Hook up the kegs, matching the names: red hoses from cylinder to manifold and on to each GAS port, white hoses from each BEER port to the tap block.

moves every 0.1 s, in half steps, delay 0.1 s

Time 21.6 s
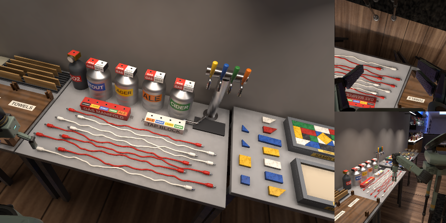C549 R377684360500600500400500496120e322647293

hold
R500494500
R500480500e500482500
R500464500e500464500
R500454500e500454500
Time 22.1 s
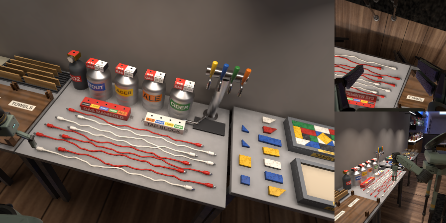C549 R377680360500600500400500496120e322643293

R500452500e500456500
R500456500e500458500
R500468500e498462499
R500486500e498478499
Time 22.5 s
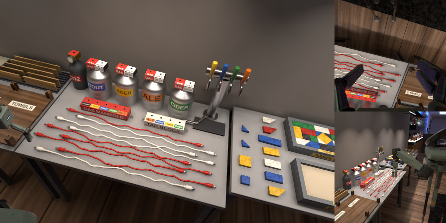C549 R377671360500600500400500496120e322634293

hold
hold
hold
hold
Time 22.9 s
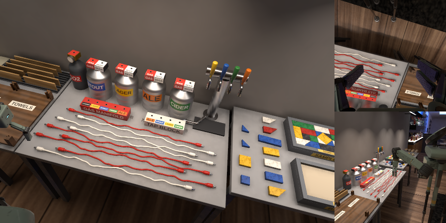C549 R377671360500600500400500496120e322633293

hold
Re492520514
Re486540529
Re486544533
hold
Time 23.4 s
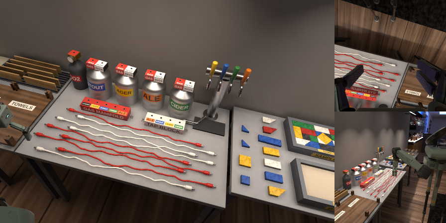C549 R377670360500600500400500496120e320640297

hold
hold
B503498496
B510491485
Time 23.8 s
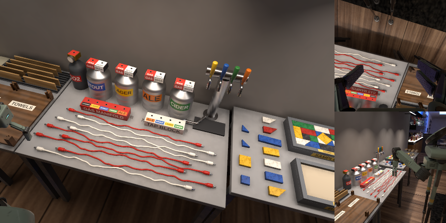C549 R378670360500600500400500496120e320640299

B519481470
B528471456
B533466448
B534465445
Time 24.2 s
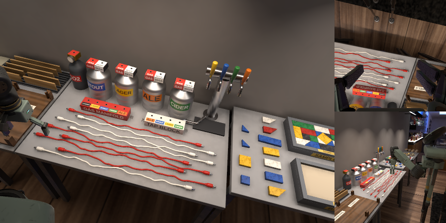C549 R400670371500600500400500506120e339640319

B532467449
B526474459
B517483473
B507493488
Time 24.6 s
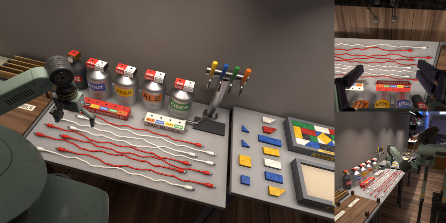C549 R434671384499600500402500521120e363640339

hold
hold
hold
hold
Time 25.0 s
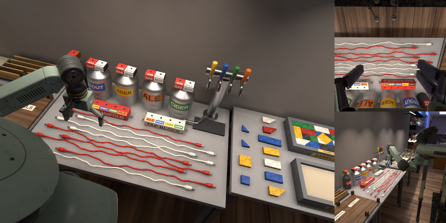C549 R435670384500600500402500521120e364640339

hold
hold
R493504512500496500460
R483510525500490500460e500486485
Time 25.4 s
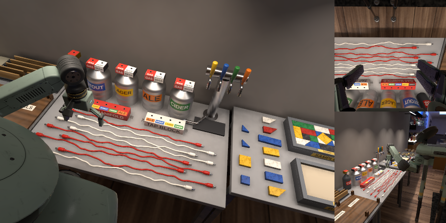C549 R435671385500600500402500520119e364641339

R467518547502482501460e498476473
R455522565503474499460e500486485
R450524572503468499460
R450526572504464502460
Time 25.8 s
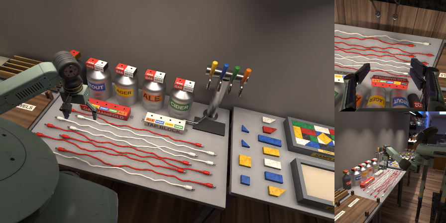C549 R426675398501600501400501502087e364638336

R451524568504462502460
R455522564504464500460
R458522562504464502461
R458522562504462502500e505512524
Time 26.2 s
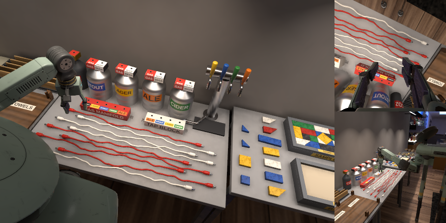C549 R416680412499600502403500475051e365639339

R461520560504462502500e505514524
R460522557504464502500e508510523
R460520557506464502500e509506524
R462520558506462502500
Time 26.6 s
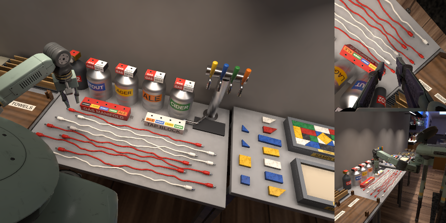C549 R407685425498600504414500449030e366641345

R461520560504462502500
R460522557503464503500
R461524555503464503500
R462530558503464503500
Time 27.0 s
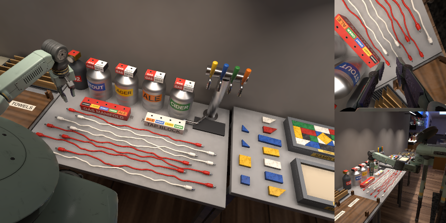C549 R398690437495600504432500427030e369643351

R463538556503464503500
R464548554504464502500
R469562548504464502500
R475574539501464503500
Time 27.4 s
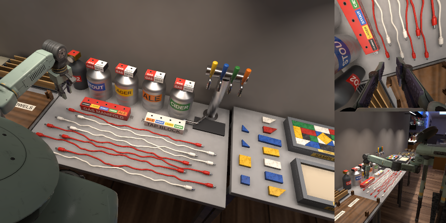C549 R390700449493600504454500411030e373648359

R482586527501466503500
R491588516503470503500
R497568507503480503500
R499542502502490501500
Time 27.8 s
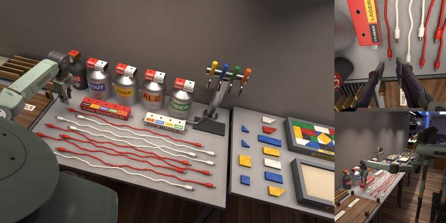C549 R388717453490599503474500404030e374656363

R500520500500496500500
hold
hold
hold
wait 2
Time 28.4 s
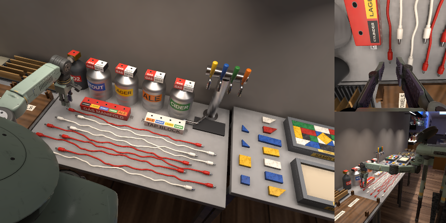C549 R388720453490599502475500403030e374657363

hold
R517530496500500500496
R531560494
R526566496
R509548499
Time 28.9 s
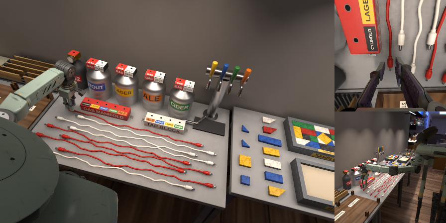C549 R392730452490599502475500403026e373661364

R500536500
R501528498
R500516500
hold
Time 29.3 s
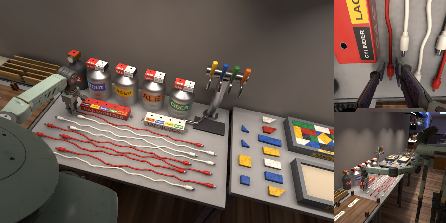C549 R392735452490599502475500403026e373664364

hold
R502504501
R503500499502500501474
hold
hold
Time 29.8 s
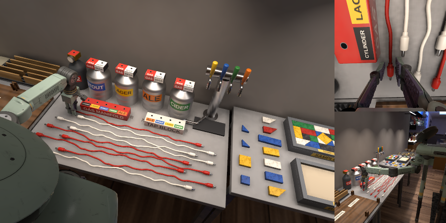C549 R392735452490599502475500403024e373664364

hold
hold
hold
hold
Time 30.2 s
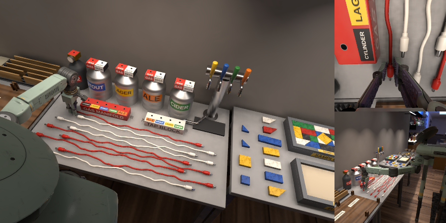C549 R392735452490599503475500403017e373664364

hold
hold
hold
hold
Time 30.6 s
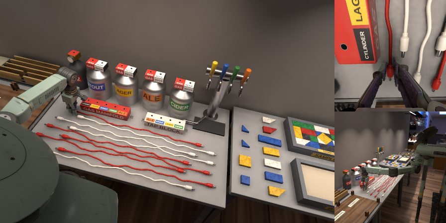C549 R392735452490599503475500403016e373664364

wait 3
R498484499
R500468500499498497500
R504452500496496485500
R512442498494494473500
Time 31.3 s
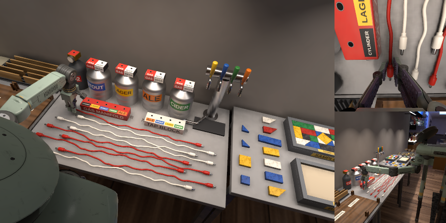C549 R393729452494600502477500403016e373662364

R521440496493490466500
R532446496493488466500
R540460498493488466500
R545468496493488465500
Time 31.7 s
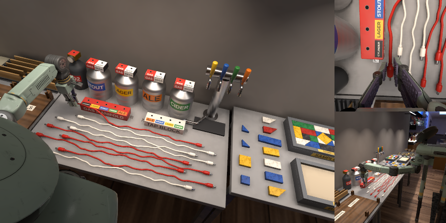C549 R399717451519598497485500401016e373662364

R546480494496486463500
R548484495498486464500
R548488495498486464500
R547490496497484466500
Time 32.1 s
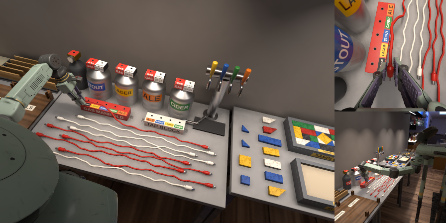C549 R409713450544590498495500400016e371668362

R547492496500484465500
R547492496502484466500
R545490497502482466500
R545492497503482467500
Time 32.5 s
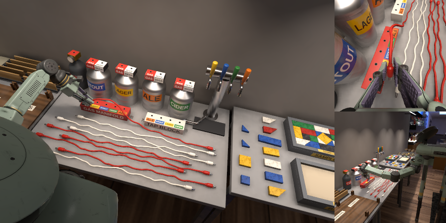C549 R420711449565576505508500400016e367676357

R547490496505480467500
R545490496504480469500
R545492497507480468500
R545492497507480468500
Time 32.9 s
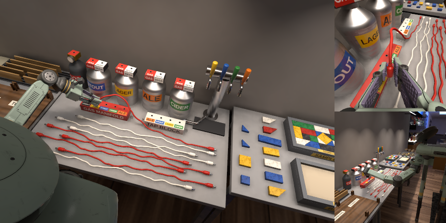C549 R430709449579558519523500403016e364688349

R545490496508480471500
R547490496510478472500
R549492497510476472500
R550494500512476472500
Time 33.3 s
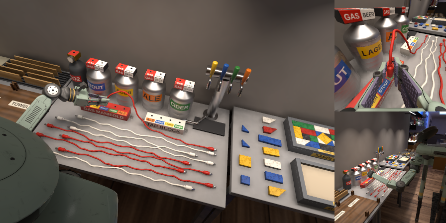C549 R440707448585539536539500408016e363701341

R552496501514478473500
R556502502513476475500
R555512508514476478500e518552477
R553518514513478480500
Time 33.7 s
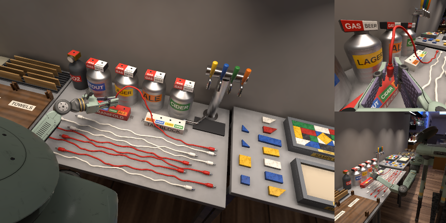C549 R452708449582518554555500417016e367714334

R539522515510486487500
R525522513504494495500
R511514509501498498500
hold
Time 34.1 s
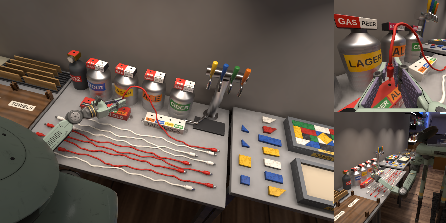C549 R458712452579510560561500421016e370720335

hold
R500500500
hold
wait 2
R500510500501500498500
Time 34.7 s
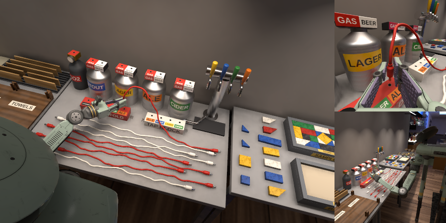C549 R458712452579510560561500421016e370720335

R499522502
R499530502501500498500
R500532500
R503532499499500502500
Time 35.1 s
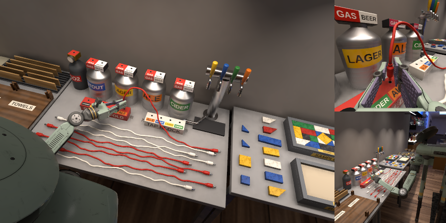C549 R458717452579509560561500421016e374725333

R503534497497500503500
R503540497493502506500
R506544496
R506544496492504508500
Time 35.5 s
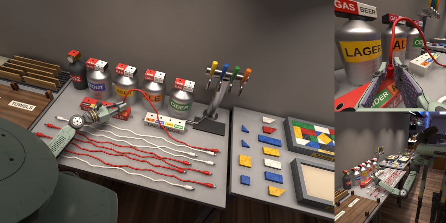C549 R459720452579508561561500421016e376728332

hold
R504534495
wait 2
R503524497493502506500
R502514496497502503500
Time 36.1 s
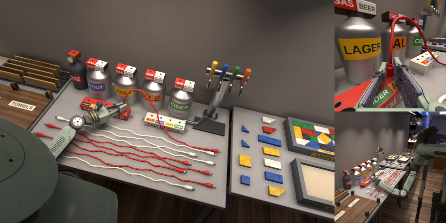C549 R459721452579509561561500421016e376728332

R499502497
R498494499499500502500
R498492499
hold
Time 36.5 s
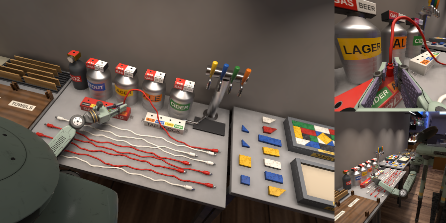C549 R459721452579509561561500421016e375727333

hold
R496492498501500498514
hold
hold
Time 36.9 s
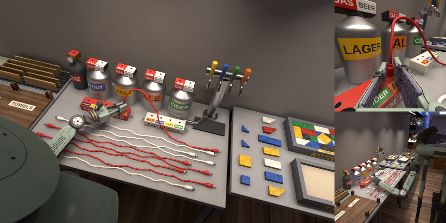C549 R459720452579509561561500421019e375727332

hold
hold
hold
R495500496
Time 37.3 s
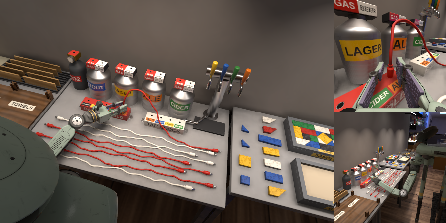C549 R458720452579509561561500421030e375727332

R484500487
R464496472498500504500
R447494456493504510500
R438492447488506517500
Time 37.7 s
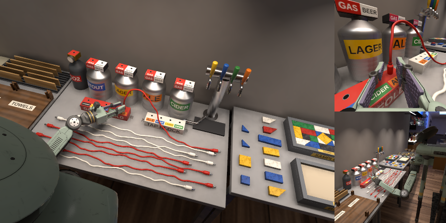C549 R453719448579511560561500421030e371725326

R442494447483508525500
R451496453478510530500
R456496455478512530500
R458494456478514530500
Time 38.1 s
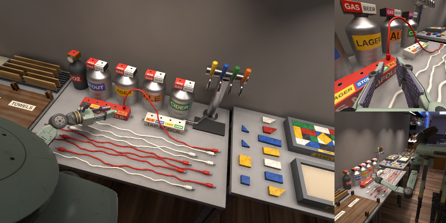C549 R441718437578533553556500417030e359707320

R461496459480514531500
R462496462481514533500
R464496463482514532500
R464496463482516532500
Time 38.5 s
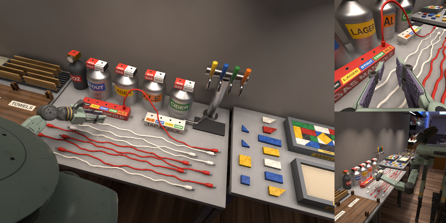C549 R432717428572557539548500412030e354689321

R464496463484516532500
R465496465487516531500
R467496466487518531500
R465496465488518532500
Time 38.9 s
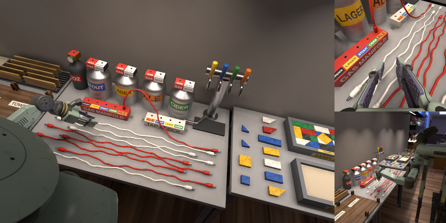C549 R425717420560576524537500407030e353674322

R466496463488518532500
R466496463491518531500
R465496465491520531500
R465496465493520532500
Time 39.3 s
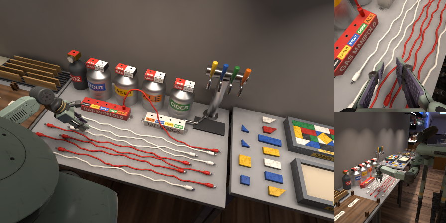C549 R417716412542590511524501403030e353662323

R463496465495522533500
R462496462496522531500
R460496461496522531500
R458498460498522530500
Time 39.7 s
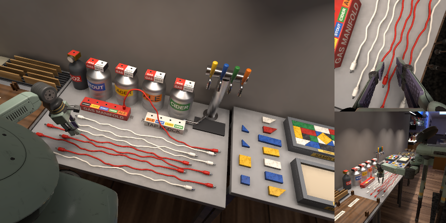C549 R409715404520598502507501400030e355652322

R457500458498524530500
R454504456501524529500
R454512456502522527500
R462520462501518522500
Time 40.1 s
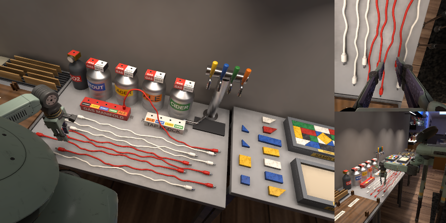C549 R399715394499600501489501401030e355646314

R480526481501512513500
R493522495499506506500
R498512499
hold
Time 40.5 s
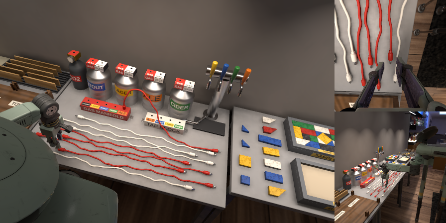C549 R395720391490599502482500402030e355646313

hold
hold
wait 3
R514530497502502501491
R527558494
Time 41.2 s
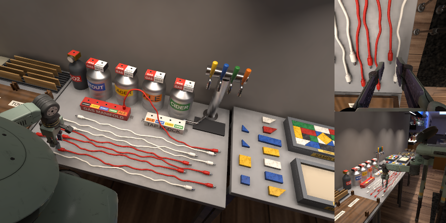C549 R396722390490599502481500402030e355647313

R521558496
R506538501
R501518507500502500500
R503506512500504500500
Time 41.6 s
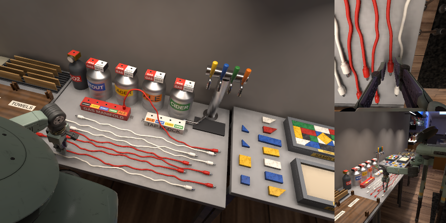C549 R398731390489599502480500402021e354651317

R501502507
R500504496
R499514493
R499522497
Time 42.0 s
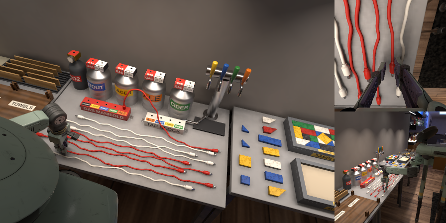C549 R399732390489599502479500402021e354651317

R500520500
R501518503501500498478
hold
hold
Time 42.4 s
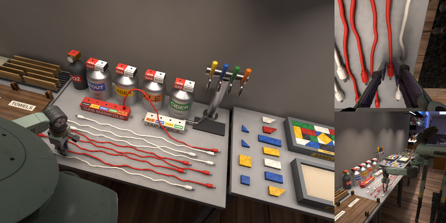C549 R399735390490599502479500402017e354653317

hold
R500500500500500500500
hold
hold
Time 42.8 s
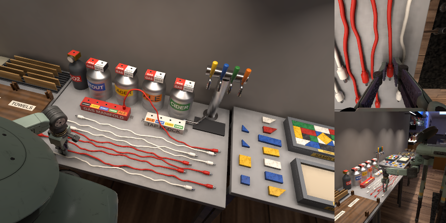C549 R399735391490599502479500402016e354653317

hold
hold
hold
hold
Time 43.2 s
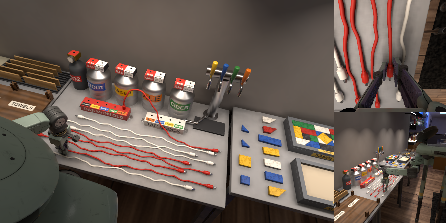C549 R399735390490599502479500402015e354653317

hold
hold
hold
hold
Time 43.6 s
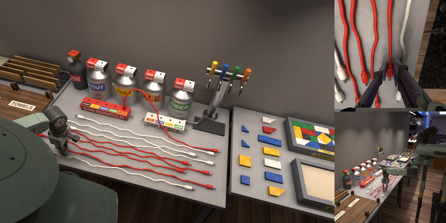C549 R399735390490599502479500402015e354653317

hold
R497484501
R499466502499500497500
R505446504496500485500
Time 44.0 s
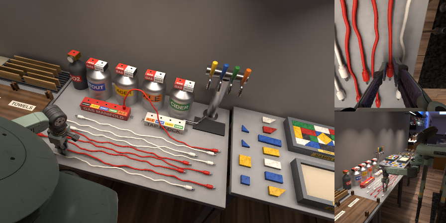C549 R398731391490600502479500402015e354651317

R510434511495500472500
R518434523493498465500
R525446533492496462500
R532460542492496462500
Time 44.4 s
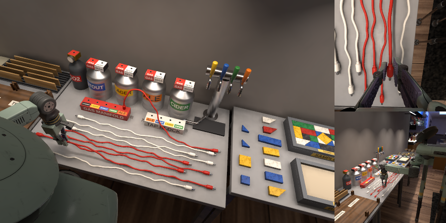C549 R402718395514599497481500402015e354653316

R535474545492494462500
R535484545494492463500
R535488545494490463500
R533490545496490463500
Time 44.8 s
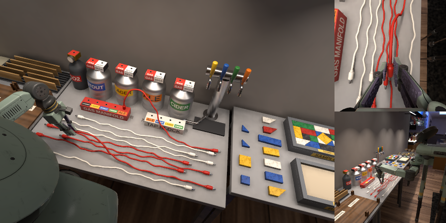C549 R410713405541591494486500401015e354662324

R533492545496488463500
R533492545498486464500
R531492544500484465500
R530492541500484465500
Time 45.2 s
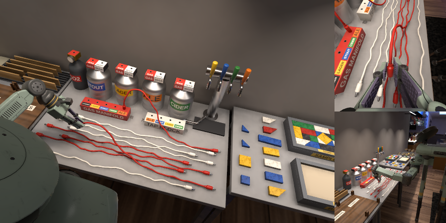C549 R417711415565576497496500400015e354673329

R530492541501482468500
R531492544501480468500
R530490546503478467500
R529490545504478469500
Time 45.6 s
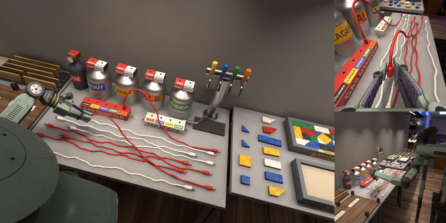C549 R423709424581558508510500401015e356685331

R529490545506476470500
R529492545506474472500e508546492
R530490546507474473500e508546491
R531490548509472473500
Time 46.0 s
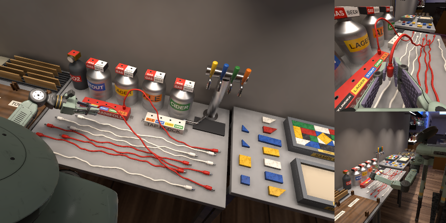C549 R430707434588539526528500404015e358695331

R533492549508470475500
R536496553510470476500
R538500553511470479500
R543512553512470481500
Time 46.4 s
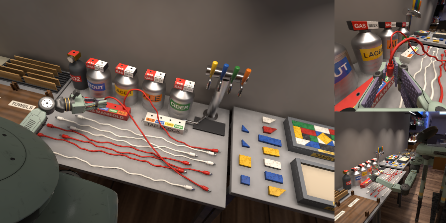C549 R438706446586521547548500412015e361706331

R543522551512472483500
R538526538507480490500
R525524524504490495500
R513514510
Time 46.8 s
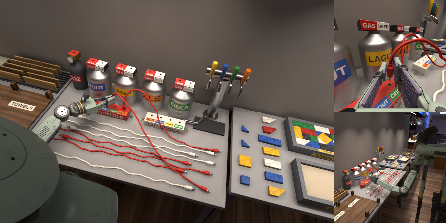C549 R445711454579510560561500420015e366714333

hold
hold
hold
hold
hold
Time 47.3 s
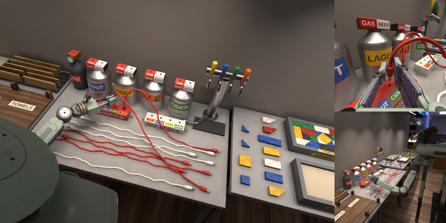C549 R446712455579510560561500420015e367715333

hold
R498512499501500498500
R498524499
R500530500501500498500
R500530500
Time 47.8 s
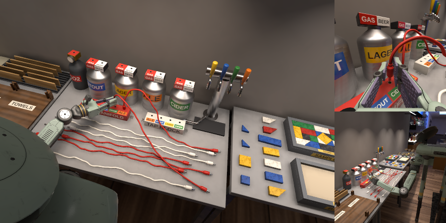C549 R446716455579509560561500421015e369719332

R501532498
R503534499497500503500
R503540497494502504500
R503544497493502506500
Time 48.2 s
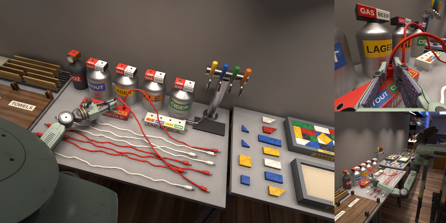C549 R446719455579508561561500421015e371722331

R505546498
hold
R504538495491504507500
hold
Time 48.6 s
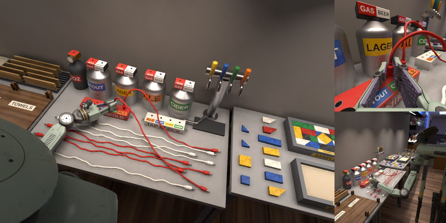C549 R446721455579507561561500421015e372724331

hold
hold
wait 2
R501512498496502505500
R500496500497500501500
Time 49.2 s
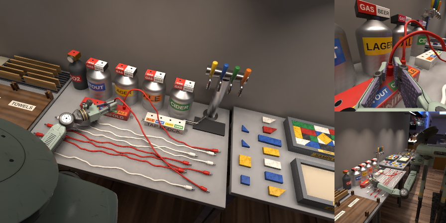C549 R446722455579508561561500421015e372724331

R498492499
R498492499500500500500
hold
hold
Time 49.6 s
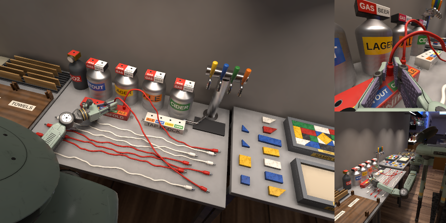C549 R446722455579509561561499421015e371722331

R499492497503500499515
hold
hold
hold
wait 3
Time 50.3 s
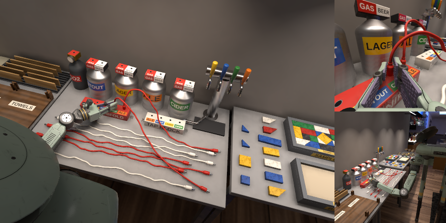C549 R446720455579508561561500421020e371722331

hold
R498504499
R489500491
R476498481499500502500
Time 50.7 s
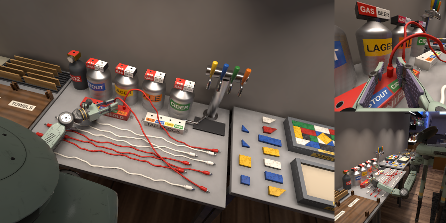C549 R445720454579508561561500421031e371723330

R455496468495504507500
R439494459491510511500
R436494462485514520500
R440494468483518525500e454414500
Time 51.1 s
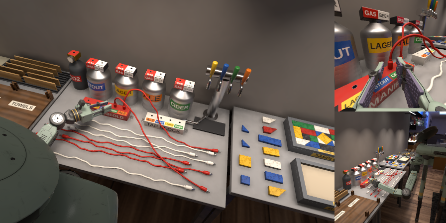C549 R435719447581516557558500418031e364715324

R444494474483520530500
R450496481483520530500
R452496484483518530500
R452496484485518530500
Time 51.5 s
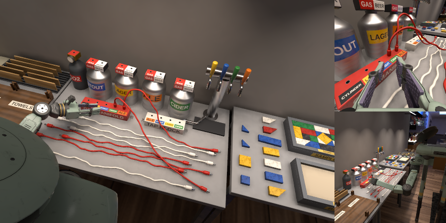C549 R423718442582540542546500411031e357697328

R455496483487520531500
R457496484487520531500
R456496486488518532500
R456496486491518531500
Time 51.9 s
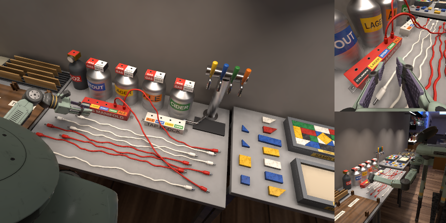C549 R413717438575562526533500405031e356682333

R457496484491518531500
R459498484490518533500
R456496486492518534500
R456496486494518534500
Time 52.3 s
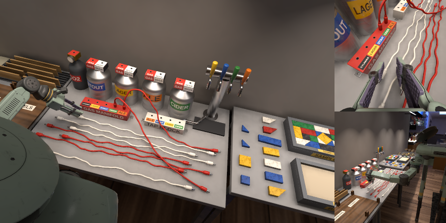C549 R403716435560579512519500402031e357670338

R456496486495518533500
R456496486497520533500
R454496485498520534500
R454494485498518534500
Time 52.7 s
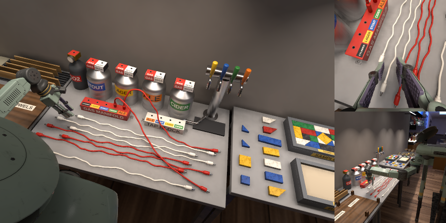C549 R394715432540592502505500400031e359660340

R452496486498518534500
R450498485501518533500
R448498484503518534500
R445500481504518532500
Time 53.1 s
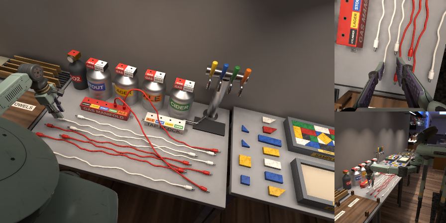C549 R383715428516599499491500400031e360652339

R442508482504518532500
R446516483505516528500
R465524489504512521500
R483526495502506512500
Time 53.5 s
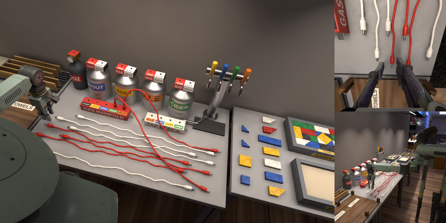C549 R371717424493600502479500402031e359649334

R496516500500502504500
R500506500
hold
hold
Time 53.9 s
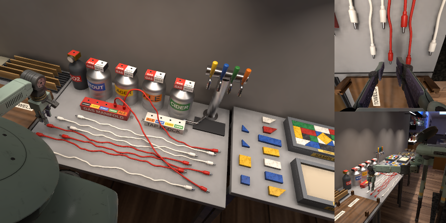C549 R370720424490599502477500403031e359649335

hold
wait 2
R512530497500502500497
R525560493500504500500e497516503
R519562495
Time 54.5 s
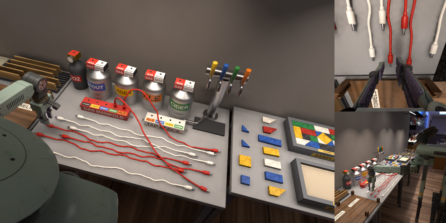C549 R373726423490599502476500403028e359651335

R506548496
R501534498
R500522500
R500512500
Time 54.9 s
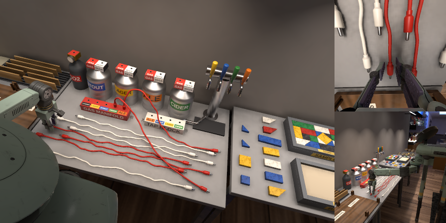C549 R374734423490599502475500403028e358654336

hold
hold
R500500500500500500473
hold
hold
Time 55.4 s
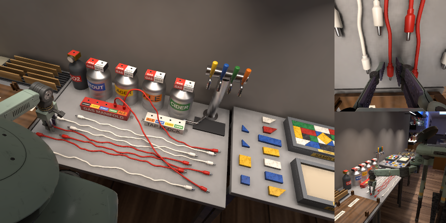C549 R374735423490599502475500403025e358655336

hold
hold
hold
hold
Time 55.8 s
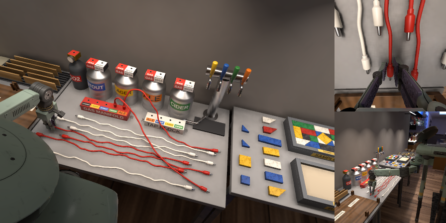C549 R374735423490599502475500403017e358655336

hold
hold
hold
R500486500
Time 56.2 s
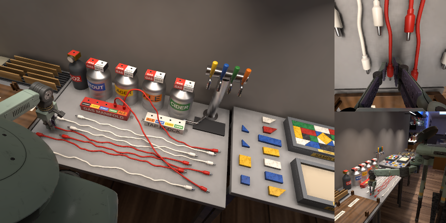C549 R374735423490599502475500403016e358655336

R500468500501500498500
R504450502497496486500
R511438505494492473500
R520440509493490466500
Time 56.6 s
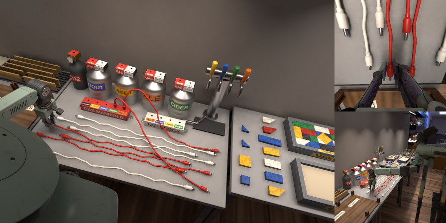C549 R374727423497600501477500403016e358653335

R529450514493490466500
R537458520493488465500
R543468523493488465500
R545478522495486465500
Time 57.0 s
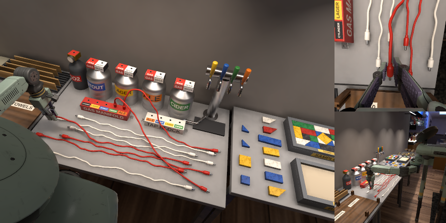C549 R381716427523597497486500401016e359656339

R543486521497486466500
R544488523498484464500
R542492524500484465500
R543492523501484468500
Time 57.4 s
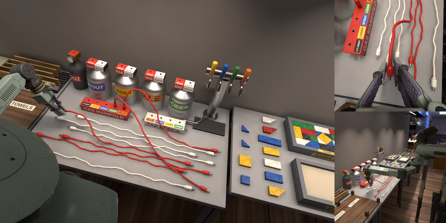C549 R391713432547588498497500400016e359664342

R541492522501484468500
R541492522502482466500
R540492524503482467500
R541490522505480467500
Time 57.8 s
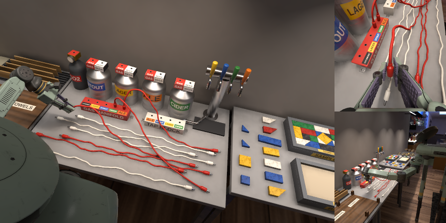C549 R400711437567574507510500400016e359672342

R541490522505480467500
R540490524506480470500
R542490524508480471500
R542490524508478471500
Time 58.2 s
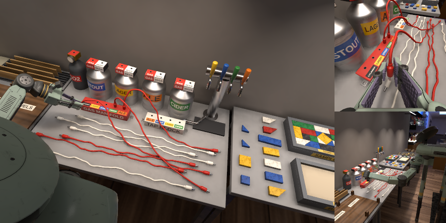C549 R409709442580556520524500403016e358683339

R540492524508478471500
R544492525512476472500
R545492528514476473500
R546496529514476473500e509556480
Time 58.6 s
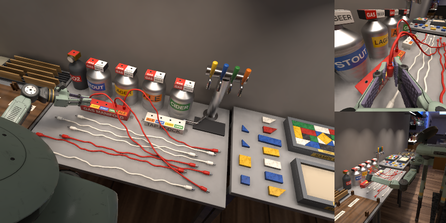C549 R418707447585536538541500409016e359695334

R548502531513476475500
R549512532514476478500
R548520531513478480500
R539524525508484486500
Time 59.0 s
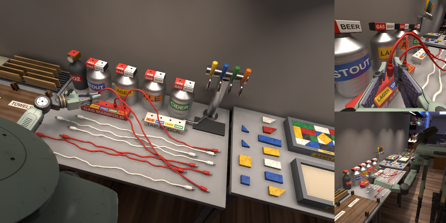C549 R429708454582516555556500417016e363708332

R525524517505492493500
R511514509
hold
hold
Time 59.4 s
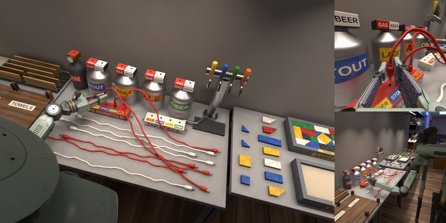C549 R433712458579510560561500421016e365713333

hold
hold
hold
hold
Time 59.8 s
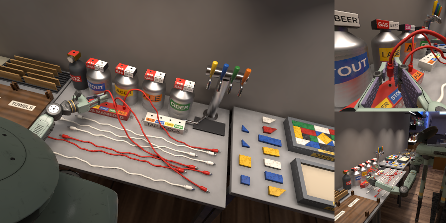C549 R433712458579510560561500420016e365713333

hold
hold
hold
R498512499501500498500
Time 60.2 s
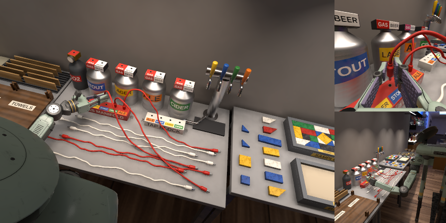C549 R433712458579510560561500420016e365713333

R499524497502500496500
R498530499
R498532499
R500532500
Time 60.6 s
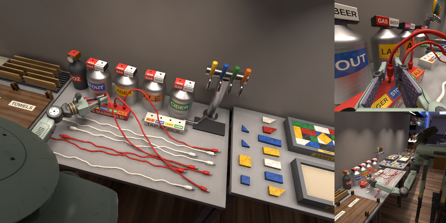C549 R433717457579509560561500420016e368718332

R503534499497500503500
R503540497493500506500
R503544497493502506500
R503546497
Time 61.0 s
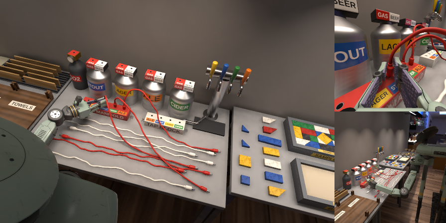C549 R433720457579508561561500421016e369720331

R500506504498500499500
hold
hold
R499500502501500503500
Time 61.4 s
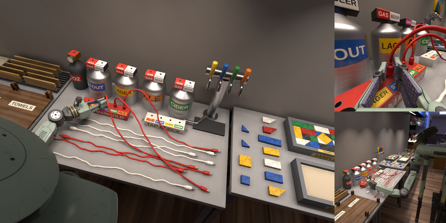C549 R433721458579507561561499421016e369721331

hold
hold
R499498502
R497494501501500503500
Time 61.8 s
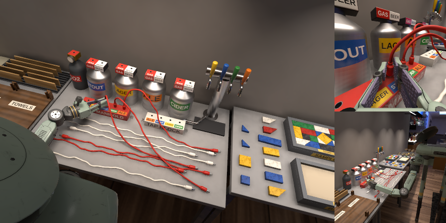C549 R433721458579508560561499420016e369720332

R497492501
hold
hold
R497496501502498501510
R497500501502498501508
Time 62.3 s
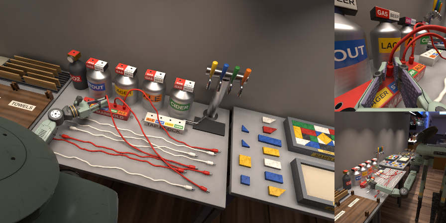C549 R433721458579509560560500420016e369719332

hold
hold
hold
hold
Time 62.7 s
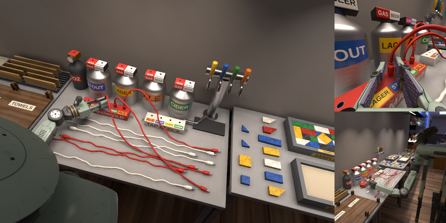C549 R433721458579509561561501421024e369719332

hold
hold
R502500501
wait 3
R502498501
R506494502497502501500
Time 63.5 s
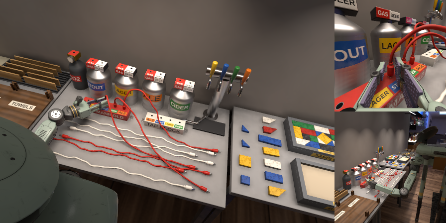C549 R433720458579509561561501421024e369719332

R504494502
R502498501499500502500
R500500500
hold
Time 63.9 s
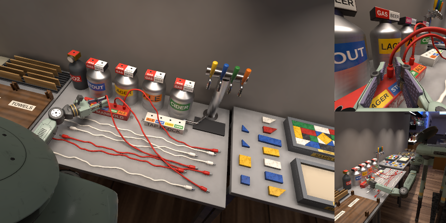C549 R434720458579510560561500420024e368718333

hold
R500500500500500500476
hold
hold
hold
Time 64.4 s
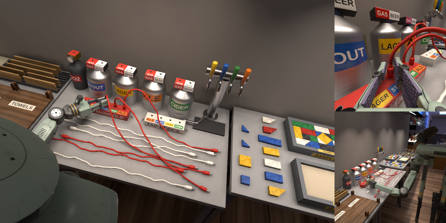C549 R434720458579510560561500420017e368718333

hold
hold
hold
hold
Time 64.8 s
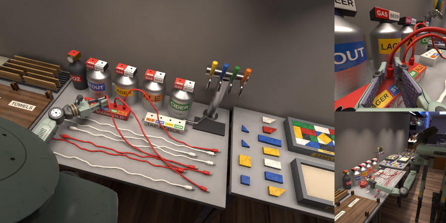C549 R434720458579510560561500420016e368718333

R500508500
R503520499497500501500
R504532500496502505500
R504544500493502506500
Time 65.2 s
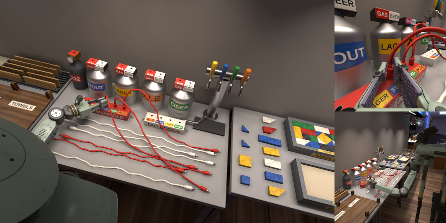C549 R434720458579510560561501420016e369718333

R504550500
R504550500
hold
hold
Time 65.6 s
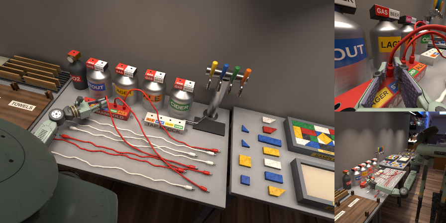C549 R434721458579509560561500420016e369720332

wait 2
R504526500
R502516501496502505500
R502506501499500502500
R499496502
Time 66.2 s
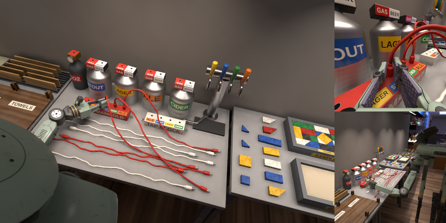C549 R434721458579510560560500420016e369719332

R499494502
hold
R500494500503500499500
hold
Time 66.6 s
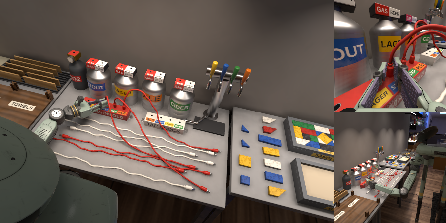C549 R434721458579511560560500420016e368718333

hold
R499494502503500499514
hold
hold
R501502498500500500500
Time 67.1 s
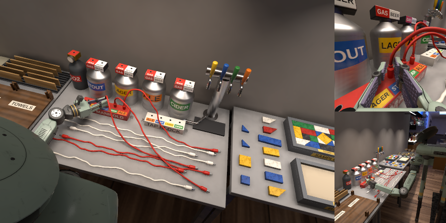C549 R434720458579510560560501420027e369719333

R499502497
R489500491
R476498481
R460496467495502507500
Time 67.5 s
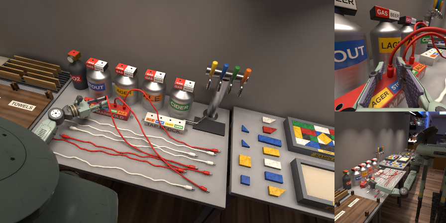C549 R432720457579510560560501420030e368719330

R448494458490504513500
R452494455484508522500e455424474
R465496461479510528500
R471496466478510530500
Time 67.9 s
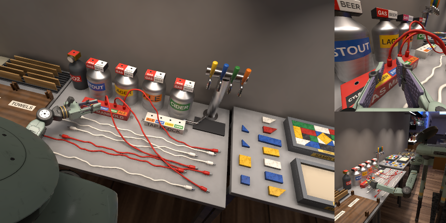C549 R422719448579524556558500418030e359704325

R474496465480512531500
R477496466482514532500
R478496469482514532500
R480496470482514532500
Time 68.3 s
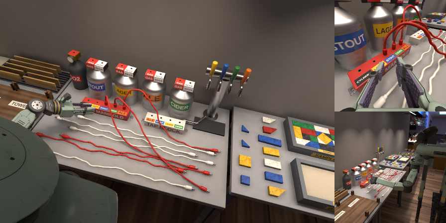C549 R417718441575550544550501413030e354685326

R480496470483514530500
R480496472485516530500
R481496472487516531500
R481496472487516531500
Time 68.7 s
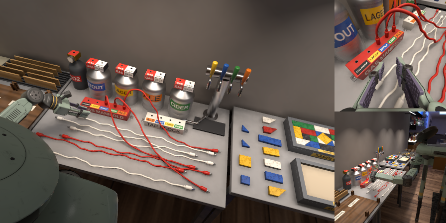C549 R412717434565571529540501408030e354670329

R480496472487518531500
R480496472488518532500
R480496472491518531500
R480496472491520531500
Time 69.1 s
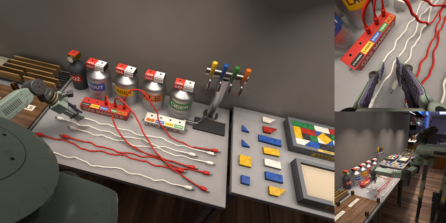C549 R408717428549586515528501404030e356657332

R480496472493522532500
R480496472496520531500
R478496471496520531500
R478498469496522531500
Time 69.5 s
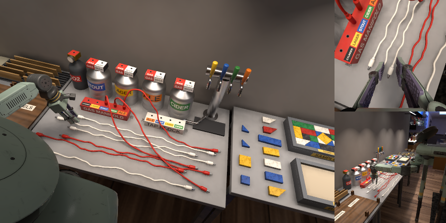C549 R403716422529596505512501401030e359647333

R477498468498524530500e508472497
R476500466500524530500e500488489
R474502465501522529500e496502485
R475508467502522527500e492510483
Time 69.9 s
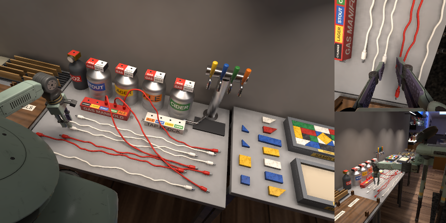C549 R398715414506600501494501400030e359644331

R476516470502522525500e493506482
R485522478501516518500
R495522491501508509500
R498514499500504504500
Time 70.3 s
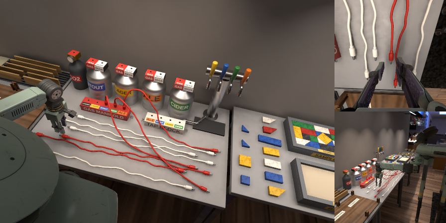C549 R394719409491600502481501402030e358645328

hold
hold
R500500500
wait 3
R512530497500502500491
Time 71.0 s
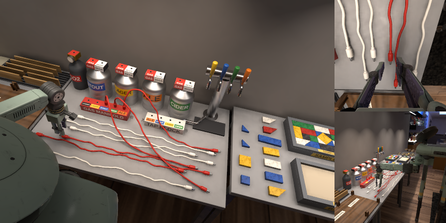C549 R394720409490599503479500402030e358645328

R522558494500506500500
R518560494
R506542501500502500500
R503524514500508500500
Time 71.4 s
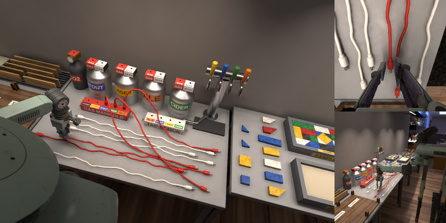C549 R397730408490599503477500403021e358650331

R504510526501514498500
R506504518501510498500
R502504501500504500500
R500508496
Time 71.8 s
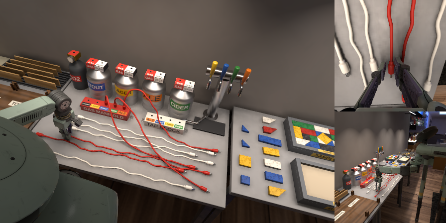C549 R398733411491599503470500404021e358651334

R499512497
R498510499
hold
hold
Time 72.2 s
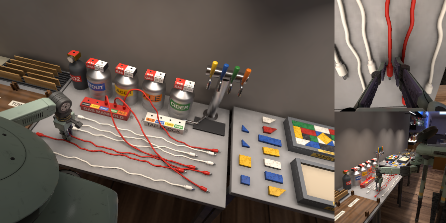C549 R397735411490599503470500405021e358652334

R500500500500500500479
hold
hold
hold
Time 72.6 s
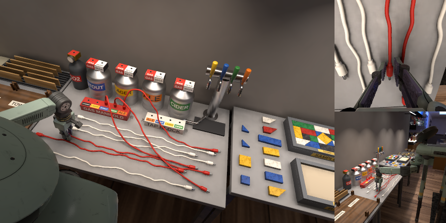C549 R397735411490599503470500405017e358652334

hold
hold
hold
hold
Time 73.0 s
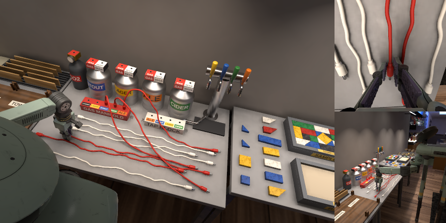C549 R397735411490599503470500405016e358652334

hold
hold
hold
hold
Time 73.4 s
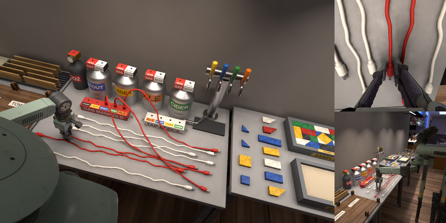C549 R397735411490599503470500405016e358652334

R500486500
R500470500499500497500
R501454503496500485500
R504448506492500473500
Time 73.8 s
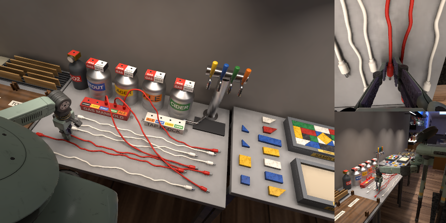C549 R398730411492600503470500405016e358651332

R508448512488500467500
R509452519489498465500
R511460524489498465500
R512466529490496463500
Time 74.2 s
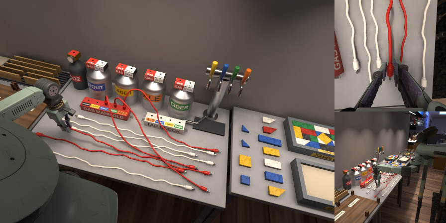C549 R399719414517598495471500404016e357655333

R513474532489494465500
R512480533491494466500
R513486536493492466500
R515488537493490466500
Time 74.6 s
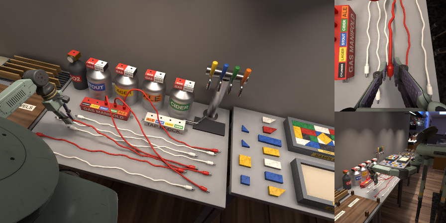C549 R402714421543590489475500403016e358663340

R515490537493488465500
R514492534493486465500
R513492536495484467500
R513492536495484467500
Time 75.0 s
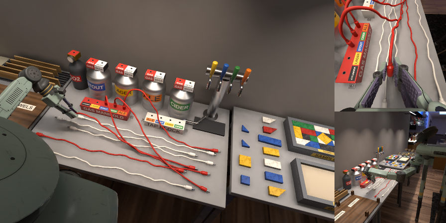C549 R405712429566575490484500401016e360672346

R513490536497482466500
R512490538499480467500
R512490538500478470500
R512490538500478470500
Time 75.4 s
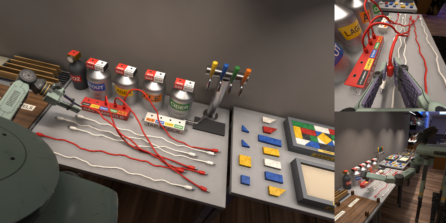C549 R407710437583556499498500400016e362681348

R512492538502478470500
R513492540504476471500
R515492541505474474500
R515494541505472474500
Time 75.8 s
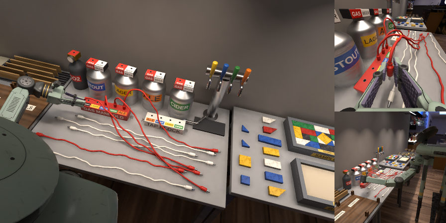C549 R410708446592537514515500401016e363691347

R518496545507472475500e503544482
R522502546508470475500e504546485
R527512544508470477500
R527520538508474482500
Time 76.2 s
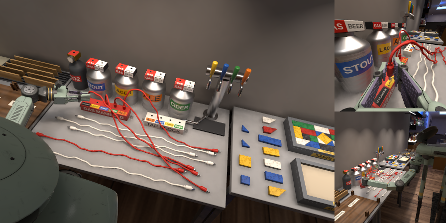C549 R415707456592518535536500407016e365701343

R526522526505482489500
R522520516502490494500
R512512507501496498500
hold
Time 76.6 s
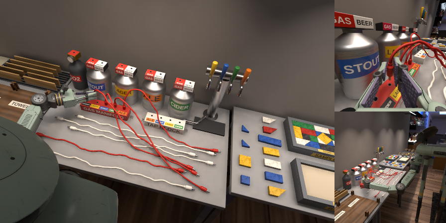C549 R420712461588510546546500411016e367708342

hold
hold
hold
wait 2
R500512500501500498500
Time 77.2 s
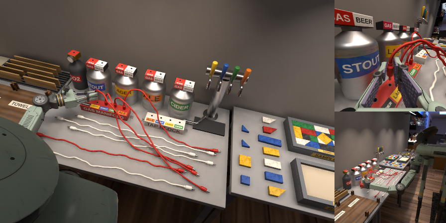C549 R420712461588510546546500411016e367708342

R498524499502500494500
R500530500
R500528500
R503526499499500502500
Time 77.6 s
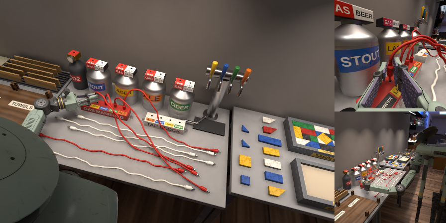C549 R420718461588508546546500411016e369712342

R501526498
R500528500497500503500
R503534499494500504500
R503540499493500506500
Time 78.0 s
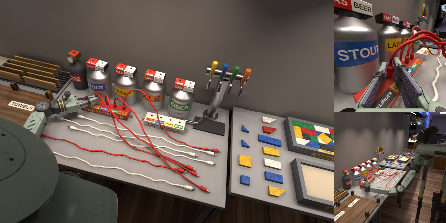C549 R420720461588508547547500412016e370713342

R503548497494502508500
R503544497
hold
hold
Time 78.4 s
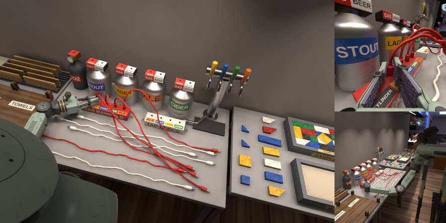C549 R420722461588508547547500412015e370714342

hold
hold
R501526498493502506500
R501516498496502505500
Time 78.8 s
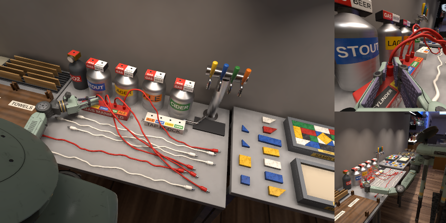C549 R420722461588508546547500411015e370714342

R499504497497500503500
R498494499500500500500
hold
R498492499
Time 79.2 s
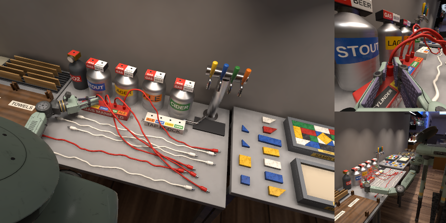C549 R420722461588508546546500411015e370714342

hold
hold
R498492499501500498514
hold
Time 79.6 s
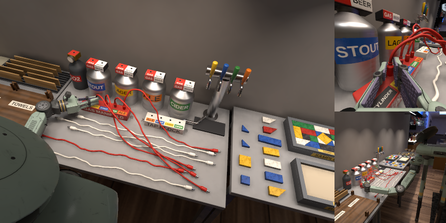C549 R420721461588508546546500411018e370713342

hold
hold
hold
R501502498
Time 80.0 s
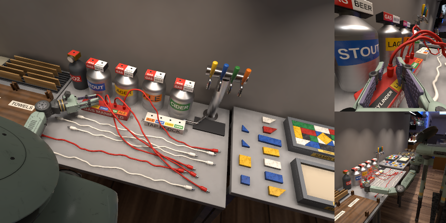C549 R420721461588507546546500411030e370713342

R493502495
R481500489
R463496480498498506500
R444494469495496511500
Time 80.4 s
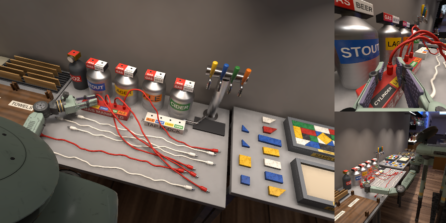C549 R416720458588509547547500412030e368713340

R438494462490494518500e460456457
R447494462484494526500
R454494465482494532500
R462496466482494532500
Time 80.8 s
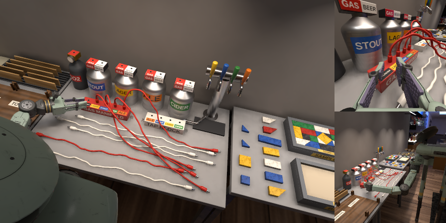C549 R404719450582529549551500414030e359701330

R466498468480494531500
R468496469479496533500
R470496470479498533500
R471496470480500531500
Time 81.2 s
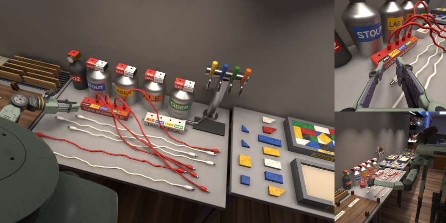C549 R397718443570555546554500416030e354683325

R471496470480502531500
R471498470478506532500
R471496472480508531500
R471496472482510532500
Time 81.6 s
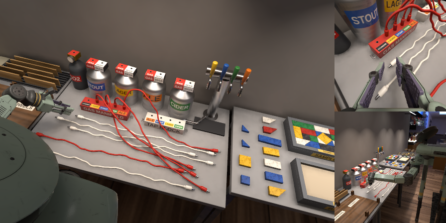C549 R390718437556575534551500414030e354667326

R471496470482512532500
R473496471482514532500
R473496471485516530500
R471496472487518529500
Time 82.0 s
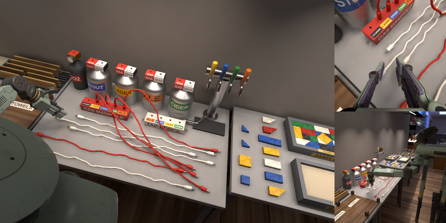C549 R384717431539590519542500409030e356655329

R471496470487522529500
R471496470488524528500
R471494470491526527500
R470494470493526527500
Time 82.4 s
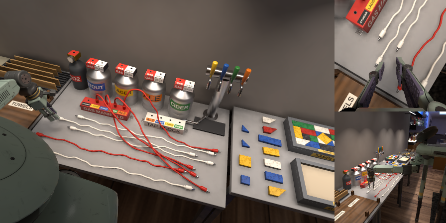C549 R378716424522597506526500403030e358647331

R470496470493528525500
R468498469496530524500e500488485
R467500466498530521500e492502477
R465500465498530519500e494498473
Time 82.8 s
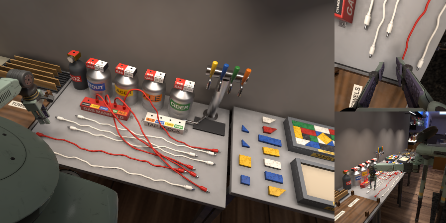C549 R371715417504600501504500400030e358644328

R463504465500530520500
R465512465501530518500
R471520472501526513500
R484524487501516507500
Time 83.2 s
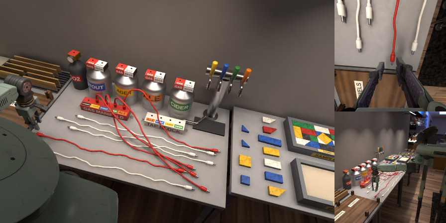C549 R363717410492600502482500402030e357643320

R495520496501508503500
R499510497
hold
hold
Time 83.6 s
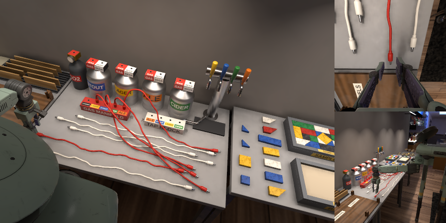C549 R363720409491600502479500402030e357644319

hold
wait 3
R512532498499502502497
R521560496
R519562497
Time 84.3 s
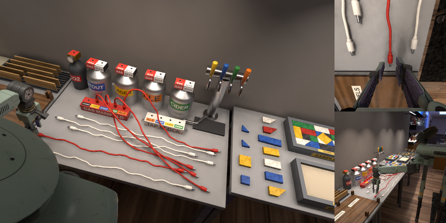C549 R365726409490599502478500402027e356646321

R505548498
R500534500500502500500
R500524500
hold
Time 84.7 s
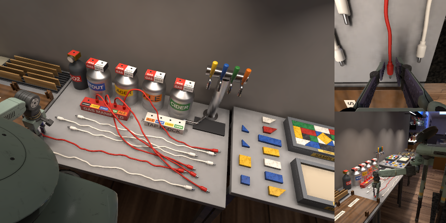C549 R365735409490599502477500403027e355650322

hold
R500502500
R500502500500500500473
hold
hold
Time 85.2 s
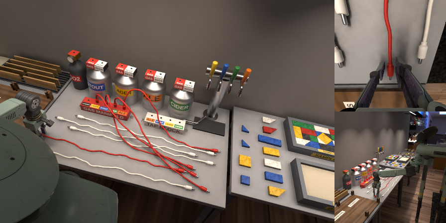C549 R366735409490599502477499403024e355650322

hold
hold
hold
hold
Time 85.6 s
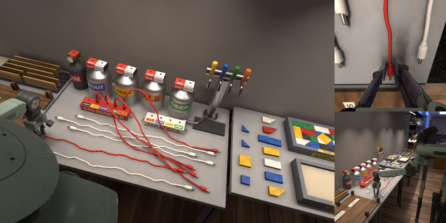C549 R366735409490599502477499403017e355650322

hold
hold
hold
R500486500
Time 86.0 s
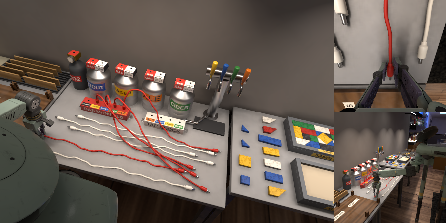C549 R366735409490599502477500403016e355650322

R499468502501498498500
R503450503497496486500
R508440508494494473500
R514440517495490467500
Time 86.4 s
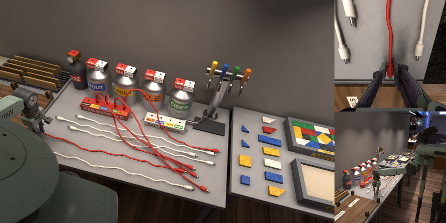C549 R366727409497600501479500402016e356648321

R522448525493488466500
R526460531493488466500
R528468536495488465500
R529480539497488466500
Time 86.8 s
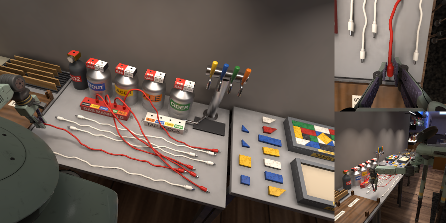C549 R371716415522597497488500401016e356652328

R529486539498486464500
R529490539500486465500
R529492539500484465500
R529492539501484468500
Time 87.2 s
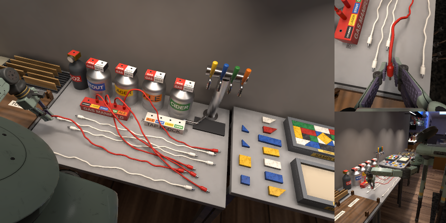C549 R377713423547588499498500400016e357661335

R527492538501484468500
R527492538503482468500
R527492538505482467500
R527492538505480467500
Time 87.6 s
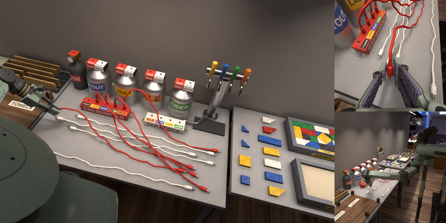C549 R383711432567574507511500401016e357669338

R527492538504480469500
R527492540507480468500
R528490540509478469500
R528490540511478470500
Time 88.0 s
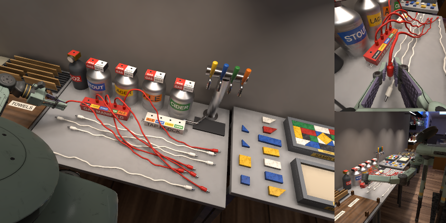C549 R389709440580556521525500403016e358679339

R528490540510478472500e500540489
R529492543510476472500
R529494543512476472500
R530498546513476475500
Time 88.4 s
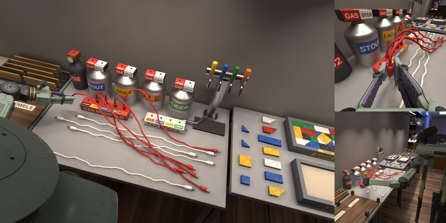C549 R396707450585536538541500409016e358689336

R534502547515476476500
R539512547515474476500
R538520543513476480500
R530522532509484489500
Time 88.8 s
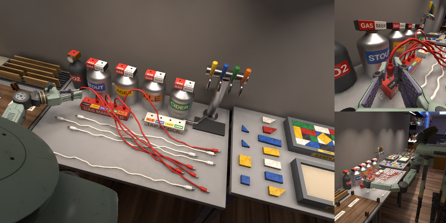C549 R404709460581516556557500418016e362703335

R522522520504492495500
R512514507503498499500
hold
R500500500
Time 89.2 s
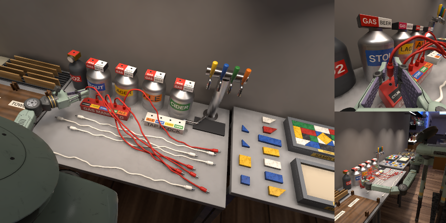C549 R408713464578511561561500421016e364707336

hold
hold
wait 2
R503510499501500498500
R503522499502500496500
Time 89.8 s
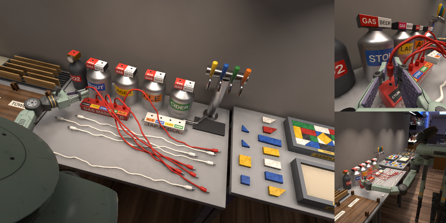C549 R408713464579511561561501421016e364707336

R503528499
R502526501
R500526500
R500526500497500501500
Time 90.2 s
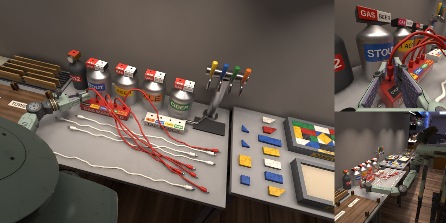C549 R408718463579509561561500421016e366711336

R501530498495500502500
R503538499494500504500
R503540497493502506500e497496501
R503550497e497494503
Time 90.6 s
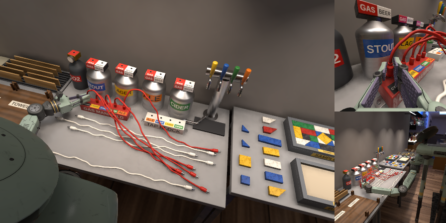C549 R408720463579508561562500421016e366712336

R505550498491502507500e499498502
R504548500
hold
hold
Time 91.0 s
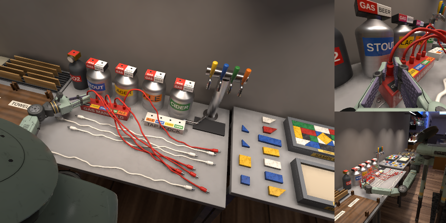C549 R408722463579509561561500421016e367712336

hold
hold
R505538498
hold
R505534498
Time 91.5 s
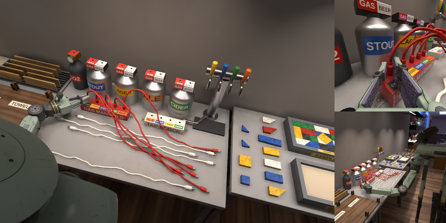C549 R408722463579509561561500421016e366712336

R503526499496502505500
R503514499497502503500
R502504501499500502500
R500494500
R500492500500500500500
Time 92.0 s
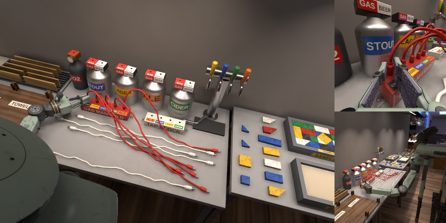C549 R408722463579510561561499421016e366712336

hold
hold
R500492500503500499514
hold
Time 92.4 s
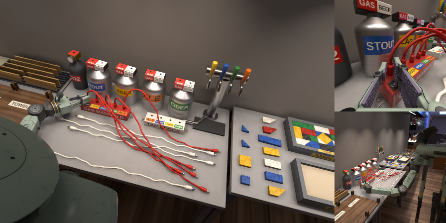C549 R408722463579510561561500421019e366712336

hold
hold
hold
hold
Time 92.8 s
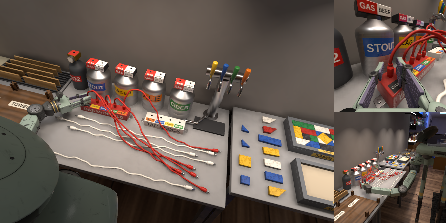C549 R408721463579509561561500421030e366712336

R493500495
R482498486
R465490470497500503500
R450476450495500507500
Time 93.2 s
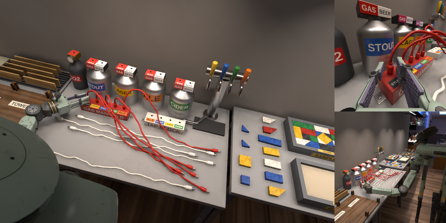C549 R404720460579510561561500421030e365711333

R449454437491500511500
R465432435487502516500
R481418437484502522500e454394445
R491414440481502524500
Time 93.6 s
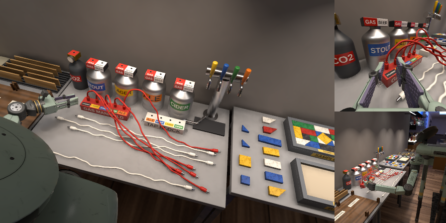C549 R396706446576525560562500421030e355695320

R493414440481502524500
R493408440481500524500
R494410439481500524500
R493412440481502524500
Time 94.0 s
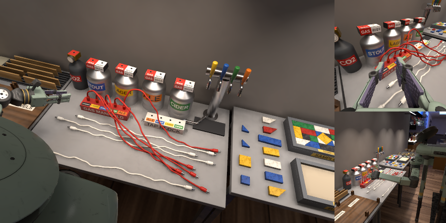C549 R394688433569547555562500421030e351669310

R492410442482502523500e513384469
R494414443483502519500e519398467
R495430452487502514500
R496452470492502508500
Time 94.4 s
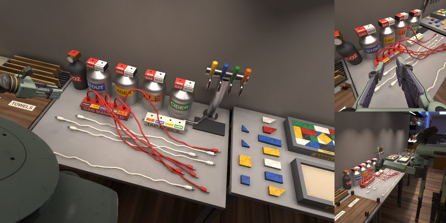C549 R393670421561563548561500421030e355647303

R497472486497500503500
hold
hold
R500500500500502500500
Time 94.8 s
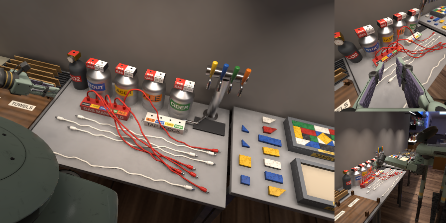C549 R393666419560565547562500421030e356644302

hold
R500500500
R501500503
R506496507503500497500
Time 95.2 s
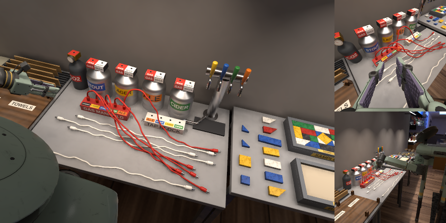C549 R393666419561565546561500421030e356644302

R516486513509500495500e501498498
R529474523517500492500e501496503
R538464534523500488500e499500506
R545454541527500483500e498506510
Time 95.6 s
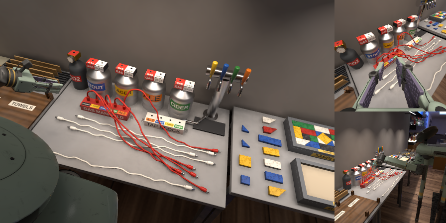C549 R399661424564555553561505421030e356644303

R550442545533498479500e499504513
R550432550536496476500e499504513
R548424551537490475500e498504514
R543420553538486473500e498506519
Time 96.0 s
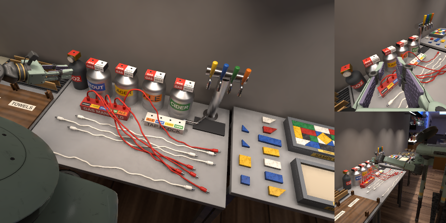C549 R410647435569529566565514425030e355645306

R530420552536480472500e497510516
R517426551532474472500e499506517
R507434549527470472500e498508519
R495450548520466474500e498510521
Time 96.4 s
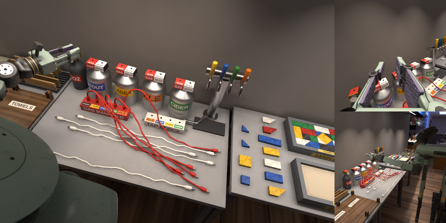C549 R414630446559499581580515442030e355645310

R484466543512462477500
R476486540504460480500
R472504534498460484500e499510522
R471522527492460488500e498512519
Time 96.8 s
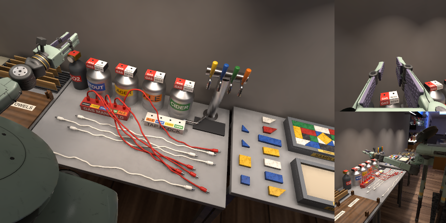C549 R410626455533488594594504467030e355646315

R470540520486462492500e501506518
R474548510482466497500e501506518
R476552505478470499500e502502516
R483552499478474499500e503498514
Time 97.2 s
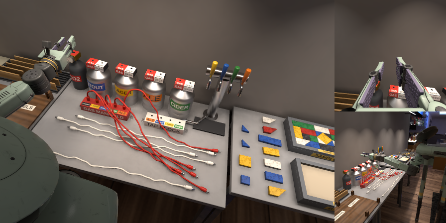C549 R404636458508500600600498492030e355648318

R487550494478478501500e502500512
R490544493481484503500e502502512
R492534492484488502500e501498507
R496526494488492502500e501500507
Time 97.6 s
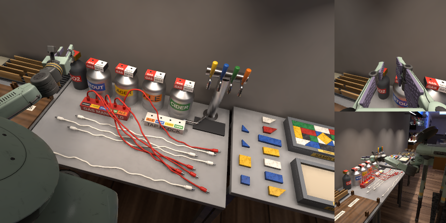C549 R401646456495514599600499506030e356648321

R499512497e501498503
Re502496501
hold
hold
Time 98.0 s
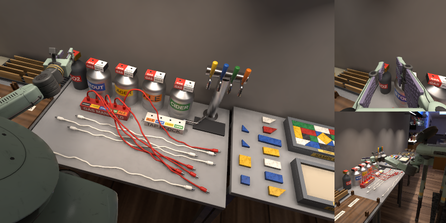C549 R401648456493516598600500507030e356648321

R513504495496500500500
R533508490492500499500
R562514483487500499500
R584522477481502498500e521462533
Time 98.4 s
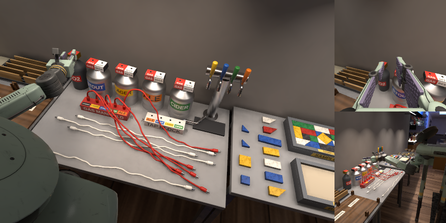C549 R408649454493521597600500507030e357644323

R596526474475500498500e521476553
R599528473472500499500e522496570
R606530471468500497500e530496582
R601528472468500497500e537504592
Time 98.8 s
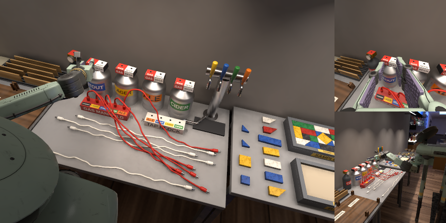C549 R430656448494541591600500507030e363641337

R602526470466498498500e547494594
R601528472464498498500e560496600
R602526470464496498500e569494597
R600528469465494496500e579504599
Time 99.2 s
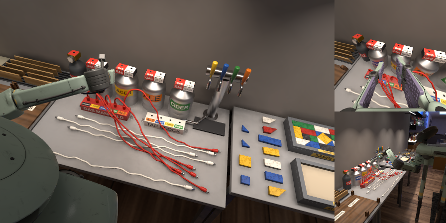C549 R452661441493563577600500508030e375640358

R600526471465492496500e587500592
R600528471463490495500e593488577
R597526472463488495500e594482564
R597526472466486494500e597486557
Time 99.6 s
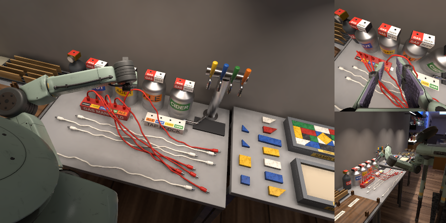C549 R474667435491582557599500516030e395639376

R593524470468484493500e595488547
R593526470468482493500e595486538
R592522472469482491500e591494532
R595524471470478489500e593506531
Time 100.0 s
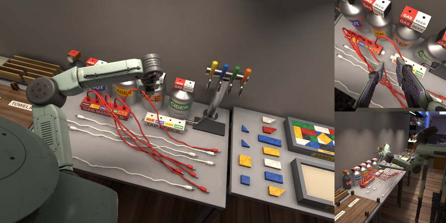C549 R495672428490594534596500529030e416636385

R592524472474476489500e586516528
R592524472476474490500e586518524
R592524472479472489500e584518518
R594524473481470488500e581518513
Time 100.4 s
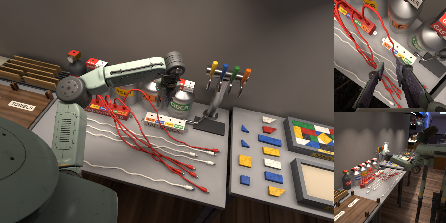C549 R515678422492599514588500547030e435640390

R595524471483468488500
R597524472485466489500
R597524472490466489500e576516500
R599524473491466490500e572514494
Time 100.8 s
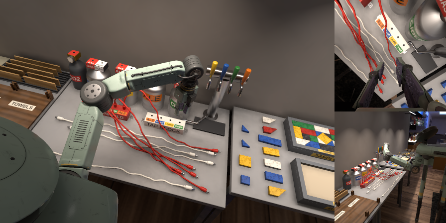C549 R536683416498600501573501568030e453644391

R601522472493466491500e576514489
R601526472495464491500e577518487
R601526472497466492500e573520481
R601528474497466492500e576518476
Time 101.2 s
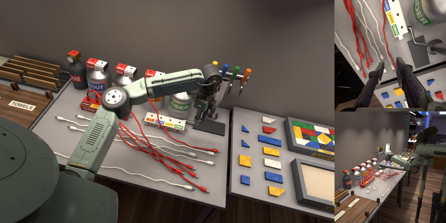C549 R558689410504600496553501585030e471648388

R596536474499468493500e575518473
R594546475501470494500e573524472
R580564480502470496500e561532474
R566580483502472496500e549546482
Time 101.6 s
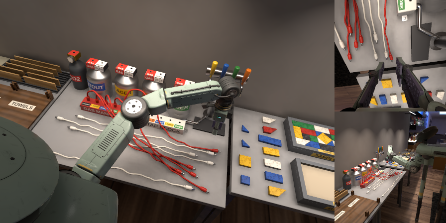C549 R578699404508600497531501595030e488653381

R543592490502474496500e526554496
R524592495500478496500e508546506
R509570499501486498500e495536507
R502546501501492498500e497524507
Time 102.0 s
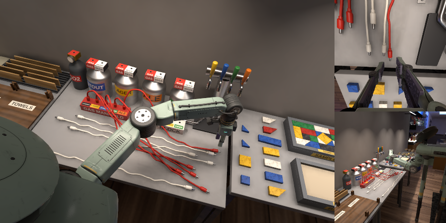C549 R584717402510600498516500599030e491663381

R500520500
hold
hold
R500500500
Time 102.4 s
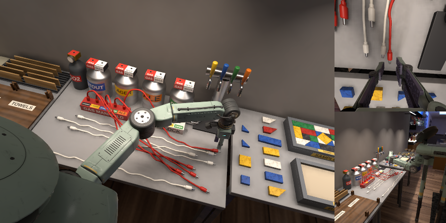C549 R585720402511599498514500599030e490664381

hold
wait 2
R519530495500500500493
R536558492
R532564492
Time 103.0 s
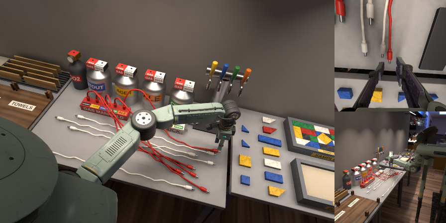C549 R588726401511599498514500599030e495668379

R512548498
R500532500
R497520501
R492510503
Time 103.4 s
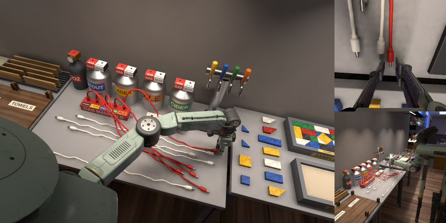C549 R590734401511599498514500599023e496672378

R486504507500498500500
R488500523500490500500
R492500534500482500500
R487500520e492494508
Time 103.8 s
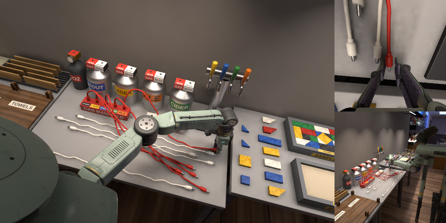C549 R587734406511599499507500600023e494673379

R477502503500496500500
R470500498
R470502500
R480502500
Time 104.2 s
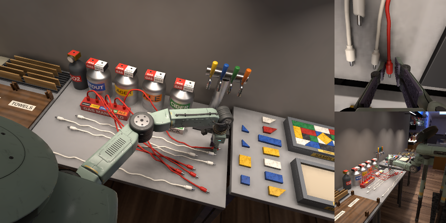C549 R582735406511599500505500600023e487672384

hold
hold
R500500500499500502477
R500500500
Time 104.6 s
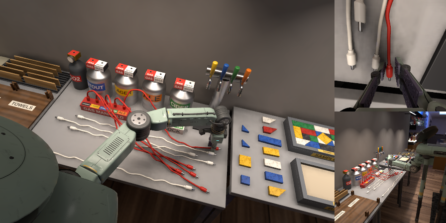C549 R581735406510599499505500600022e487672384

hold
hold
hold
hold
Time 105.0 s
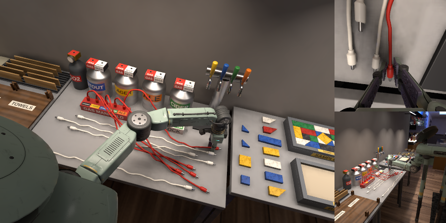C549 R581735406510599499505500600017e487672384

hold
hold
hold
hold
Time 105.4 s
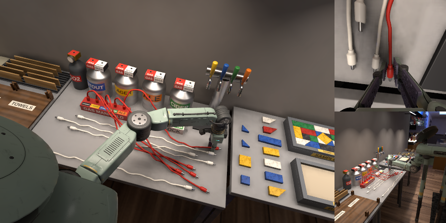C549 R581735406510599499505500600016e487672384

R501486498
R500466496500502500500
R496438494500512500500e493464501
R491416490500524500500e495452502
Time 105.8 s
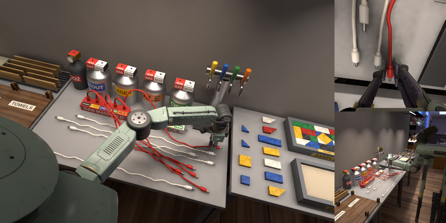C549 R581728405510599499509500600016e486668384

R484404491500532500500e486452503
R475406493499536502500e488456503
R463416499500538504500e481458505
R458426502500538504500e473462506
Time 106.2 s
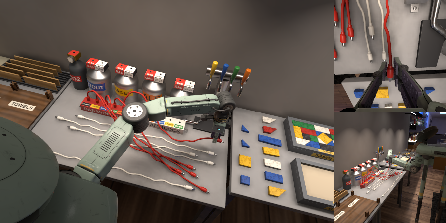C549 R575708404509600497535500594016e483658385

R451436507502536505500
R446444509502536505500
R441452512503536508500
R441458512505536509500
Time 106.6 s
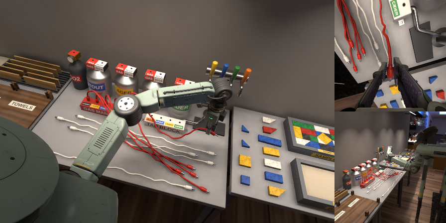C549 R564695406504600497559500581016e475652388

R440462513507536509500e465470507
R440464513507534509500
R442464514509534510500
R442464514511534509500
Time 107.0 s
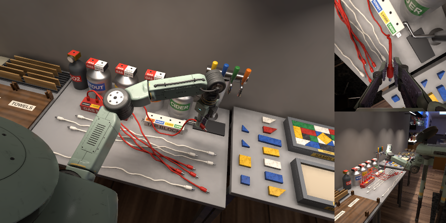C549 R551687409498600503578500562016e466647389

R444464515513532510500
R444466515515532511500e455466498
R444466513518532510500
R444466513520530509500
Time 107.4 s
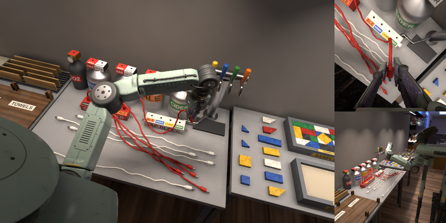C549 R538679412493598516591500541016e455640389

R445466516520528509500
R446466518522528509500
R446468520525526508500
R446470525525524507500e436472488
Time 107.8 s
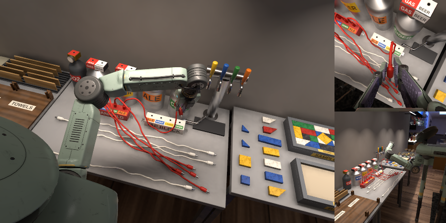C549 R526672415493594534598500521016e443635388

R448472530526522505500
R446472534529522504500
R447474536532520503500
R450478541532518501500e428508491
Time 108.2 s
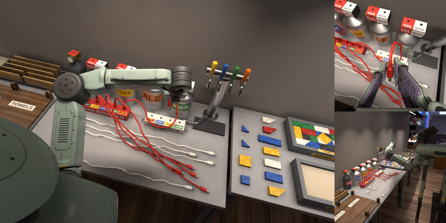C549 R515666422498584555600500504016e428632385

R452482547532516501500e429528498
R454484552533516499500
R458488558536514498500
R461490561536512498500
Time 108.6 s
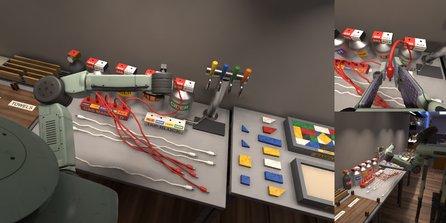C549 R505662434506567574600500492016e412637384

R463494567535512495500
R466498570535510495500
R465500572537508496500
R464500578537508494500
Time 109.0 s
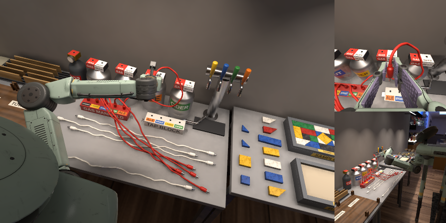C549 R497662449513546588599501485016e400643381

R468504584536508492500
R477506590536506492500
R488512593535506493500
R501514590531504494500
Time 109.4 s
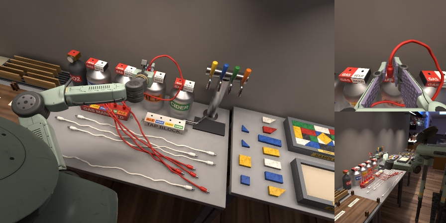C549 R492663468520520596598500480016e394655381

R505514570519502495500
R508512543510500498500
R506506518
hold
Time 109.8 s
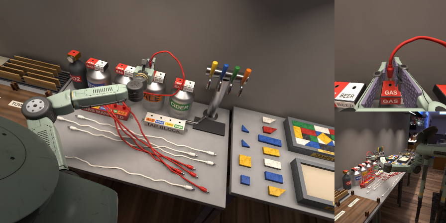C549 R493665478521510597598500479016e397662384

hold
hold
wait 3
R499510502503500499500
R499522502
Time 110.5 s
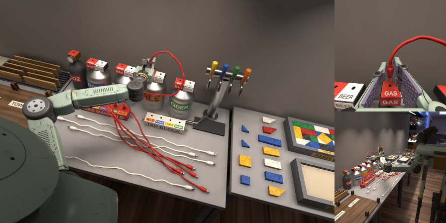C549 R493666479521510597598500479016e397663384

R500528500503500499500
R500528500
R500528500500500500500
R500528500497500501500
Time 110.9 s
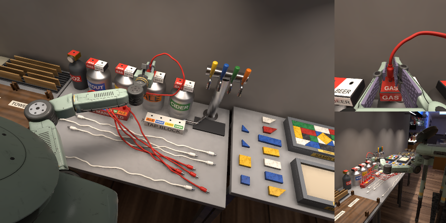C549 R493671479521508597598500479016e397668384

R500530500495500502500
R499538502491500501500e500500500
R499544502490500502500
R499550502488500502500
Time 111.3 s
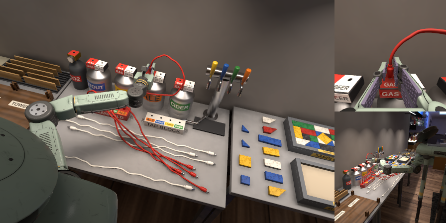C549 R493674479521508597598500478016e397669384

R499544502
R500506504500500500500
hold
hold
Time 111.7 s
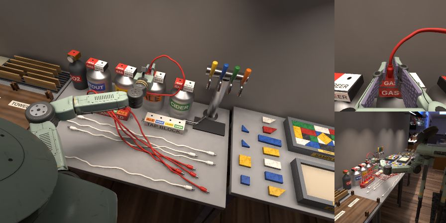C549 R493674479522508597598499478016e396669384

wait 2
R501504503
hold
R499502502
R500498500497500501500
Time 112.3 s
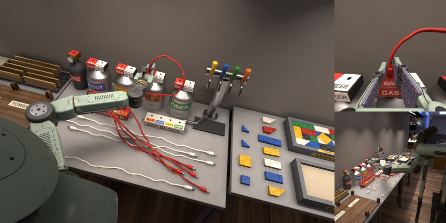C549 R493674479522508597598499478016e397669384

R500496500
hold
hold
R500496500499500502514
hold
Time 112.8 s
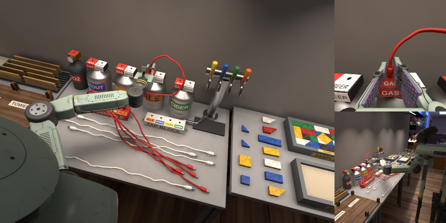C549 R493674479522509597598500478016e397668384

hold
hold
hold
hold
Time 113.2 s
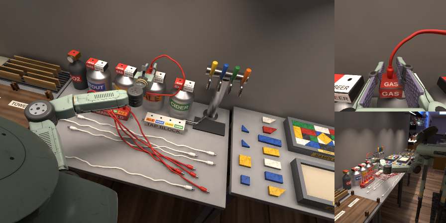C549 R493674479522510597598500478030e397667384

R499498493
R495494481
R491490459
R488484432493500501500
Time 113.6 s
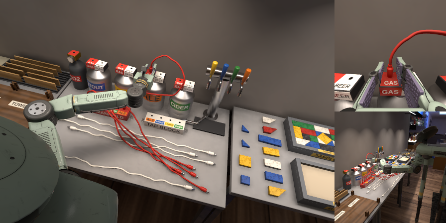C549 R492673476521510597598500478030e394666383

R489482408486500503500
R497486396476502505500
R504494395469502506500
R509498393466502509500
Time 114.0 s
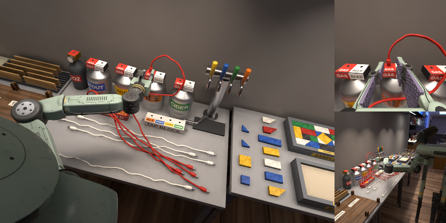C549 R491669456522522595597500477030e389657378

R510498391464500508500
R508498395464498508500
R509498397461498509500
R509500404461498509500
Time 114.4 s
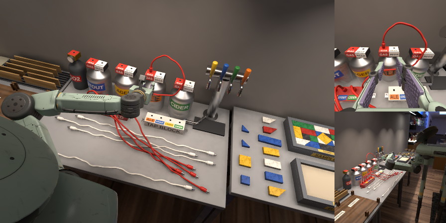C549 R492669433520547586597500477030e391647376

R510500406462496508500e531458504
R509498408462492508500
R508498410462490508500
R508498410462490508500
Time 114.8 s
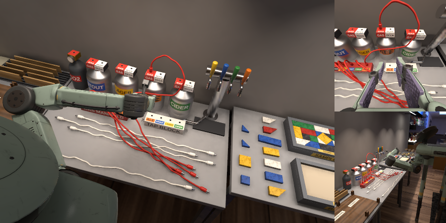C549 R494669413514570570598500481030e398639378

R511498413463488506500e547470512
R517502414463486506500e552468511
R524506419465484505500
R533510423464480502500
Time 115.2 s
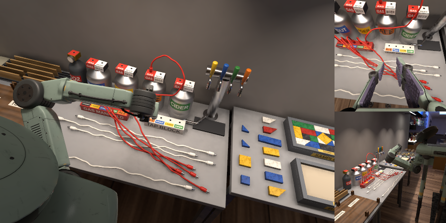C549 R497669394505586551600500490030e408633380

R542512429467478501500
R550516434470476500500
R558520442470474498500e571486513
R563524451473474497500e567492511
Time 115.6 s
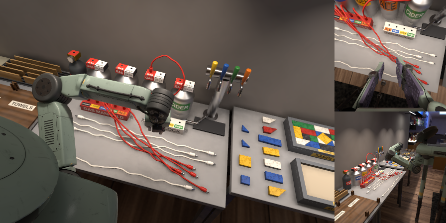C549 R506672379497595530600500507030e423629384

R566526457476472496500e569500512
R570528463478470495500e567512516
R571528467481470494500e570536524
R573530466482468492500e569540521
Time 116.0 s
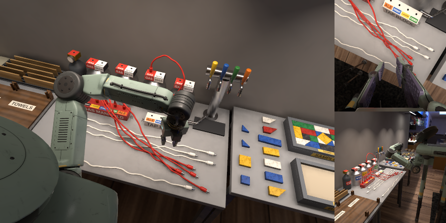C549 R521678370496599512596501529030e439632387

R575532467484466491500
R576530465488466493500
R577530463490466493500
R581534463491464492500
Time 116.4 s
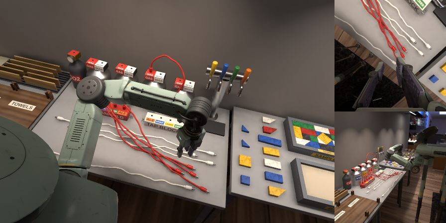C549 R537684362499600500586501552030e454637388

R580540465492464492500e567534501
R578550466494464493500e565540500
R572564468496464494500
R561576474496466494500
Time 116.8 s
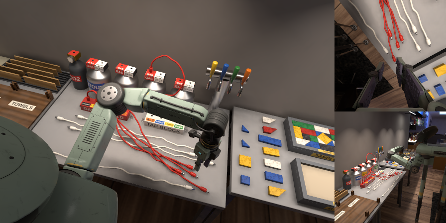C549 R555694355504600495568501573030e469644387

R546586478498468495500e531534498
R527594488500470496500e516534503
R513582495500478496500e506534507
R503558499500488496500e499524506
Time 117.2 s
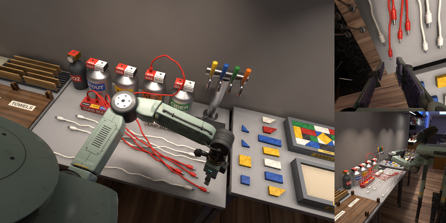C549 R563713350507600495549501587030e475652387

R500534500499494497500
R499514502
hold
hold
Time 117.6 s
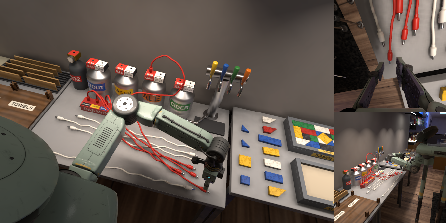C549 R564720350509599494545501589030e474654388

hold
hold
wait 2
R485532504502500501497
R473560508
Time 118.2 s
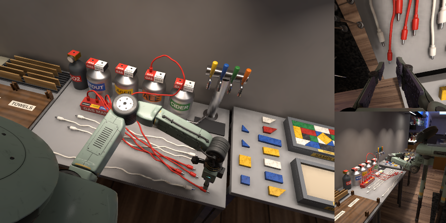C549 R562722351509599495545500589030e473655389

R480562507e484526511
R492548503e496518505
R498536499e502512501
R500524500e502510501
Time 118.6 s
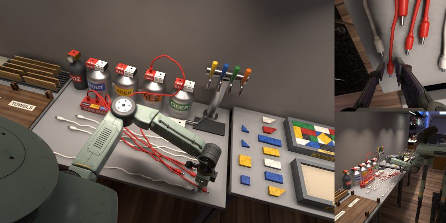C549 R560733352509599495545500589027e472660390

hold
R500502500
hold
R500502500500500500473
hold
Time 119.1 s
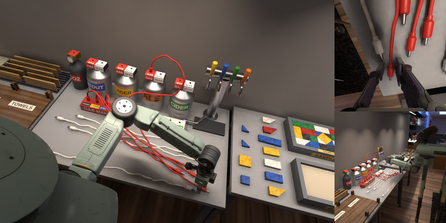C549 R560735352509599495545500589027e472660390

hold
hold
hold
R500500500
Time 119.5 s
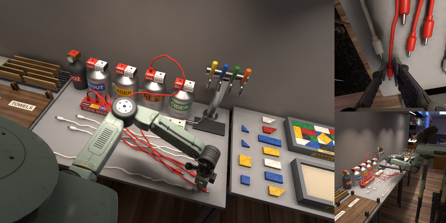C549 R560735352509599495545500589016e472661390

hold
hold
hold
hold
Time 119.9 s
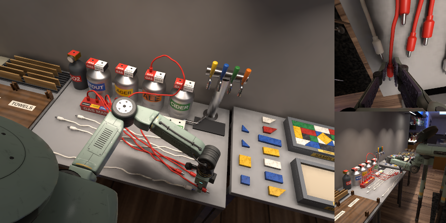C549 R560735352509599495545500589016e472661390

R500486500
R500466500500502500500
R499436502502512501500
R498414504501524503500e496460494
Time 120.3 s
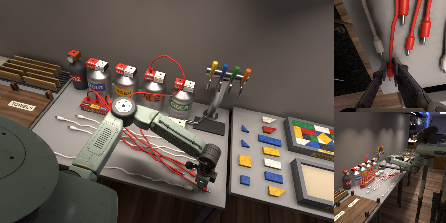C549 R559730352509599495547500588016e471658390

R495404511501534503500e494456493
R491406522503538503500e492462494
R487414531505538504500e489466495
R483424539504536506500e489470495
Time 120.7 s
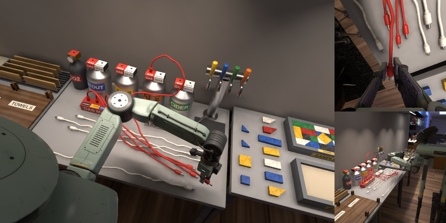C549 R558710355506600495567500574016e469649389

R482432547506536507500e489472495
R480442552508536508500e489474495
R479450554510536507500
R478456556512536507500
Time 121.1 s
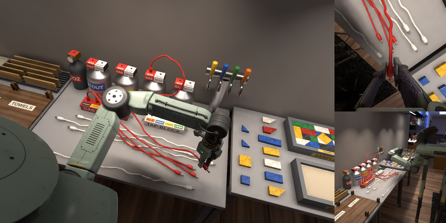C549 R554696366500600499585500553016e466644388

R477460558515534506500
R478462556517534507500
R478462556519532506500e483470493
R478462556522530505500e479468493
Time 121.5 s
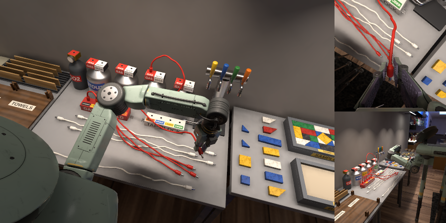C549 R549687378497599510596500530016e463639387

R478462556522530505500e476472494
R480464552524528504500e475474493
R481464555527526503500e470474494
R480462557528526501500e466474494
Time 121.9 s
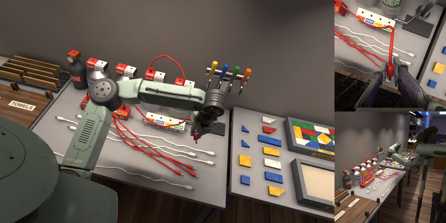C549 R544679390498596528600500508016e457633386

R480466557530522500500
R479468559533520499500e462496503
R481468559533518499500e464510508
R480470561534516497500e457508508
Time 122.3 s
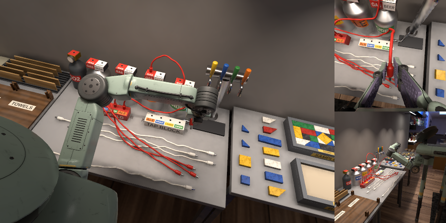C549 R540671402504587549600500491016e448632387

R481472564535514495500e456518512
R481474566535512493500e456522512
R482480568535508493500
R483482571536508492500e456522507
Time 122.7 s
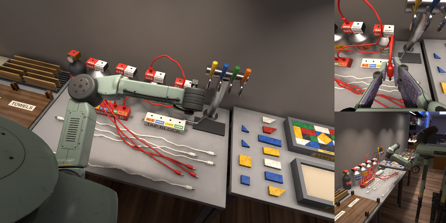C549 R536665417513571569598500481016e439635388

R484484574538506492500e458538512
R483490575536504492500
R482496582538502492500
R484500582538502492500
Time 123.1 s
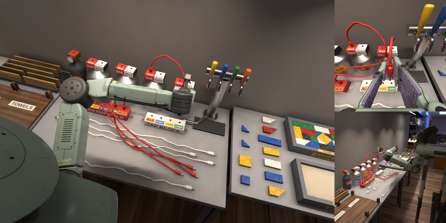C549 R532662433520549585597500477016e430641390

R488504588536500492500
R493506593536500492500
R500510596534498491500
R507514590530498491500
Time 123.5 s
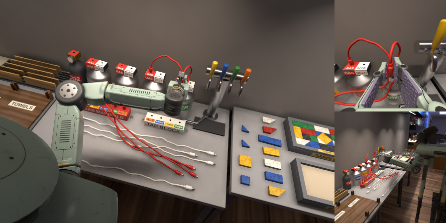C549 R530663453521523595597501478016e427648392

R509514569519500495500
R508512543510500498500
R503504519
hold
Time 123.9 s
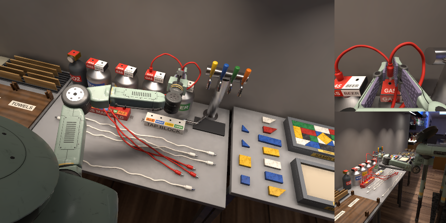C549 R532666466521510597598500479016e430653393

hold
hold
hold
hold
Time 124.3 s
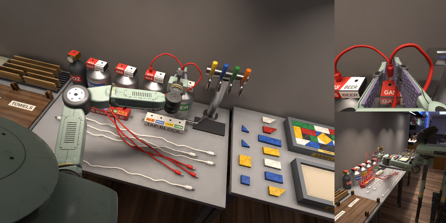C549 R532666466521510597598500479016e429653393

hold
R501512503503500499500
R500524504504500500500e499510502
R500530504e499510502
R500526500
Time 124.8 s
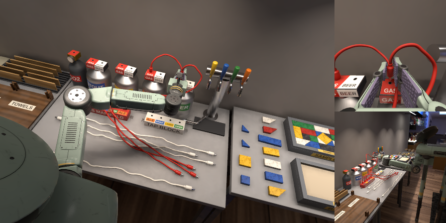C549 R532670467521508597598501479016e430655394

R500526500498500499500
R500528500497500501500
R499532502495500502500
R499538502
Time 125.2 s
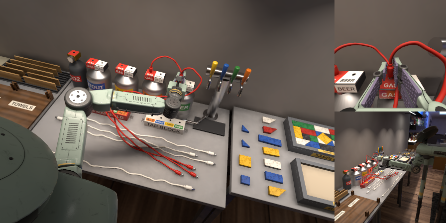C549 R532674467521508597598501479016e430657394

R499542502492500503500
R499550502489500504500
R499544502
hold
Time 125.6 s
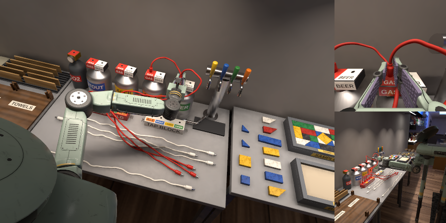C549 R532675467522507597598500478016e430659395

R499544502
hold
R502506505500500500500
hold
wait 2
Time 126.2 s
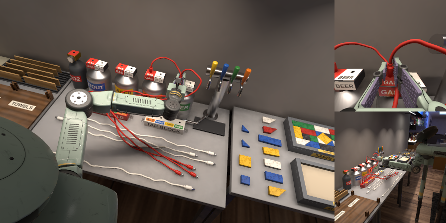C549 R532675467522507597598499478016e430659394

hold
R501506503
R499504502
hold
R500500500497500503500
R500496500
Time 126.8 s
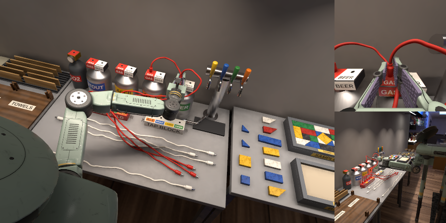C549 R532675467522508597598500478016e430659394

R500496500497500503500
hold
hold
R498496499499498502514
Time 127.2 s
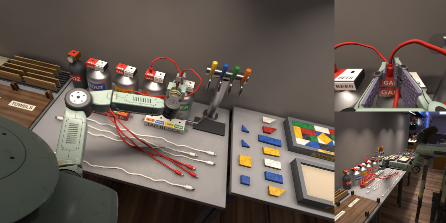C549 R532675467522509597598500478016e429658394

hold
hold
hold
R502504501
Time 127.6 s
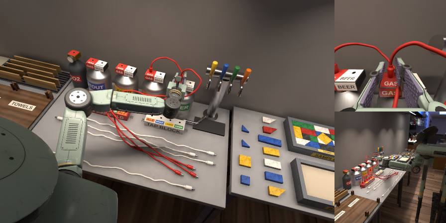C549 R531674467521510597598500479030e430657394

hold
R501500498
R497498488
R493494471
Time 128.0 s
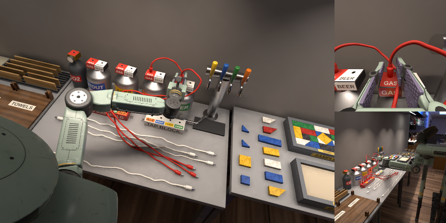C549 R531674466521510597598501479030e430657394

R488486442493502501500
R485480419486502503500
R484480410476502505500
R488484410466502507500
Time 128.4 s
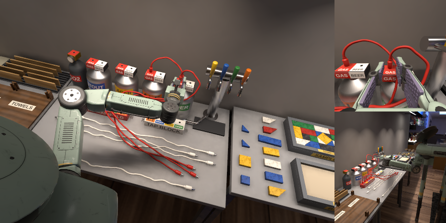C549 R528670450522520595597500477030e424652392

R489488415463500510500e496462489
R490490417461500509500e502464490
R491490424461498509500
R491490429461496509500
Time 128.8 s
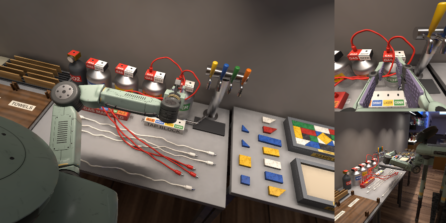C549 R526668432520546586597501477030e424645390

R491492429461496509500
R492492431462494508500
R492492433462492508500
R493492434462490508500
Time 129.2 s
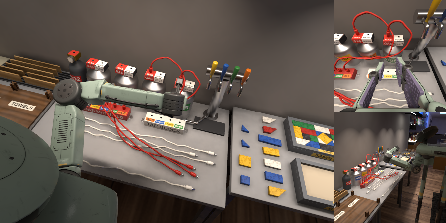C549 R524666417514569571598500480030e429643390

R493492434462488508500e532478496
R493492434463486506500e525458487
R495494437463484504500e523464488
R496498437464480502500e529486497
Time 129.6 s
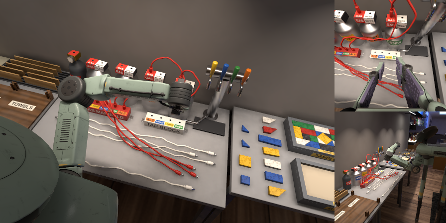C549 R522665403505586551599501490030e434636389

R503504438467478501500e534498502
R505508437467478501500e528488497
R506512440470476500500e517476490
R512516442472474499500e518486494
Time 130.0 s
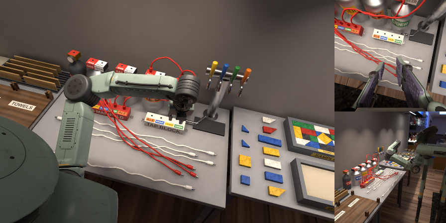C549 R523666390498596529600500507030e440633388

R516524448475472498500e523504501
R521530452476470496500
R523536456478468495500
R526542459481468494500
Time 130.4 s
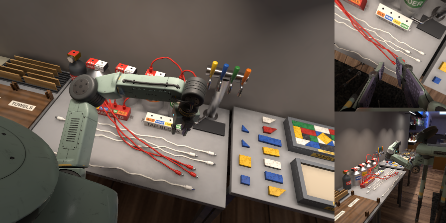C549 R527672379496599511596501529030e445636389

R524548465483466493500
R522554470485464494500e503520508
R519558476488464493500
R515562480490464493500
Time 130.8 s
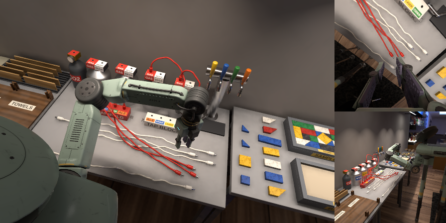C549 R532684372499600499585501553030e446641391

R511566485492464494500
R509570489494464493500
R506574492496464494500
R502580494496464494500
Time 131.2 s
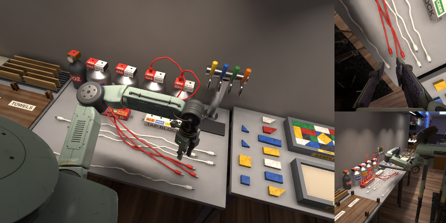C549 R534699369504600495567501574030e444649393

R502584496495464496500
R501586498497466497500
R500568500499476497500
R500546500499486497500
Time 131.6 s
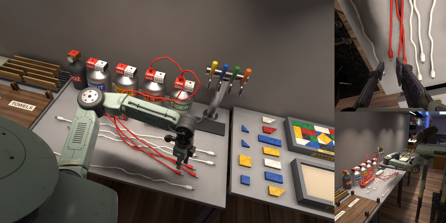C549 R535717369508600494548501588030e442658395

R500520500
hold
hold
R500500500
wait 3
R489532506502500501497
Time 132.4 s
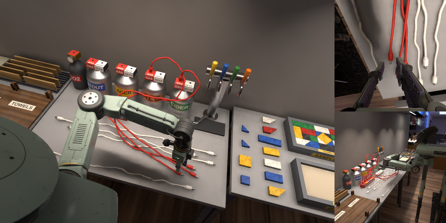C549 R535720369509599494546501589030e442659395

R477562512e477526503
R483564508e481524503
R495546502
R500532500
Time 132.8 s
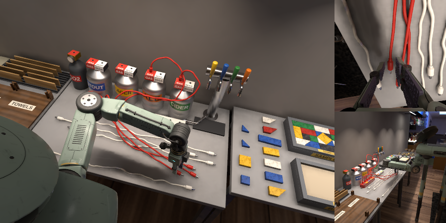C549 R532731370509599495546501589027e439664396

R500524500
hold
R500502500
R500502500
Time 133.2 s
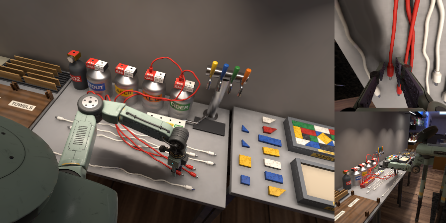C549 R532735370509600495546500589027e439666396

R500502500500500500473
hold
hold
hold
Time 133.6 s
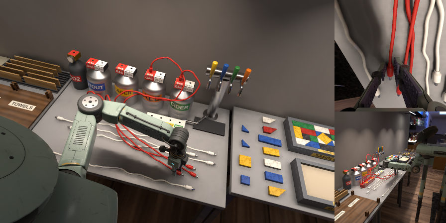C549 R532735370509600495546500589017e439666396

hold
hold
hold
hold
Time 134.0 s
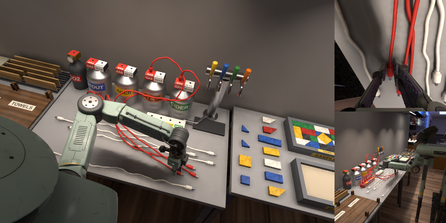C549 R532735370509600495546500589016e439666396

hold
hold
R500486500
R500466500
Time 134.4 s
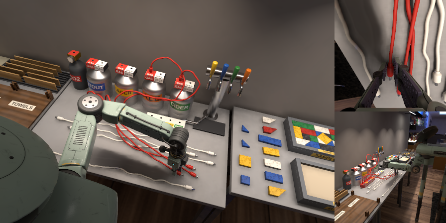C549 R532734370509600495546500589016e439666396

R500436500502506501500
R500412500502514501500e502452494
R499398502501520503500e506442492
R494396504502522505500
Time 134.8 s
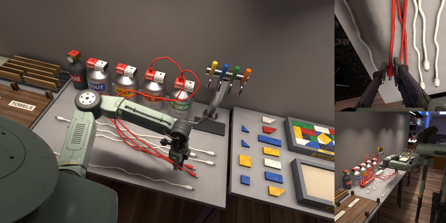C549 R531716370507600496554500584016e439656395

R485398509502522505500
R471402518502524505500e482460490
R452410530504524506500e466460488
R438424539506526507500e453470488
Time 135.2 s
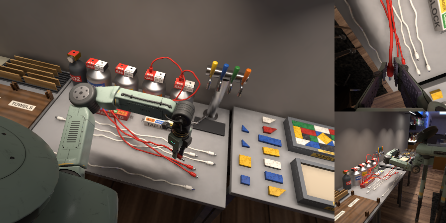C549 R525695374503600497568500574016e435647393

R425442548506526507500e442482488
R416454553508528508500e434490487
R413464556509528508500e429490483
R410470557511528509500e424468469
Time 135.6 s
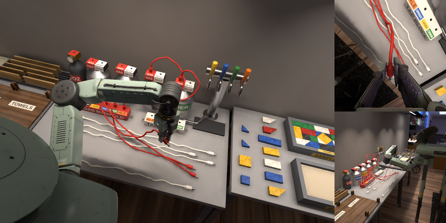C549 R508684385499600502581500558016e421645390

R410470557511528509500e424468465
R414470554514528508500e433486469
R412470558516528509500e431494468
R410470557518528510500e426474453
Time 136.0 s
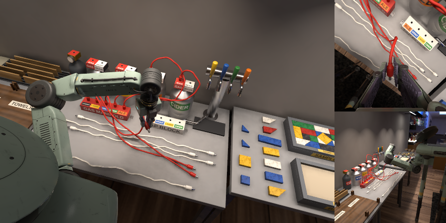C549 R488677397495599513592500539016e405640382

R410468557520526509500e425474446
R411468555525526508500e428494450
R412470558525524507500e430512455
R412470558527522507500e431518453
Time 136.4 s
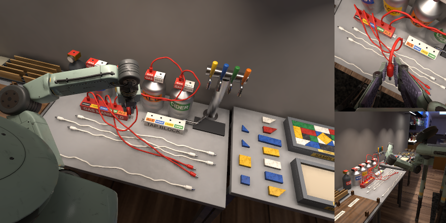C549 R469670410494595530598500521016e389639371

R412468558530518506500e433520449
R413468556531516504500e434526446
R415468557531514504500e437530445
R413470561533512503500
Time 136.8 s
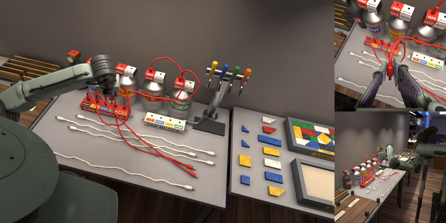C549 R450663422496586552600500508016e374644360

R417472562534508502500
R417476567534506502500
R420478570534504502500e461546455
R420482575536502502500e467548460
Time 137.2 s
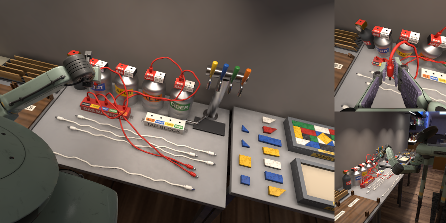C549 R432658437498570571600500503016e364655350

R423486578534500502500e474552469
R429490578532498501500e483550480
R431494586532498501500e490552489
R432496586532496501500e493552495
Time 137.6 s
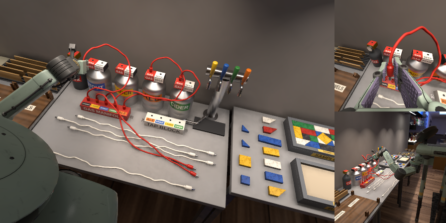C549 R415655454497551586600501503016e360665345

R436500588530496500500
R441502588528496501500
R441506592528494501500
R443506591526494500500
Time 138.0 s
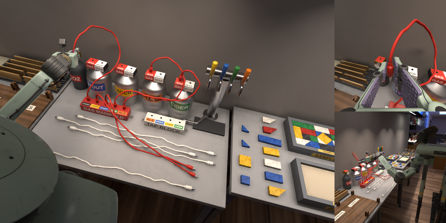C549 R401655474493532595600501507016e361676347

R449512593523494501500
R455520594523494501500
R469532593522494501500
R481538585519494502500
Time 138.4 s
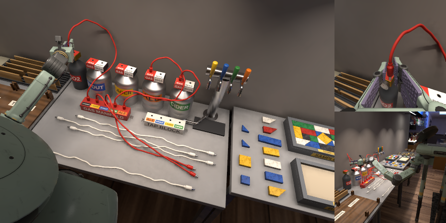C549 R391659494489516598599500512016e367684356

R490534563
R499524539504498500500
R502512520503500499500
hold
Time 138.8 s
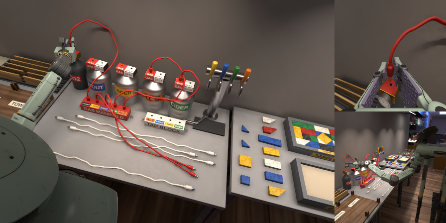C549 R389664503486510599599501514016e372688361

hold
hold
hold
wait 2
R502512501503500499500
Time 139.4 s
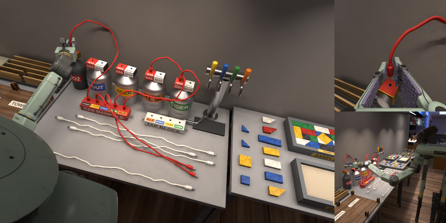C549 R389664504487510599599500513016e372688362

R502526501504500500500
R501532503
R499530502
R500528500
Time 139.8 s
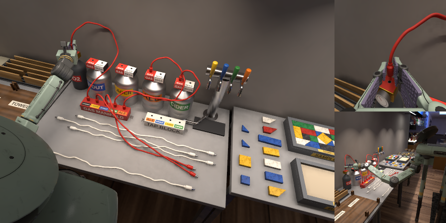C549 R389669504487508599599500513016e373694361

R500530500498500499500
R499534502494498498500
R498544504490498498500
R497548503490498498500
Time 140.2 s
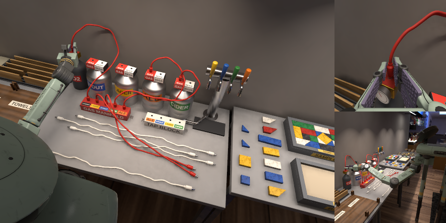C549 R389673504486507599599500514016e374696361

R496556505488498497500
R496558505
hold
R499508506498500499500
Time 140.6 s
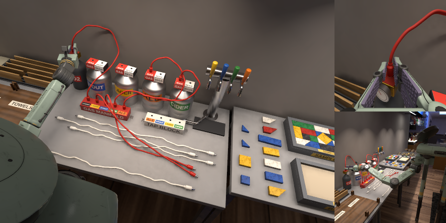C549 R389673504487506599599500514016e374697360

hold
hold
hold
hold
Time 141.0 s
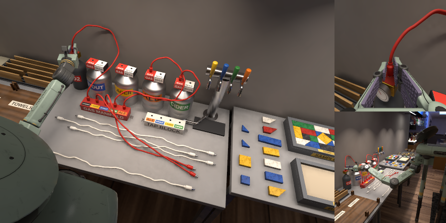C549 R389673504487507599599500514016e374697360

R498502504
R500500504499500502500
R500498504499500502500
hold
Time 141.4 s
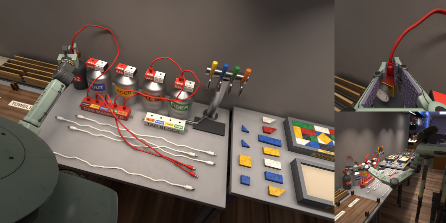C549 R389673504487508599599500513016e374696360

hold
R498502504502500501510
R498506504502500501508
hold
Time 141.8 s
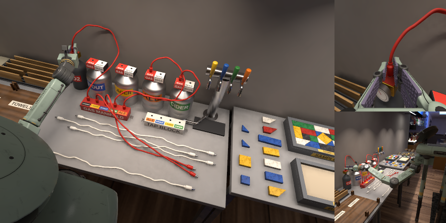C549 R389673504487508599599500513018e374696361

hold
hold
hold
hold
R500494500496500500500
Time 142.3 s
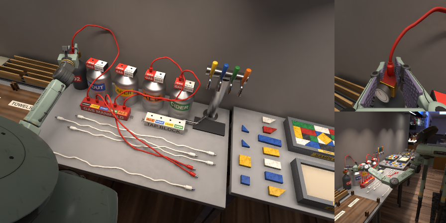C549 R389674504487507599599500513024e374696361

R499488502494500499500
hold
R500498500
hold
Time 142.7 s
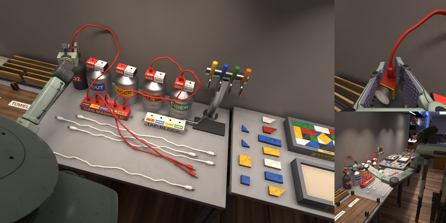C549 R389672505487510599599500513024e373693361

R500500500500500500476
hold
R500500500
hold
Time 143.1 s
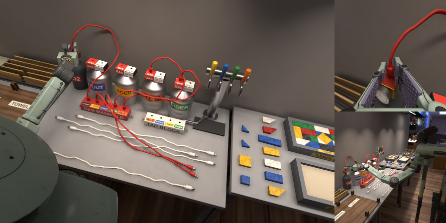C549 R389672505487510599599500513017e373693361

hold
hold
hold
hold
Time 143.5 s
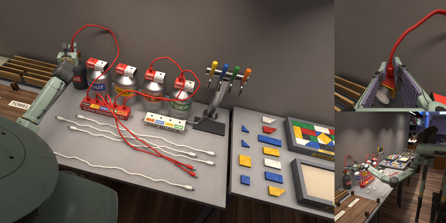C549 R389672505487510599599500513016e373693361

R500502500
R497510501498500499500
R497522501494498498500
R497534503492498499500
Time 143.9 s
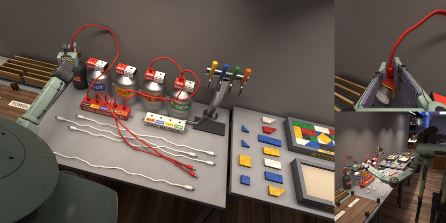C549 R389672505487510599599500514016e374693361

R497544503
R494556504488498497500
R494564504
R493566506486496498500
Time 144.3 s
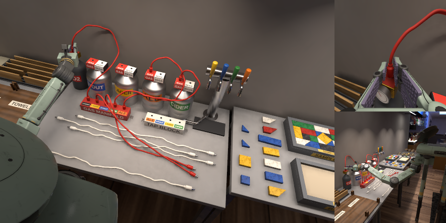C549 R389673504487509599599500513017e374694361

R499506506500500500500
hold
hold
hold
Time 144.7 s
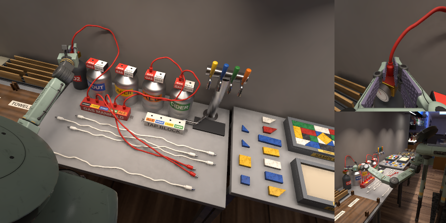C549 R389674505487510599599499513016e374694361

R498500504
hold
R498496504499500502500
R498494504
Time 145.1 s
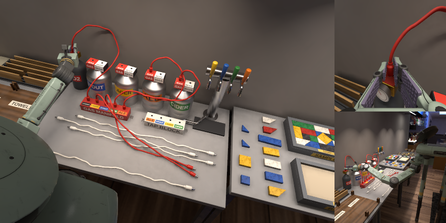C549 R389674505487511599599500513016e373693361

R498494504
hold
hold
R499498502502500501510
R499500502502500501508
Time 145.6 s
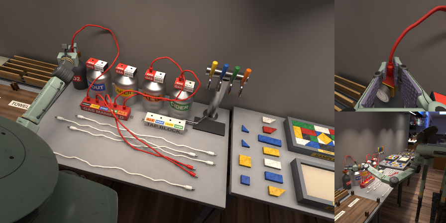C549 R389673505487511598599500513016e373692361

hold
hold
hold
hold
R501494498
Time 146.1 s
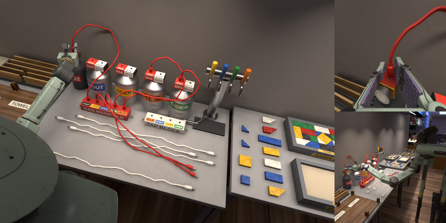C549 R389673505487511599599500513024e374693361

R500490496
hold
hold
hold
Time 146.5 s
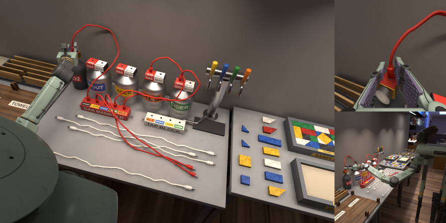C549 R389672505487511599599500513024e373692361

R500500500500500500476
hold
hold
hold
R500500500
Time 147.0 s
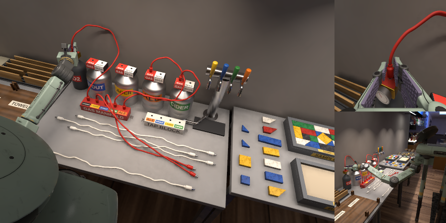C549 R389672505487511599599500513017e373692361

hold
hold
hold
R500508500
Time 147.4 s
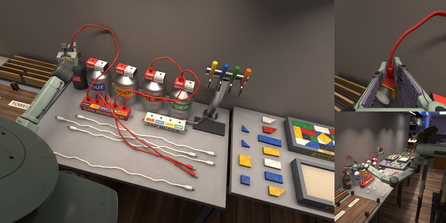C549 R389672505487511599599500513016e373692361

R497520501496498500500
R497532503494498499500
R495544502490498498500
R494558504488498497500
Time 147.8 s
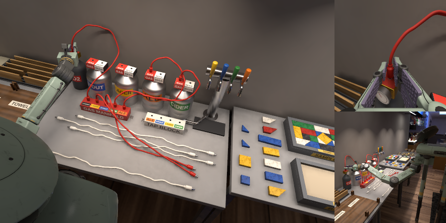C549 R389672504487510599599500513016e374693361

R493570506486496498500
R491574505484496497500
hold
R499506506500500500500
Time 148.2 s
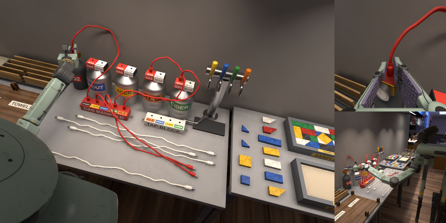C549 R389675504486511599599500514016e374694361

hold
hold
hold
hold
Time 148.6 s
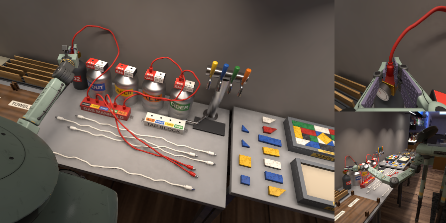C549 R389675505486511599599500514016e374694361

R498502504499500502500
R498498504
hold
R498498504
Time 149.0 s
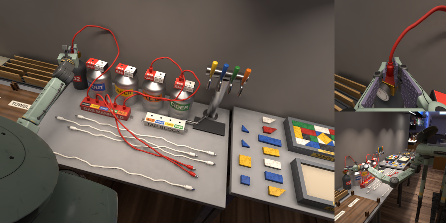C549 R389674505487511598599500514016e373693361

hold
hold
R499498502501500503514
hold
hold
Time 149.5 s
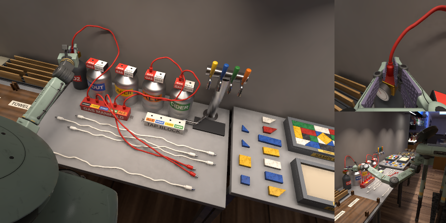C549 R389674505487511598599500514019e373693361

hold
R500500500
hold
R501498492
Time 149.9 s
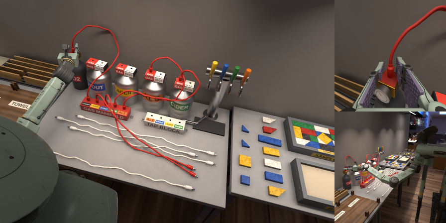C549 R389674505486511598599501514030e373693361

R502496479
R506490457498500499500
R511482429496502498500
R519480410492504499500
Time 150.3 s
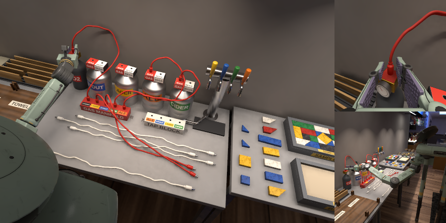C549 R390672498487512598599501513030e369694355

R527482401486506498500
R534486399481506498500
R537486398479506498500
R537488398477506497500
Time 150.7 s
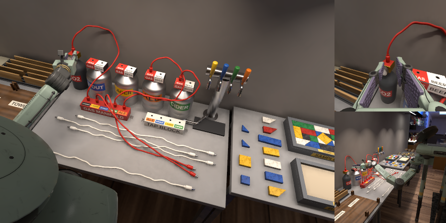C549 R396669477490522597600501510030e361688342

R534488399477506499500
R536488400474506500500
R536488400472506499500
R537490398472506499500
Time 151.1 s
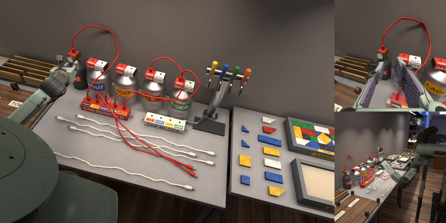C549 R404666455495538592600501505030e355679332

R537490398472504499500
R540490402472502499500
R545490400470502498500
R554494405468502499500
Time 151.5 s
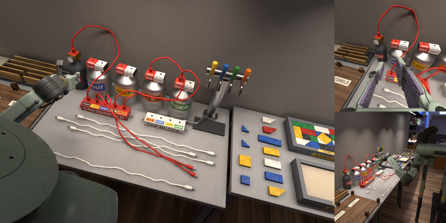C549 R412664433497555583600501503030e354668327

R565498410468502499500
R576502424468500499500
R585506434468496499500e527424553
R594510444466494498500e539418567
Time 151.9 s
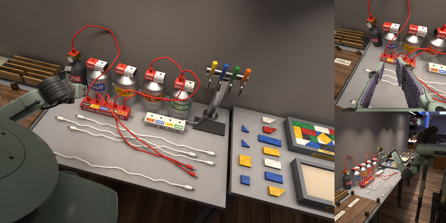C549 R426664415498573568600501503030e357654333

R600514454467494497500e552422577
R603516462468492497500e563426581
R603516464468490497500e572432581
R601516463471486496500e578440577
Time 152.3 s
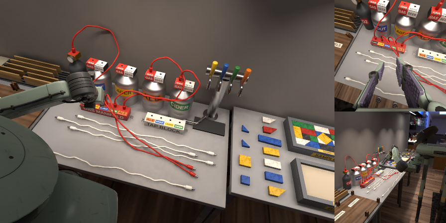C549 R448667405495587549600501508030e370638350

R603516464471484496500e582446572
R603516464472482494500
R602516465475482493500e588488579
R600516465479480493500e588500575
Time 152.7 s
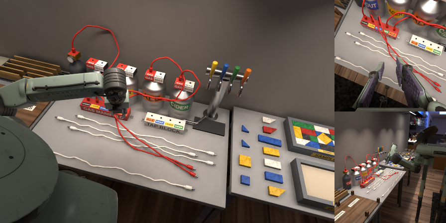C549 R470671397493595529598501521030e389629366

R603518464479478493500e591496563
R602516465482476492500e591510561
R599514466483476493500e587514555
R602516465484474491500e590510545
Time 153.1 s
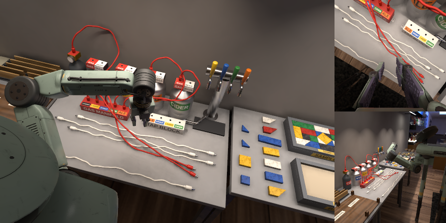C549 R492674389494599514593501537030e410630380

R602516465486474492500e590522543
R600516465488474493500e589522536
R602518465491474492500e586508522
R601516467492474492500e583506514
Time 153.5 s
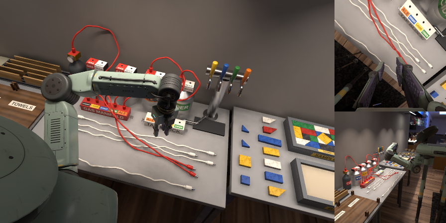C549 R514678381497600502584502555030e430633387

R602516465492474492500e590526519
R598524468494476493500e587532516
R596538469497476492500e580524506
R584552471497476492500e566522502
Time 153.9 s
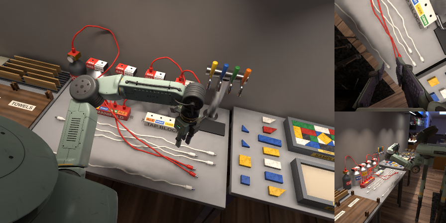C549 R536682374501600497572502569030e449638389

R573570477496476494500e555528504
R554586486496478494500e536536507
R534598491499480493500e515542511
R518600494499482493500e503544512
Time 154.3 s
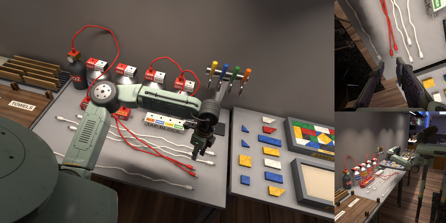C549 R550699369505600495559502581030e459645390

R505602498500482496500e496544514
R499586502499486497500e495538511
R499558502499492497500e492526508
R497530501
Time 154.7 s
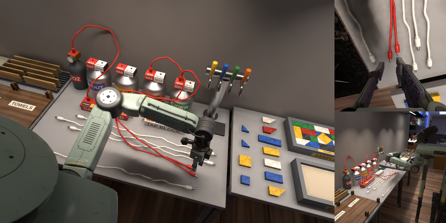C549 R552719368508600494549501587030e459653393

hold
R499502502
hold
hold
hold
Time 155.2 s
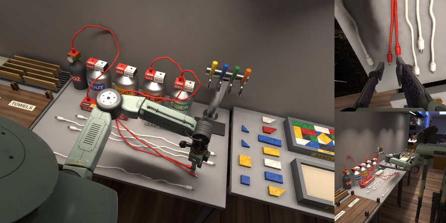C549 R552721369508599495549501587030e459654393

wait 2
R518526488501500498494
R531552478
R523558482
R509544495e511518500
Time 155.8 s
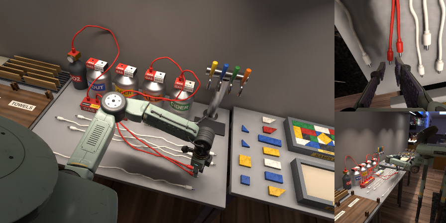C549 R556730366509599495549500587024e464659392

R501530498e502508501
R497522497
R490510489500506500500
R478502484500510500500
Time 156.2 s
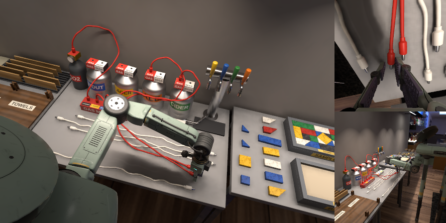C549 R555735364509599495550500587024e464660393

R476500496500508500500
R479500513500504500500
R476502520
R475502518
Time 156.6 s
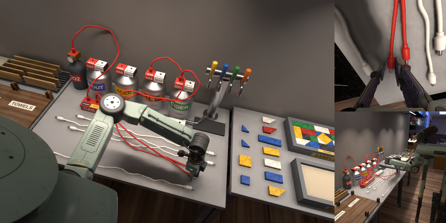C549 R550735366509599494553500584024e459660394

R482502512
hold
hold
R500502500500500500476
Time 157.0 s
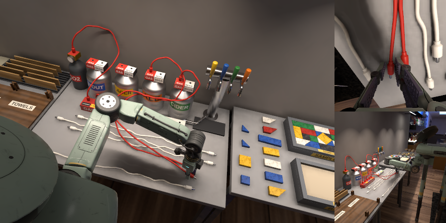C549 R548735367509599494553500584024e456661394

hold
hold
hold
hold
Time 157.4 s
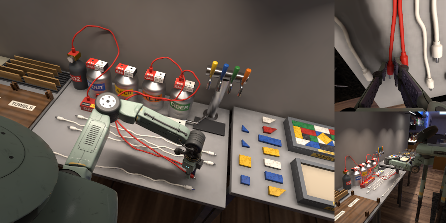C549 R548735367509599495553500584016e456661394

hold
hold
hold
hold
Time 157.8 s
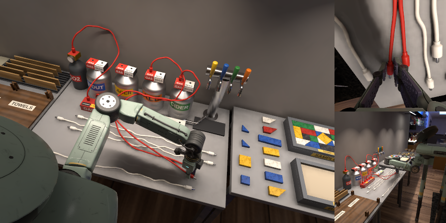C549 R548735367509599495553500584016e456661394

hold
hold
hold
hold
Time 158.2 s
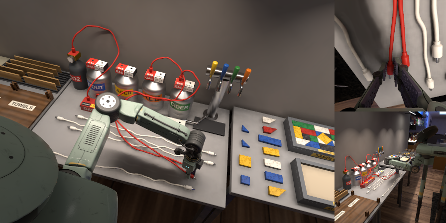C549 R548735367509599495553500585016e456661394

hold
R500486500e501488498
R500466500500502500500e502476496
R500434500502510501500e498466495
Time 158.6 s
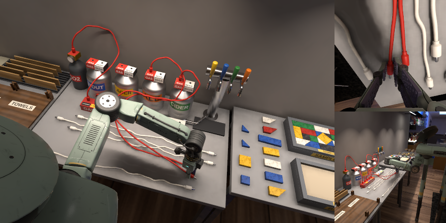C549 R548731367509599495554500584016e456658394

R500410500501518503500e499458493
R499398502502524505500e502454490
R496390505502528505500e503450488
R484394513504530506500e494454489
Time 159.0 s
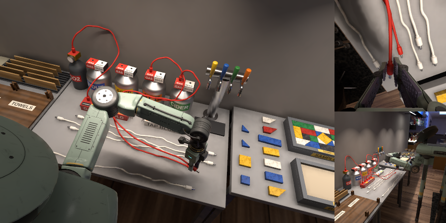C549 R547710367506600495567500574016e456648392

R473398523507532505500e483454488
R457410534507534505500e471462492
R445420546508536508500e459466493
R433438554511534509500e450474494
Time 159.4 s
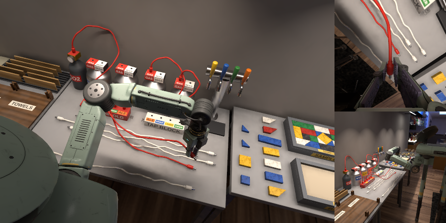C549 R539690375501600499584499555016e449640390

R429452559514534508500e441480494
R428460561516534509500e440484494
R428464561517532507500e440486492
R427466562520532509500e435486489
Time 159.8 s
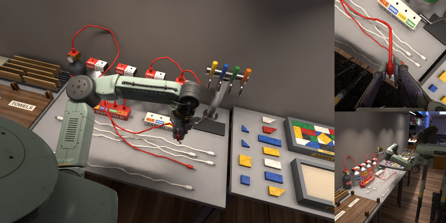C549 R523680387497599510595499532016e436636389

R428466561523532508500e434486487
R431468560525528507500e431488483
R431468560526526505500e426490479
R432466558529524504500
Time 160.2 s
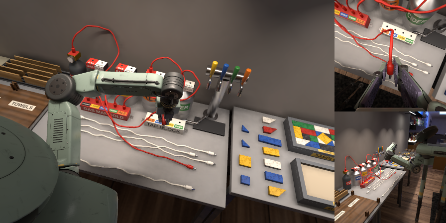C549 R508673401497596529599500510016e421634385

R432466558532522503500
R431466560534518502500
R435468561535516500500e418506467
R436472564536514498500e418512463
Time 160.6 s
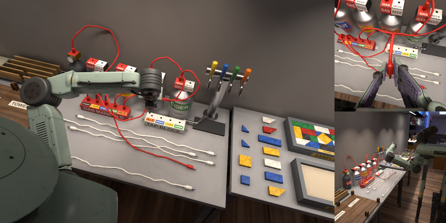C549 R493666414503586552600500495016e403635379

R435474566536510498500e421520462
R437476571537506496500e427526462
R437478575538506497500
R437484582538504497500
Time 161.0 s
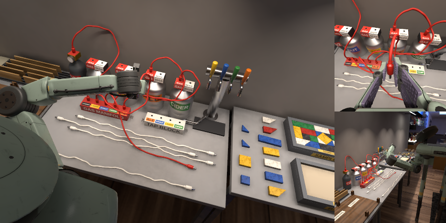C549 R479660429508568573599500489016e387641371

R440488585539500495500
R444494589539498495500
R447498593537498496500
R448502595535496495500
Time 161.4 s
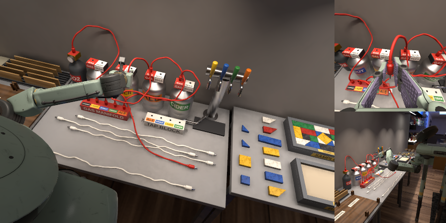C549 R466658449510545589599500489016e377651366

R449504598535494495500
R455512600534494497500
R466520601529494497500
R478532597528494497500
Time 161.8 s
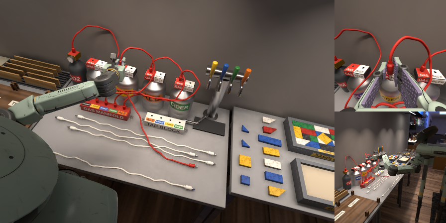C549 R456660470506523597600500493016e375664367

R491540587523496497500
R498536565516496498500
R504526541
R505512519
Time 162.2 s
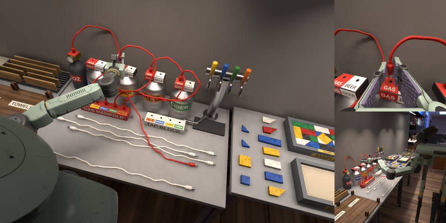C549 R455667485504510599600500496016e380674372

hold
hold
R500502500
hold
hold
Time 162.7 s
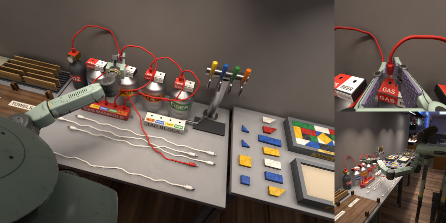C549 R455668486504511599600500496016e380675372

hold
R500510500502500501500
R502520501504500500500
R502526501
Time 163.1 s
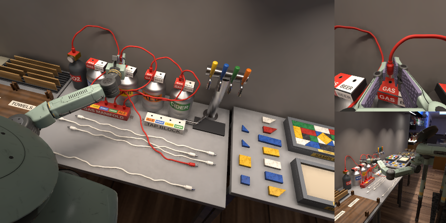C549 R455670486504509600600500496016e380677372

R500528500
R498528499498500499500
R500530500497500501500
R500536500493500501500
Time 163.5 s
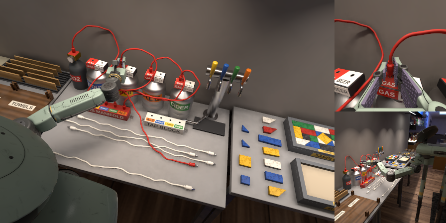C549 R455674486504507600600500496016e380681372

R500544500489500500500
R500548500487500499500
R499558502
R499558502485498500500
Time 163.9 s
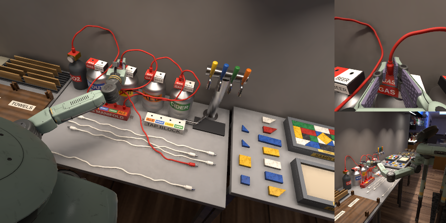C549 R455676486504507600600500496016e381683371

R499552502
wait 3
R500536500488500502500
R500522500490500502500
R500508500493500501500
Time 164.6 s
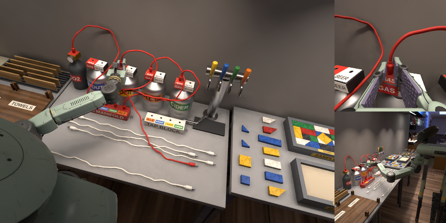C549 R455677486504507600600499496016e380683371

R500494500497500501500
R501492498
hold
hold
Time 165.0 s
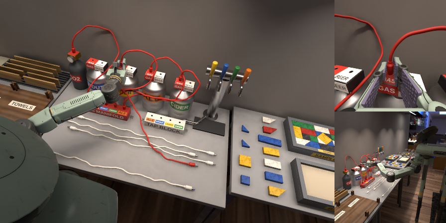C549 R455676486504509599600499496016e380681371

R501492498502500501514
hold
hold
hold
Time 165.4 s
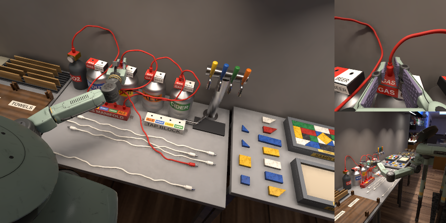C549 R455675486504508600600500496027e380681371

hold
hold
R499500493
R498496480
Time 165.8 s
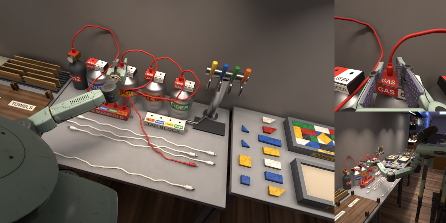C549 R455675486504508600600500496030e380681371

R498490458497500501500
R501482433493500501500
R505478413485500500500
R515482404476500501500
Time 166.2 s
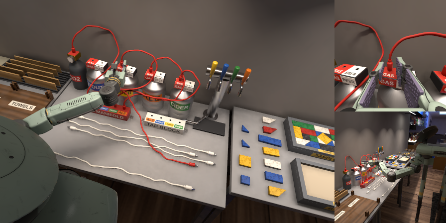C549 R455672474504512599600500495030e375677366

R523484401469500502500e490430489
R526486400464498502500
R527486401462498501500
R528488405462496501500
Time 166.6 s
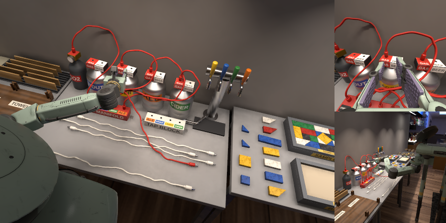C549 R460669452504534594600500496030e374663365

R525488411462496501500
R527488412462494501500
R531490418463492499500
R538494421461492499500e547444527
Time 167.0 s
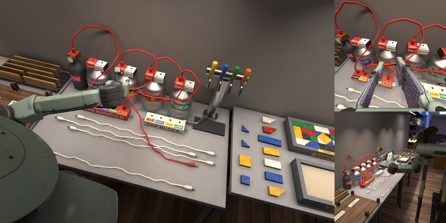C549 R465666433501558582600500499030e380652369

R545498426461490499500e550426519
R549498432463488499500e559428521
R555502439464486498500e567452531
R560508445464486498500e573470538
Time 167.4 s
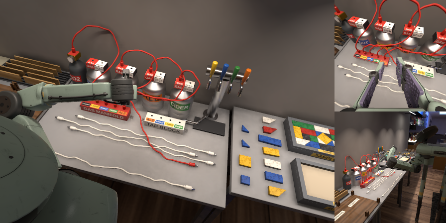C549 R475666417496577563600500507030e392639374

R564510451467484497500
R566512459469482496500
R570516465470478494500
R570516469471478492500e574494530
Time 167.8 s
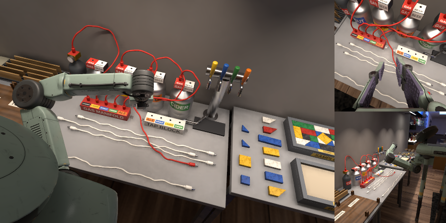C549 R489668407491591542598500520030e409636382

R570516469473476491500e570496524
R569516471475474492500e567502522
R572518470478474491500e566506519
R570516469479472489500e560510517
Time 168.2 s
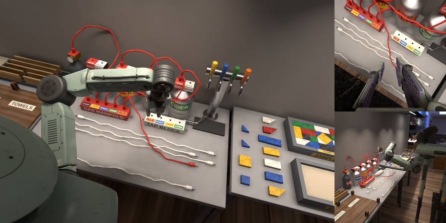C549 R504671401491597521592500538030e424636387

R570516469481470489500e557510514
R572516470483470488500e556508511
R574516471487468490500e553508508
R574516471489468491500e554506506
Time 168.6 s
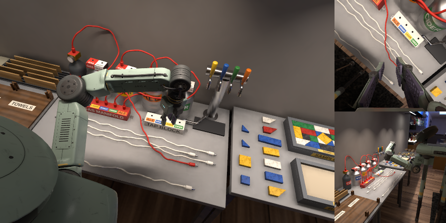C549 R520675394495600506581500558030e437637389

R574520469490466489500e555506504
R577522468491466490500e551508502
R574530471493466491500e550524506
R571542472495466491500e549532508
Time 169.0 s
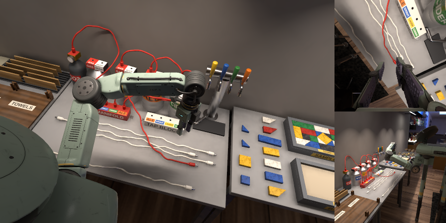C549 R536679387501600498564501577030e449640390

R566558474497464492500e541532507
R558570477497464492500e533530505
R542586483498464495500e521534507
R526596490500466496500e507540509
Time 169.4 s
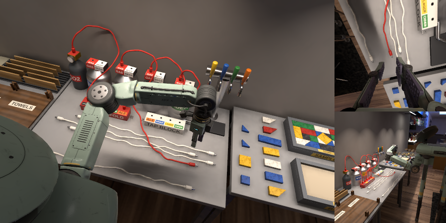C549 R550693382507600496541500591030e457647392

R515598496500470496500e498540510
R505594498500472496500e493540510
R500580500499478497500e490534509
R498556499499488497500
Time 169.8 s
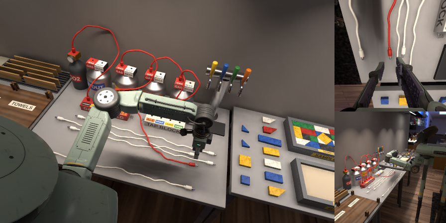C549 R552714380510600498519500598030e457655393

R499530502500494500500
R500510500
hold
hold
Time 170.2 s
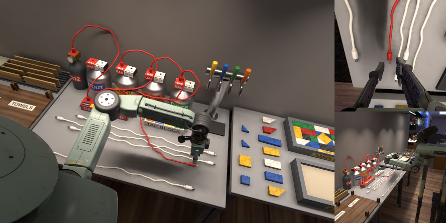C549 R552720381510599498515500599030e457657394

hold
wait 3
R487532501500500500497
R475562502
R481566503e482526506
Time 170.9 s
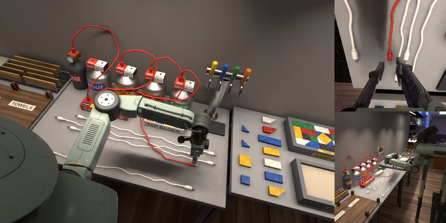C549 R550724381510599498515500599027e454661395

R494548499
R500532500
R500524500
R500512500
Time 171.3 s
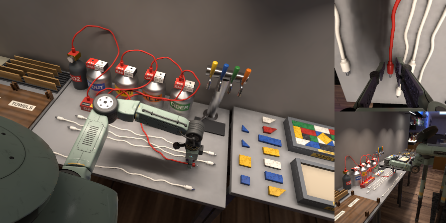C549 R549734381510599498515500599027e454664395

hold
R500502500
R500502500500498500473
hold
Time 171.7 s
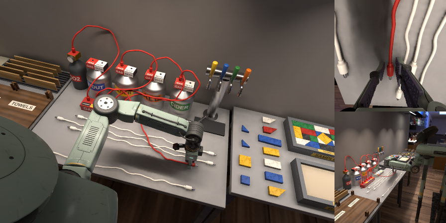C549 R549735381510599499515500599027e454664395

hold
hold
hold
hold
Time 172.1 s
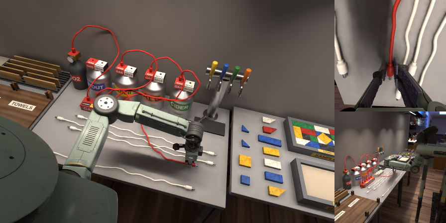C549 R549735381510599499514500599016e454664395

hold
hold
hold
hold
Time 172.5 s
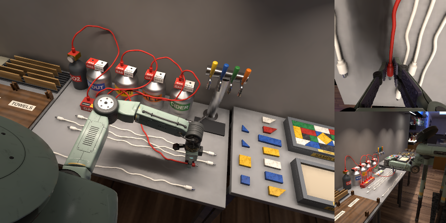C549 R549735381510599499514500599015e454664395

R500486500
R500466500500502500500
R500436500500510500500
R500412500500518500500e498456495
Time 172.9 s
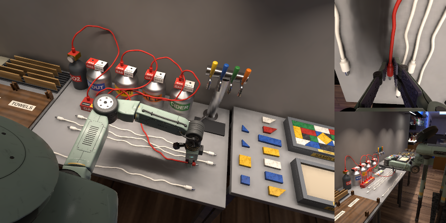C549 R549730381510599499516500599015e453662395

R499394502500524500500e499448493
R494392504501526503500e499450491
R481396509500528504500e491454492
R468402514500530504500e482458492
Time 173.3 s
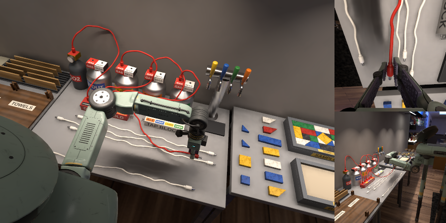C549 R548707381509600497534500594015e452651393

R450412524502532505500e467466495
R434424533504534506500e454472496
R422442540503534508500e445480496
R413456545505536509500e439486496
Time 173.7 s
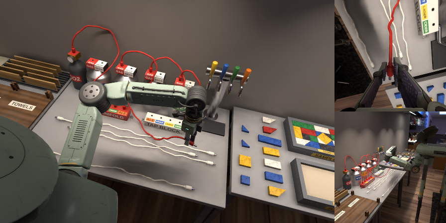C549 R536689387505600497556499583015e442644392

R410466546507536509500e438486493
R411470545509534510500
R411470545510534511500
R413470545512534512500e438490487
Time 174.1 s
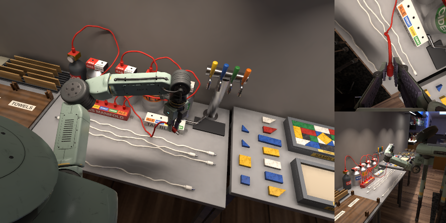C549 R516681397499600502576499565015e428643390

R413470545515534511500e436486481
R413470545517534512500e435486479
R416472544519530511500e433474469
R418472545524528510500e428460456
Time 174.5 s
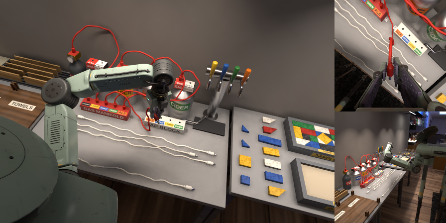C549 R497674407493599515590500544015e414639385

R416470542526528511500e426470455
R418470543527526509500e428490460
R418470545527524507500e426504460
R420472544527522507500e425510457
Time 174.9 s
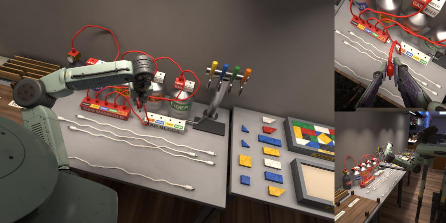C549 R479668417492593535597499525015e397636376

R419472548532520507500e425516452
R420474550534518506500e424524450
R417476556535516504500e425532446
R418478559535514504500e429542448
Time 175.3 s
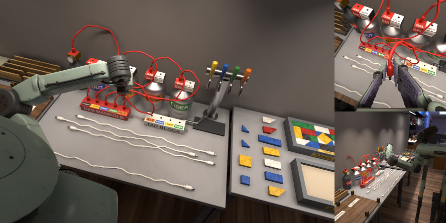C549 R461662427495582557600500510015e381641365

R420482564536512502500e435548448
R420486570537510501500e440556448
R425490572537508501500e448562454
R427492578537508501500e456566460
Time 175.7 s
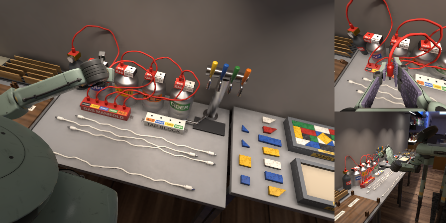C549 R444658442500564577600500501015e368653354

R428496582538506499500e468572469
R431502584536504498500e477572477
R432504586536502498500
R436506588533502499500
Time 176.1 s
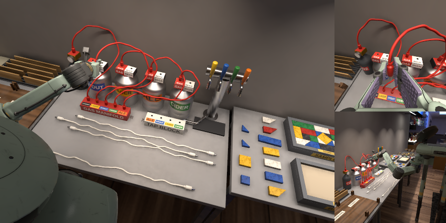C549 R428657460503541591600500496015e362667349

R441512592531502498500
R452520592529500497500
R471532592527500498500
R486540590522500499500
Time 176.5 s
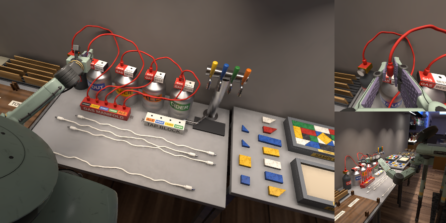C549 R416660479504520598600500496015e365682352

R498536566514498497500
R504526541
R507514520503500499500
hold
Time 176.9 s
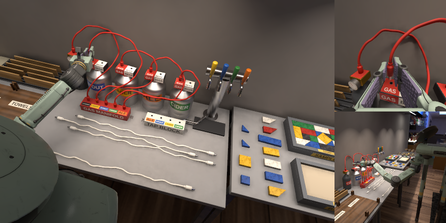C549 R415666492504511599600500496015e369689357

hold
hold
hold
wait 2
R502510501
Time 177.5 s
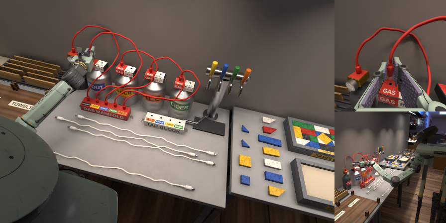C549 R416667492504510599600500496015e370689357

R504520502503500499500
R504526502
R502528501
R500528500498500499500
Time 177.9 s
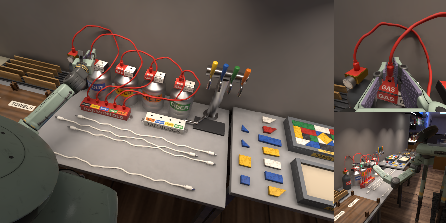C549 R416672492504509600600500496015e371694357

R497530501
R499538502494498499500
R498548504489498500500
R498552506487498499500
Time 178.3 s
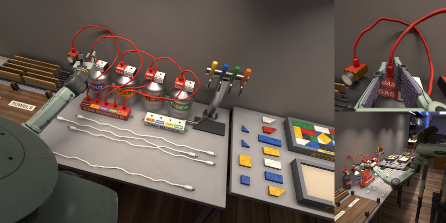C549 R416674492504508600600500496015e371697356

R498562506486498498500
R498562506
hold
hold
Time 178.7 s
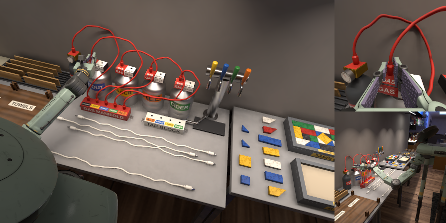C549 R416676492503508600600499497015e372698356

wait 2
R498536504488500502500
R498522504491500501500
R501508503495500502500
R502494501497500501500
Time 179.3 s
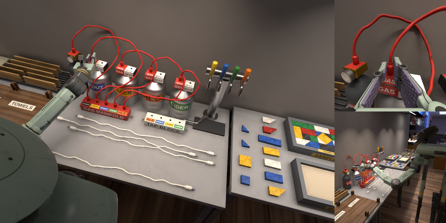C549 R416676492504509600600499496015e371697356

R500492500
hold
R500492500502500501500
hold
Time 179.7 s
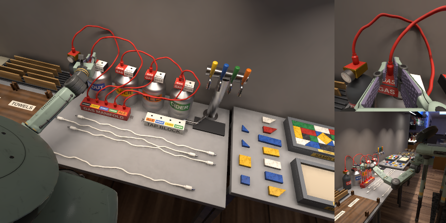C549 R416676492504510599600499496015e371696356

hold
R501492498502500501515
hold
hold
hold
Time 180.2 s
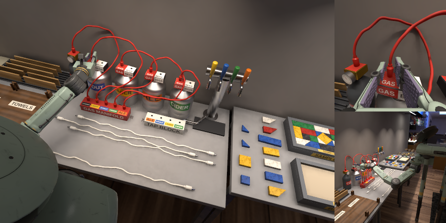C549 R416674492504509599600500496031e371695356

hold
R499498487
R500492470
R501486442496500500500
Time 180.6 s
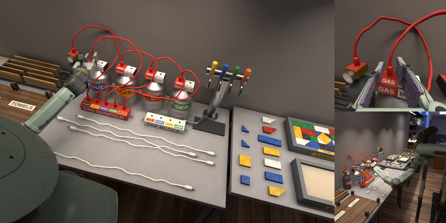C549 R416674489504509600600500496031e369696354

R509480419491502501500
R528478410485502500500e470470463
R545482410478502501500
R557484413473502502500
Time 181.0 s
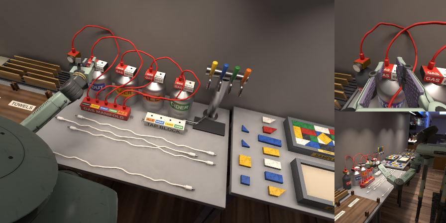C549 R421670471505519598600500495031e363690347

R562484416471500501500
R564484417471500501500
R567484415469500502500
R569486416466500503500
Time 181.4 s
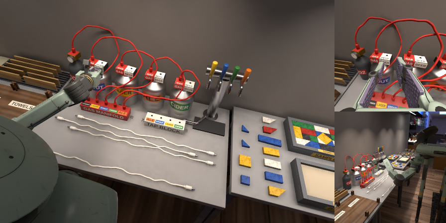C549 R435666452505539592600500495031e362675349

R571488422464498502500
R580492425463496499500
R586496432463494499500
R592502442462494501500
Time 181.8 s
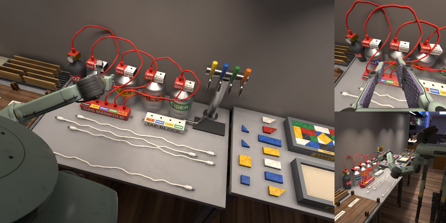C549 R451664436502561579600499498031e370659360

R596506450462492501500e583430575
R601510458463490499500e589420562
R597514466464488498500e592418548
R596514469464486498500e598444551
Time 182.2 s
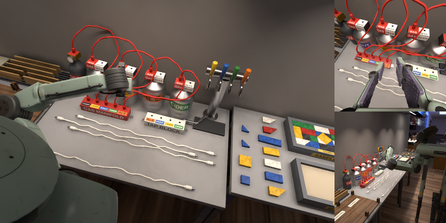C549 R472666427497580560600500505031e389643373

R597514472467484497500e603468555
R594516473469484496500e601484550
R594514473469482496500e601492543
R594514475472478494500e600498536
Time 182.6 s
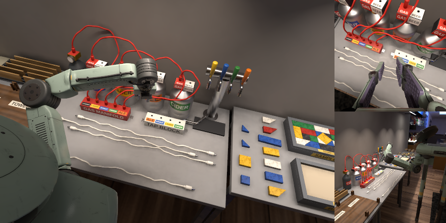C549 R493670420493593537598500519031e412638384

R594514475473476493500e598500529
R594514473475474492500e595504523
R596516474478472491500e592510520
R594516475482472490500e586512513
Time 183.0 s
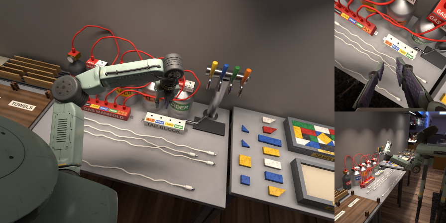C549 R513673415492598517593501538031e433638389

R599516473482470490500e584514508
R596514474485468489500e584512503
R601514474487468490500e583512499
R601516474489468491500e583514494
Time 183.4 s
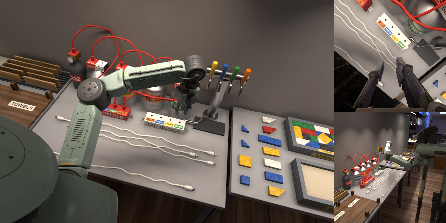C549 R535676409496600504581501558031e452641390

R603516472491466490500e583512490
R601516474493466491500e579512484
R602518474493466491500e583510479
R599530477495468491500
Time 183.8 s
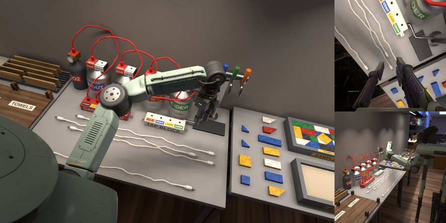C549 R557679403502600497564501577031e471643387

R593544477499470493500
R578564481501470494500
R563580486499470493500e537538494
R543594492498472495500e516542503
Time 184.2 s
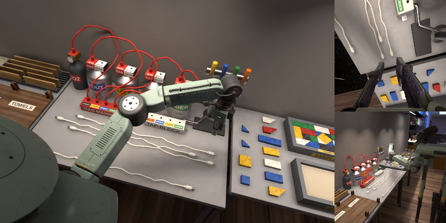C549 R575692398507600496544501590031e484650383

R526600496500474496500
R512602498502476496500
R502596501501480498500
R499568502499488497500
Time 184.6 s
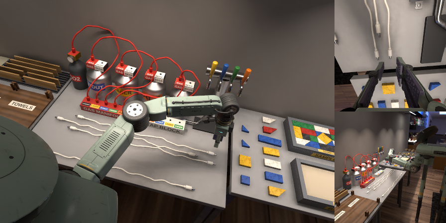C549 R578714398509600497528500596031e484661385

R500544500499494497500
R500518500
hold
hold
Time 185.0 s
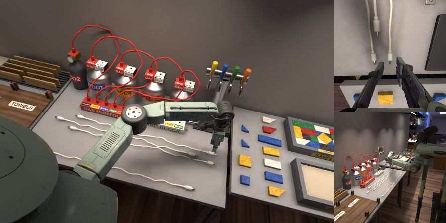C549 R578720398510599497525500597031e483665386

hold
hold
R500500500
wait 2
R486532503502498501497
R474562504
R481566503
R493550501
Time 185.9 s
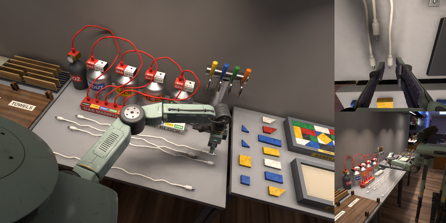C549 R575728398510599498524499597028e479670388

R501532498
R500524500
R500512500e500498500
hold
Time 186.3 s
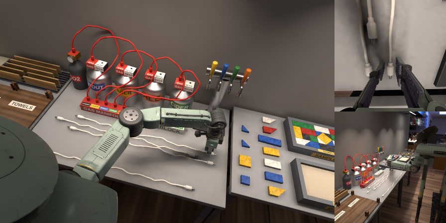C549 R575735398510599498524500597028e479672388

R500502500500500500473
hold
hold
hold
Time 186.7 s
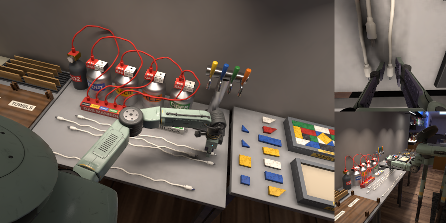C549 R575735398510599498524499597020e479672388

hold
hold
hold
hold
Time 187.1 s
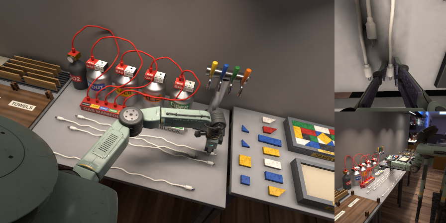C549 R575735398510599498524499597016e479672388

hold
hold
R500486500
R500468500499502502500
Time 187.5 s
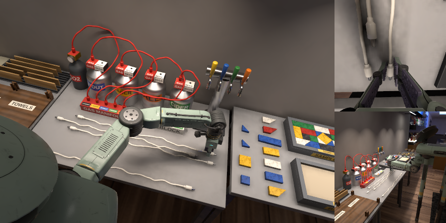C549 R575735398510599498525500597016e479672388

R494444504502510510500
R484430506506520518500
R471432512508526521500
R458444521509528524500e508454491
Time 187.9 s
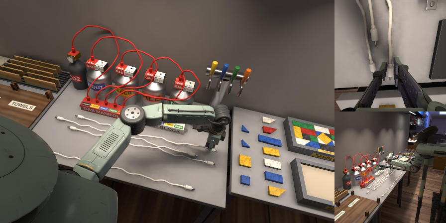C549 R572722399502600500534499594016e482664386

R450464524511528524500e498462495
R446476525511526524500e492472499
R443486526514526523500e483478504
R444490528516526524500e483478504
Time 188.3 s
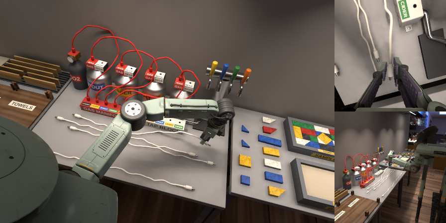C549 R561715404485598510553500585016e480657386

R447494527516526524500e481478503
R448494525517526522500
R450494524519524521500
R450492526522524520500
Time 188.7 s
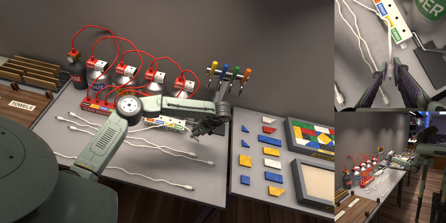C549 R550713410473593526569500572016e475652387

R452492525522524520500
R452492525522522520500e473472502
R453492523523522518500e473470502
R452492525525522517500e469472502
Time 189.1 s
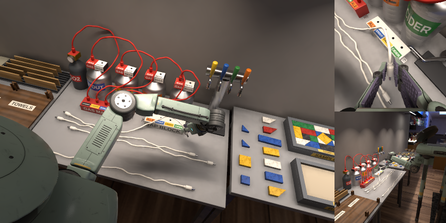C549 R539712416466582546581500559016e469647388

R450492524525522517500e470470500
R453492523526520516500
R452492525529520514500
R450492524529518514500
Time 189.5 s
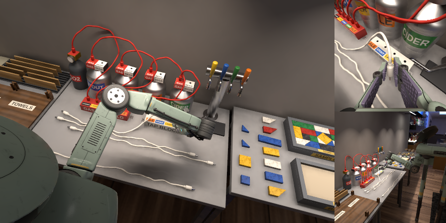C549 R528710421467566567589499545016e462641388

R450492526529518514500
R450490526529518513500
R448492525530518511500
R444492528533518510500e456500507
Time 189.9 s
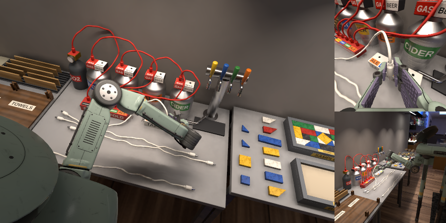C549 R517708427472546584595500532016e455636388

R443494532533516510500e455506509
R442500538533516510500e452514510
R445510546532516507500e450536515
R453522549531514504500e452556521
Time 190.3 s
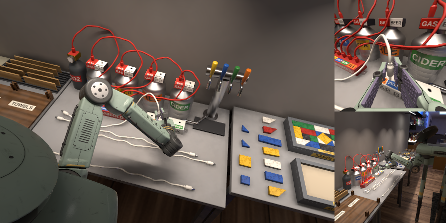C549 R505707434481523596598501519016e444641391

R474526541521508502500e471546516
R490524528510504502500
R498512514
R498504504
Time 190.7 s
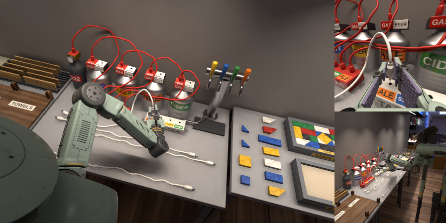C549 R500713442486510599599500514016e441647393

hold
hold
hold
hold
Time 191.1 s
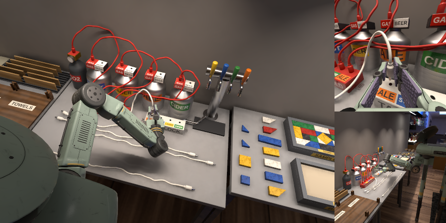C549 R500713442486510599599500514016e441647393

hold
R501510503
R501522507
R502528505
R502528501498502499500
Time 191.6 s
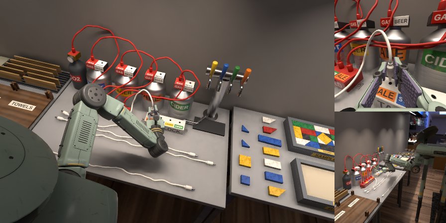C549 R500716443486510599599500514016e442650394

R501526498
R498524499498500499500
R498530499494500499500
R499538497491500501500
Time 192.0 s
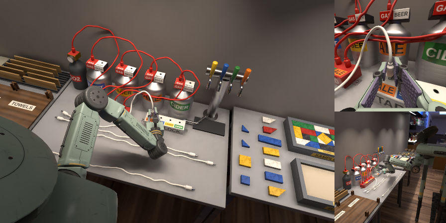C549 R500720443487510599599500513016e442653394

R499542497488502502500
R499550497
R497550497
hold
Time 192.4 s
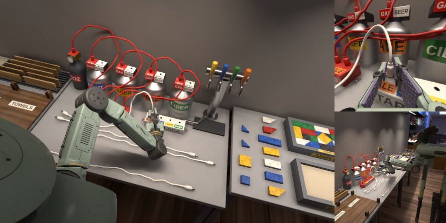C549 R500721443487509599599500513017e442655395

R497538497487500501500
hold
hold
R498526499490500502500
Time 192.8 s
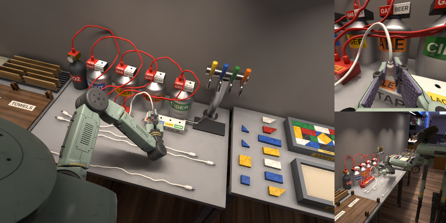C549 R500722443487510599599499513016e442656395

R500514500493498501500
R500504500496498500500e505490498
R499494502499500502500e501488498
R499492502500500500500e501492498
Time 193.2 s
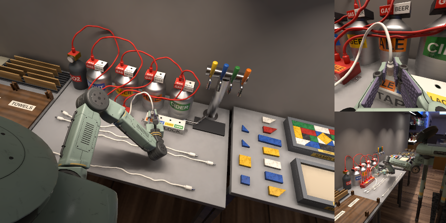C549 R500722443487511599599500513016e442654395

hold
hold
hold
R502492501502498501514
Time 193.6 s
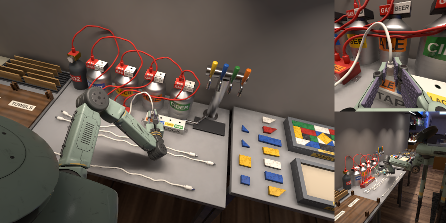C549 R500722443487511598599499513016e442654394

hold
R500496500
hold
hold
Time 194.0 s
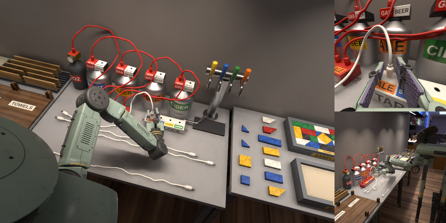C549 R500721443486510598599499514030e443654394

hold
R501502492
R503500477
R509496458496500500500
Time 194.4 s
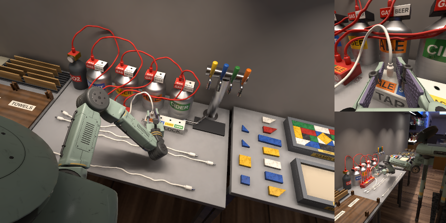C549 R500721441486511598599500514030e443654394

R515494439489496500500
R521494435480492496500
R530494445472488494500
R534494460467484495500e520490498
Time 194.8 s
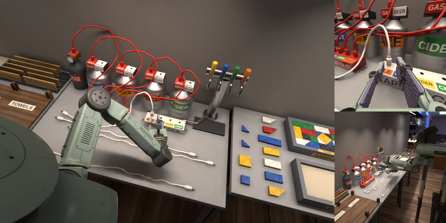C549 R505719428482524595598500519030e445654394

R538496468466484492500e531478494
R538496473467484490500e530472491
R535496474467482490500e528472490
R534494476468482488500e522488494
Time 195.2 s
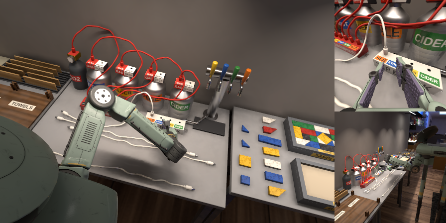C549 R513719422472548583595500531030e451649393

R534496476469482487500e513504499
R531498478469482487500e512500498
R532496477469480487500e518486494
R532496477471480486500e515490496
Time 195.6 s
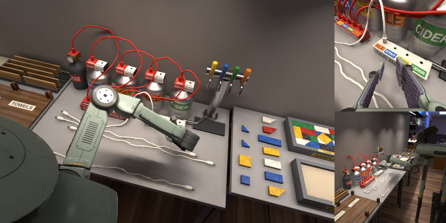C549 R520718417468569565589500545030e455648392

R534496477472480484500
R530498480474480484500
R531496478475480483500e508512501
R531496478476478481500e511492496
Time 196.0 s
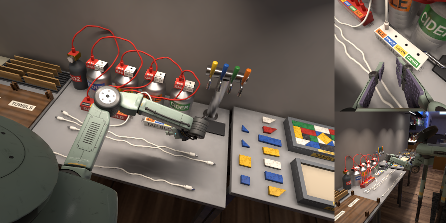C549 R527717412468584545581500558030e457650392

R532494477476476481500e511492496
R532494477477476482500e506506501
R534496477480476481500
R533496479481476479500
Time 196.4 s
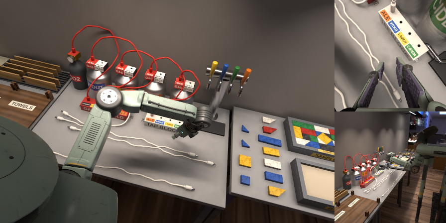C549 R534716407475594524569500572030e459651392

R534496477481476479500
R534496476483476478500
R536498476485476478500
R539500475486474477500e498514504
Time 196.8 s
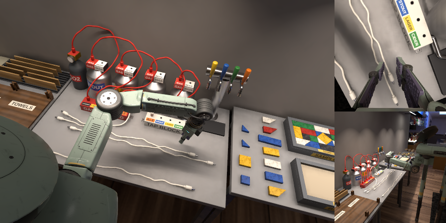C549 R542715402488599508555500584030e459655393

R542500474486472477500
R542504472488472477500
R542512472490474478500
R535520478493480482500e493540506
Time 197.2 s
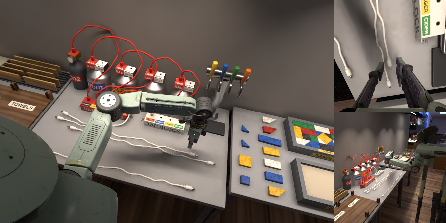C549 R551716396504600498536500593030e458660394

R518524488497488488500e491532505
R506522496499494493500e492518503
Re493506501
hold
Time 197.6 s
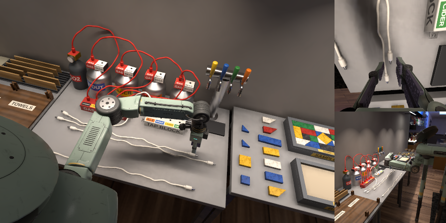C549 R553720394510599497531500595030e457664395

hold
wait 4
R486532503499492502491
R475562507499484502500
R481562505500488500500
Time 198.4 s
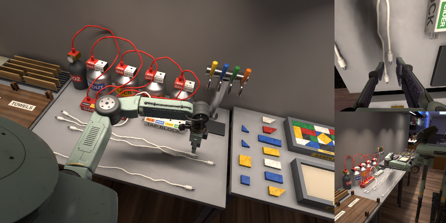C549 R551724395510600497527500596027e454668395

R494542504
R502522512500494500500
R505506519500490500500
R502502510
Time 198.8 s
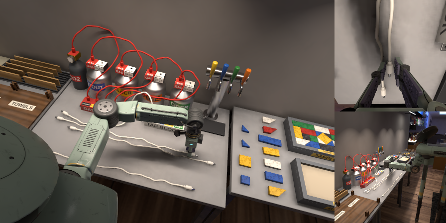C549 R550732397510599498521500598021e454671395

R499506497
R498514495e497500501
R499522497
R500520500500500500479
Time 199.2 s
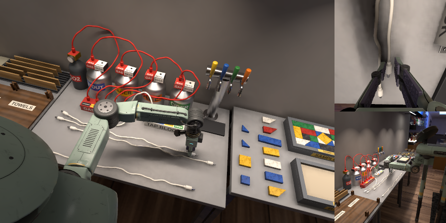C549 R550733396510599498520500598021e454671395

R502512501
hold
hold
hold
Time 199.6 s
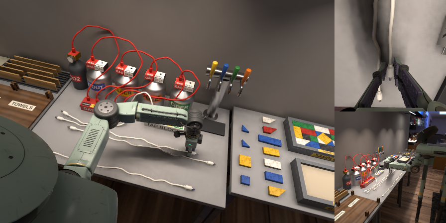C549 R550735397510599498519500598017e454672395

hold
hold
hold
hold
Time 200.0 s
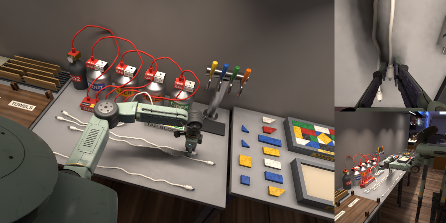C549 R550735397510599498519500598016e454672395

hold
R501488498
R500470500499502502500
R497454503502512510500
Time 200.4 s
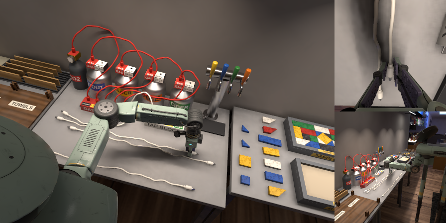C549 R550732397510599498520500598016e454671395

R494448504506522518500
R490448509508528523500e539452491
R484452513508528523500e537452490
R480460517509528524500e531460489
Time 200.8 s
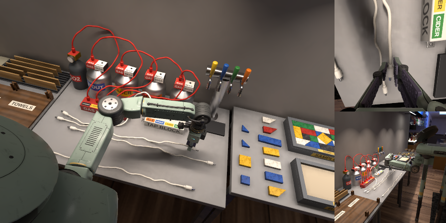C549 R548721399495600502538500593016e461662394

R478468521511528524500e524466489
R475474524514528523500e517466490
R473480523514528523500
R472482525516528524500
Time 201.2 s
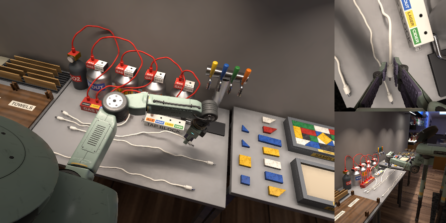C549 R542715404479597514557500582016e465655392

R473488528517526522500
R473490528519526521500
R472492525520524519500
R474492526522524520500
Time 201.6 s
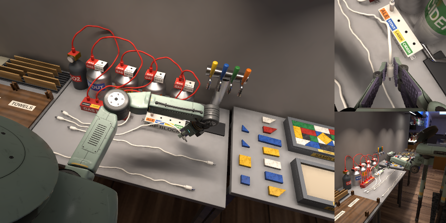C549 R536713409469590532571500570016e465650390

R473492528522524520500
R474492526523524518500e494472493
R474490526525522517500
R474490526525522517500
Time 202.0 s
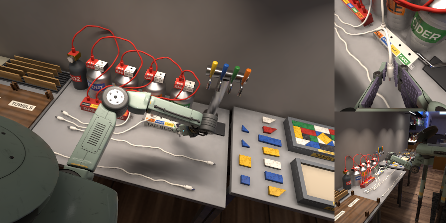C549 R531711415465577553583500556016e464645389

R474492526525522517500
R473492528528522516500
R473492528529520514500
R474490526529520513500
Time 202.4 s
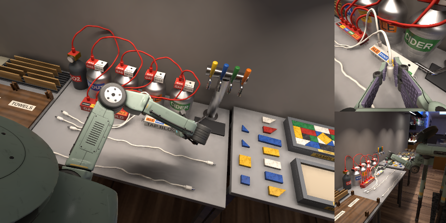C549 R525709421466560573591500542016e462641388

R473492528529520513500
R472492529530518511500e487478494
R471494533531518509500e488484497
R472498534531518509500e479510508
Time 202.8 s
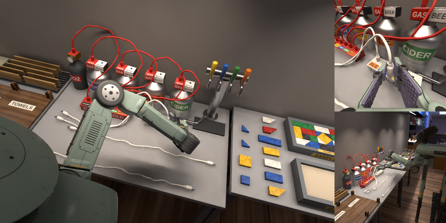C549 R519707428474539589596500528016e459637388

R473504538533518510500e477524514
R476512542532516507500e486522512
R480516541531514504500e490530513
R488520534520510504500e485540515
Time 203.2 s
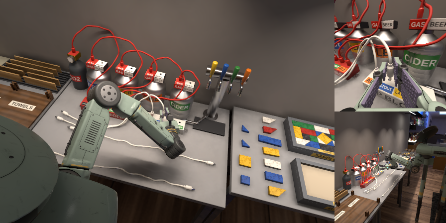C549 R513709437484515598599500516016e455642390

R493520525510506502500e486530512
R496512514
hold
hold
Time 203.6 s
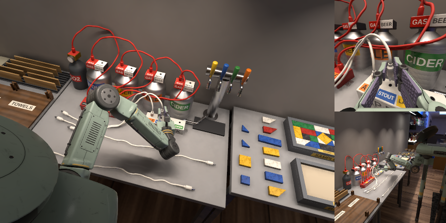C549 R512712440487510599599500513016e453647392

hold
hold
hold
hold
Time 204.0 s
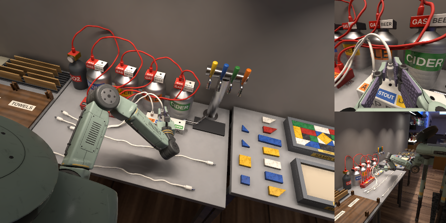C549 R513712440487511599599500513016e453647392

hold
hold
hold
R500512500
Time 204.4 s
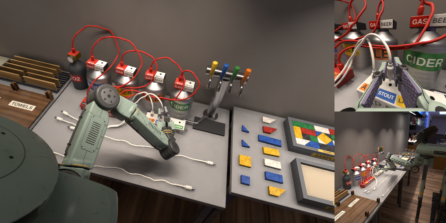C549 R513712440487511599599500513016e453647392

R499522502502500501500
R499526502
R500526500
R501526498
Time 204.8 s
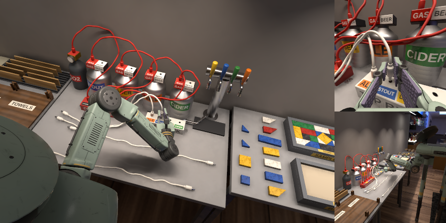C549 R512717440487510599599500513016e455651393

R501526498498500499500
R499528497494502499500
R499534497491502501500
R497540497490500502500
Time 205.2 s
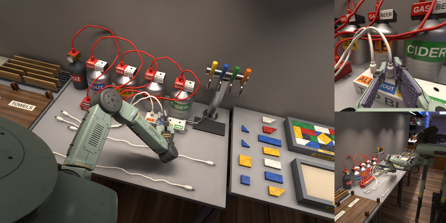C549 R513720440487510599599499513016e455654393

R497548497488500503500
R498542495
hold
hold
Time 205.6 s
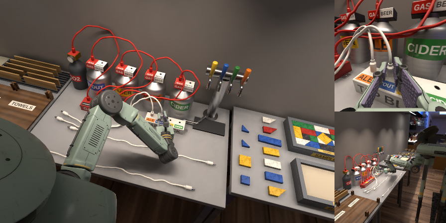C549 R513721440487509599599499513016e456655394

hold
hold
R497528497489502504500
R499516497492500503500
R498506499495500502500
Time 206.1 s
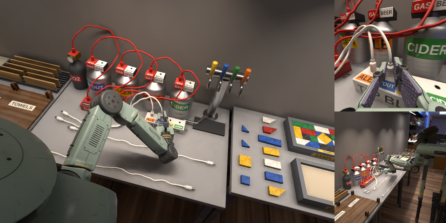C549 R513721440487509599599500513016e456655393

R500496500497500501500
R500494500499500502500
hold
hold
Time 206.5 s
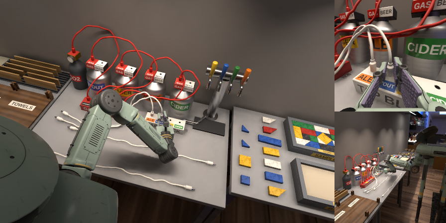C549 R513721440487510599599500513016e455654393

R500494500502500501514
hold
hold
hold
hold
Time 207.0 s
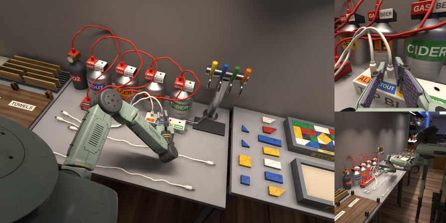C549 R513720440487509599599500513030e455654393

hold
R501500492e505492498
R503498477
R507496457496498500500
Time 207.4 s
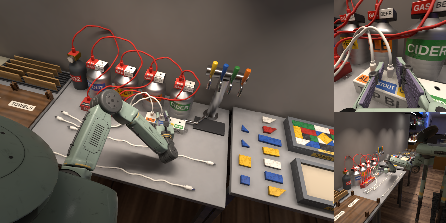C549 R513720439487509599599500513030e456653393

R516494437488496497500
R525494432480494496500
R533494443471492496500
R539496456466490494500
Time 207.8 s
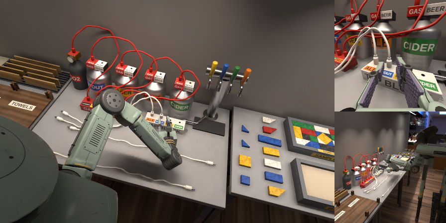C549 R517719426484521597599500516030e458653393

R541498465464490493500e512494497
R541498470464488493500e522474490
R540496472466486492500e524476489
R538496473467486490500
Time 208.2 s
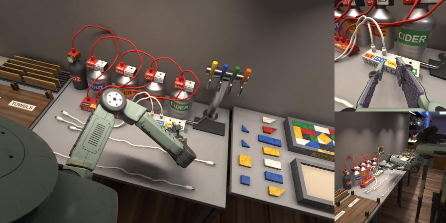C549 R525718419478546586597501524030e463650391

R538498473465486489500
R534498476468484488500e518490493
R534496476471484487500e522484490
R535496474471482487500e517504496
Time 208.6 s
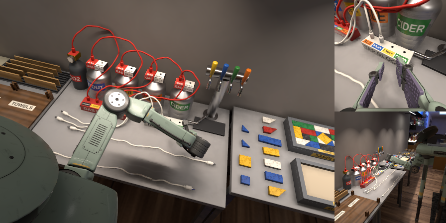C549 R534718413474567569593500536030e466649390

R535498474471480487500e515518500
R534498477473480486500e513514499
R534498476474480484500e516498494
R534496476474478484500e517492492
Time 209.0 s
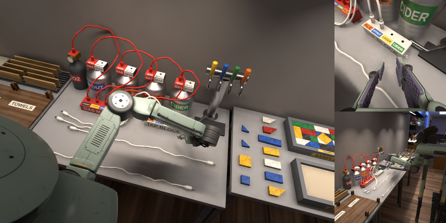C549 R541717407472583549587500549030e470651389

R534494476477476483500e515502496
R534496476477476483500e509514499
R534498476479476482500e511518500
R534498476481474483500e509516499
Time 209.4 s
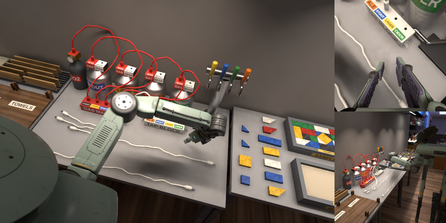C549 R549716402476593528577500564030e473653388

R535496474482474481500
R537496475484472482500
R537496475486472483500
R540498473486472481500
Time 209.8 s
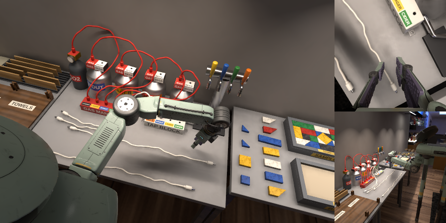C549 R557715396485598511562500578030e476657388

R540498473489470480500
R542500472489468480500e504510500
R546500470491468481500
R548504469493468482500
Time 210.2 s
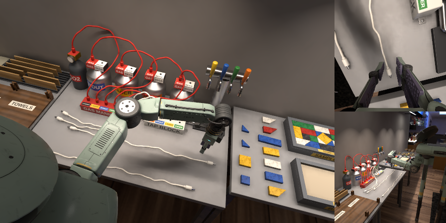C549 R566715390498600501542500591030e477659388

R546514470494470484500
R536522476495476487500e506530501
R521526487498486490500
R506522496500492496500
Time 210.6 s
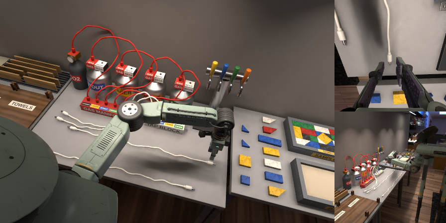C549 R575718384509600497524500597030e479665388

R500510500
hold
R500500500
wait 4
R486530503500500500497
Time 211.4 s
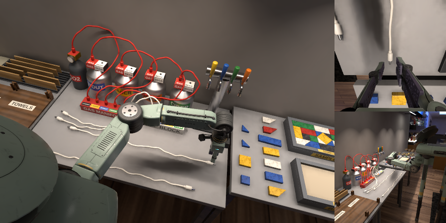C549 R575720384510599498521500598030e479665388

R474558504
R481562505
R493548501e489520504
R498534499
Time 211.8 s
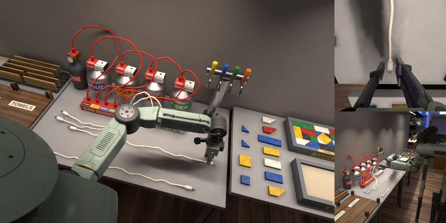C549 R571731385510599498521500598027e475671390

R500522500
R500512500
hold
R500502500500500500473
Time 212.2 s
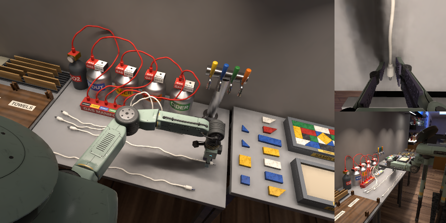C549 R571735384510599498521500598027e475673390

hold
hold
hold
hold
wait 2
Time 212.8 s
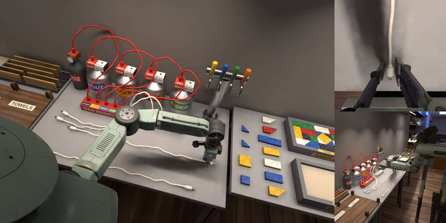C549 R571735385510599498521500598018e475673390

hold
hold
hold
hold
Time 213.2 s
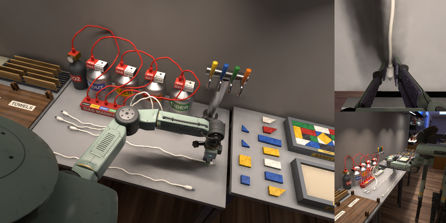C549 R571735384510599498521500598016e475673390

hold
R500486500
R500470500501502503500
R497450503502512510500
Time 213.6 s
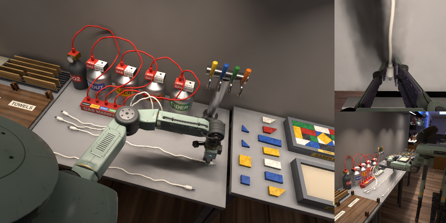C549 R571733384510599498522500598016e475671390

R492440508504522517500
R486442513507526520500e533450484
R479448519509528524500
R472460525511528524500
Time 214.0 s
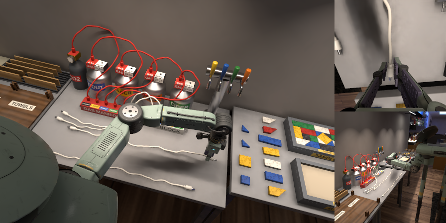C549 R569721387497600501537500593016e481662387

R468468530511528524500
R466478533514528523500
R466484533514526523500
R466490533517526522500
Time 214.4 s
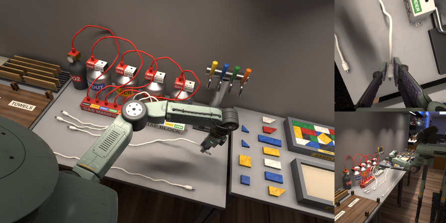C549 R562715393481597512556500583016e483657385

R466492533518526523500e501464492
R466492533519526521500e498452490
R468492530520526519500e497460492
R469494532522524520500
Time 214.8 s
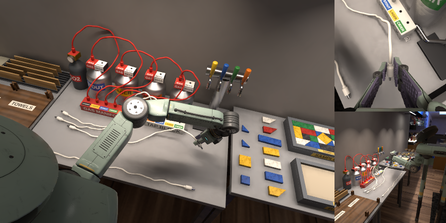C549 R554713400470590530571500571016e483649383

R469492532522522520500
R470492530523522518500
R470492530525524517500
R469492532525522517500
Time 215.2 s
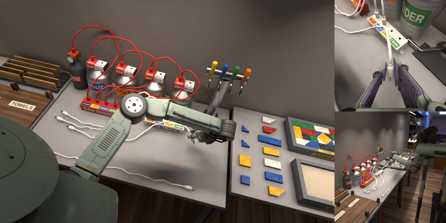C549 R548711407465579551582500557016e480645383

R469492532526520516500
R469490532529522514500
R470492530529520514500
R469492532529518514500
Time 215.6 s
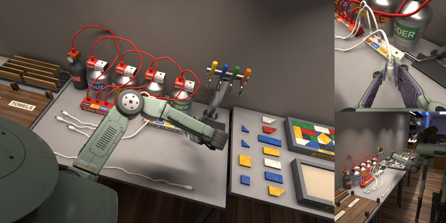C549 R541709414467562571591500542016e476641383

R468492534529520513500
R467490536530520511500
R465492537531518509500
R466498540533518510500e479498508
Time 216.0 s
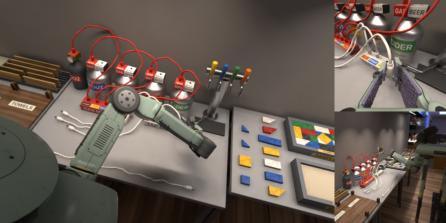C549 R534707422474541587596500529016e472638384

R466502544533516510500e477512514
R471512548532516507500e475534522
R475520548529514504500e478538521
R483524539521510502500e490530513
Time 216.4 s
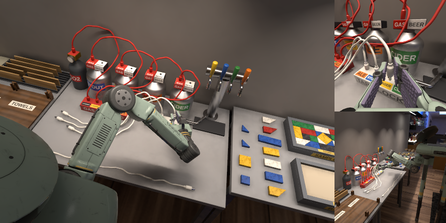C549 R527709432483518597599500517016e467643388

R493522527510504502500
R498512514
R498504504500500500500
hold
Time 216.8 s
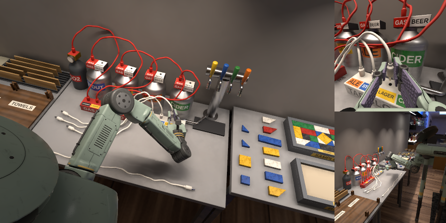C549 R525713437486511598599500514016e467646389

hold
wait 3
R501510503
R502520505
R500526504
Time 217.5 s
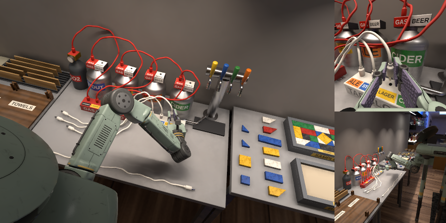C549 R525714437486511598599500514016e467648389

R500526500
R501526498
R501526498498502499500
R498530499496502500500
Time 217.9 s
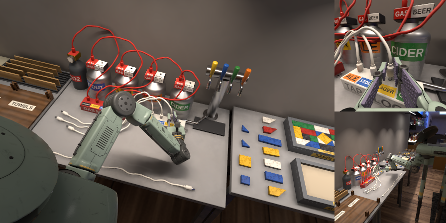C549 R525719438486510599599500514016e468652390

R498534499493502501500
R499542497490500502500
R497546497488500503500
R496542498
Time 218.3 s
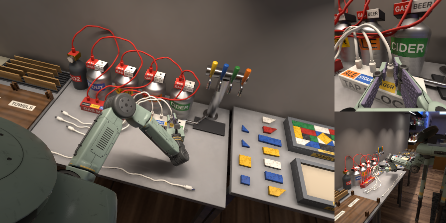C549 R525721437487510599599500513016e469654390

hold
R503506503500500500500
hold
hold
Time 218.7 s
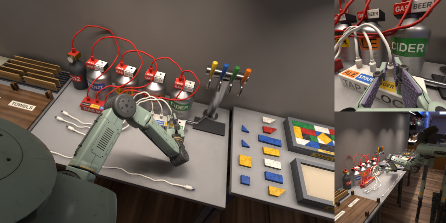C549 R525721437487509599599500513016e469654390

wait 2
R501504503
R499502502
R500502500
R499500502497500501500
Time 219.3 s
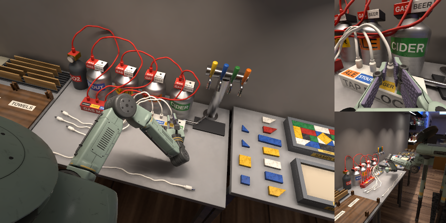C549 R525721437487509599599500513016e469654390

R499496502
R499494502497500501500
R499494502
hold
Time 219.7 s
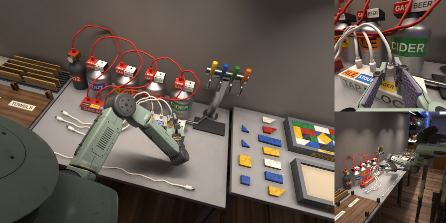C549 R525721437487511599599500513016e468653390

hold
R499494502500500500514
hold
hold
hold
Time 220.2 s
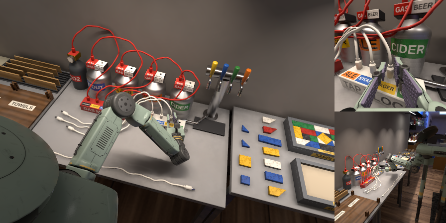C549 R525720438487511599599500513026e468652390

hold
hold
R501500494
R502498479
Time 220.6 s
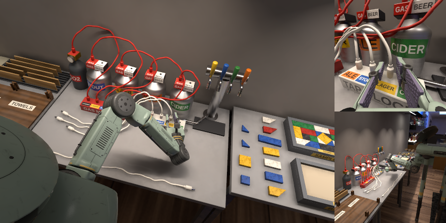C549 R525720438487511599599500513030e468652390

R505496459496498500500
R510494437489498500500
R512494427482496497500
R512494431472492494500e502488496
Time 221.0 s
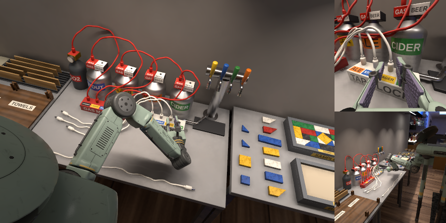C549 R527719427486517598599500514030e469652390

R513496438466490494500
R513496445466488494500
R511496448464488493500e499490497
R512496451465486491500e503474493
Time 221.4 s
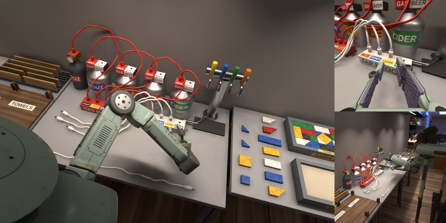C549 R529718414481540589598500521030e468649389

R512496453466486492500e502480494
R511498455467486490500e498498499
R510498456467484490500
R510496456468482488500e498496499
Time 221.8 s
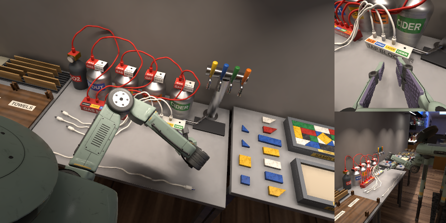C549 R532718403476563574595500531030e468648389

R512496457470482489500e502484494
R512496457471480487500e499492497
R512498457471480486500
R509498458473478486500
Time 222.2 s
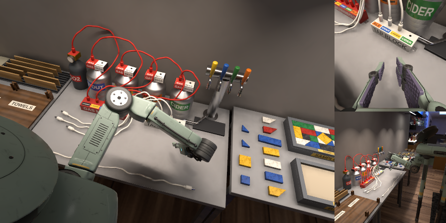C549 R534717394473580554590500545030e467646389

R509496458474478484500
R509496458476476485500
R509496458477476483500
R511496459478474484500
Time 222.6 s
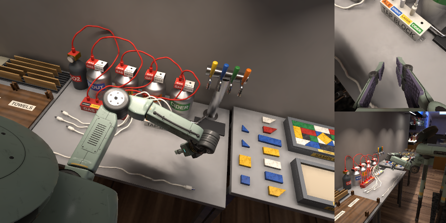C549 R536716384475591533581500559030e465651391

R511496459480474485500e489512506
R512496457481474483500e487508505
R513496455482472481500
R513496455484470482500
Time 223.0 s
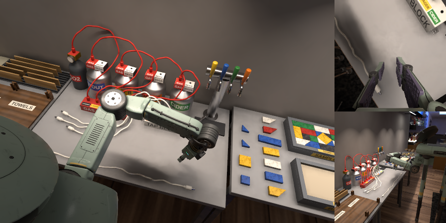C549 R539715375483597515567501574030e462654392

R513496455486470483500
R512498451488470482500
R512498451490470483500
R514500447490470483500
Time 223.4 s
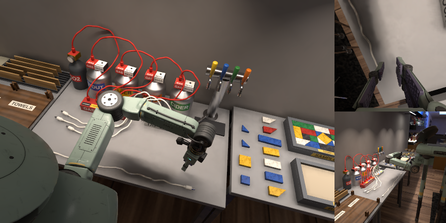C549 R542714365495600503549500587030e459657393

R516506448492470483500e495508502
R517512446494468484500e498520504
R513518454495474487500e503530503
R507526473498484490500
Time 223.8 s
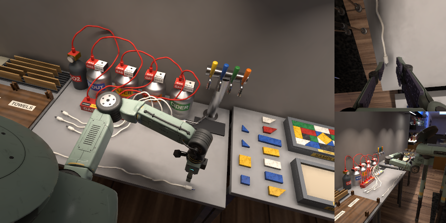C549 R545716353507600497527501596030e459662394

R501522492498492495500
R499512497
hold
hold
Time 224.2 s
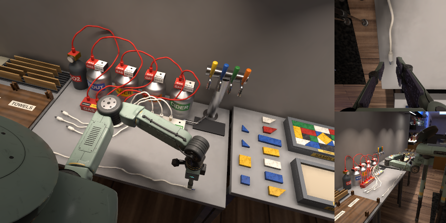C549 R545719351510599497522501597030e459664394

hold
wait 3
R489532504502498501497
R482564507
R484568506502498501500
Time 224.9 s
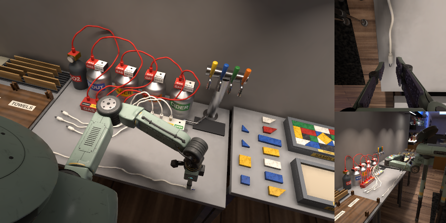C549 R543726352510599497521501598027e457667395

R495548502e492518503
R498532499e498510504
R500522500e499508502
R500512500
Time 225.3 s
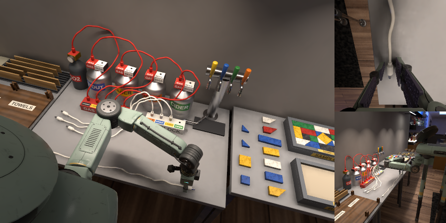C549 R543734352510600498521500598027e456671395

hold
hold
R500502500498500499473
hold
hold
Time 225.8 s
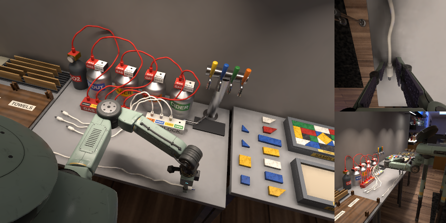C549 R543735352510599498521500598026e456671395

R501502498500500500500
hold
hold
hold
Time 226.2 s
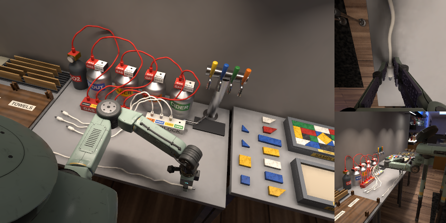C549 R543735352510599498521500598017e456671395

hold
hold
hold
R500486500
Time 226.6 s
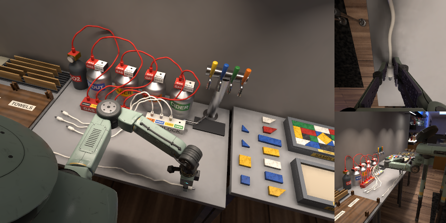C549 R543735352510599498521500598016e456671395

R500470500499502502500
R498450504501512507500
R497438512504522515500
R499438523507528520500e533450490
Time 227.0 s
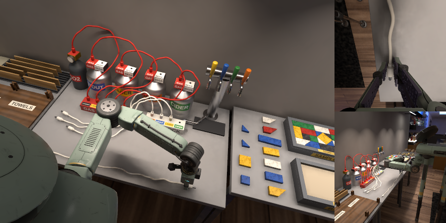C549 R542727353506600498527500596016e459666394

R497446533508530523500e532448487
R494460543510530522500
R494470550513528521500
R496482550513528521500e525464487
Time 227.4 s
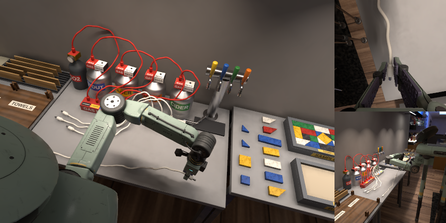C549 R541716361491599505547500588016e464657392

R495488552515528522500e522448483
R495490552515528520500e523450482
R496492550518528519500
R497494549518528519500
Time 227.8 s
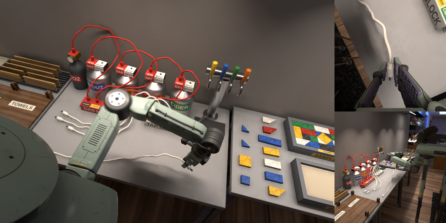C549 R540714372478596519565500576016e469648389

R497494549520526519500
R495494548521526518500
R495494548522526516500
R497492549522526516500e509476489
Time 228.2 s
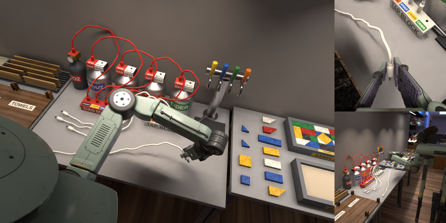C549 R539712383470588537579500562016e472645387

R497492547524526515500
R497492547527524514500
R497494547527524514500
R497492549525524513500
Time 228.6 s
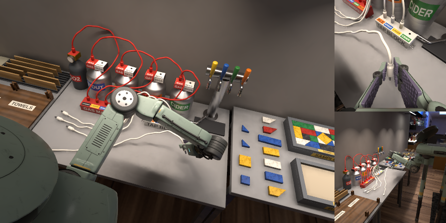C549 R539711393470576558589500546016e474641384

R497492547526524511500
R497492549528524510500
R497492549529522508500
R498492551529522508500
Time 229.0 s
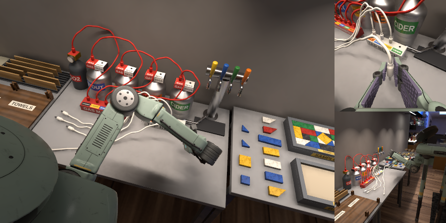C549 R538709404476560577596500529016e473638384

R498492551530522506500
R497492553533520505500
R496494555531520504500e489506506
R499498558531520504500e483520514
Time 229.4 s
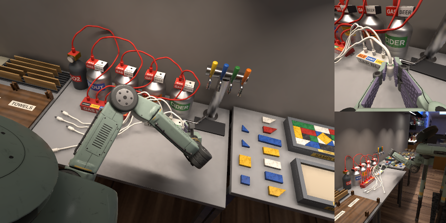C549 R538707415487539591599500514016e471637384

R498502560532520503500e478534521
R499512563532520501500e479542524
R497522562528518501500e479552524
R500524546520512500500e486544518
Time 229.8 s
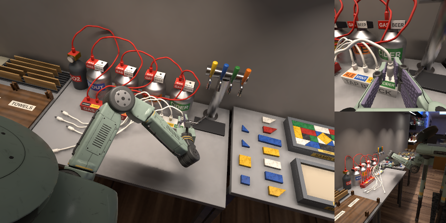C549 R537709429500517599600500500016e467646389

R500522530
R503512514503502499500
hold
hold
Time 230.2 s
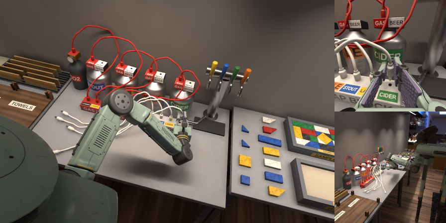C549 R538713434504510599600500496016e466650390

hold
hold
hold
hold
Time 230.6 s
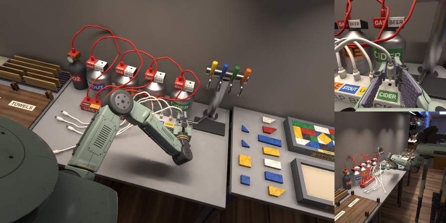C549 R538713434504511599600500496016e466650390

R499510502
R498522504502500501500
R498528504
R500526500
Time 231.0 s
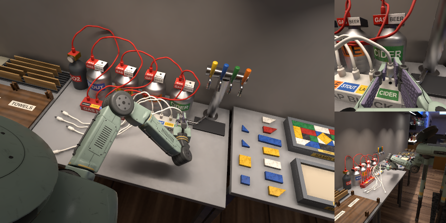C549 R537716435504510599600500496016e467653390

R499526497497500501500
R498526499
R497534501495500502500
R496538498492500503500
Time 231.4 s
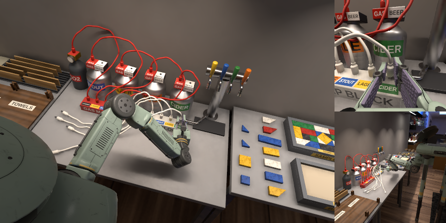C549 R538720435504510599600500496016e468656391

R496544498489500504500
R494552498488502503500
R494548498
R494544498487500505500
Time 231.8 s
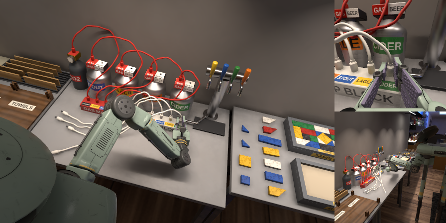C549 R537722434505509599600499495016e468658391

Re503502499
hold
hold
hold
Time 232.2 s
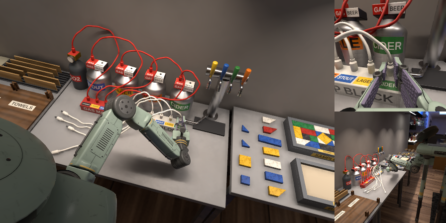C549 R537722434505510599600499495016e469657391

R496530498491500505500
R497518501494500504500
R499506502497498503500
R498494504499498502500
R498492504
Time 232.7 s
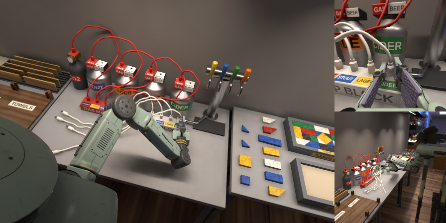C549 R537722435505510599600500495016e468656391

hold
hold
R499492502502498501514
hold
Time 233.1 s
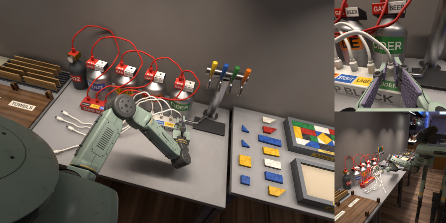C549 R538721435504511599600500496017e468656391

hold
hold
hold
hold
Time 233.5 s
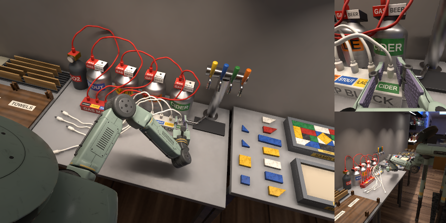C549 R537721435504510599600500496030e468656391

R499500493
R500500480
R500492459500504500500
R500478435500510500500
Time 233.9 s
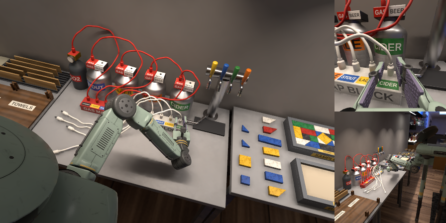C549 R537720430505510599600500495030e469655390

R498458429500518500500
R499442441500528500500e460444498
R502430455500534500500e428454506
R501426468500534500500e404472511
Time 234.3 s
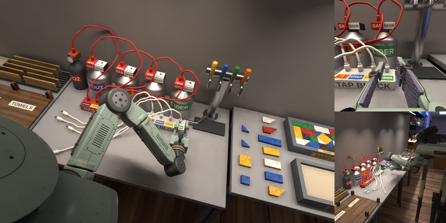C549 R537708417524511597597500476030e460645390

R501424472500536500500e393476506
R501424472500536500500e392478499
R502422470503536499500e389484494
R502420470503534499500e388494491
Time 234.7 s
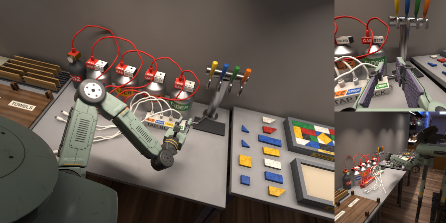C549 R538692410548511587588500452030e437641391

R502428475501528498500e406508490
R502448481500518500500e433518495
R500474489502510501500e463520499
hold
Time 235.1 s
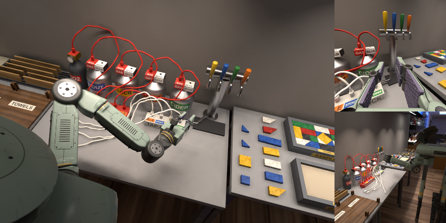C549 R538680406560511579580500440030e422643389

R500498500
hold
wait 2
R501500503500502500500
R505498504498504499500
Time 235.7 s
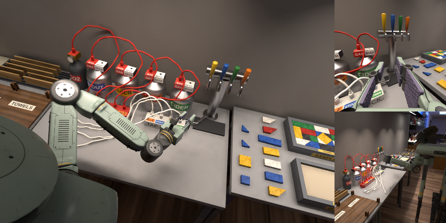C549 R538680406560510579579500439030e421644389

R506496507498508499500
R509496510499510497500
R510494513499514497500
R510494513498518499500
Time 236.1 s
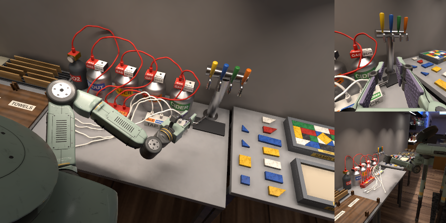C549 R540679408565510575575499434030e417644388

R506492516498520499500
R504490515498522499500
R500490515498524499500
R496490514498526499500
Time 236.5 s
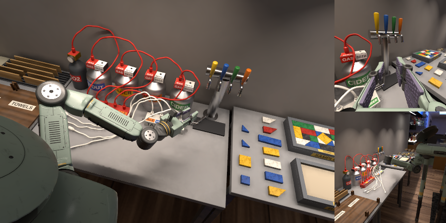C549 R541678411576511564565498424030e408644385

R488490512499528502500
R480488511500528504500
R473490508502530505500
R465494505501530507500
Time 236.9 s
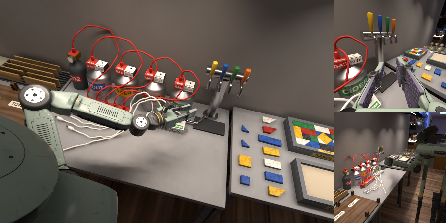C549 R538675414587513547548498412030e395645379

R456498501501530509500
R447502497502530510500
R437506495502530512500
R430508492501530513500
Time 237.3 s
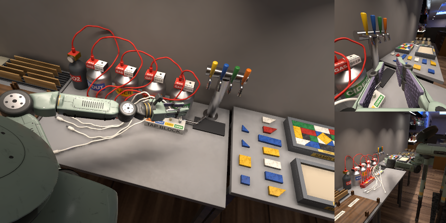C549 R527675414594519527527502404030e383646370

R427512488500526515500
R423514487500524515500e458504456
R420516483497524516500e460506457
R420516483497522516500e465504459
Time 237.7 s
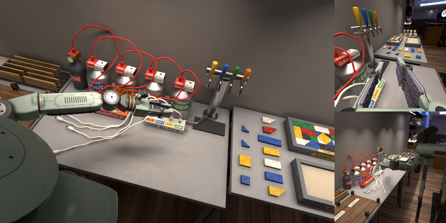C549 R511677411595529509508504400030e374647360

R423516482497520516500e470504463
R429514483496518514500e475504467
R434514482497516512500e480502470
R444512484498512510500e485500474
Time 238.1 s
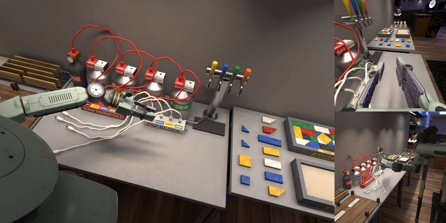C549 R494681408592539495494503400030e368648352

R454508487496510509500e490500483
R468506488497508507500e492500488
R481504494498504506500e493500491
R490502498e496500494
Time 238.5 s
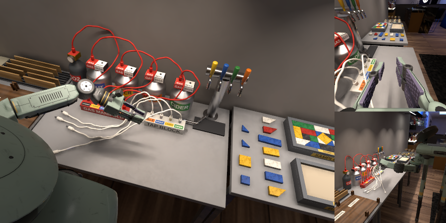C549 R485683405589545489488500401030e365648349

Re502498501
hold
hold
hold
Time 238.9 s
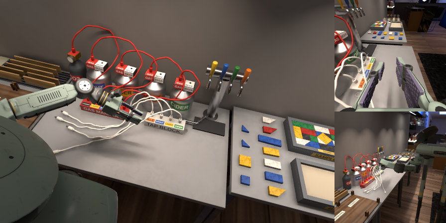C549 R484683405588545488487500401030e365648348

R486500496501500503500
R466500492501498507500
R438500488502494512500
R414500483503492519500
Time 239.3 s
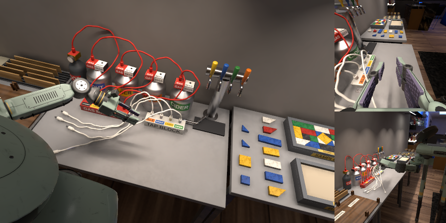C549 R476683403586550491489500401030e363645342

R402500480502490525500
R396500479501490529500e480482420
R391500479499488532500e480498424
R389502481498486534500e485498428
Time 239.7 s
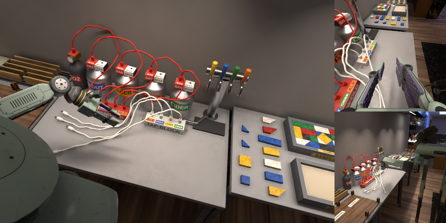C549 R454683399575566499498500400030e359640324

R393502480500488535500e490496437
R393500480499488537500e494496443
R395500481498486536500e496500453
R397500482496486535500e496504459
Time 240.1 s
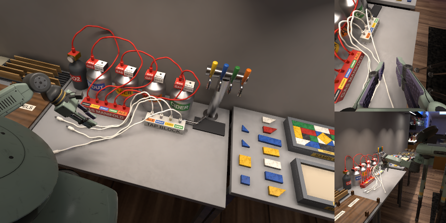C549 R431683395555583505508501400030e357640311

R397502482494486534500e500496465
R395502481493484536500e501496468
R398510480493486536500e500500474
R398524480493486536500
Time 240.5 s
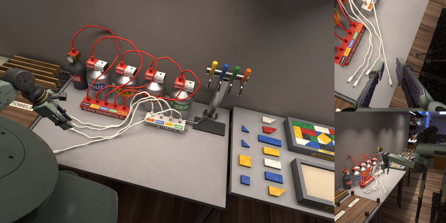C549 R408684390531595506519500402030e357640303

R407548484491486535500e501500483
R421568486489486535500e494516498
R446588490491488531500e495514507
R467600495492488529500e498504519
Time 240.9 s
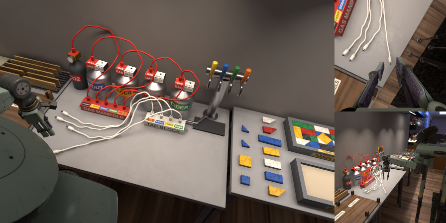C549 R391697387507600502530500404030e356642301

R484604497491490527500
R494596499493492521500
R500570500496494514500
R502544501499498508500
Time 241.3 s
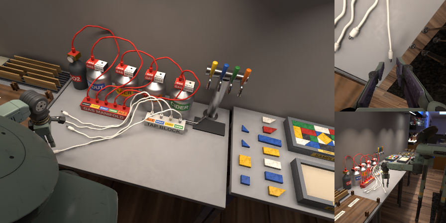C549 R389717387492600497536500407030e356643308

R500522500
hold
hold
hold
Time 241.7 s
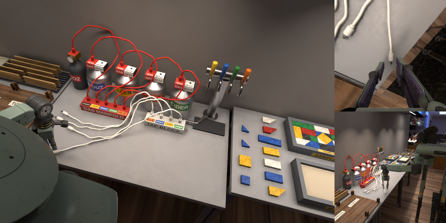C549 R389720387490599496536500407030e355644309

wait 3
R514530504500498500497
R524558506
R519562506
R506546502
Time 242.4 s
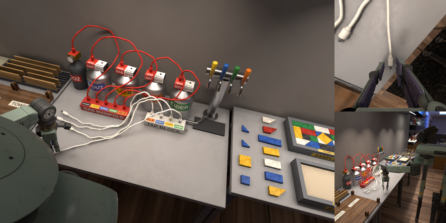C549 R392728387490599496537500407027e355648313

R501532498
R501522498
R500512500
hold
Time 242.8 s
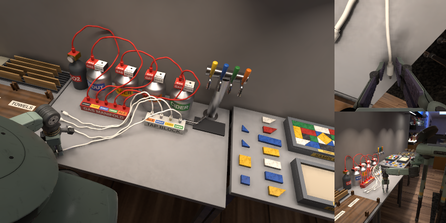C549 R392735387490599496537500407027e354651314

R500502500
R500502500500500500473
hold
hold
hold
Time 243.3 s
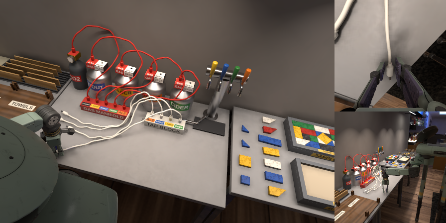C549 R392735387491599496536500407020e354651314

hold
hold
hold
hold
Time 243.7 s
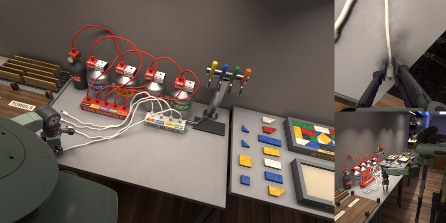C549 R392735387490599496536500407016e354651314

hold
hold
R499486502
R499466502500498500500
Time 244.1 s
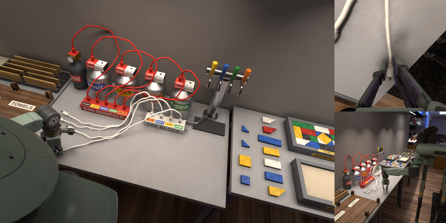C549 R392735387491599496536500407016e354650314

R500438500502496494500
R503412499505492489500
R504398500506490487500
R507396503504490485500
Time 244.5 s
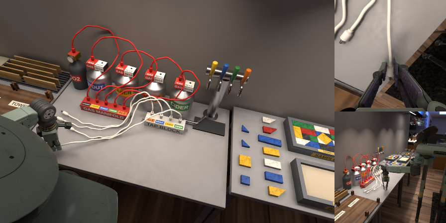C549 R392719387495600499540501409016e355644307

R518394508508488482500
R532400512509488480500
R551412518509488480500
R569422523511486481500
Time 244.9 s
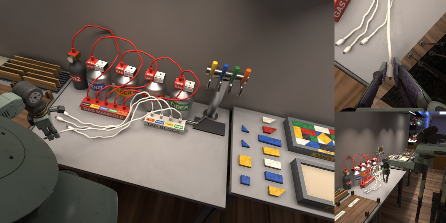C549 R398697389508600505548500412016e357639304

R585436530512484481500e497506532
R593452531513484480500e491526542
R599462534514484478500e495516541
R597466533514486478500e503498534
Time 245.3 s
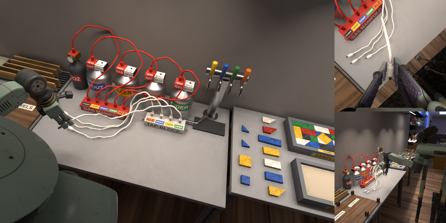C549 R416684396521597516558500419016e357641311

R601466534517484477500
R602466535518484477500
R600466536520484478500
R599466534520484478500e506504546
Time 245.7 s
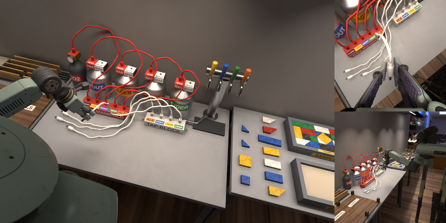C549 R438677403533590530567500426016e359637319

R601464534522482479500e509506556
R600466536521482481500e514504565
R599466534521482481500e519504571
R597466533523484482500e525502574
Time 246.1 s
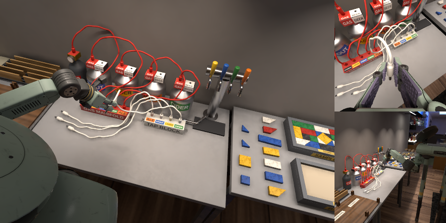C549 R459669411540579547577500436016e362638333

R598466536525484482500e534500582
R602466537525484482500e547502594
R600470541524482484500e559502601
R597474542524482484500e570510606
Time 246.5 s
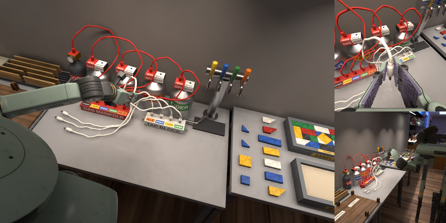C549 R481662418542564564584500445016e372638353

R598478544525484487500e582518609
R596482545524484489500e591518602
R596488545524484489500
R599492549524484489500
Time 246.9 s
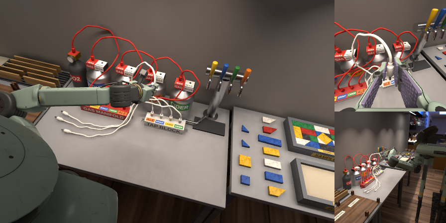C549 R502658428539548579590500456016e392640374

R596496550524484491500
R595500554523484492500
R592504555523486492500
R594506555522488494500
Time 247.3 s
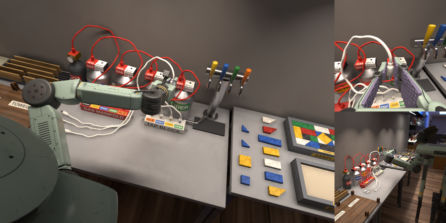C549 R523657439532532590594500467016e416639386

R587512561521488496500
R575520569519488495500e597520522
R555532576518490494500e581518513
R537538577516492498500e561526511
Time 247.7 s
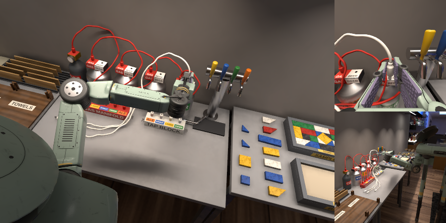C549 R541660452524517596597499476016e438643392

R520534561511496500500
R509524541504498500500
R500510520
R499504506
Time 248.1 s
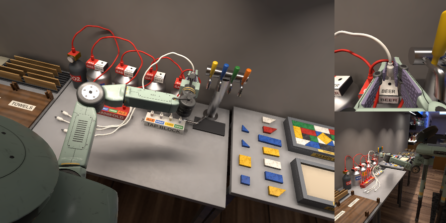C549 R545666464521511597598499479016e443648393

hold
hold
hold
hold
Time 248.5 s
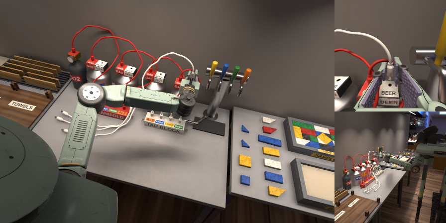C549 R545667464521511597598500479016e443648393

hold
R499512502502500501500
R500522500
R500530500
R500528500
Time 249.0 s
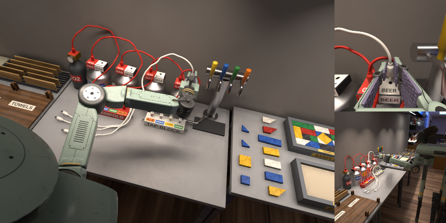C549 R545670464521510597598500479016e443650394

R500528500
R498530499495500502500e504506502
R498540504e504500500
R498546504492500503500e507496499
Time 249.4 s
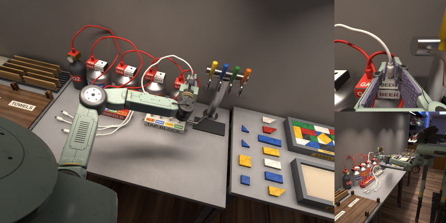C549 R545674464521509597598500478016e444652394

R497550503489500504500e503496499
R497560503487500505500e504498500
R496560505e506502501
hold
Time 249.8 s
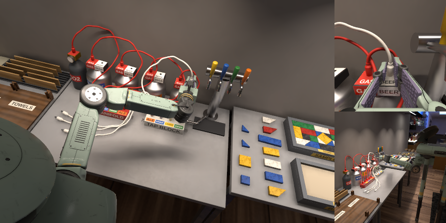C549 R545676463522509597598500478016e445650394

R498550506
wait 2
R498536506489498506500
R498522506491498505500
R498508504495500502500
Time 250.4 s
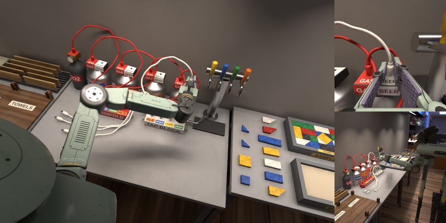C549 R545676463521509597598500479016e445649393

R498496504497500501500
R498492504499500502500
hold
hold
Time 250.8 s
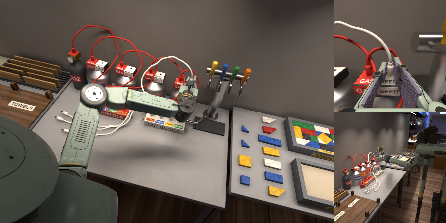C549 R545676464522511597598500478016e444649393

hold
R498492504502498501514
hold
hold
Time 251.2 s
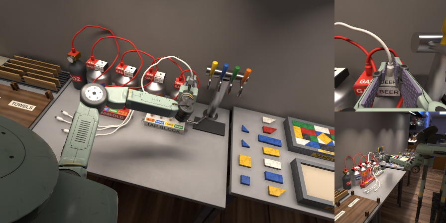C549 R545674464521510597598500479022e444648393

R500502500
hold
hold
R500500496
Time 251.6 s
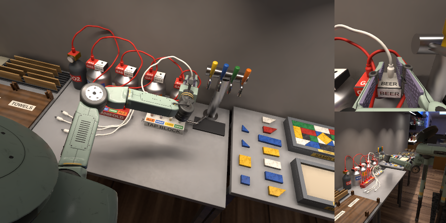C549 R545674464521510597598500479030e445648393

R496496483
R490490463497502501500
R479482437495504502500e467468490
R463476423490508502500e444456484
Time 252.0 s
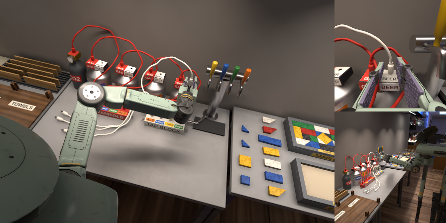C549 R542672456522512597597500477030e440645392

R439478428486512503500
R419480435481516505500e383484478
R413482443477518508500e371498471
R412482447476520509500e368514463
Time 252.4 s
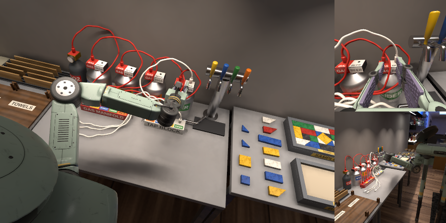C549 R527668441532526591594500467030e417640387

R410482446476522509500e369516450
R408484450476524511500
R406486455475524513500
R404490461475526513500
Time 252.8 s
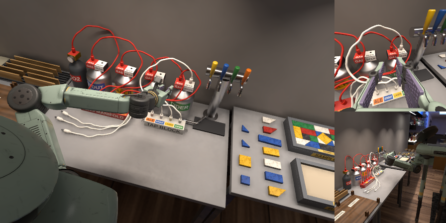C549 R507665430544544578587501451030e390641373

R403496472477526514500
R402500484478526517500
R407504495478526517500
R405508503480528517500
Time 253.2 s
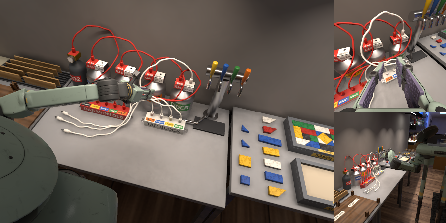C549 R486665426551562560576501435030e372643356

R408512511480528515500
R410514516481528518500e477530482
R411516519482528521500e489518491
R411516519484528522500
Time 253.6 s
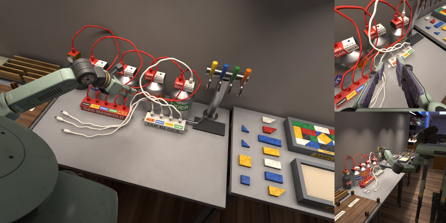C549 R466668428552575540561501420030e367650352

R413516519485528520500
R411516519487528520500
R411516519488528523500
R411516519490528524500
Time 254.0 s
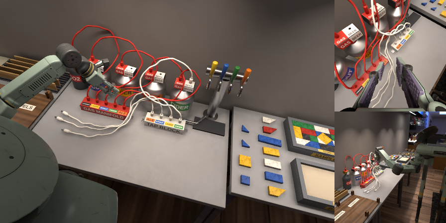C549 R448671432546586522542500409030e367653353

R411516520491530522500
R409516520492530523500
R408518521494530524500
R408516521496530524500
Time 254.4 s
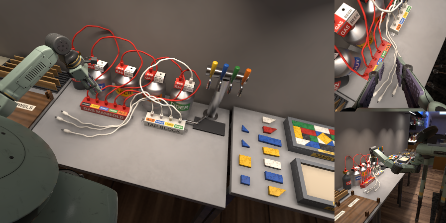C549 R428675436535593508521500402030e369651356

R406516521496530524500
R402518521499530523500e512476507
R404520522501530522500e511466500
R401524523501530522500e510476502
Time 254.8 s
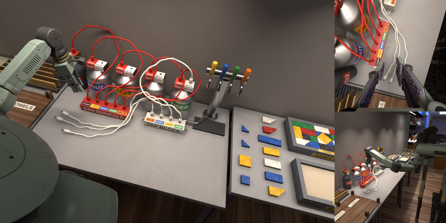C549 R408678440520598500498500400030e372647358

R401534523503530523500
R408550521503530523500
R419570517504530521500
R436586516505530519500
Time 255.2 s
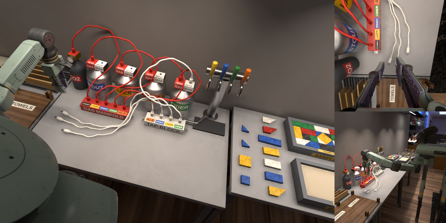C549 R388689445505600499475500403030e372649358

R458598512506528518500
R475604507506526516500
R488600503507522514500
R497588501507518509500
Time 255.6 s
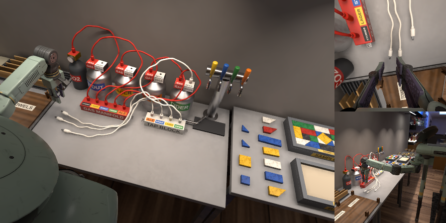C549 R382710446493600503457500410030e368657356

R500564500504512506500
R500538500
hold
hold
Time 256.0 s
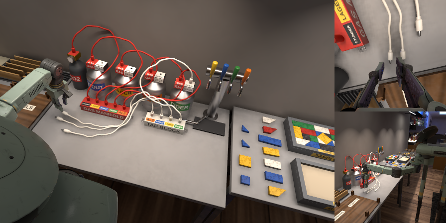C549 R382720446491599505452500412030e367662355

R500498500
hold
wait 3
R514532493500502500497
R525562487
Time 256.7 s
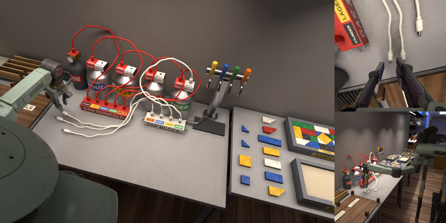C549 R383722446491599505452500413030e366663355

R520566489
R506550496
R498534499
R500524500
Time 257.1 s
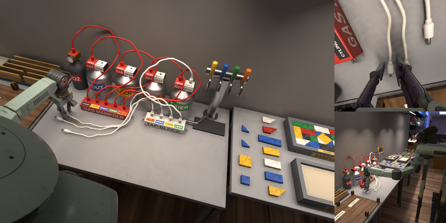C549 R385734444491599505451500413027e366668355

R500510500
hold
R500504500500500500473
hold
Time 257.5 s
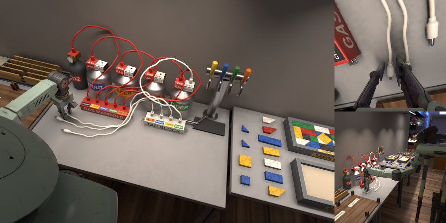C549 R385735444491599505451500413026e366669355

hold
hold
hold
hold
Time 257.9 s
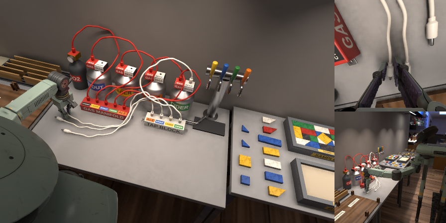C549 R385735444491599505451500413017e366669355

hold
hold
hold
hold
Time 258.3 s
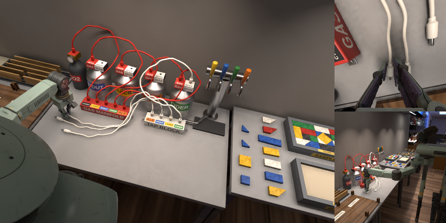C549 R385735444491599505451500413016e366669355

R502488501
R502470501501498498500
R500438500498490495500
R500412500494482489500
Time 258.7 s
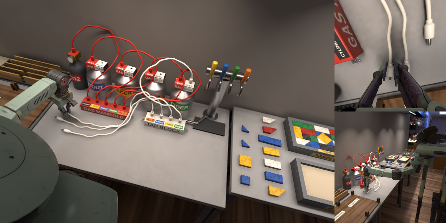C549 R386728444492600505454501411016e366665355

R503400499492476483500
R505400498493474482500
R514402497493472482500
R526406496493470480500
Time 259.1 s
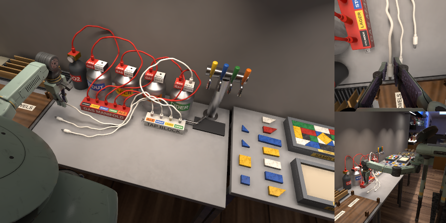C549 R387706444505600499472501404016e368657356

R538416492494470478500
R546426489496470479500
R558436488498470480500
R562448487499472478500
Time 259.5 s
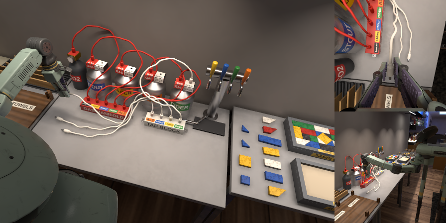C549 R397690442521598499495500400016e369652356

R566456487499470476500
R569462486501470477500
R571466487503470477500
R569468486503472477500
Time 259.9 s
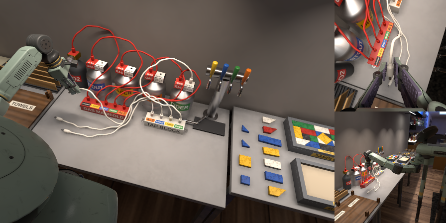C549 R412681439536593507517501402016e366652352

R568470488505470478500
R566472489507470479500
R566470487507472479500
R565470486509472480500
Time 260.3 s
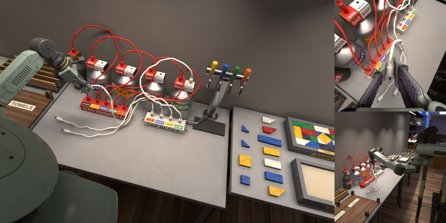C549 R427674436547586520539500408016e363652346

R564470488511470481500
R564470488511470481500
R565470491511470481500
R566472493512472481500
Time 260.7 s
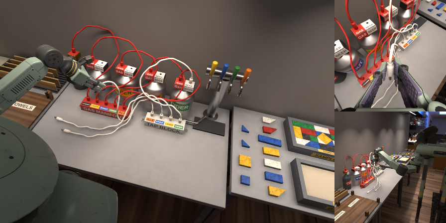C549 R441668434552577538559500419016e361651341

R567472496514470482500
R565474500515470485500e502470486
R570476504518470484500
R570478508517470486500
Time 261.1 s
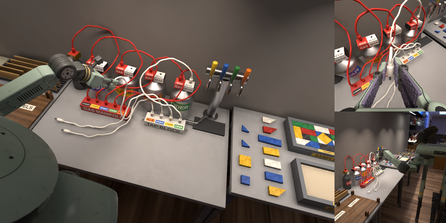C549 R456662434549565558576501435016e362643338

R569482512516470487500e525458522
R572486516518472488500e528490551
R570488524519472486500e534510573
R571490528520470489500e546518591
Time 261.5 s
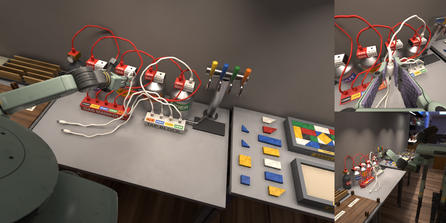C549 R472659437540553575588500452016e369638348

R570492534519468491500e560506593
R570494541521468492500e577510600
R568496544523470492500e589520601
R570500550522468494500e604512597
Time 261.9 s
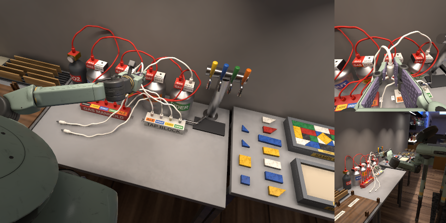C549 R487657445525538589596500473016e384641369

R573504553521468496500e619496584
R573504553523470497500
R569510562522470499500
R559520575522470501500e628510553
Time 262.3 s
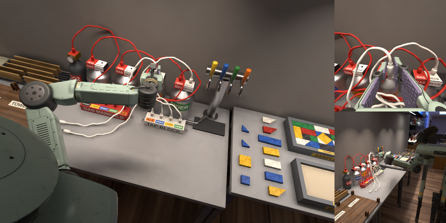C549 R503658457505522597600500495016e411642385

R534532582519472502500e604512536
R512538579516476503500e577520524
R497532562510486502500
R492524540504494502500
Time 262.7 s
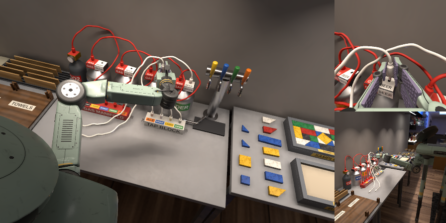C549 R509665473488510599599500512016e429646391

R491512520
hold
hold
hold
hold
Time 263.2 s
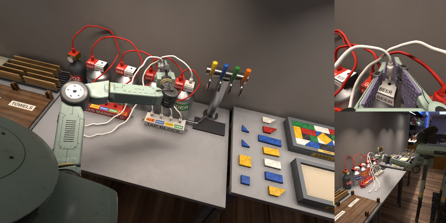C549 R508667476488510599599500512016e429647392

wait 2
R498510504
R498522506
R498530506
R499530502
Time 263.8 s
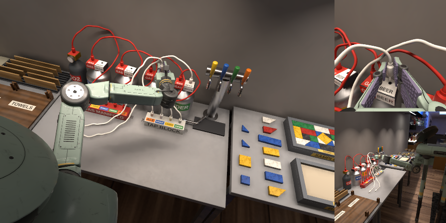C549 R507670476488510599599500512016e429649392

R500528500498500499500e504502502
R500528500e507490499
R497534501494500499500e507492499
R497538501491500501500e504498500
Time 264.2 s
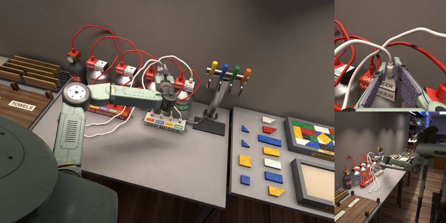C549 R507674476488510599599500512016e430648392

R497546501488500502500e504504502
R497556501
R497548501
R497548503486500503500
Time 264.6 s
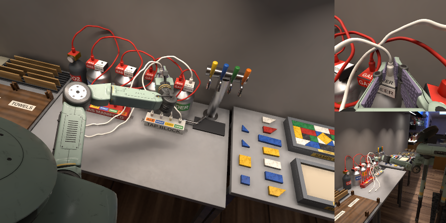C549 R507675476488509599599499512016e430648392

hold
hold
hold
R498534504489498504500
R498520504492498503500
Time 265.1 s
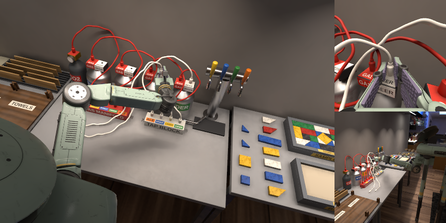C549 R507676476488509599599499512016e430648392

R498506504495498502500
R499494502497500501500
R499492502
hold
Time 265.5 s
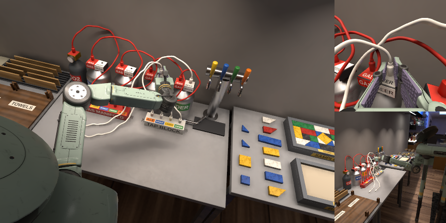C549 R507675476488511599599500512016e430647392

hold
R499492502502498501514
hold
hold
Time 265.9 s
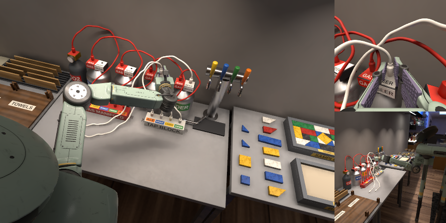C549 R507674476487511599599500513023e430647392

hold
hold
hold
R499500491
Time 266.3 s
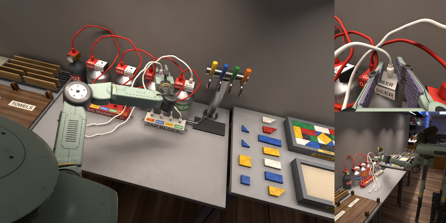C549 R507674476487510599599500513030e431647392

R503496477
R503488453498504499500
R499480426494508499500
R481478411487514499500e439458474
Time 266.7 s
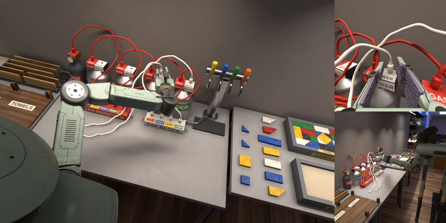C549 R507672466490513599600500510030e427644390

R459480413483522499500
R442484416478526499500e374484453
R434486421476528501500e367508445
R437486429475528502500e370508433
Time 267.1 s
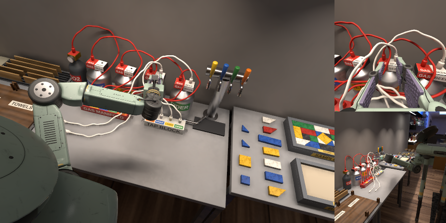C549 R496668448508527596600500492030e402639381

R439486430474530504500e376500419
R442488432476530505500e392500412
R443490436476530505500e403502406
R441490440475530507500
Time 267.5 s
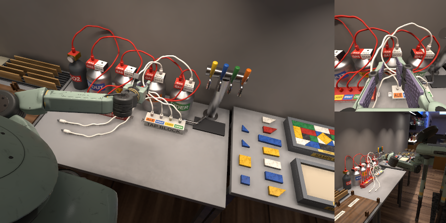C549 R484666433527544586595500470030e379639362

R439492444476530509500
R438498452478530510500
R433500458478532510500
R430502466478532510500
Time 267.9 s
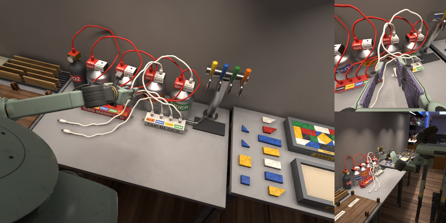C549 R470665422540560570586501450030e364644343

R429506474479530513500
R428512480480530515500e477528462
R428514486480530515500e483526473
R425516492480532515500
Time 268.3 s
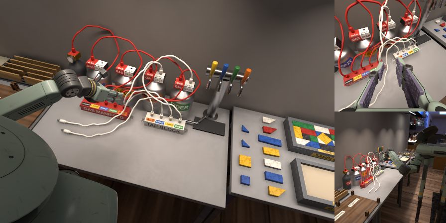C549 R454667417546573550573501432030e358651334

R425518496482532516500
R425520498483530519500
R426522499485530520500
R426522501486530522500
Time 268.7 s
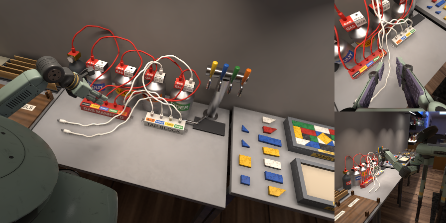C549 R438671417545584530556500417030e357656335

R423522502486530522500
R424520500489530521500
R419520500490530524500
R419524500492530525500
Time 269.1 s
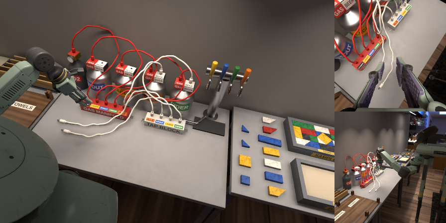C549 R421675417536592513535500406030e358655337

R422526499493530525500
R423534502493530525500e503484499
R426544501496528524500e503466488
R430558500498528525500e501470483
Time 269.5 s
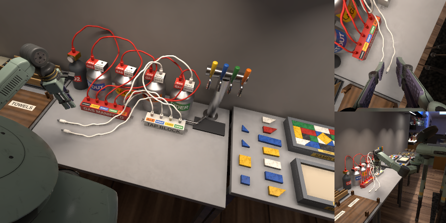C549 R405683417521598503513500401030e359652336

R439568500498528525500e499492491
R452582501500530526500e496514498
R467594501502530525500e494526499
R480600500503528523500e494528499
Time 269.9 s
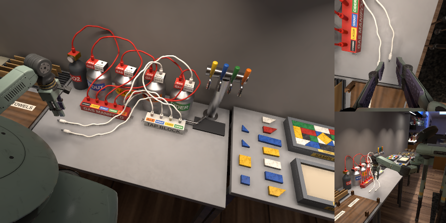C549 R394700417503600500491500400030e358653335

R491602501504526521500
R497586501504520517500
R500560500502512510500
R500530500
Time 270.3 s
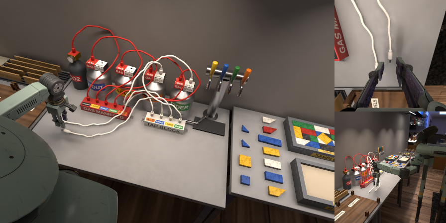C549 R393719417491600502476500403030e357659335

R502512501
R502502501
R500500500
hold
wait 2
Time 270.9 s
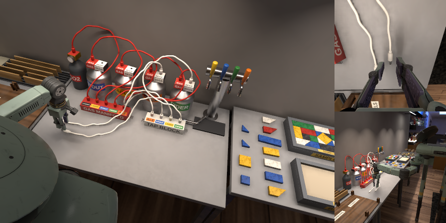C549 R393720417490600502476500403030e357660335

hold
R515530496499500502497
R527558494
R519562495
R505546498
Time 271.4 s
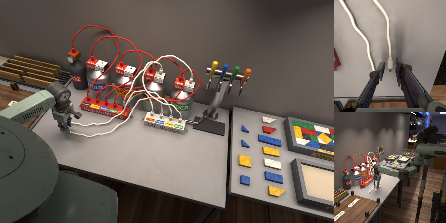C549 R397730416489599502476499403027e357664337

R501532498
R500522500
R500512500
hold
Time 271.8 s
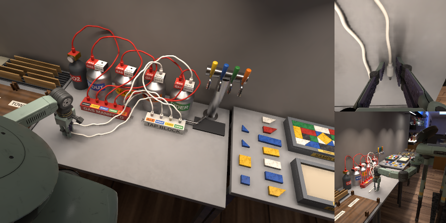C549 R397735416490599502476499403027e357666337

R500502500502500501473
hold
hold
hold
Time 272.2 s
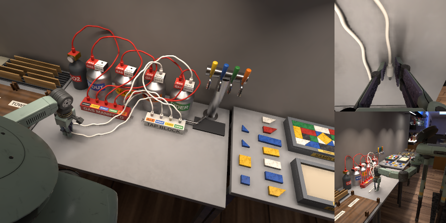C549 R397735416489599503476500403017e357666337

hold
hold
hold
hold
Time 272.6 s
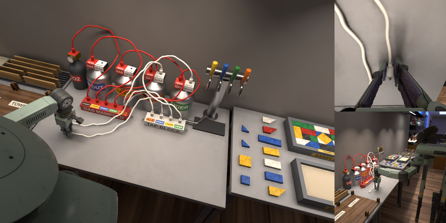C549 R397735416489599503476500403016e357666337

hold
hold
R500486500
R500468500501498498500
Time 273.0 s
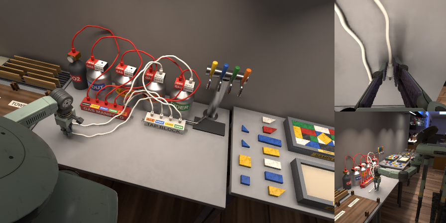C549 R397734416489599503476500403015e357666337

R500438500498490495500
R500414500498480490500
R502404501497472486500
R504404502498468484500e502472494
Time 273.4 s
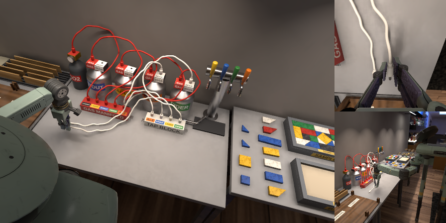C549 R397717416496600501489501401015e357659335

R510404502499466482500e503476497
R517414505499468482500
R524418510502468481500
R529428513503470482500
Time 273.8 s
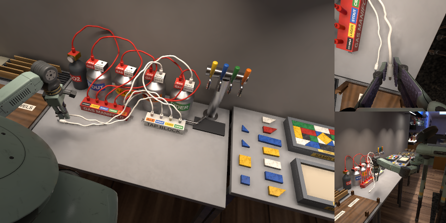C549 R400698417509600502514500401015e358653335

R537430516504470480500
R541440516505472478500
R544444519508470477500
R548448521509470478500
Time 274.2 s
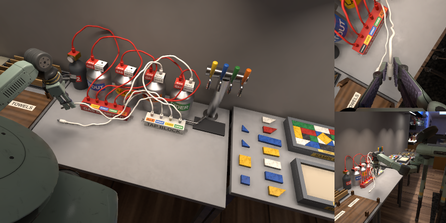C549 R409684421523597509536500407015e359650336

R551452522509472478500
R553454523512474477500
R551458522514476478500
R551458524514474478500
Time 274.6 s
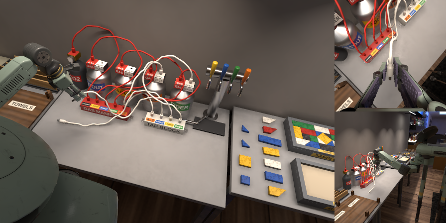C549 R420674425535591523554500416015e359649336

R554458527517474477500
R553460529518476477500
R552464531520478478500
R554466536523478477500
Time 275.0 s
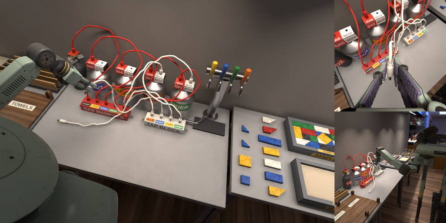C549 R432665432543580541569500427015e359649336

R554468541525478478500
R551472544524480480500
R550478550524480480500
R550482556526480481500
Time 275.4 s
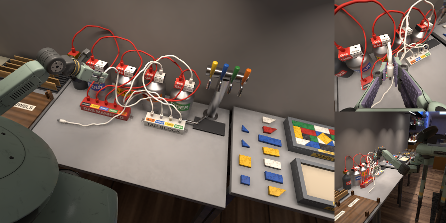C549 R443659441546564561580500439015e360649338

R547490562528482481500
R546496565529484482500
R544502571531484483500
R545504574531484483500
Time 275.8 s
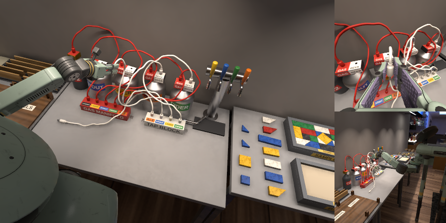C549 R453657456545543578587500450015e363649345

R546512576532486486500
R547520583532486486500
R540530585530488487500
R533538580527488488500
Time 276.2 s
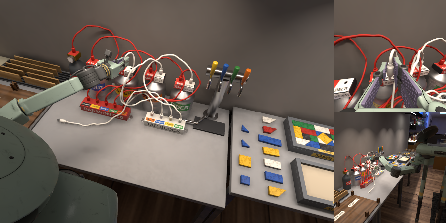C549 R463661473541520589591500458015e370667361

R522534560518492493500
R514526539510496498500
R506512518
hold
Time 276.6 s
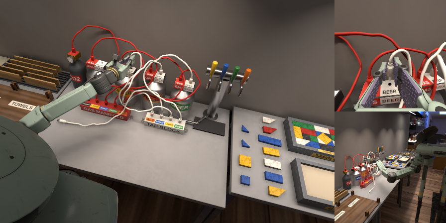C549 R467666482539510592592500461015e377682368

hold
hold
hold
hold
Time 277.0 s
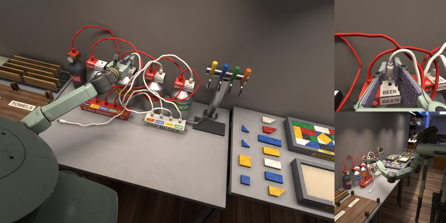C549 R467666482538511592592500461015e377682368

hold
hold
hold
hold
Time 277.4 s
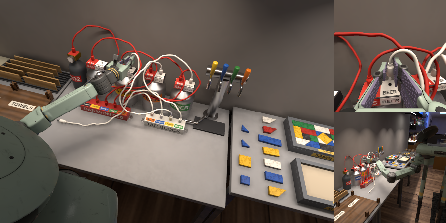C549 R467666482538511592592500461015e377682368

hold
hold
hold
hold
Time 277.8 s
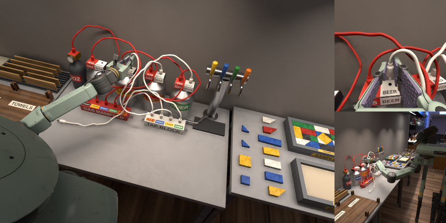C549 R467666482538511592592500461015e377682368

hold
hold
hold
hold
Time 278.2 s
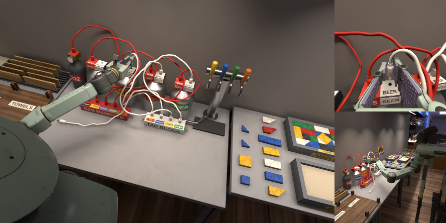C549 R467666482538511592592500461015e377682368

R501512503
R501522503501500498500e503518499
R501528503e502526496
R499530502e502522496
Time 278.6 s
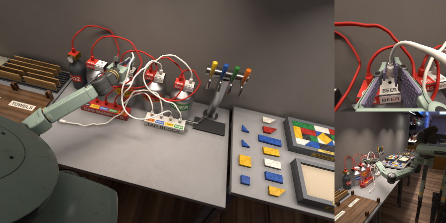C549 R467670482538510592592500461015e378685368

R499530502497498501500
R499530502
R498536504495498502500
R498538504493498501500
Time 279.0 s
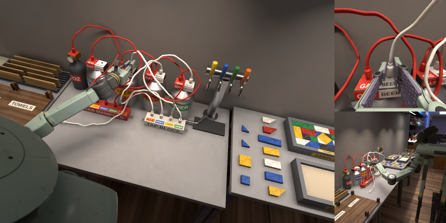C549 R467674482538510592592500462016e378689368

R498548506488498502500
R498550506488498503500
R498554506
hold
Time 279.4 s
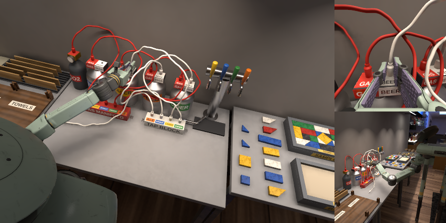C549 R467675482538509592593499462016e379691367

hold
hold
hold
R499534506489500504500e497480503
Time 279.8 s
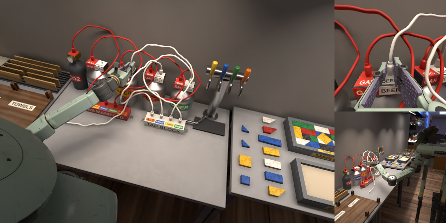C549 R467676482538509592593499462015e379692367

R500520504492500503500e497480503
R501508503497500503500e496484500
R501496503499500502500
R501494503
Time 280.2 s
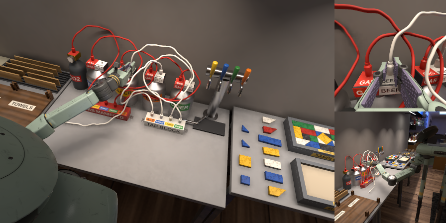C549 R467676482538510592592499462015e378690367

hold
R500494500
hold
R500494500502500501515
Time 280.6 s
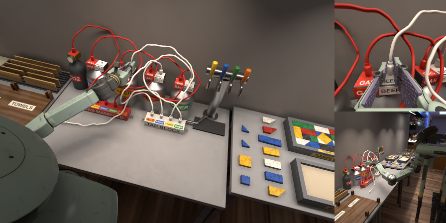C549 R467676482538511592592499462015e378689367

hold
hold
hold
R499502497
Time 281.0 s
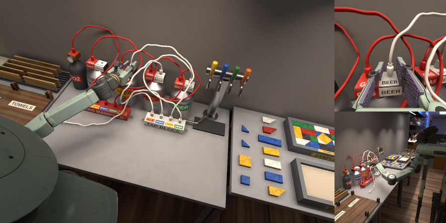C549 R467675482538510592592500462031e378689367

R495496487
R487492470
R474484445495502502500
R463478423484502506500e444430448
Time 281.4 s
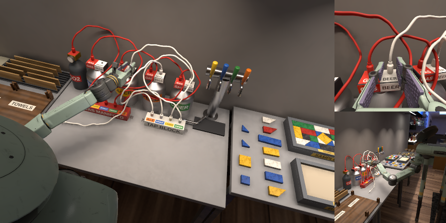C549 R464673476538512592592500461031e373688363

R456474416476502511500e438386436
R452478419468504514500e446358427
R452482425463506515500e460350420
R454484430465508515500
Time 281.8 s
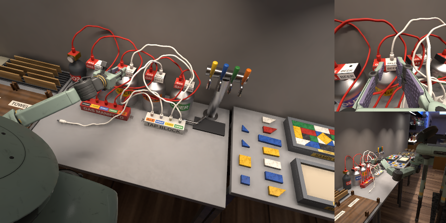C549 R454668458538534586591500459031e362661348

R456488435464510517500
R454488439464510517500
R450490444464512517500
R449496452467514516500
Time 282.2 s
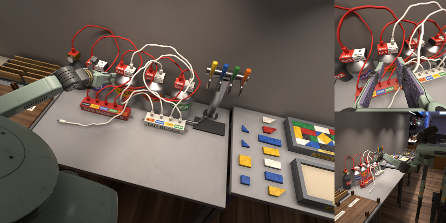C549 R444666445538559571588500453031e361643334

R444500458469516517500
R441504464468516519500
R439508470470518520500
R439512476472520520500
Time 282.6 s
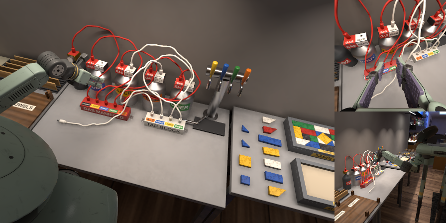C549 R431667437536578551582500442031e360642332

R440516483473522521500
R438518488473522521500
R438520493476524520500
R436522497478526521500
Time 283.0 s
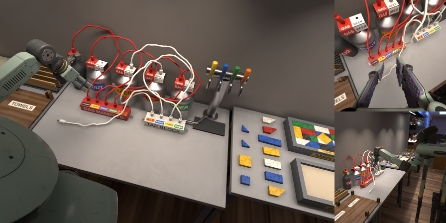C549 R418671433530591530571500429031e362641337

R438522497482526521500
R440522498484526522500
R440526498486528522500
R440530498487530520500
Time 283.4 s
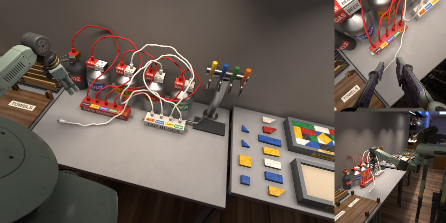C549 R404676433520597513555500416031e365640342

R440534498489532519500
R442540497491532520500
R449548498492532518500
R452554499495534517500
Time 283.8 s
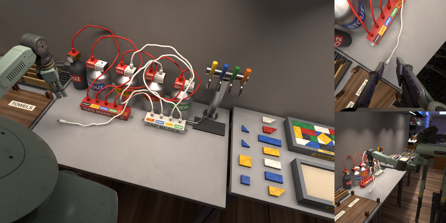C549 R392684432508600503533500406031e365643345

R459564500497536516500
R466570498497534516500
R477576499498534514500
R485582500499536513500
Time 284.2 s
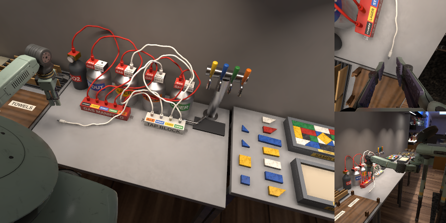C549 R384700432497600500507500400031e364648345

R491590501500534511500
R496588500501532509500
R500568500502522505500
R502544501501512503500
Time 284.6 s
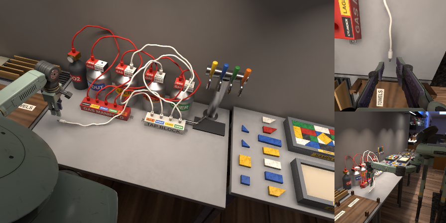C549 R383718432490600501484500401031e362656345

R500520500
R500506500
hold
hold
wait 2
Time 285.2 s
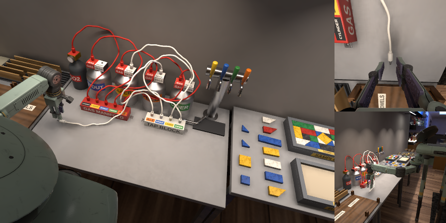C549 R383720432490599502482500402031e362657345

hold
R514530497502500501497
R526558496
R521562496
R507546499
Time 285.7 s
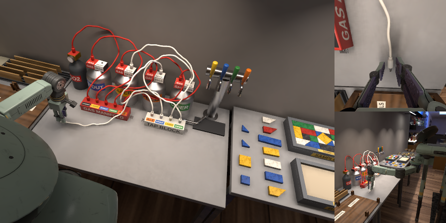C549 R387729432490599502482500402028e361661346

R501534498
R498524499
hold
R500504500
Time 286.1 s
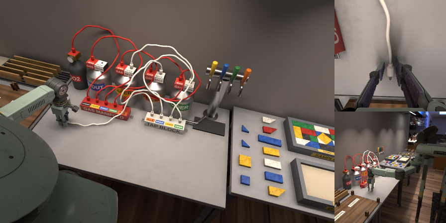C549 R387735432490599502482500402028e361664346

R500502500500500500473
hold
hold
hold
hold
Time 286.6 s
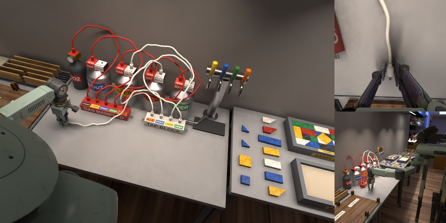C549 R387735431490599502482500402017e361664346

hold
hold
hold
hold
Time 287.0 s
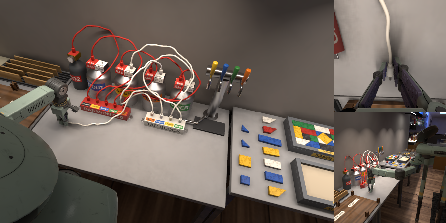C549 R387735431490599502482500402016e361664346

hold
R500486500
R500468500500498500500
R502442501498486495500
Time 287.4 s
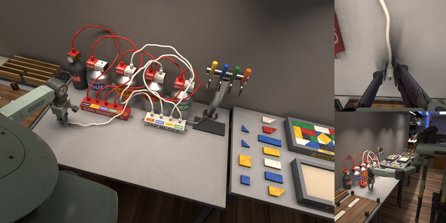C549 R387733432490599502482500402016e361662346

R502424501498474488500
R506418502499470487500
R507418503500468485500
R514426504501466483500
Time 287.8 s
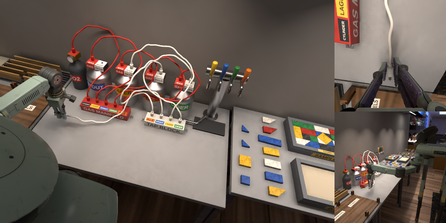C549 R388717432497600501501501400016e362656345

R515432504502466481500
R515436506503468482500
R517440507504468480500
R520442509506468481500
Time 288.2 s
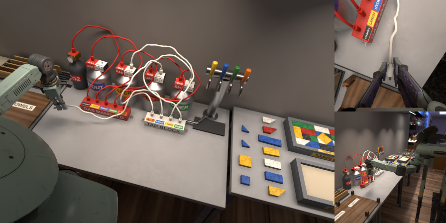C549 R391702433511599504526501403016e362652344

R522444509506470481500
R523446508509472480500
R525448508511470479500
R526448511513470480500
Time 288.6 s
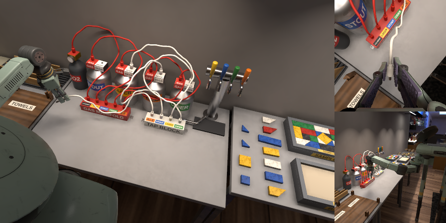C549 R396690435523596513547500412016e361651340

R528450512513472480500
R529450514516472478500
R528452516518472479500
R527456518518474479500
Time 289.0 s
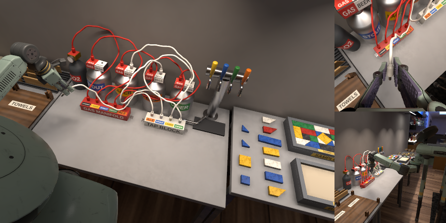C549 R402679438533590529566501425016e359650335

R530456522519476480500
R530458526521478481500
R530460530523476482500
R531466535525476482500
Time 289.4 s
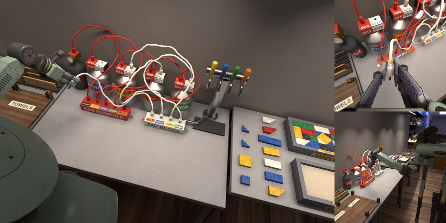C549 R408669443538579548578500438016e357651332

R530472541527478483500
R530478548527478483500
R529484549529480484500
R529492554530480485500
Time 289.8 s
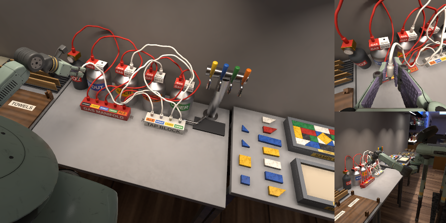C549 R415663452537563569588500452016e357652331

R528498558530480487500
R528500562532482487500
R528502562533484488500e505530533
R528506566533484488500e510562552
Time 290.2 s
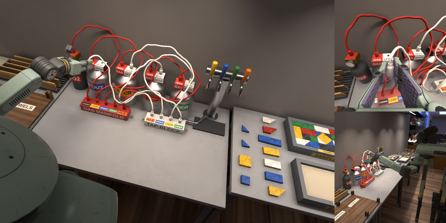C549 R421662465532542585594500465016e358655336

R526508572533484490500
R523510577532486492500
R519514578532486492500
R513516562522490494500
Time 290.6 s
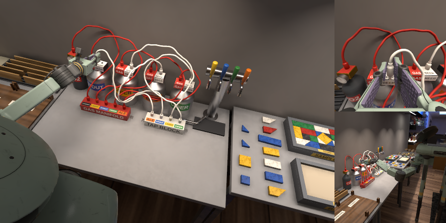C549 R427664480525518595597500474016e363677351

R508514543512494498500e528548536
R503506519
hold
hold
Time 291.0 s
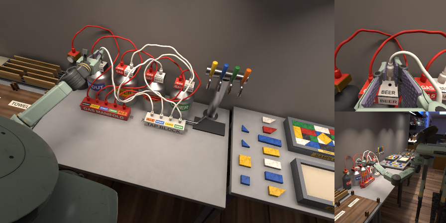C549 R428666488522510597598500478016e367683355

hold
hold
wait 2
R500512504
R501524507
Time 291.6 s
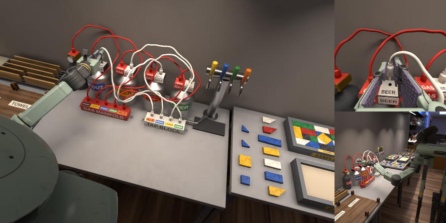C549 R428667488522510597598500478016e367684356

R500530504
R500530500
R500530500498498499500
R499530502496498500500e501508498
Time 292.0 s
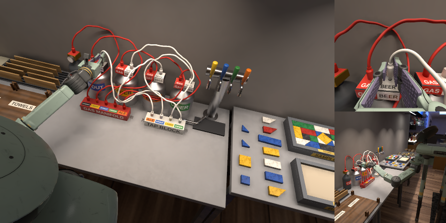C549 R429672489521509597598500479016e368690356

R498538504493498501500e500500500
R496548505489498500500
R496554505487498499500
R497562507487498501500
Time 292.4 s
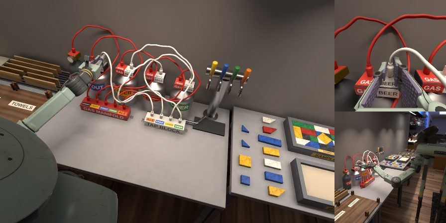C549 R429674488521509597598500479016e369691355

R496562509
hold
hold
hold
hold
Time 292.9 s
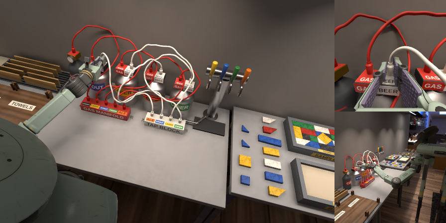C549 R428676488521509597598499479016e369693355

R499536506488500503500
R499522506490500502500
R500508504495500502500
R501494503499500502500e496482500
R501492503e496480500
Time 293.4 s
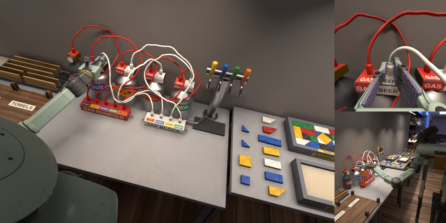C549 R428676488521510597598499479015e368692355

Re500488504
hold
hold
R499492502502502501514
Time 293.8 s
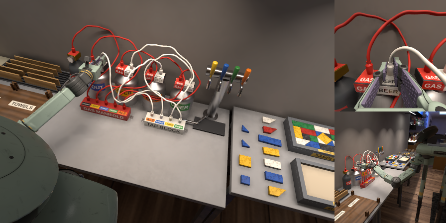C549 R428676489521511597598500479015e368690355

hold
hold
R502502501
R501502498
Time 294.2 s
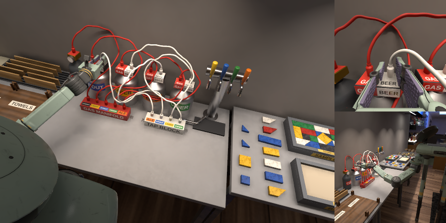C549 R428675489522510597598500478030e368689355

R497496486
R493492471
R488484447
R482478425497500501500e465486444
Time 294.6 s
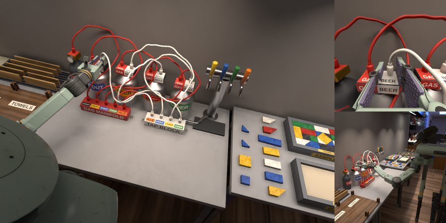C549 R428674484522510597598500478030e365690350

R480474411486500503500e455444433
R480476404476500505500e455404428
R479478406469500506500e462382427
R479478406464500508500e473374425
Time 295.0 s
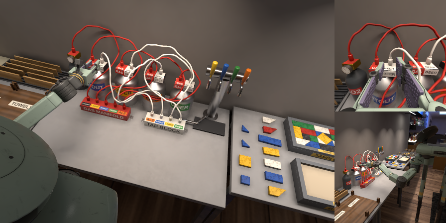C549 R423668465521522595598500478030e356674335

R479478406462500508500e485378424
R481480407462500508500e497388427
R481480411466502507500
R484480417471502507500
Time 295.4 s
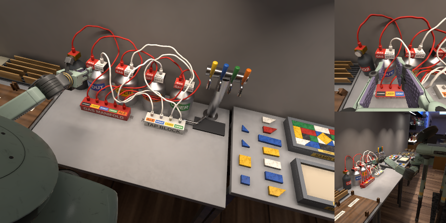C549 R419664445519547586598500479030e354652319

R488486436479500504500
R493490460488500503500
R495496481493500501500
hold
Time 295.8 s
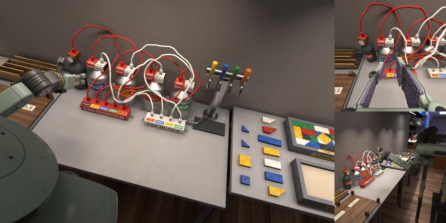C549 R416661433517558580598500479030e355647312

hold
hold
hold
hold
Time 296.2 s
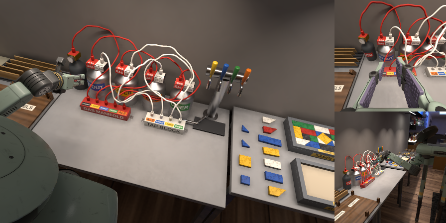C549 R416661433517559579598500479030e355647313

hold
hold
hold
hold
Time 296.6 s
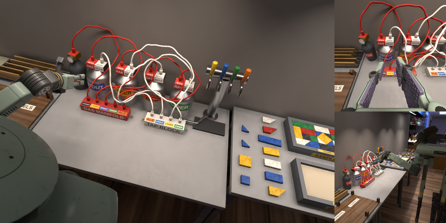C549 R416661433517559579598500479030e355647313

done
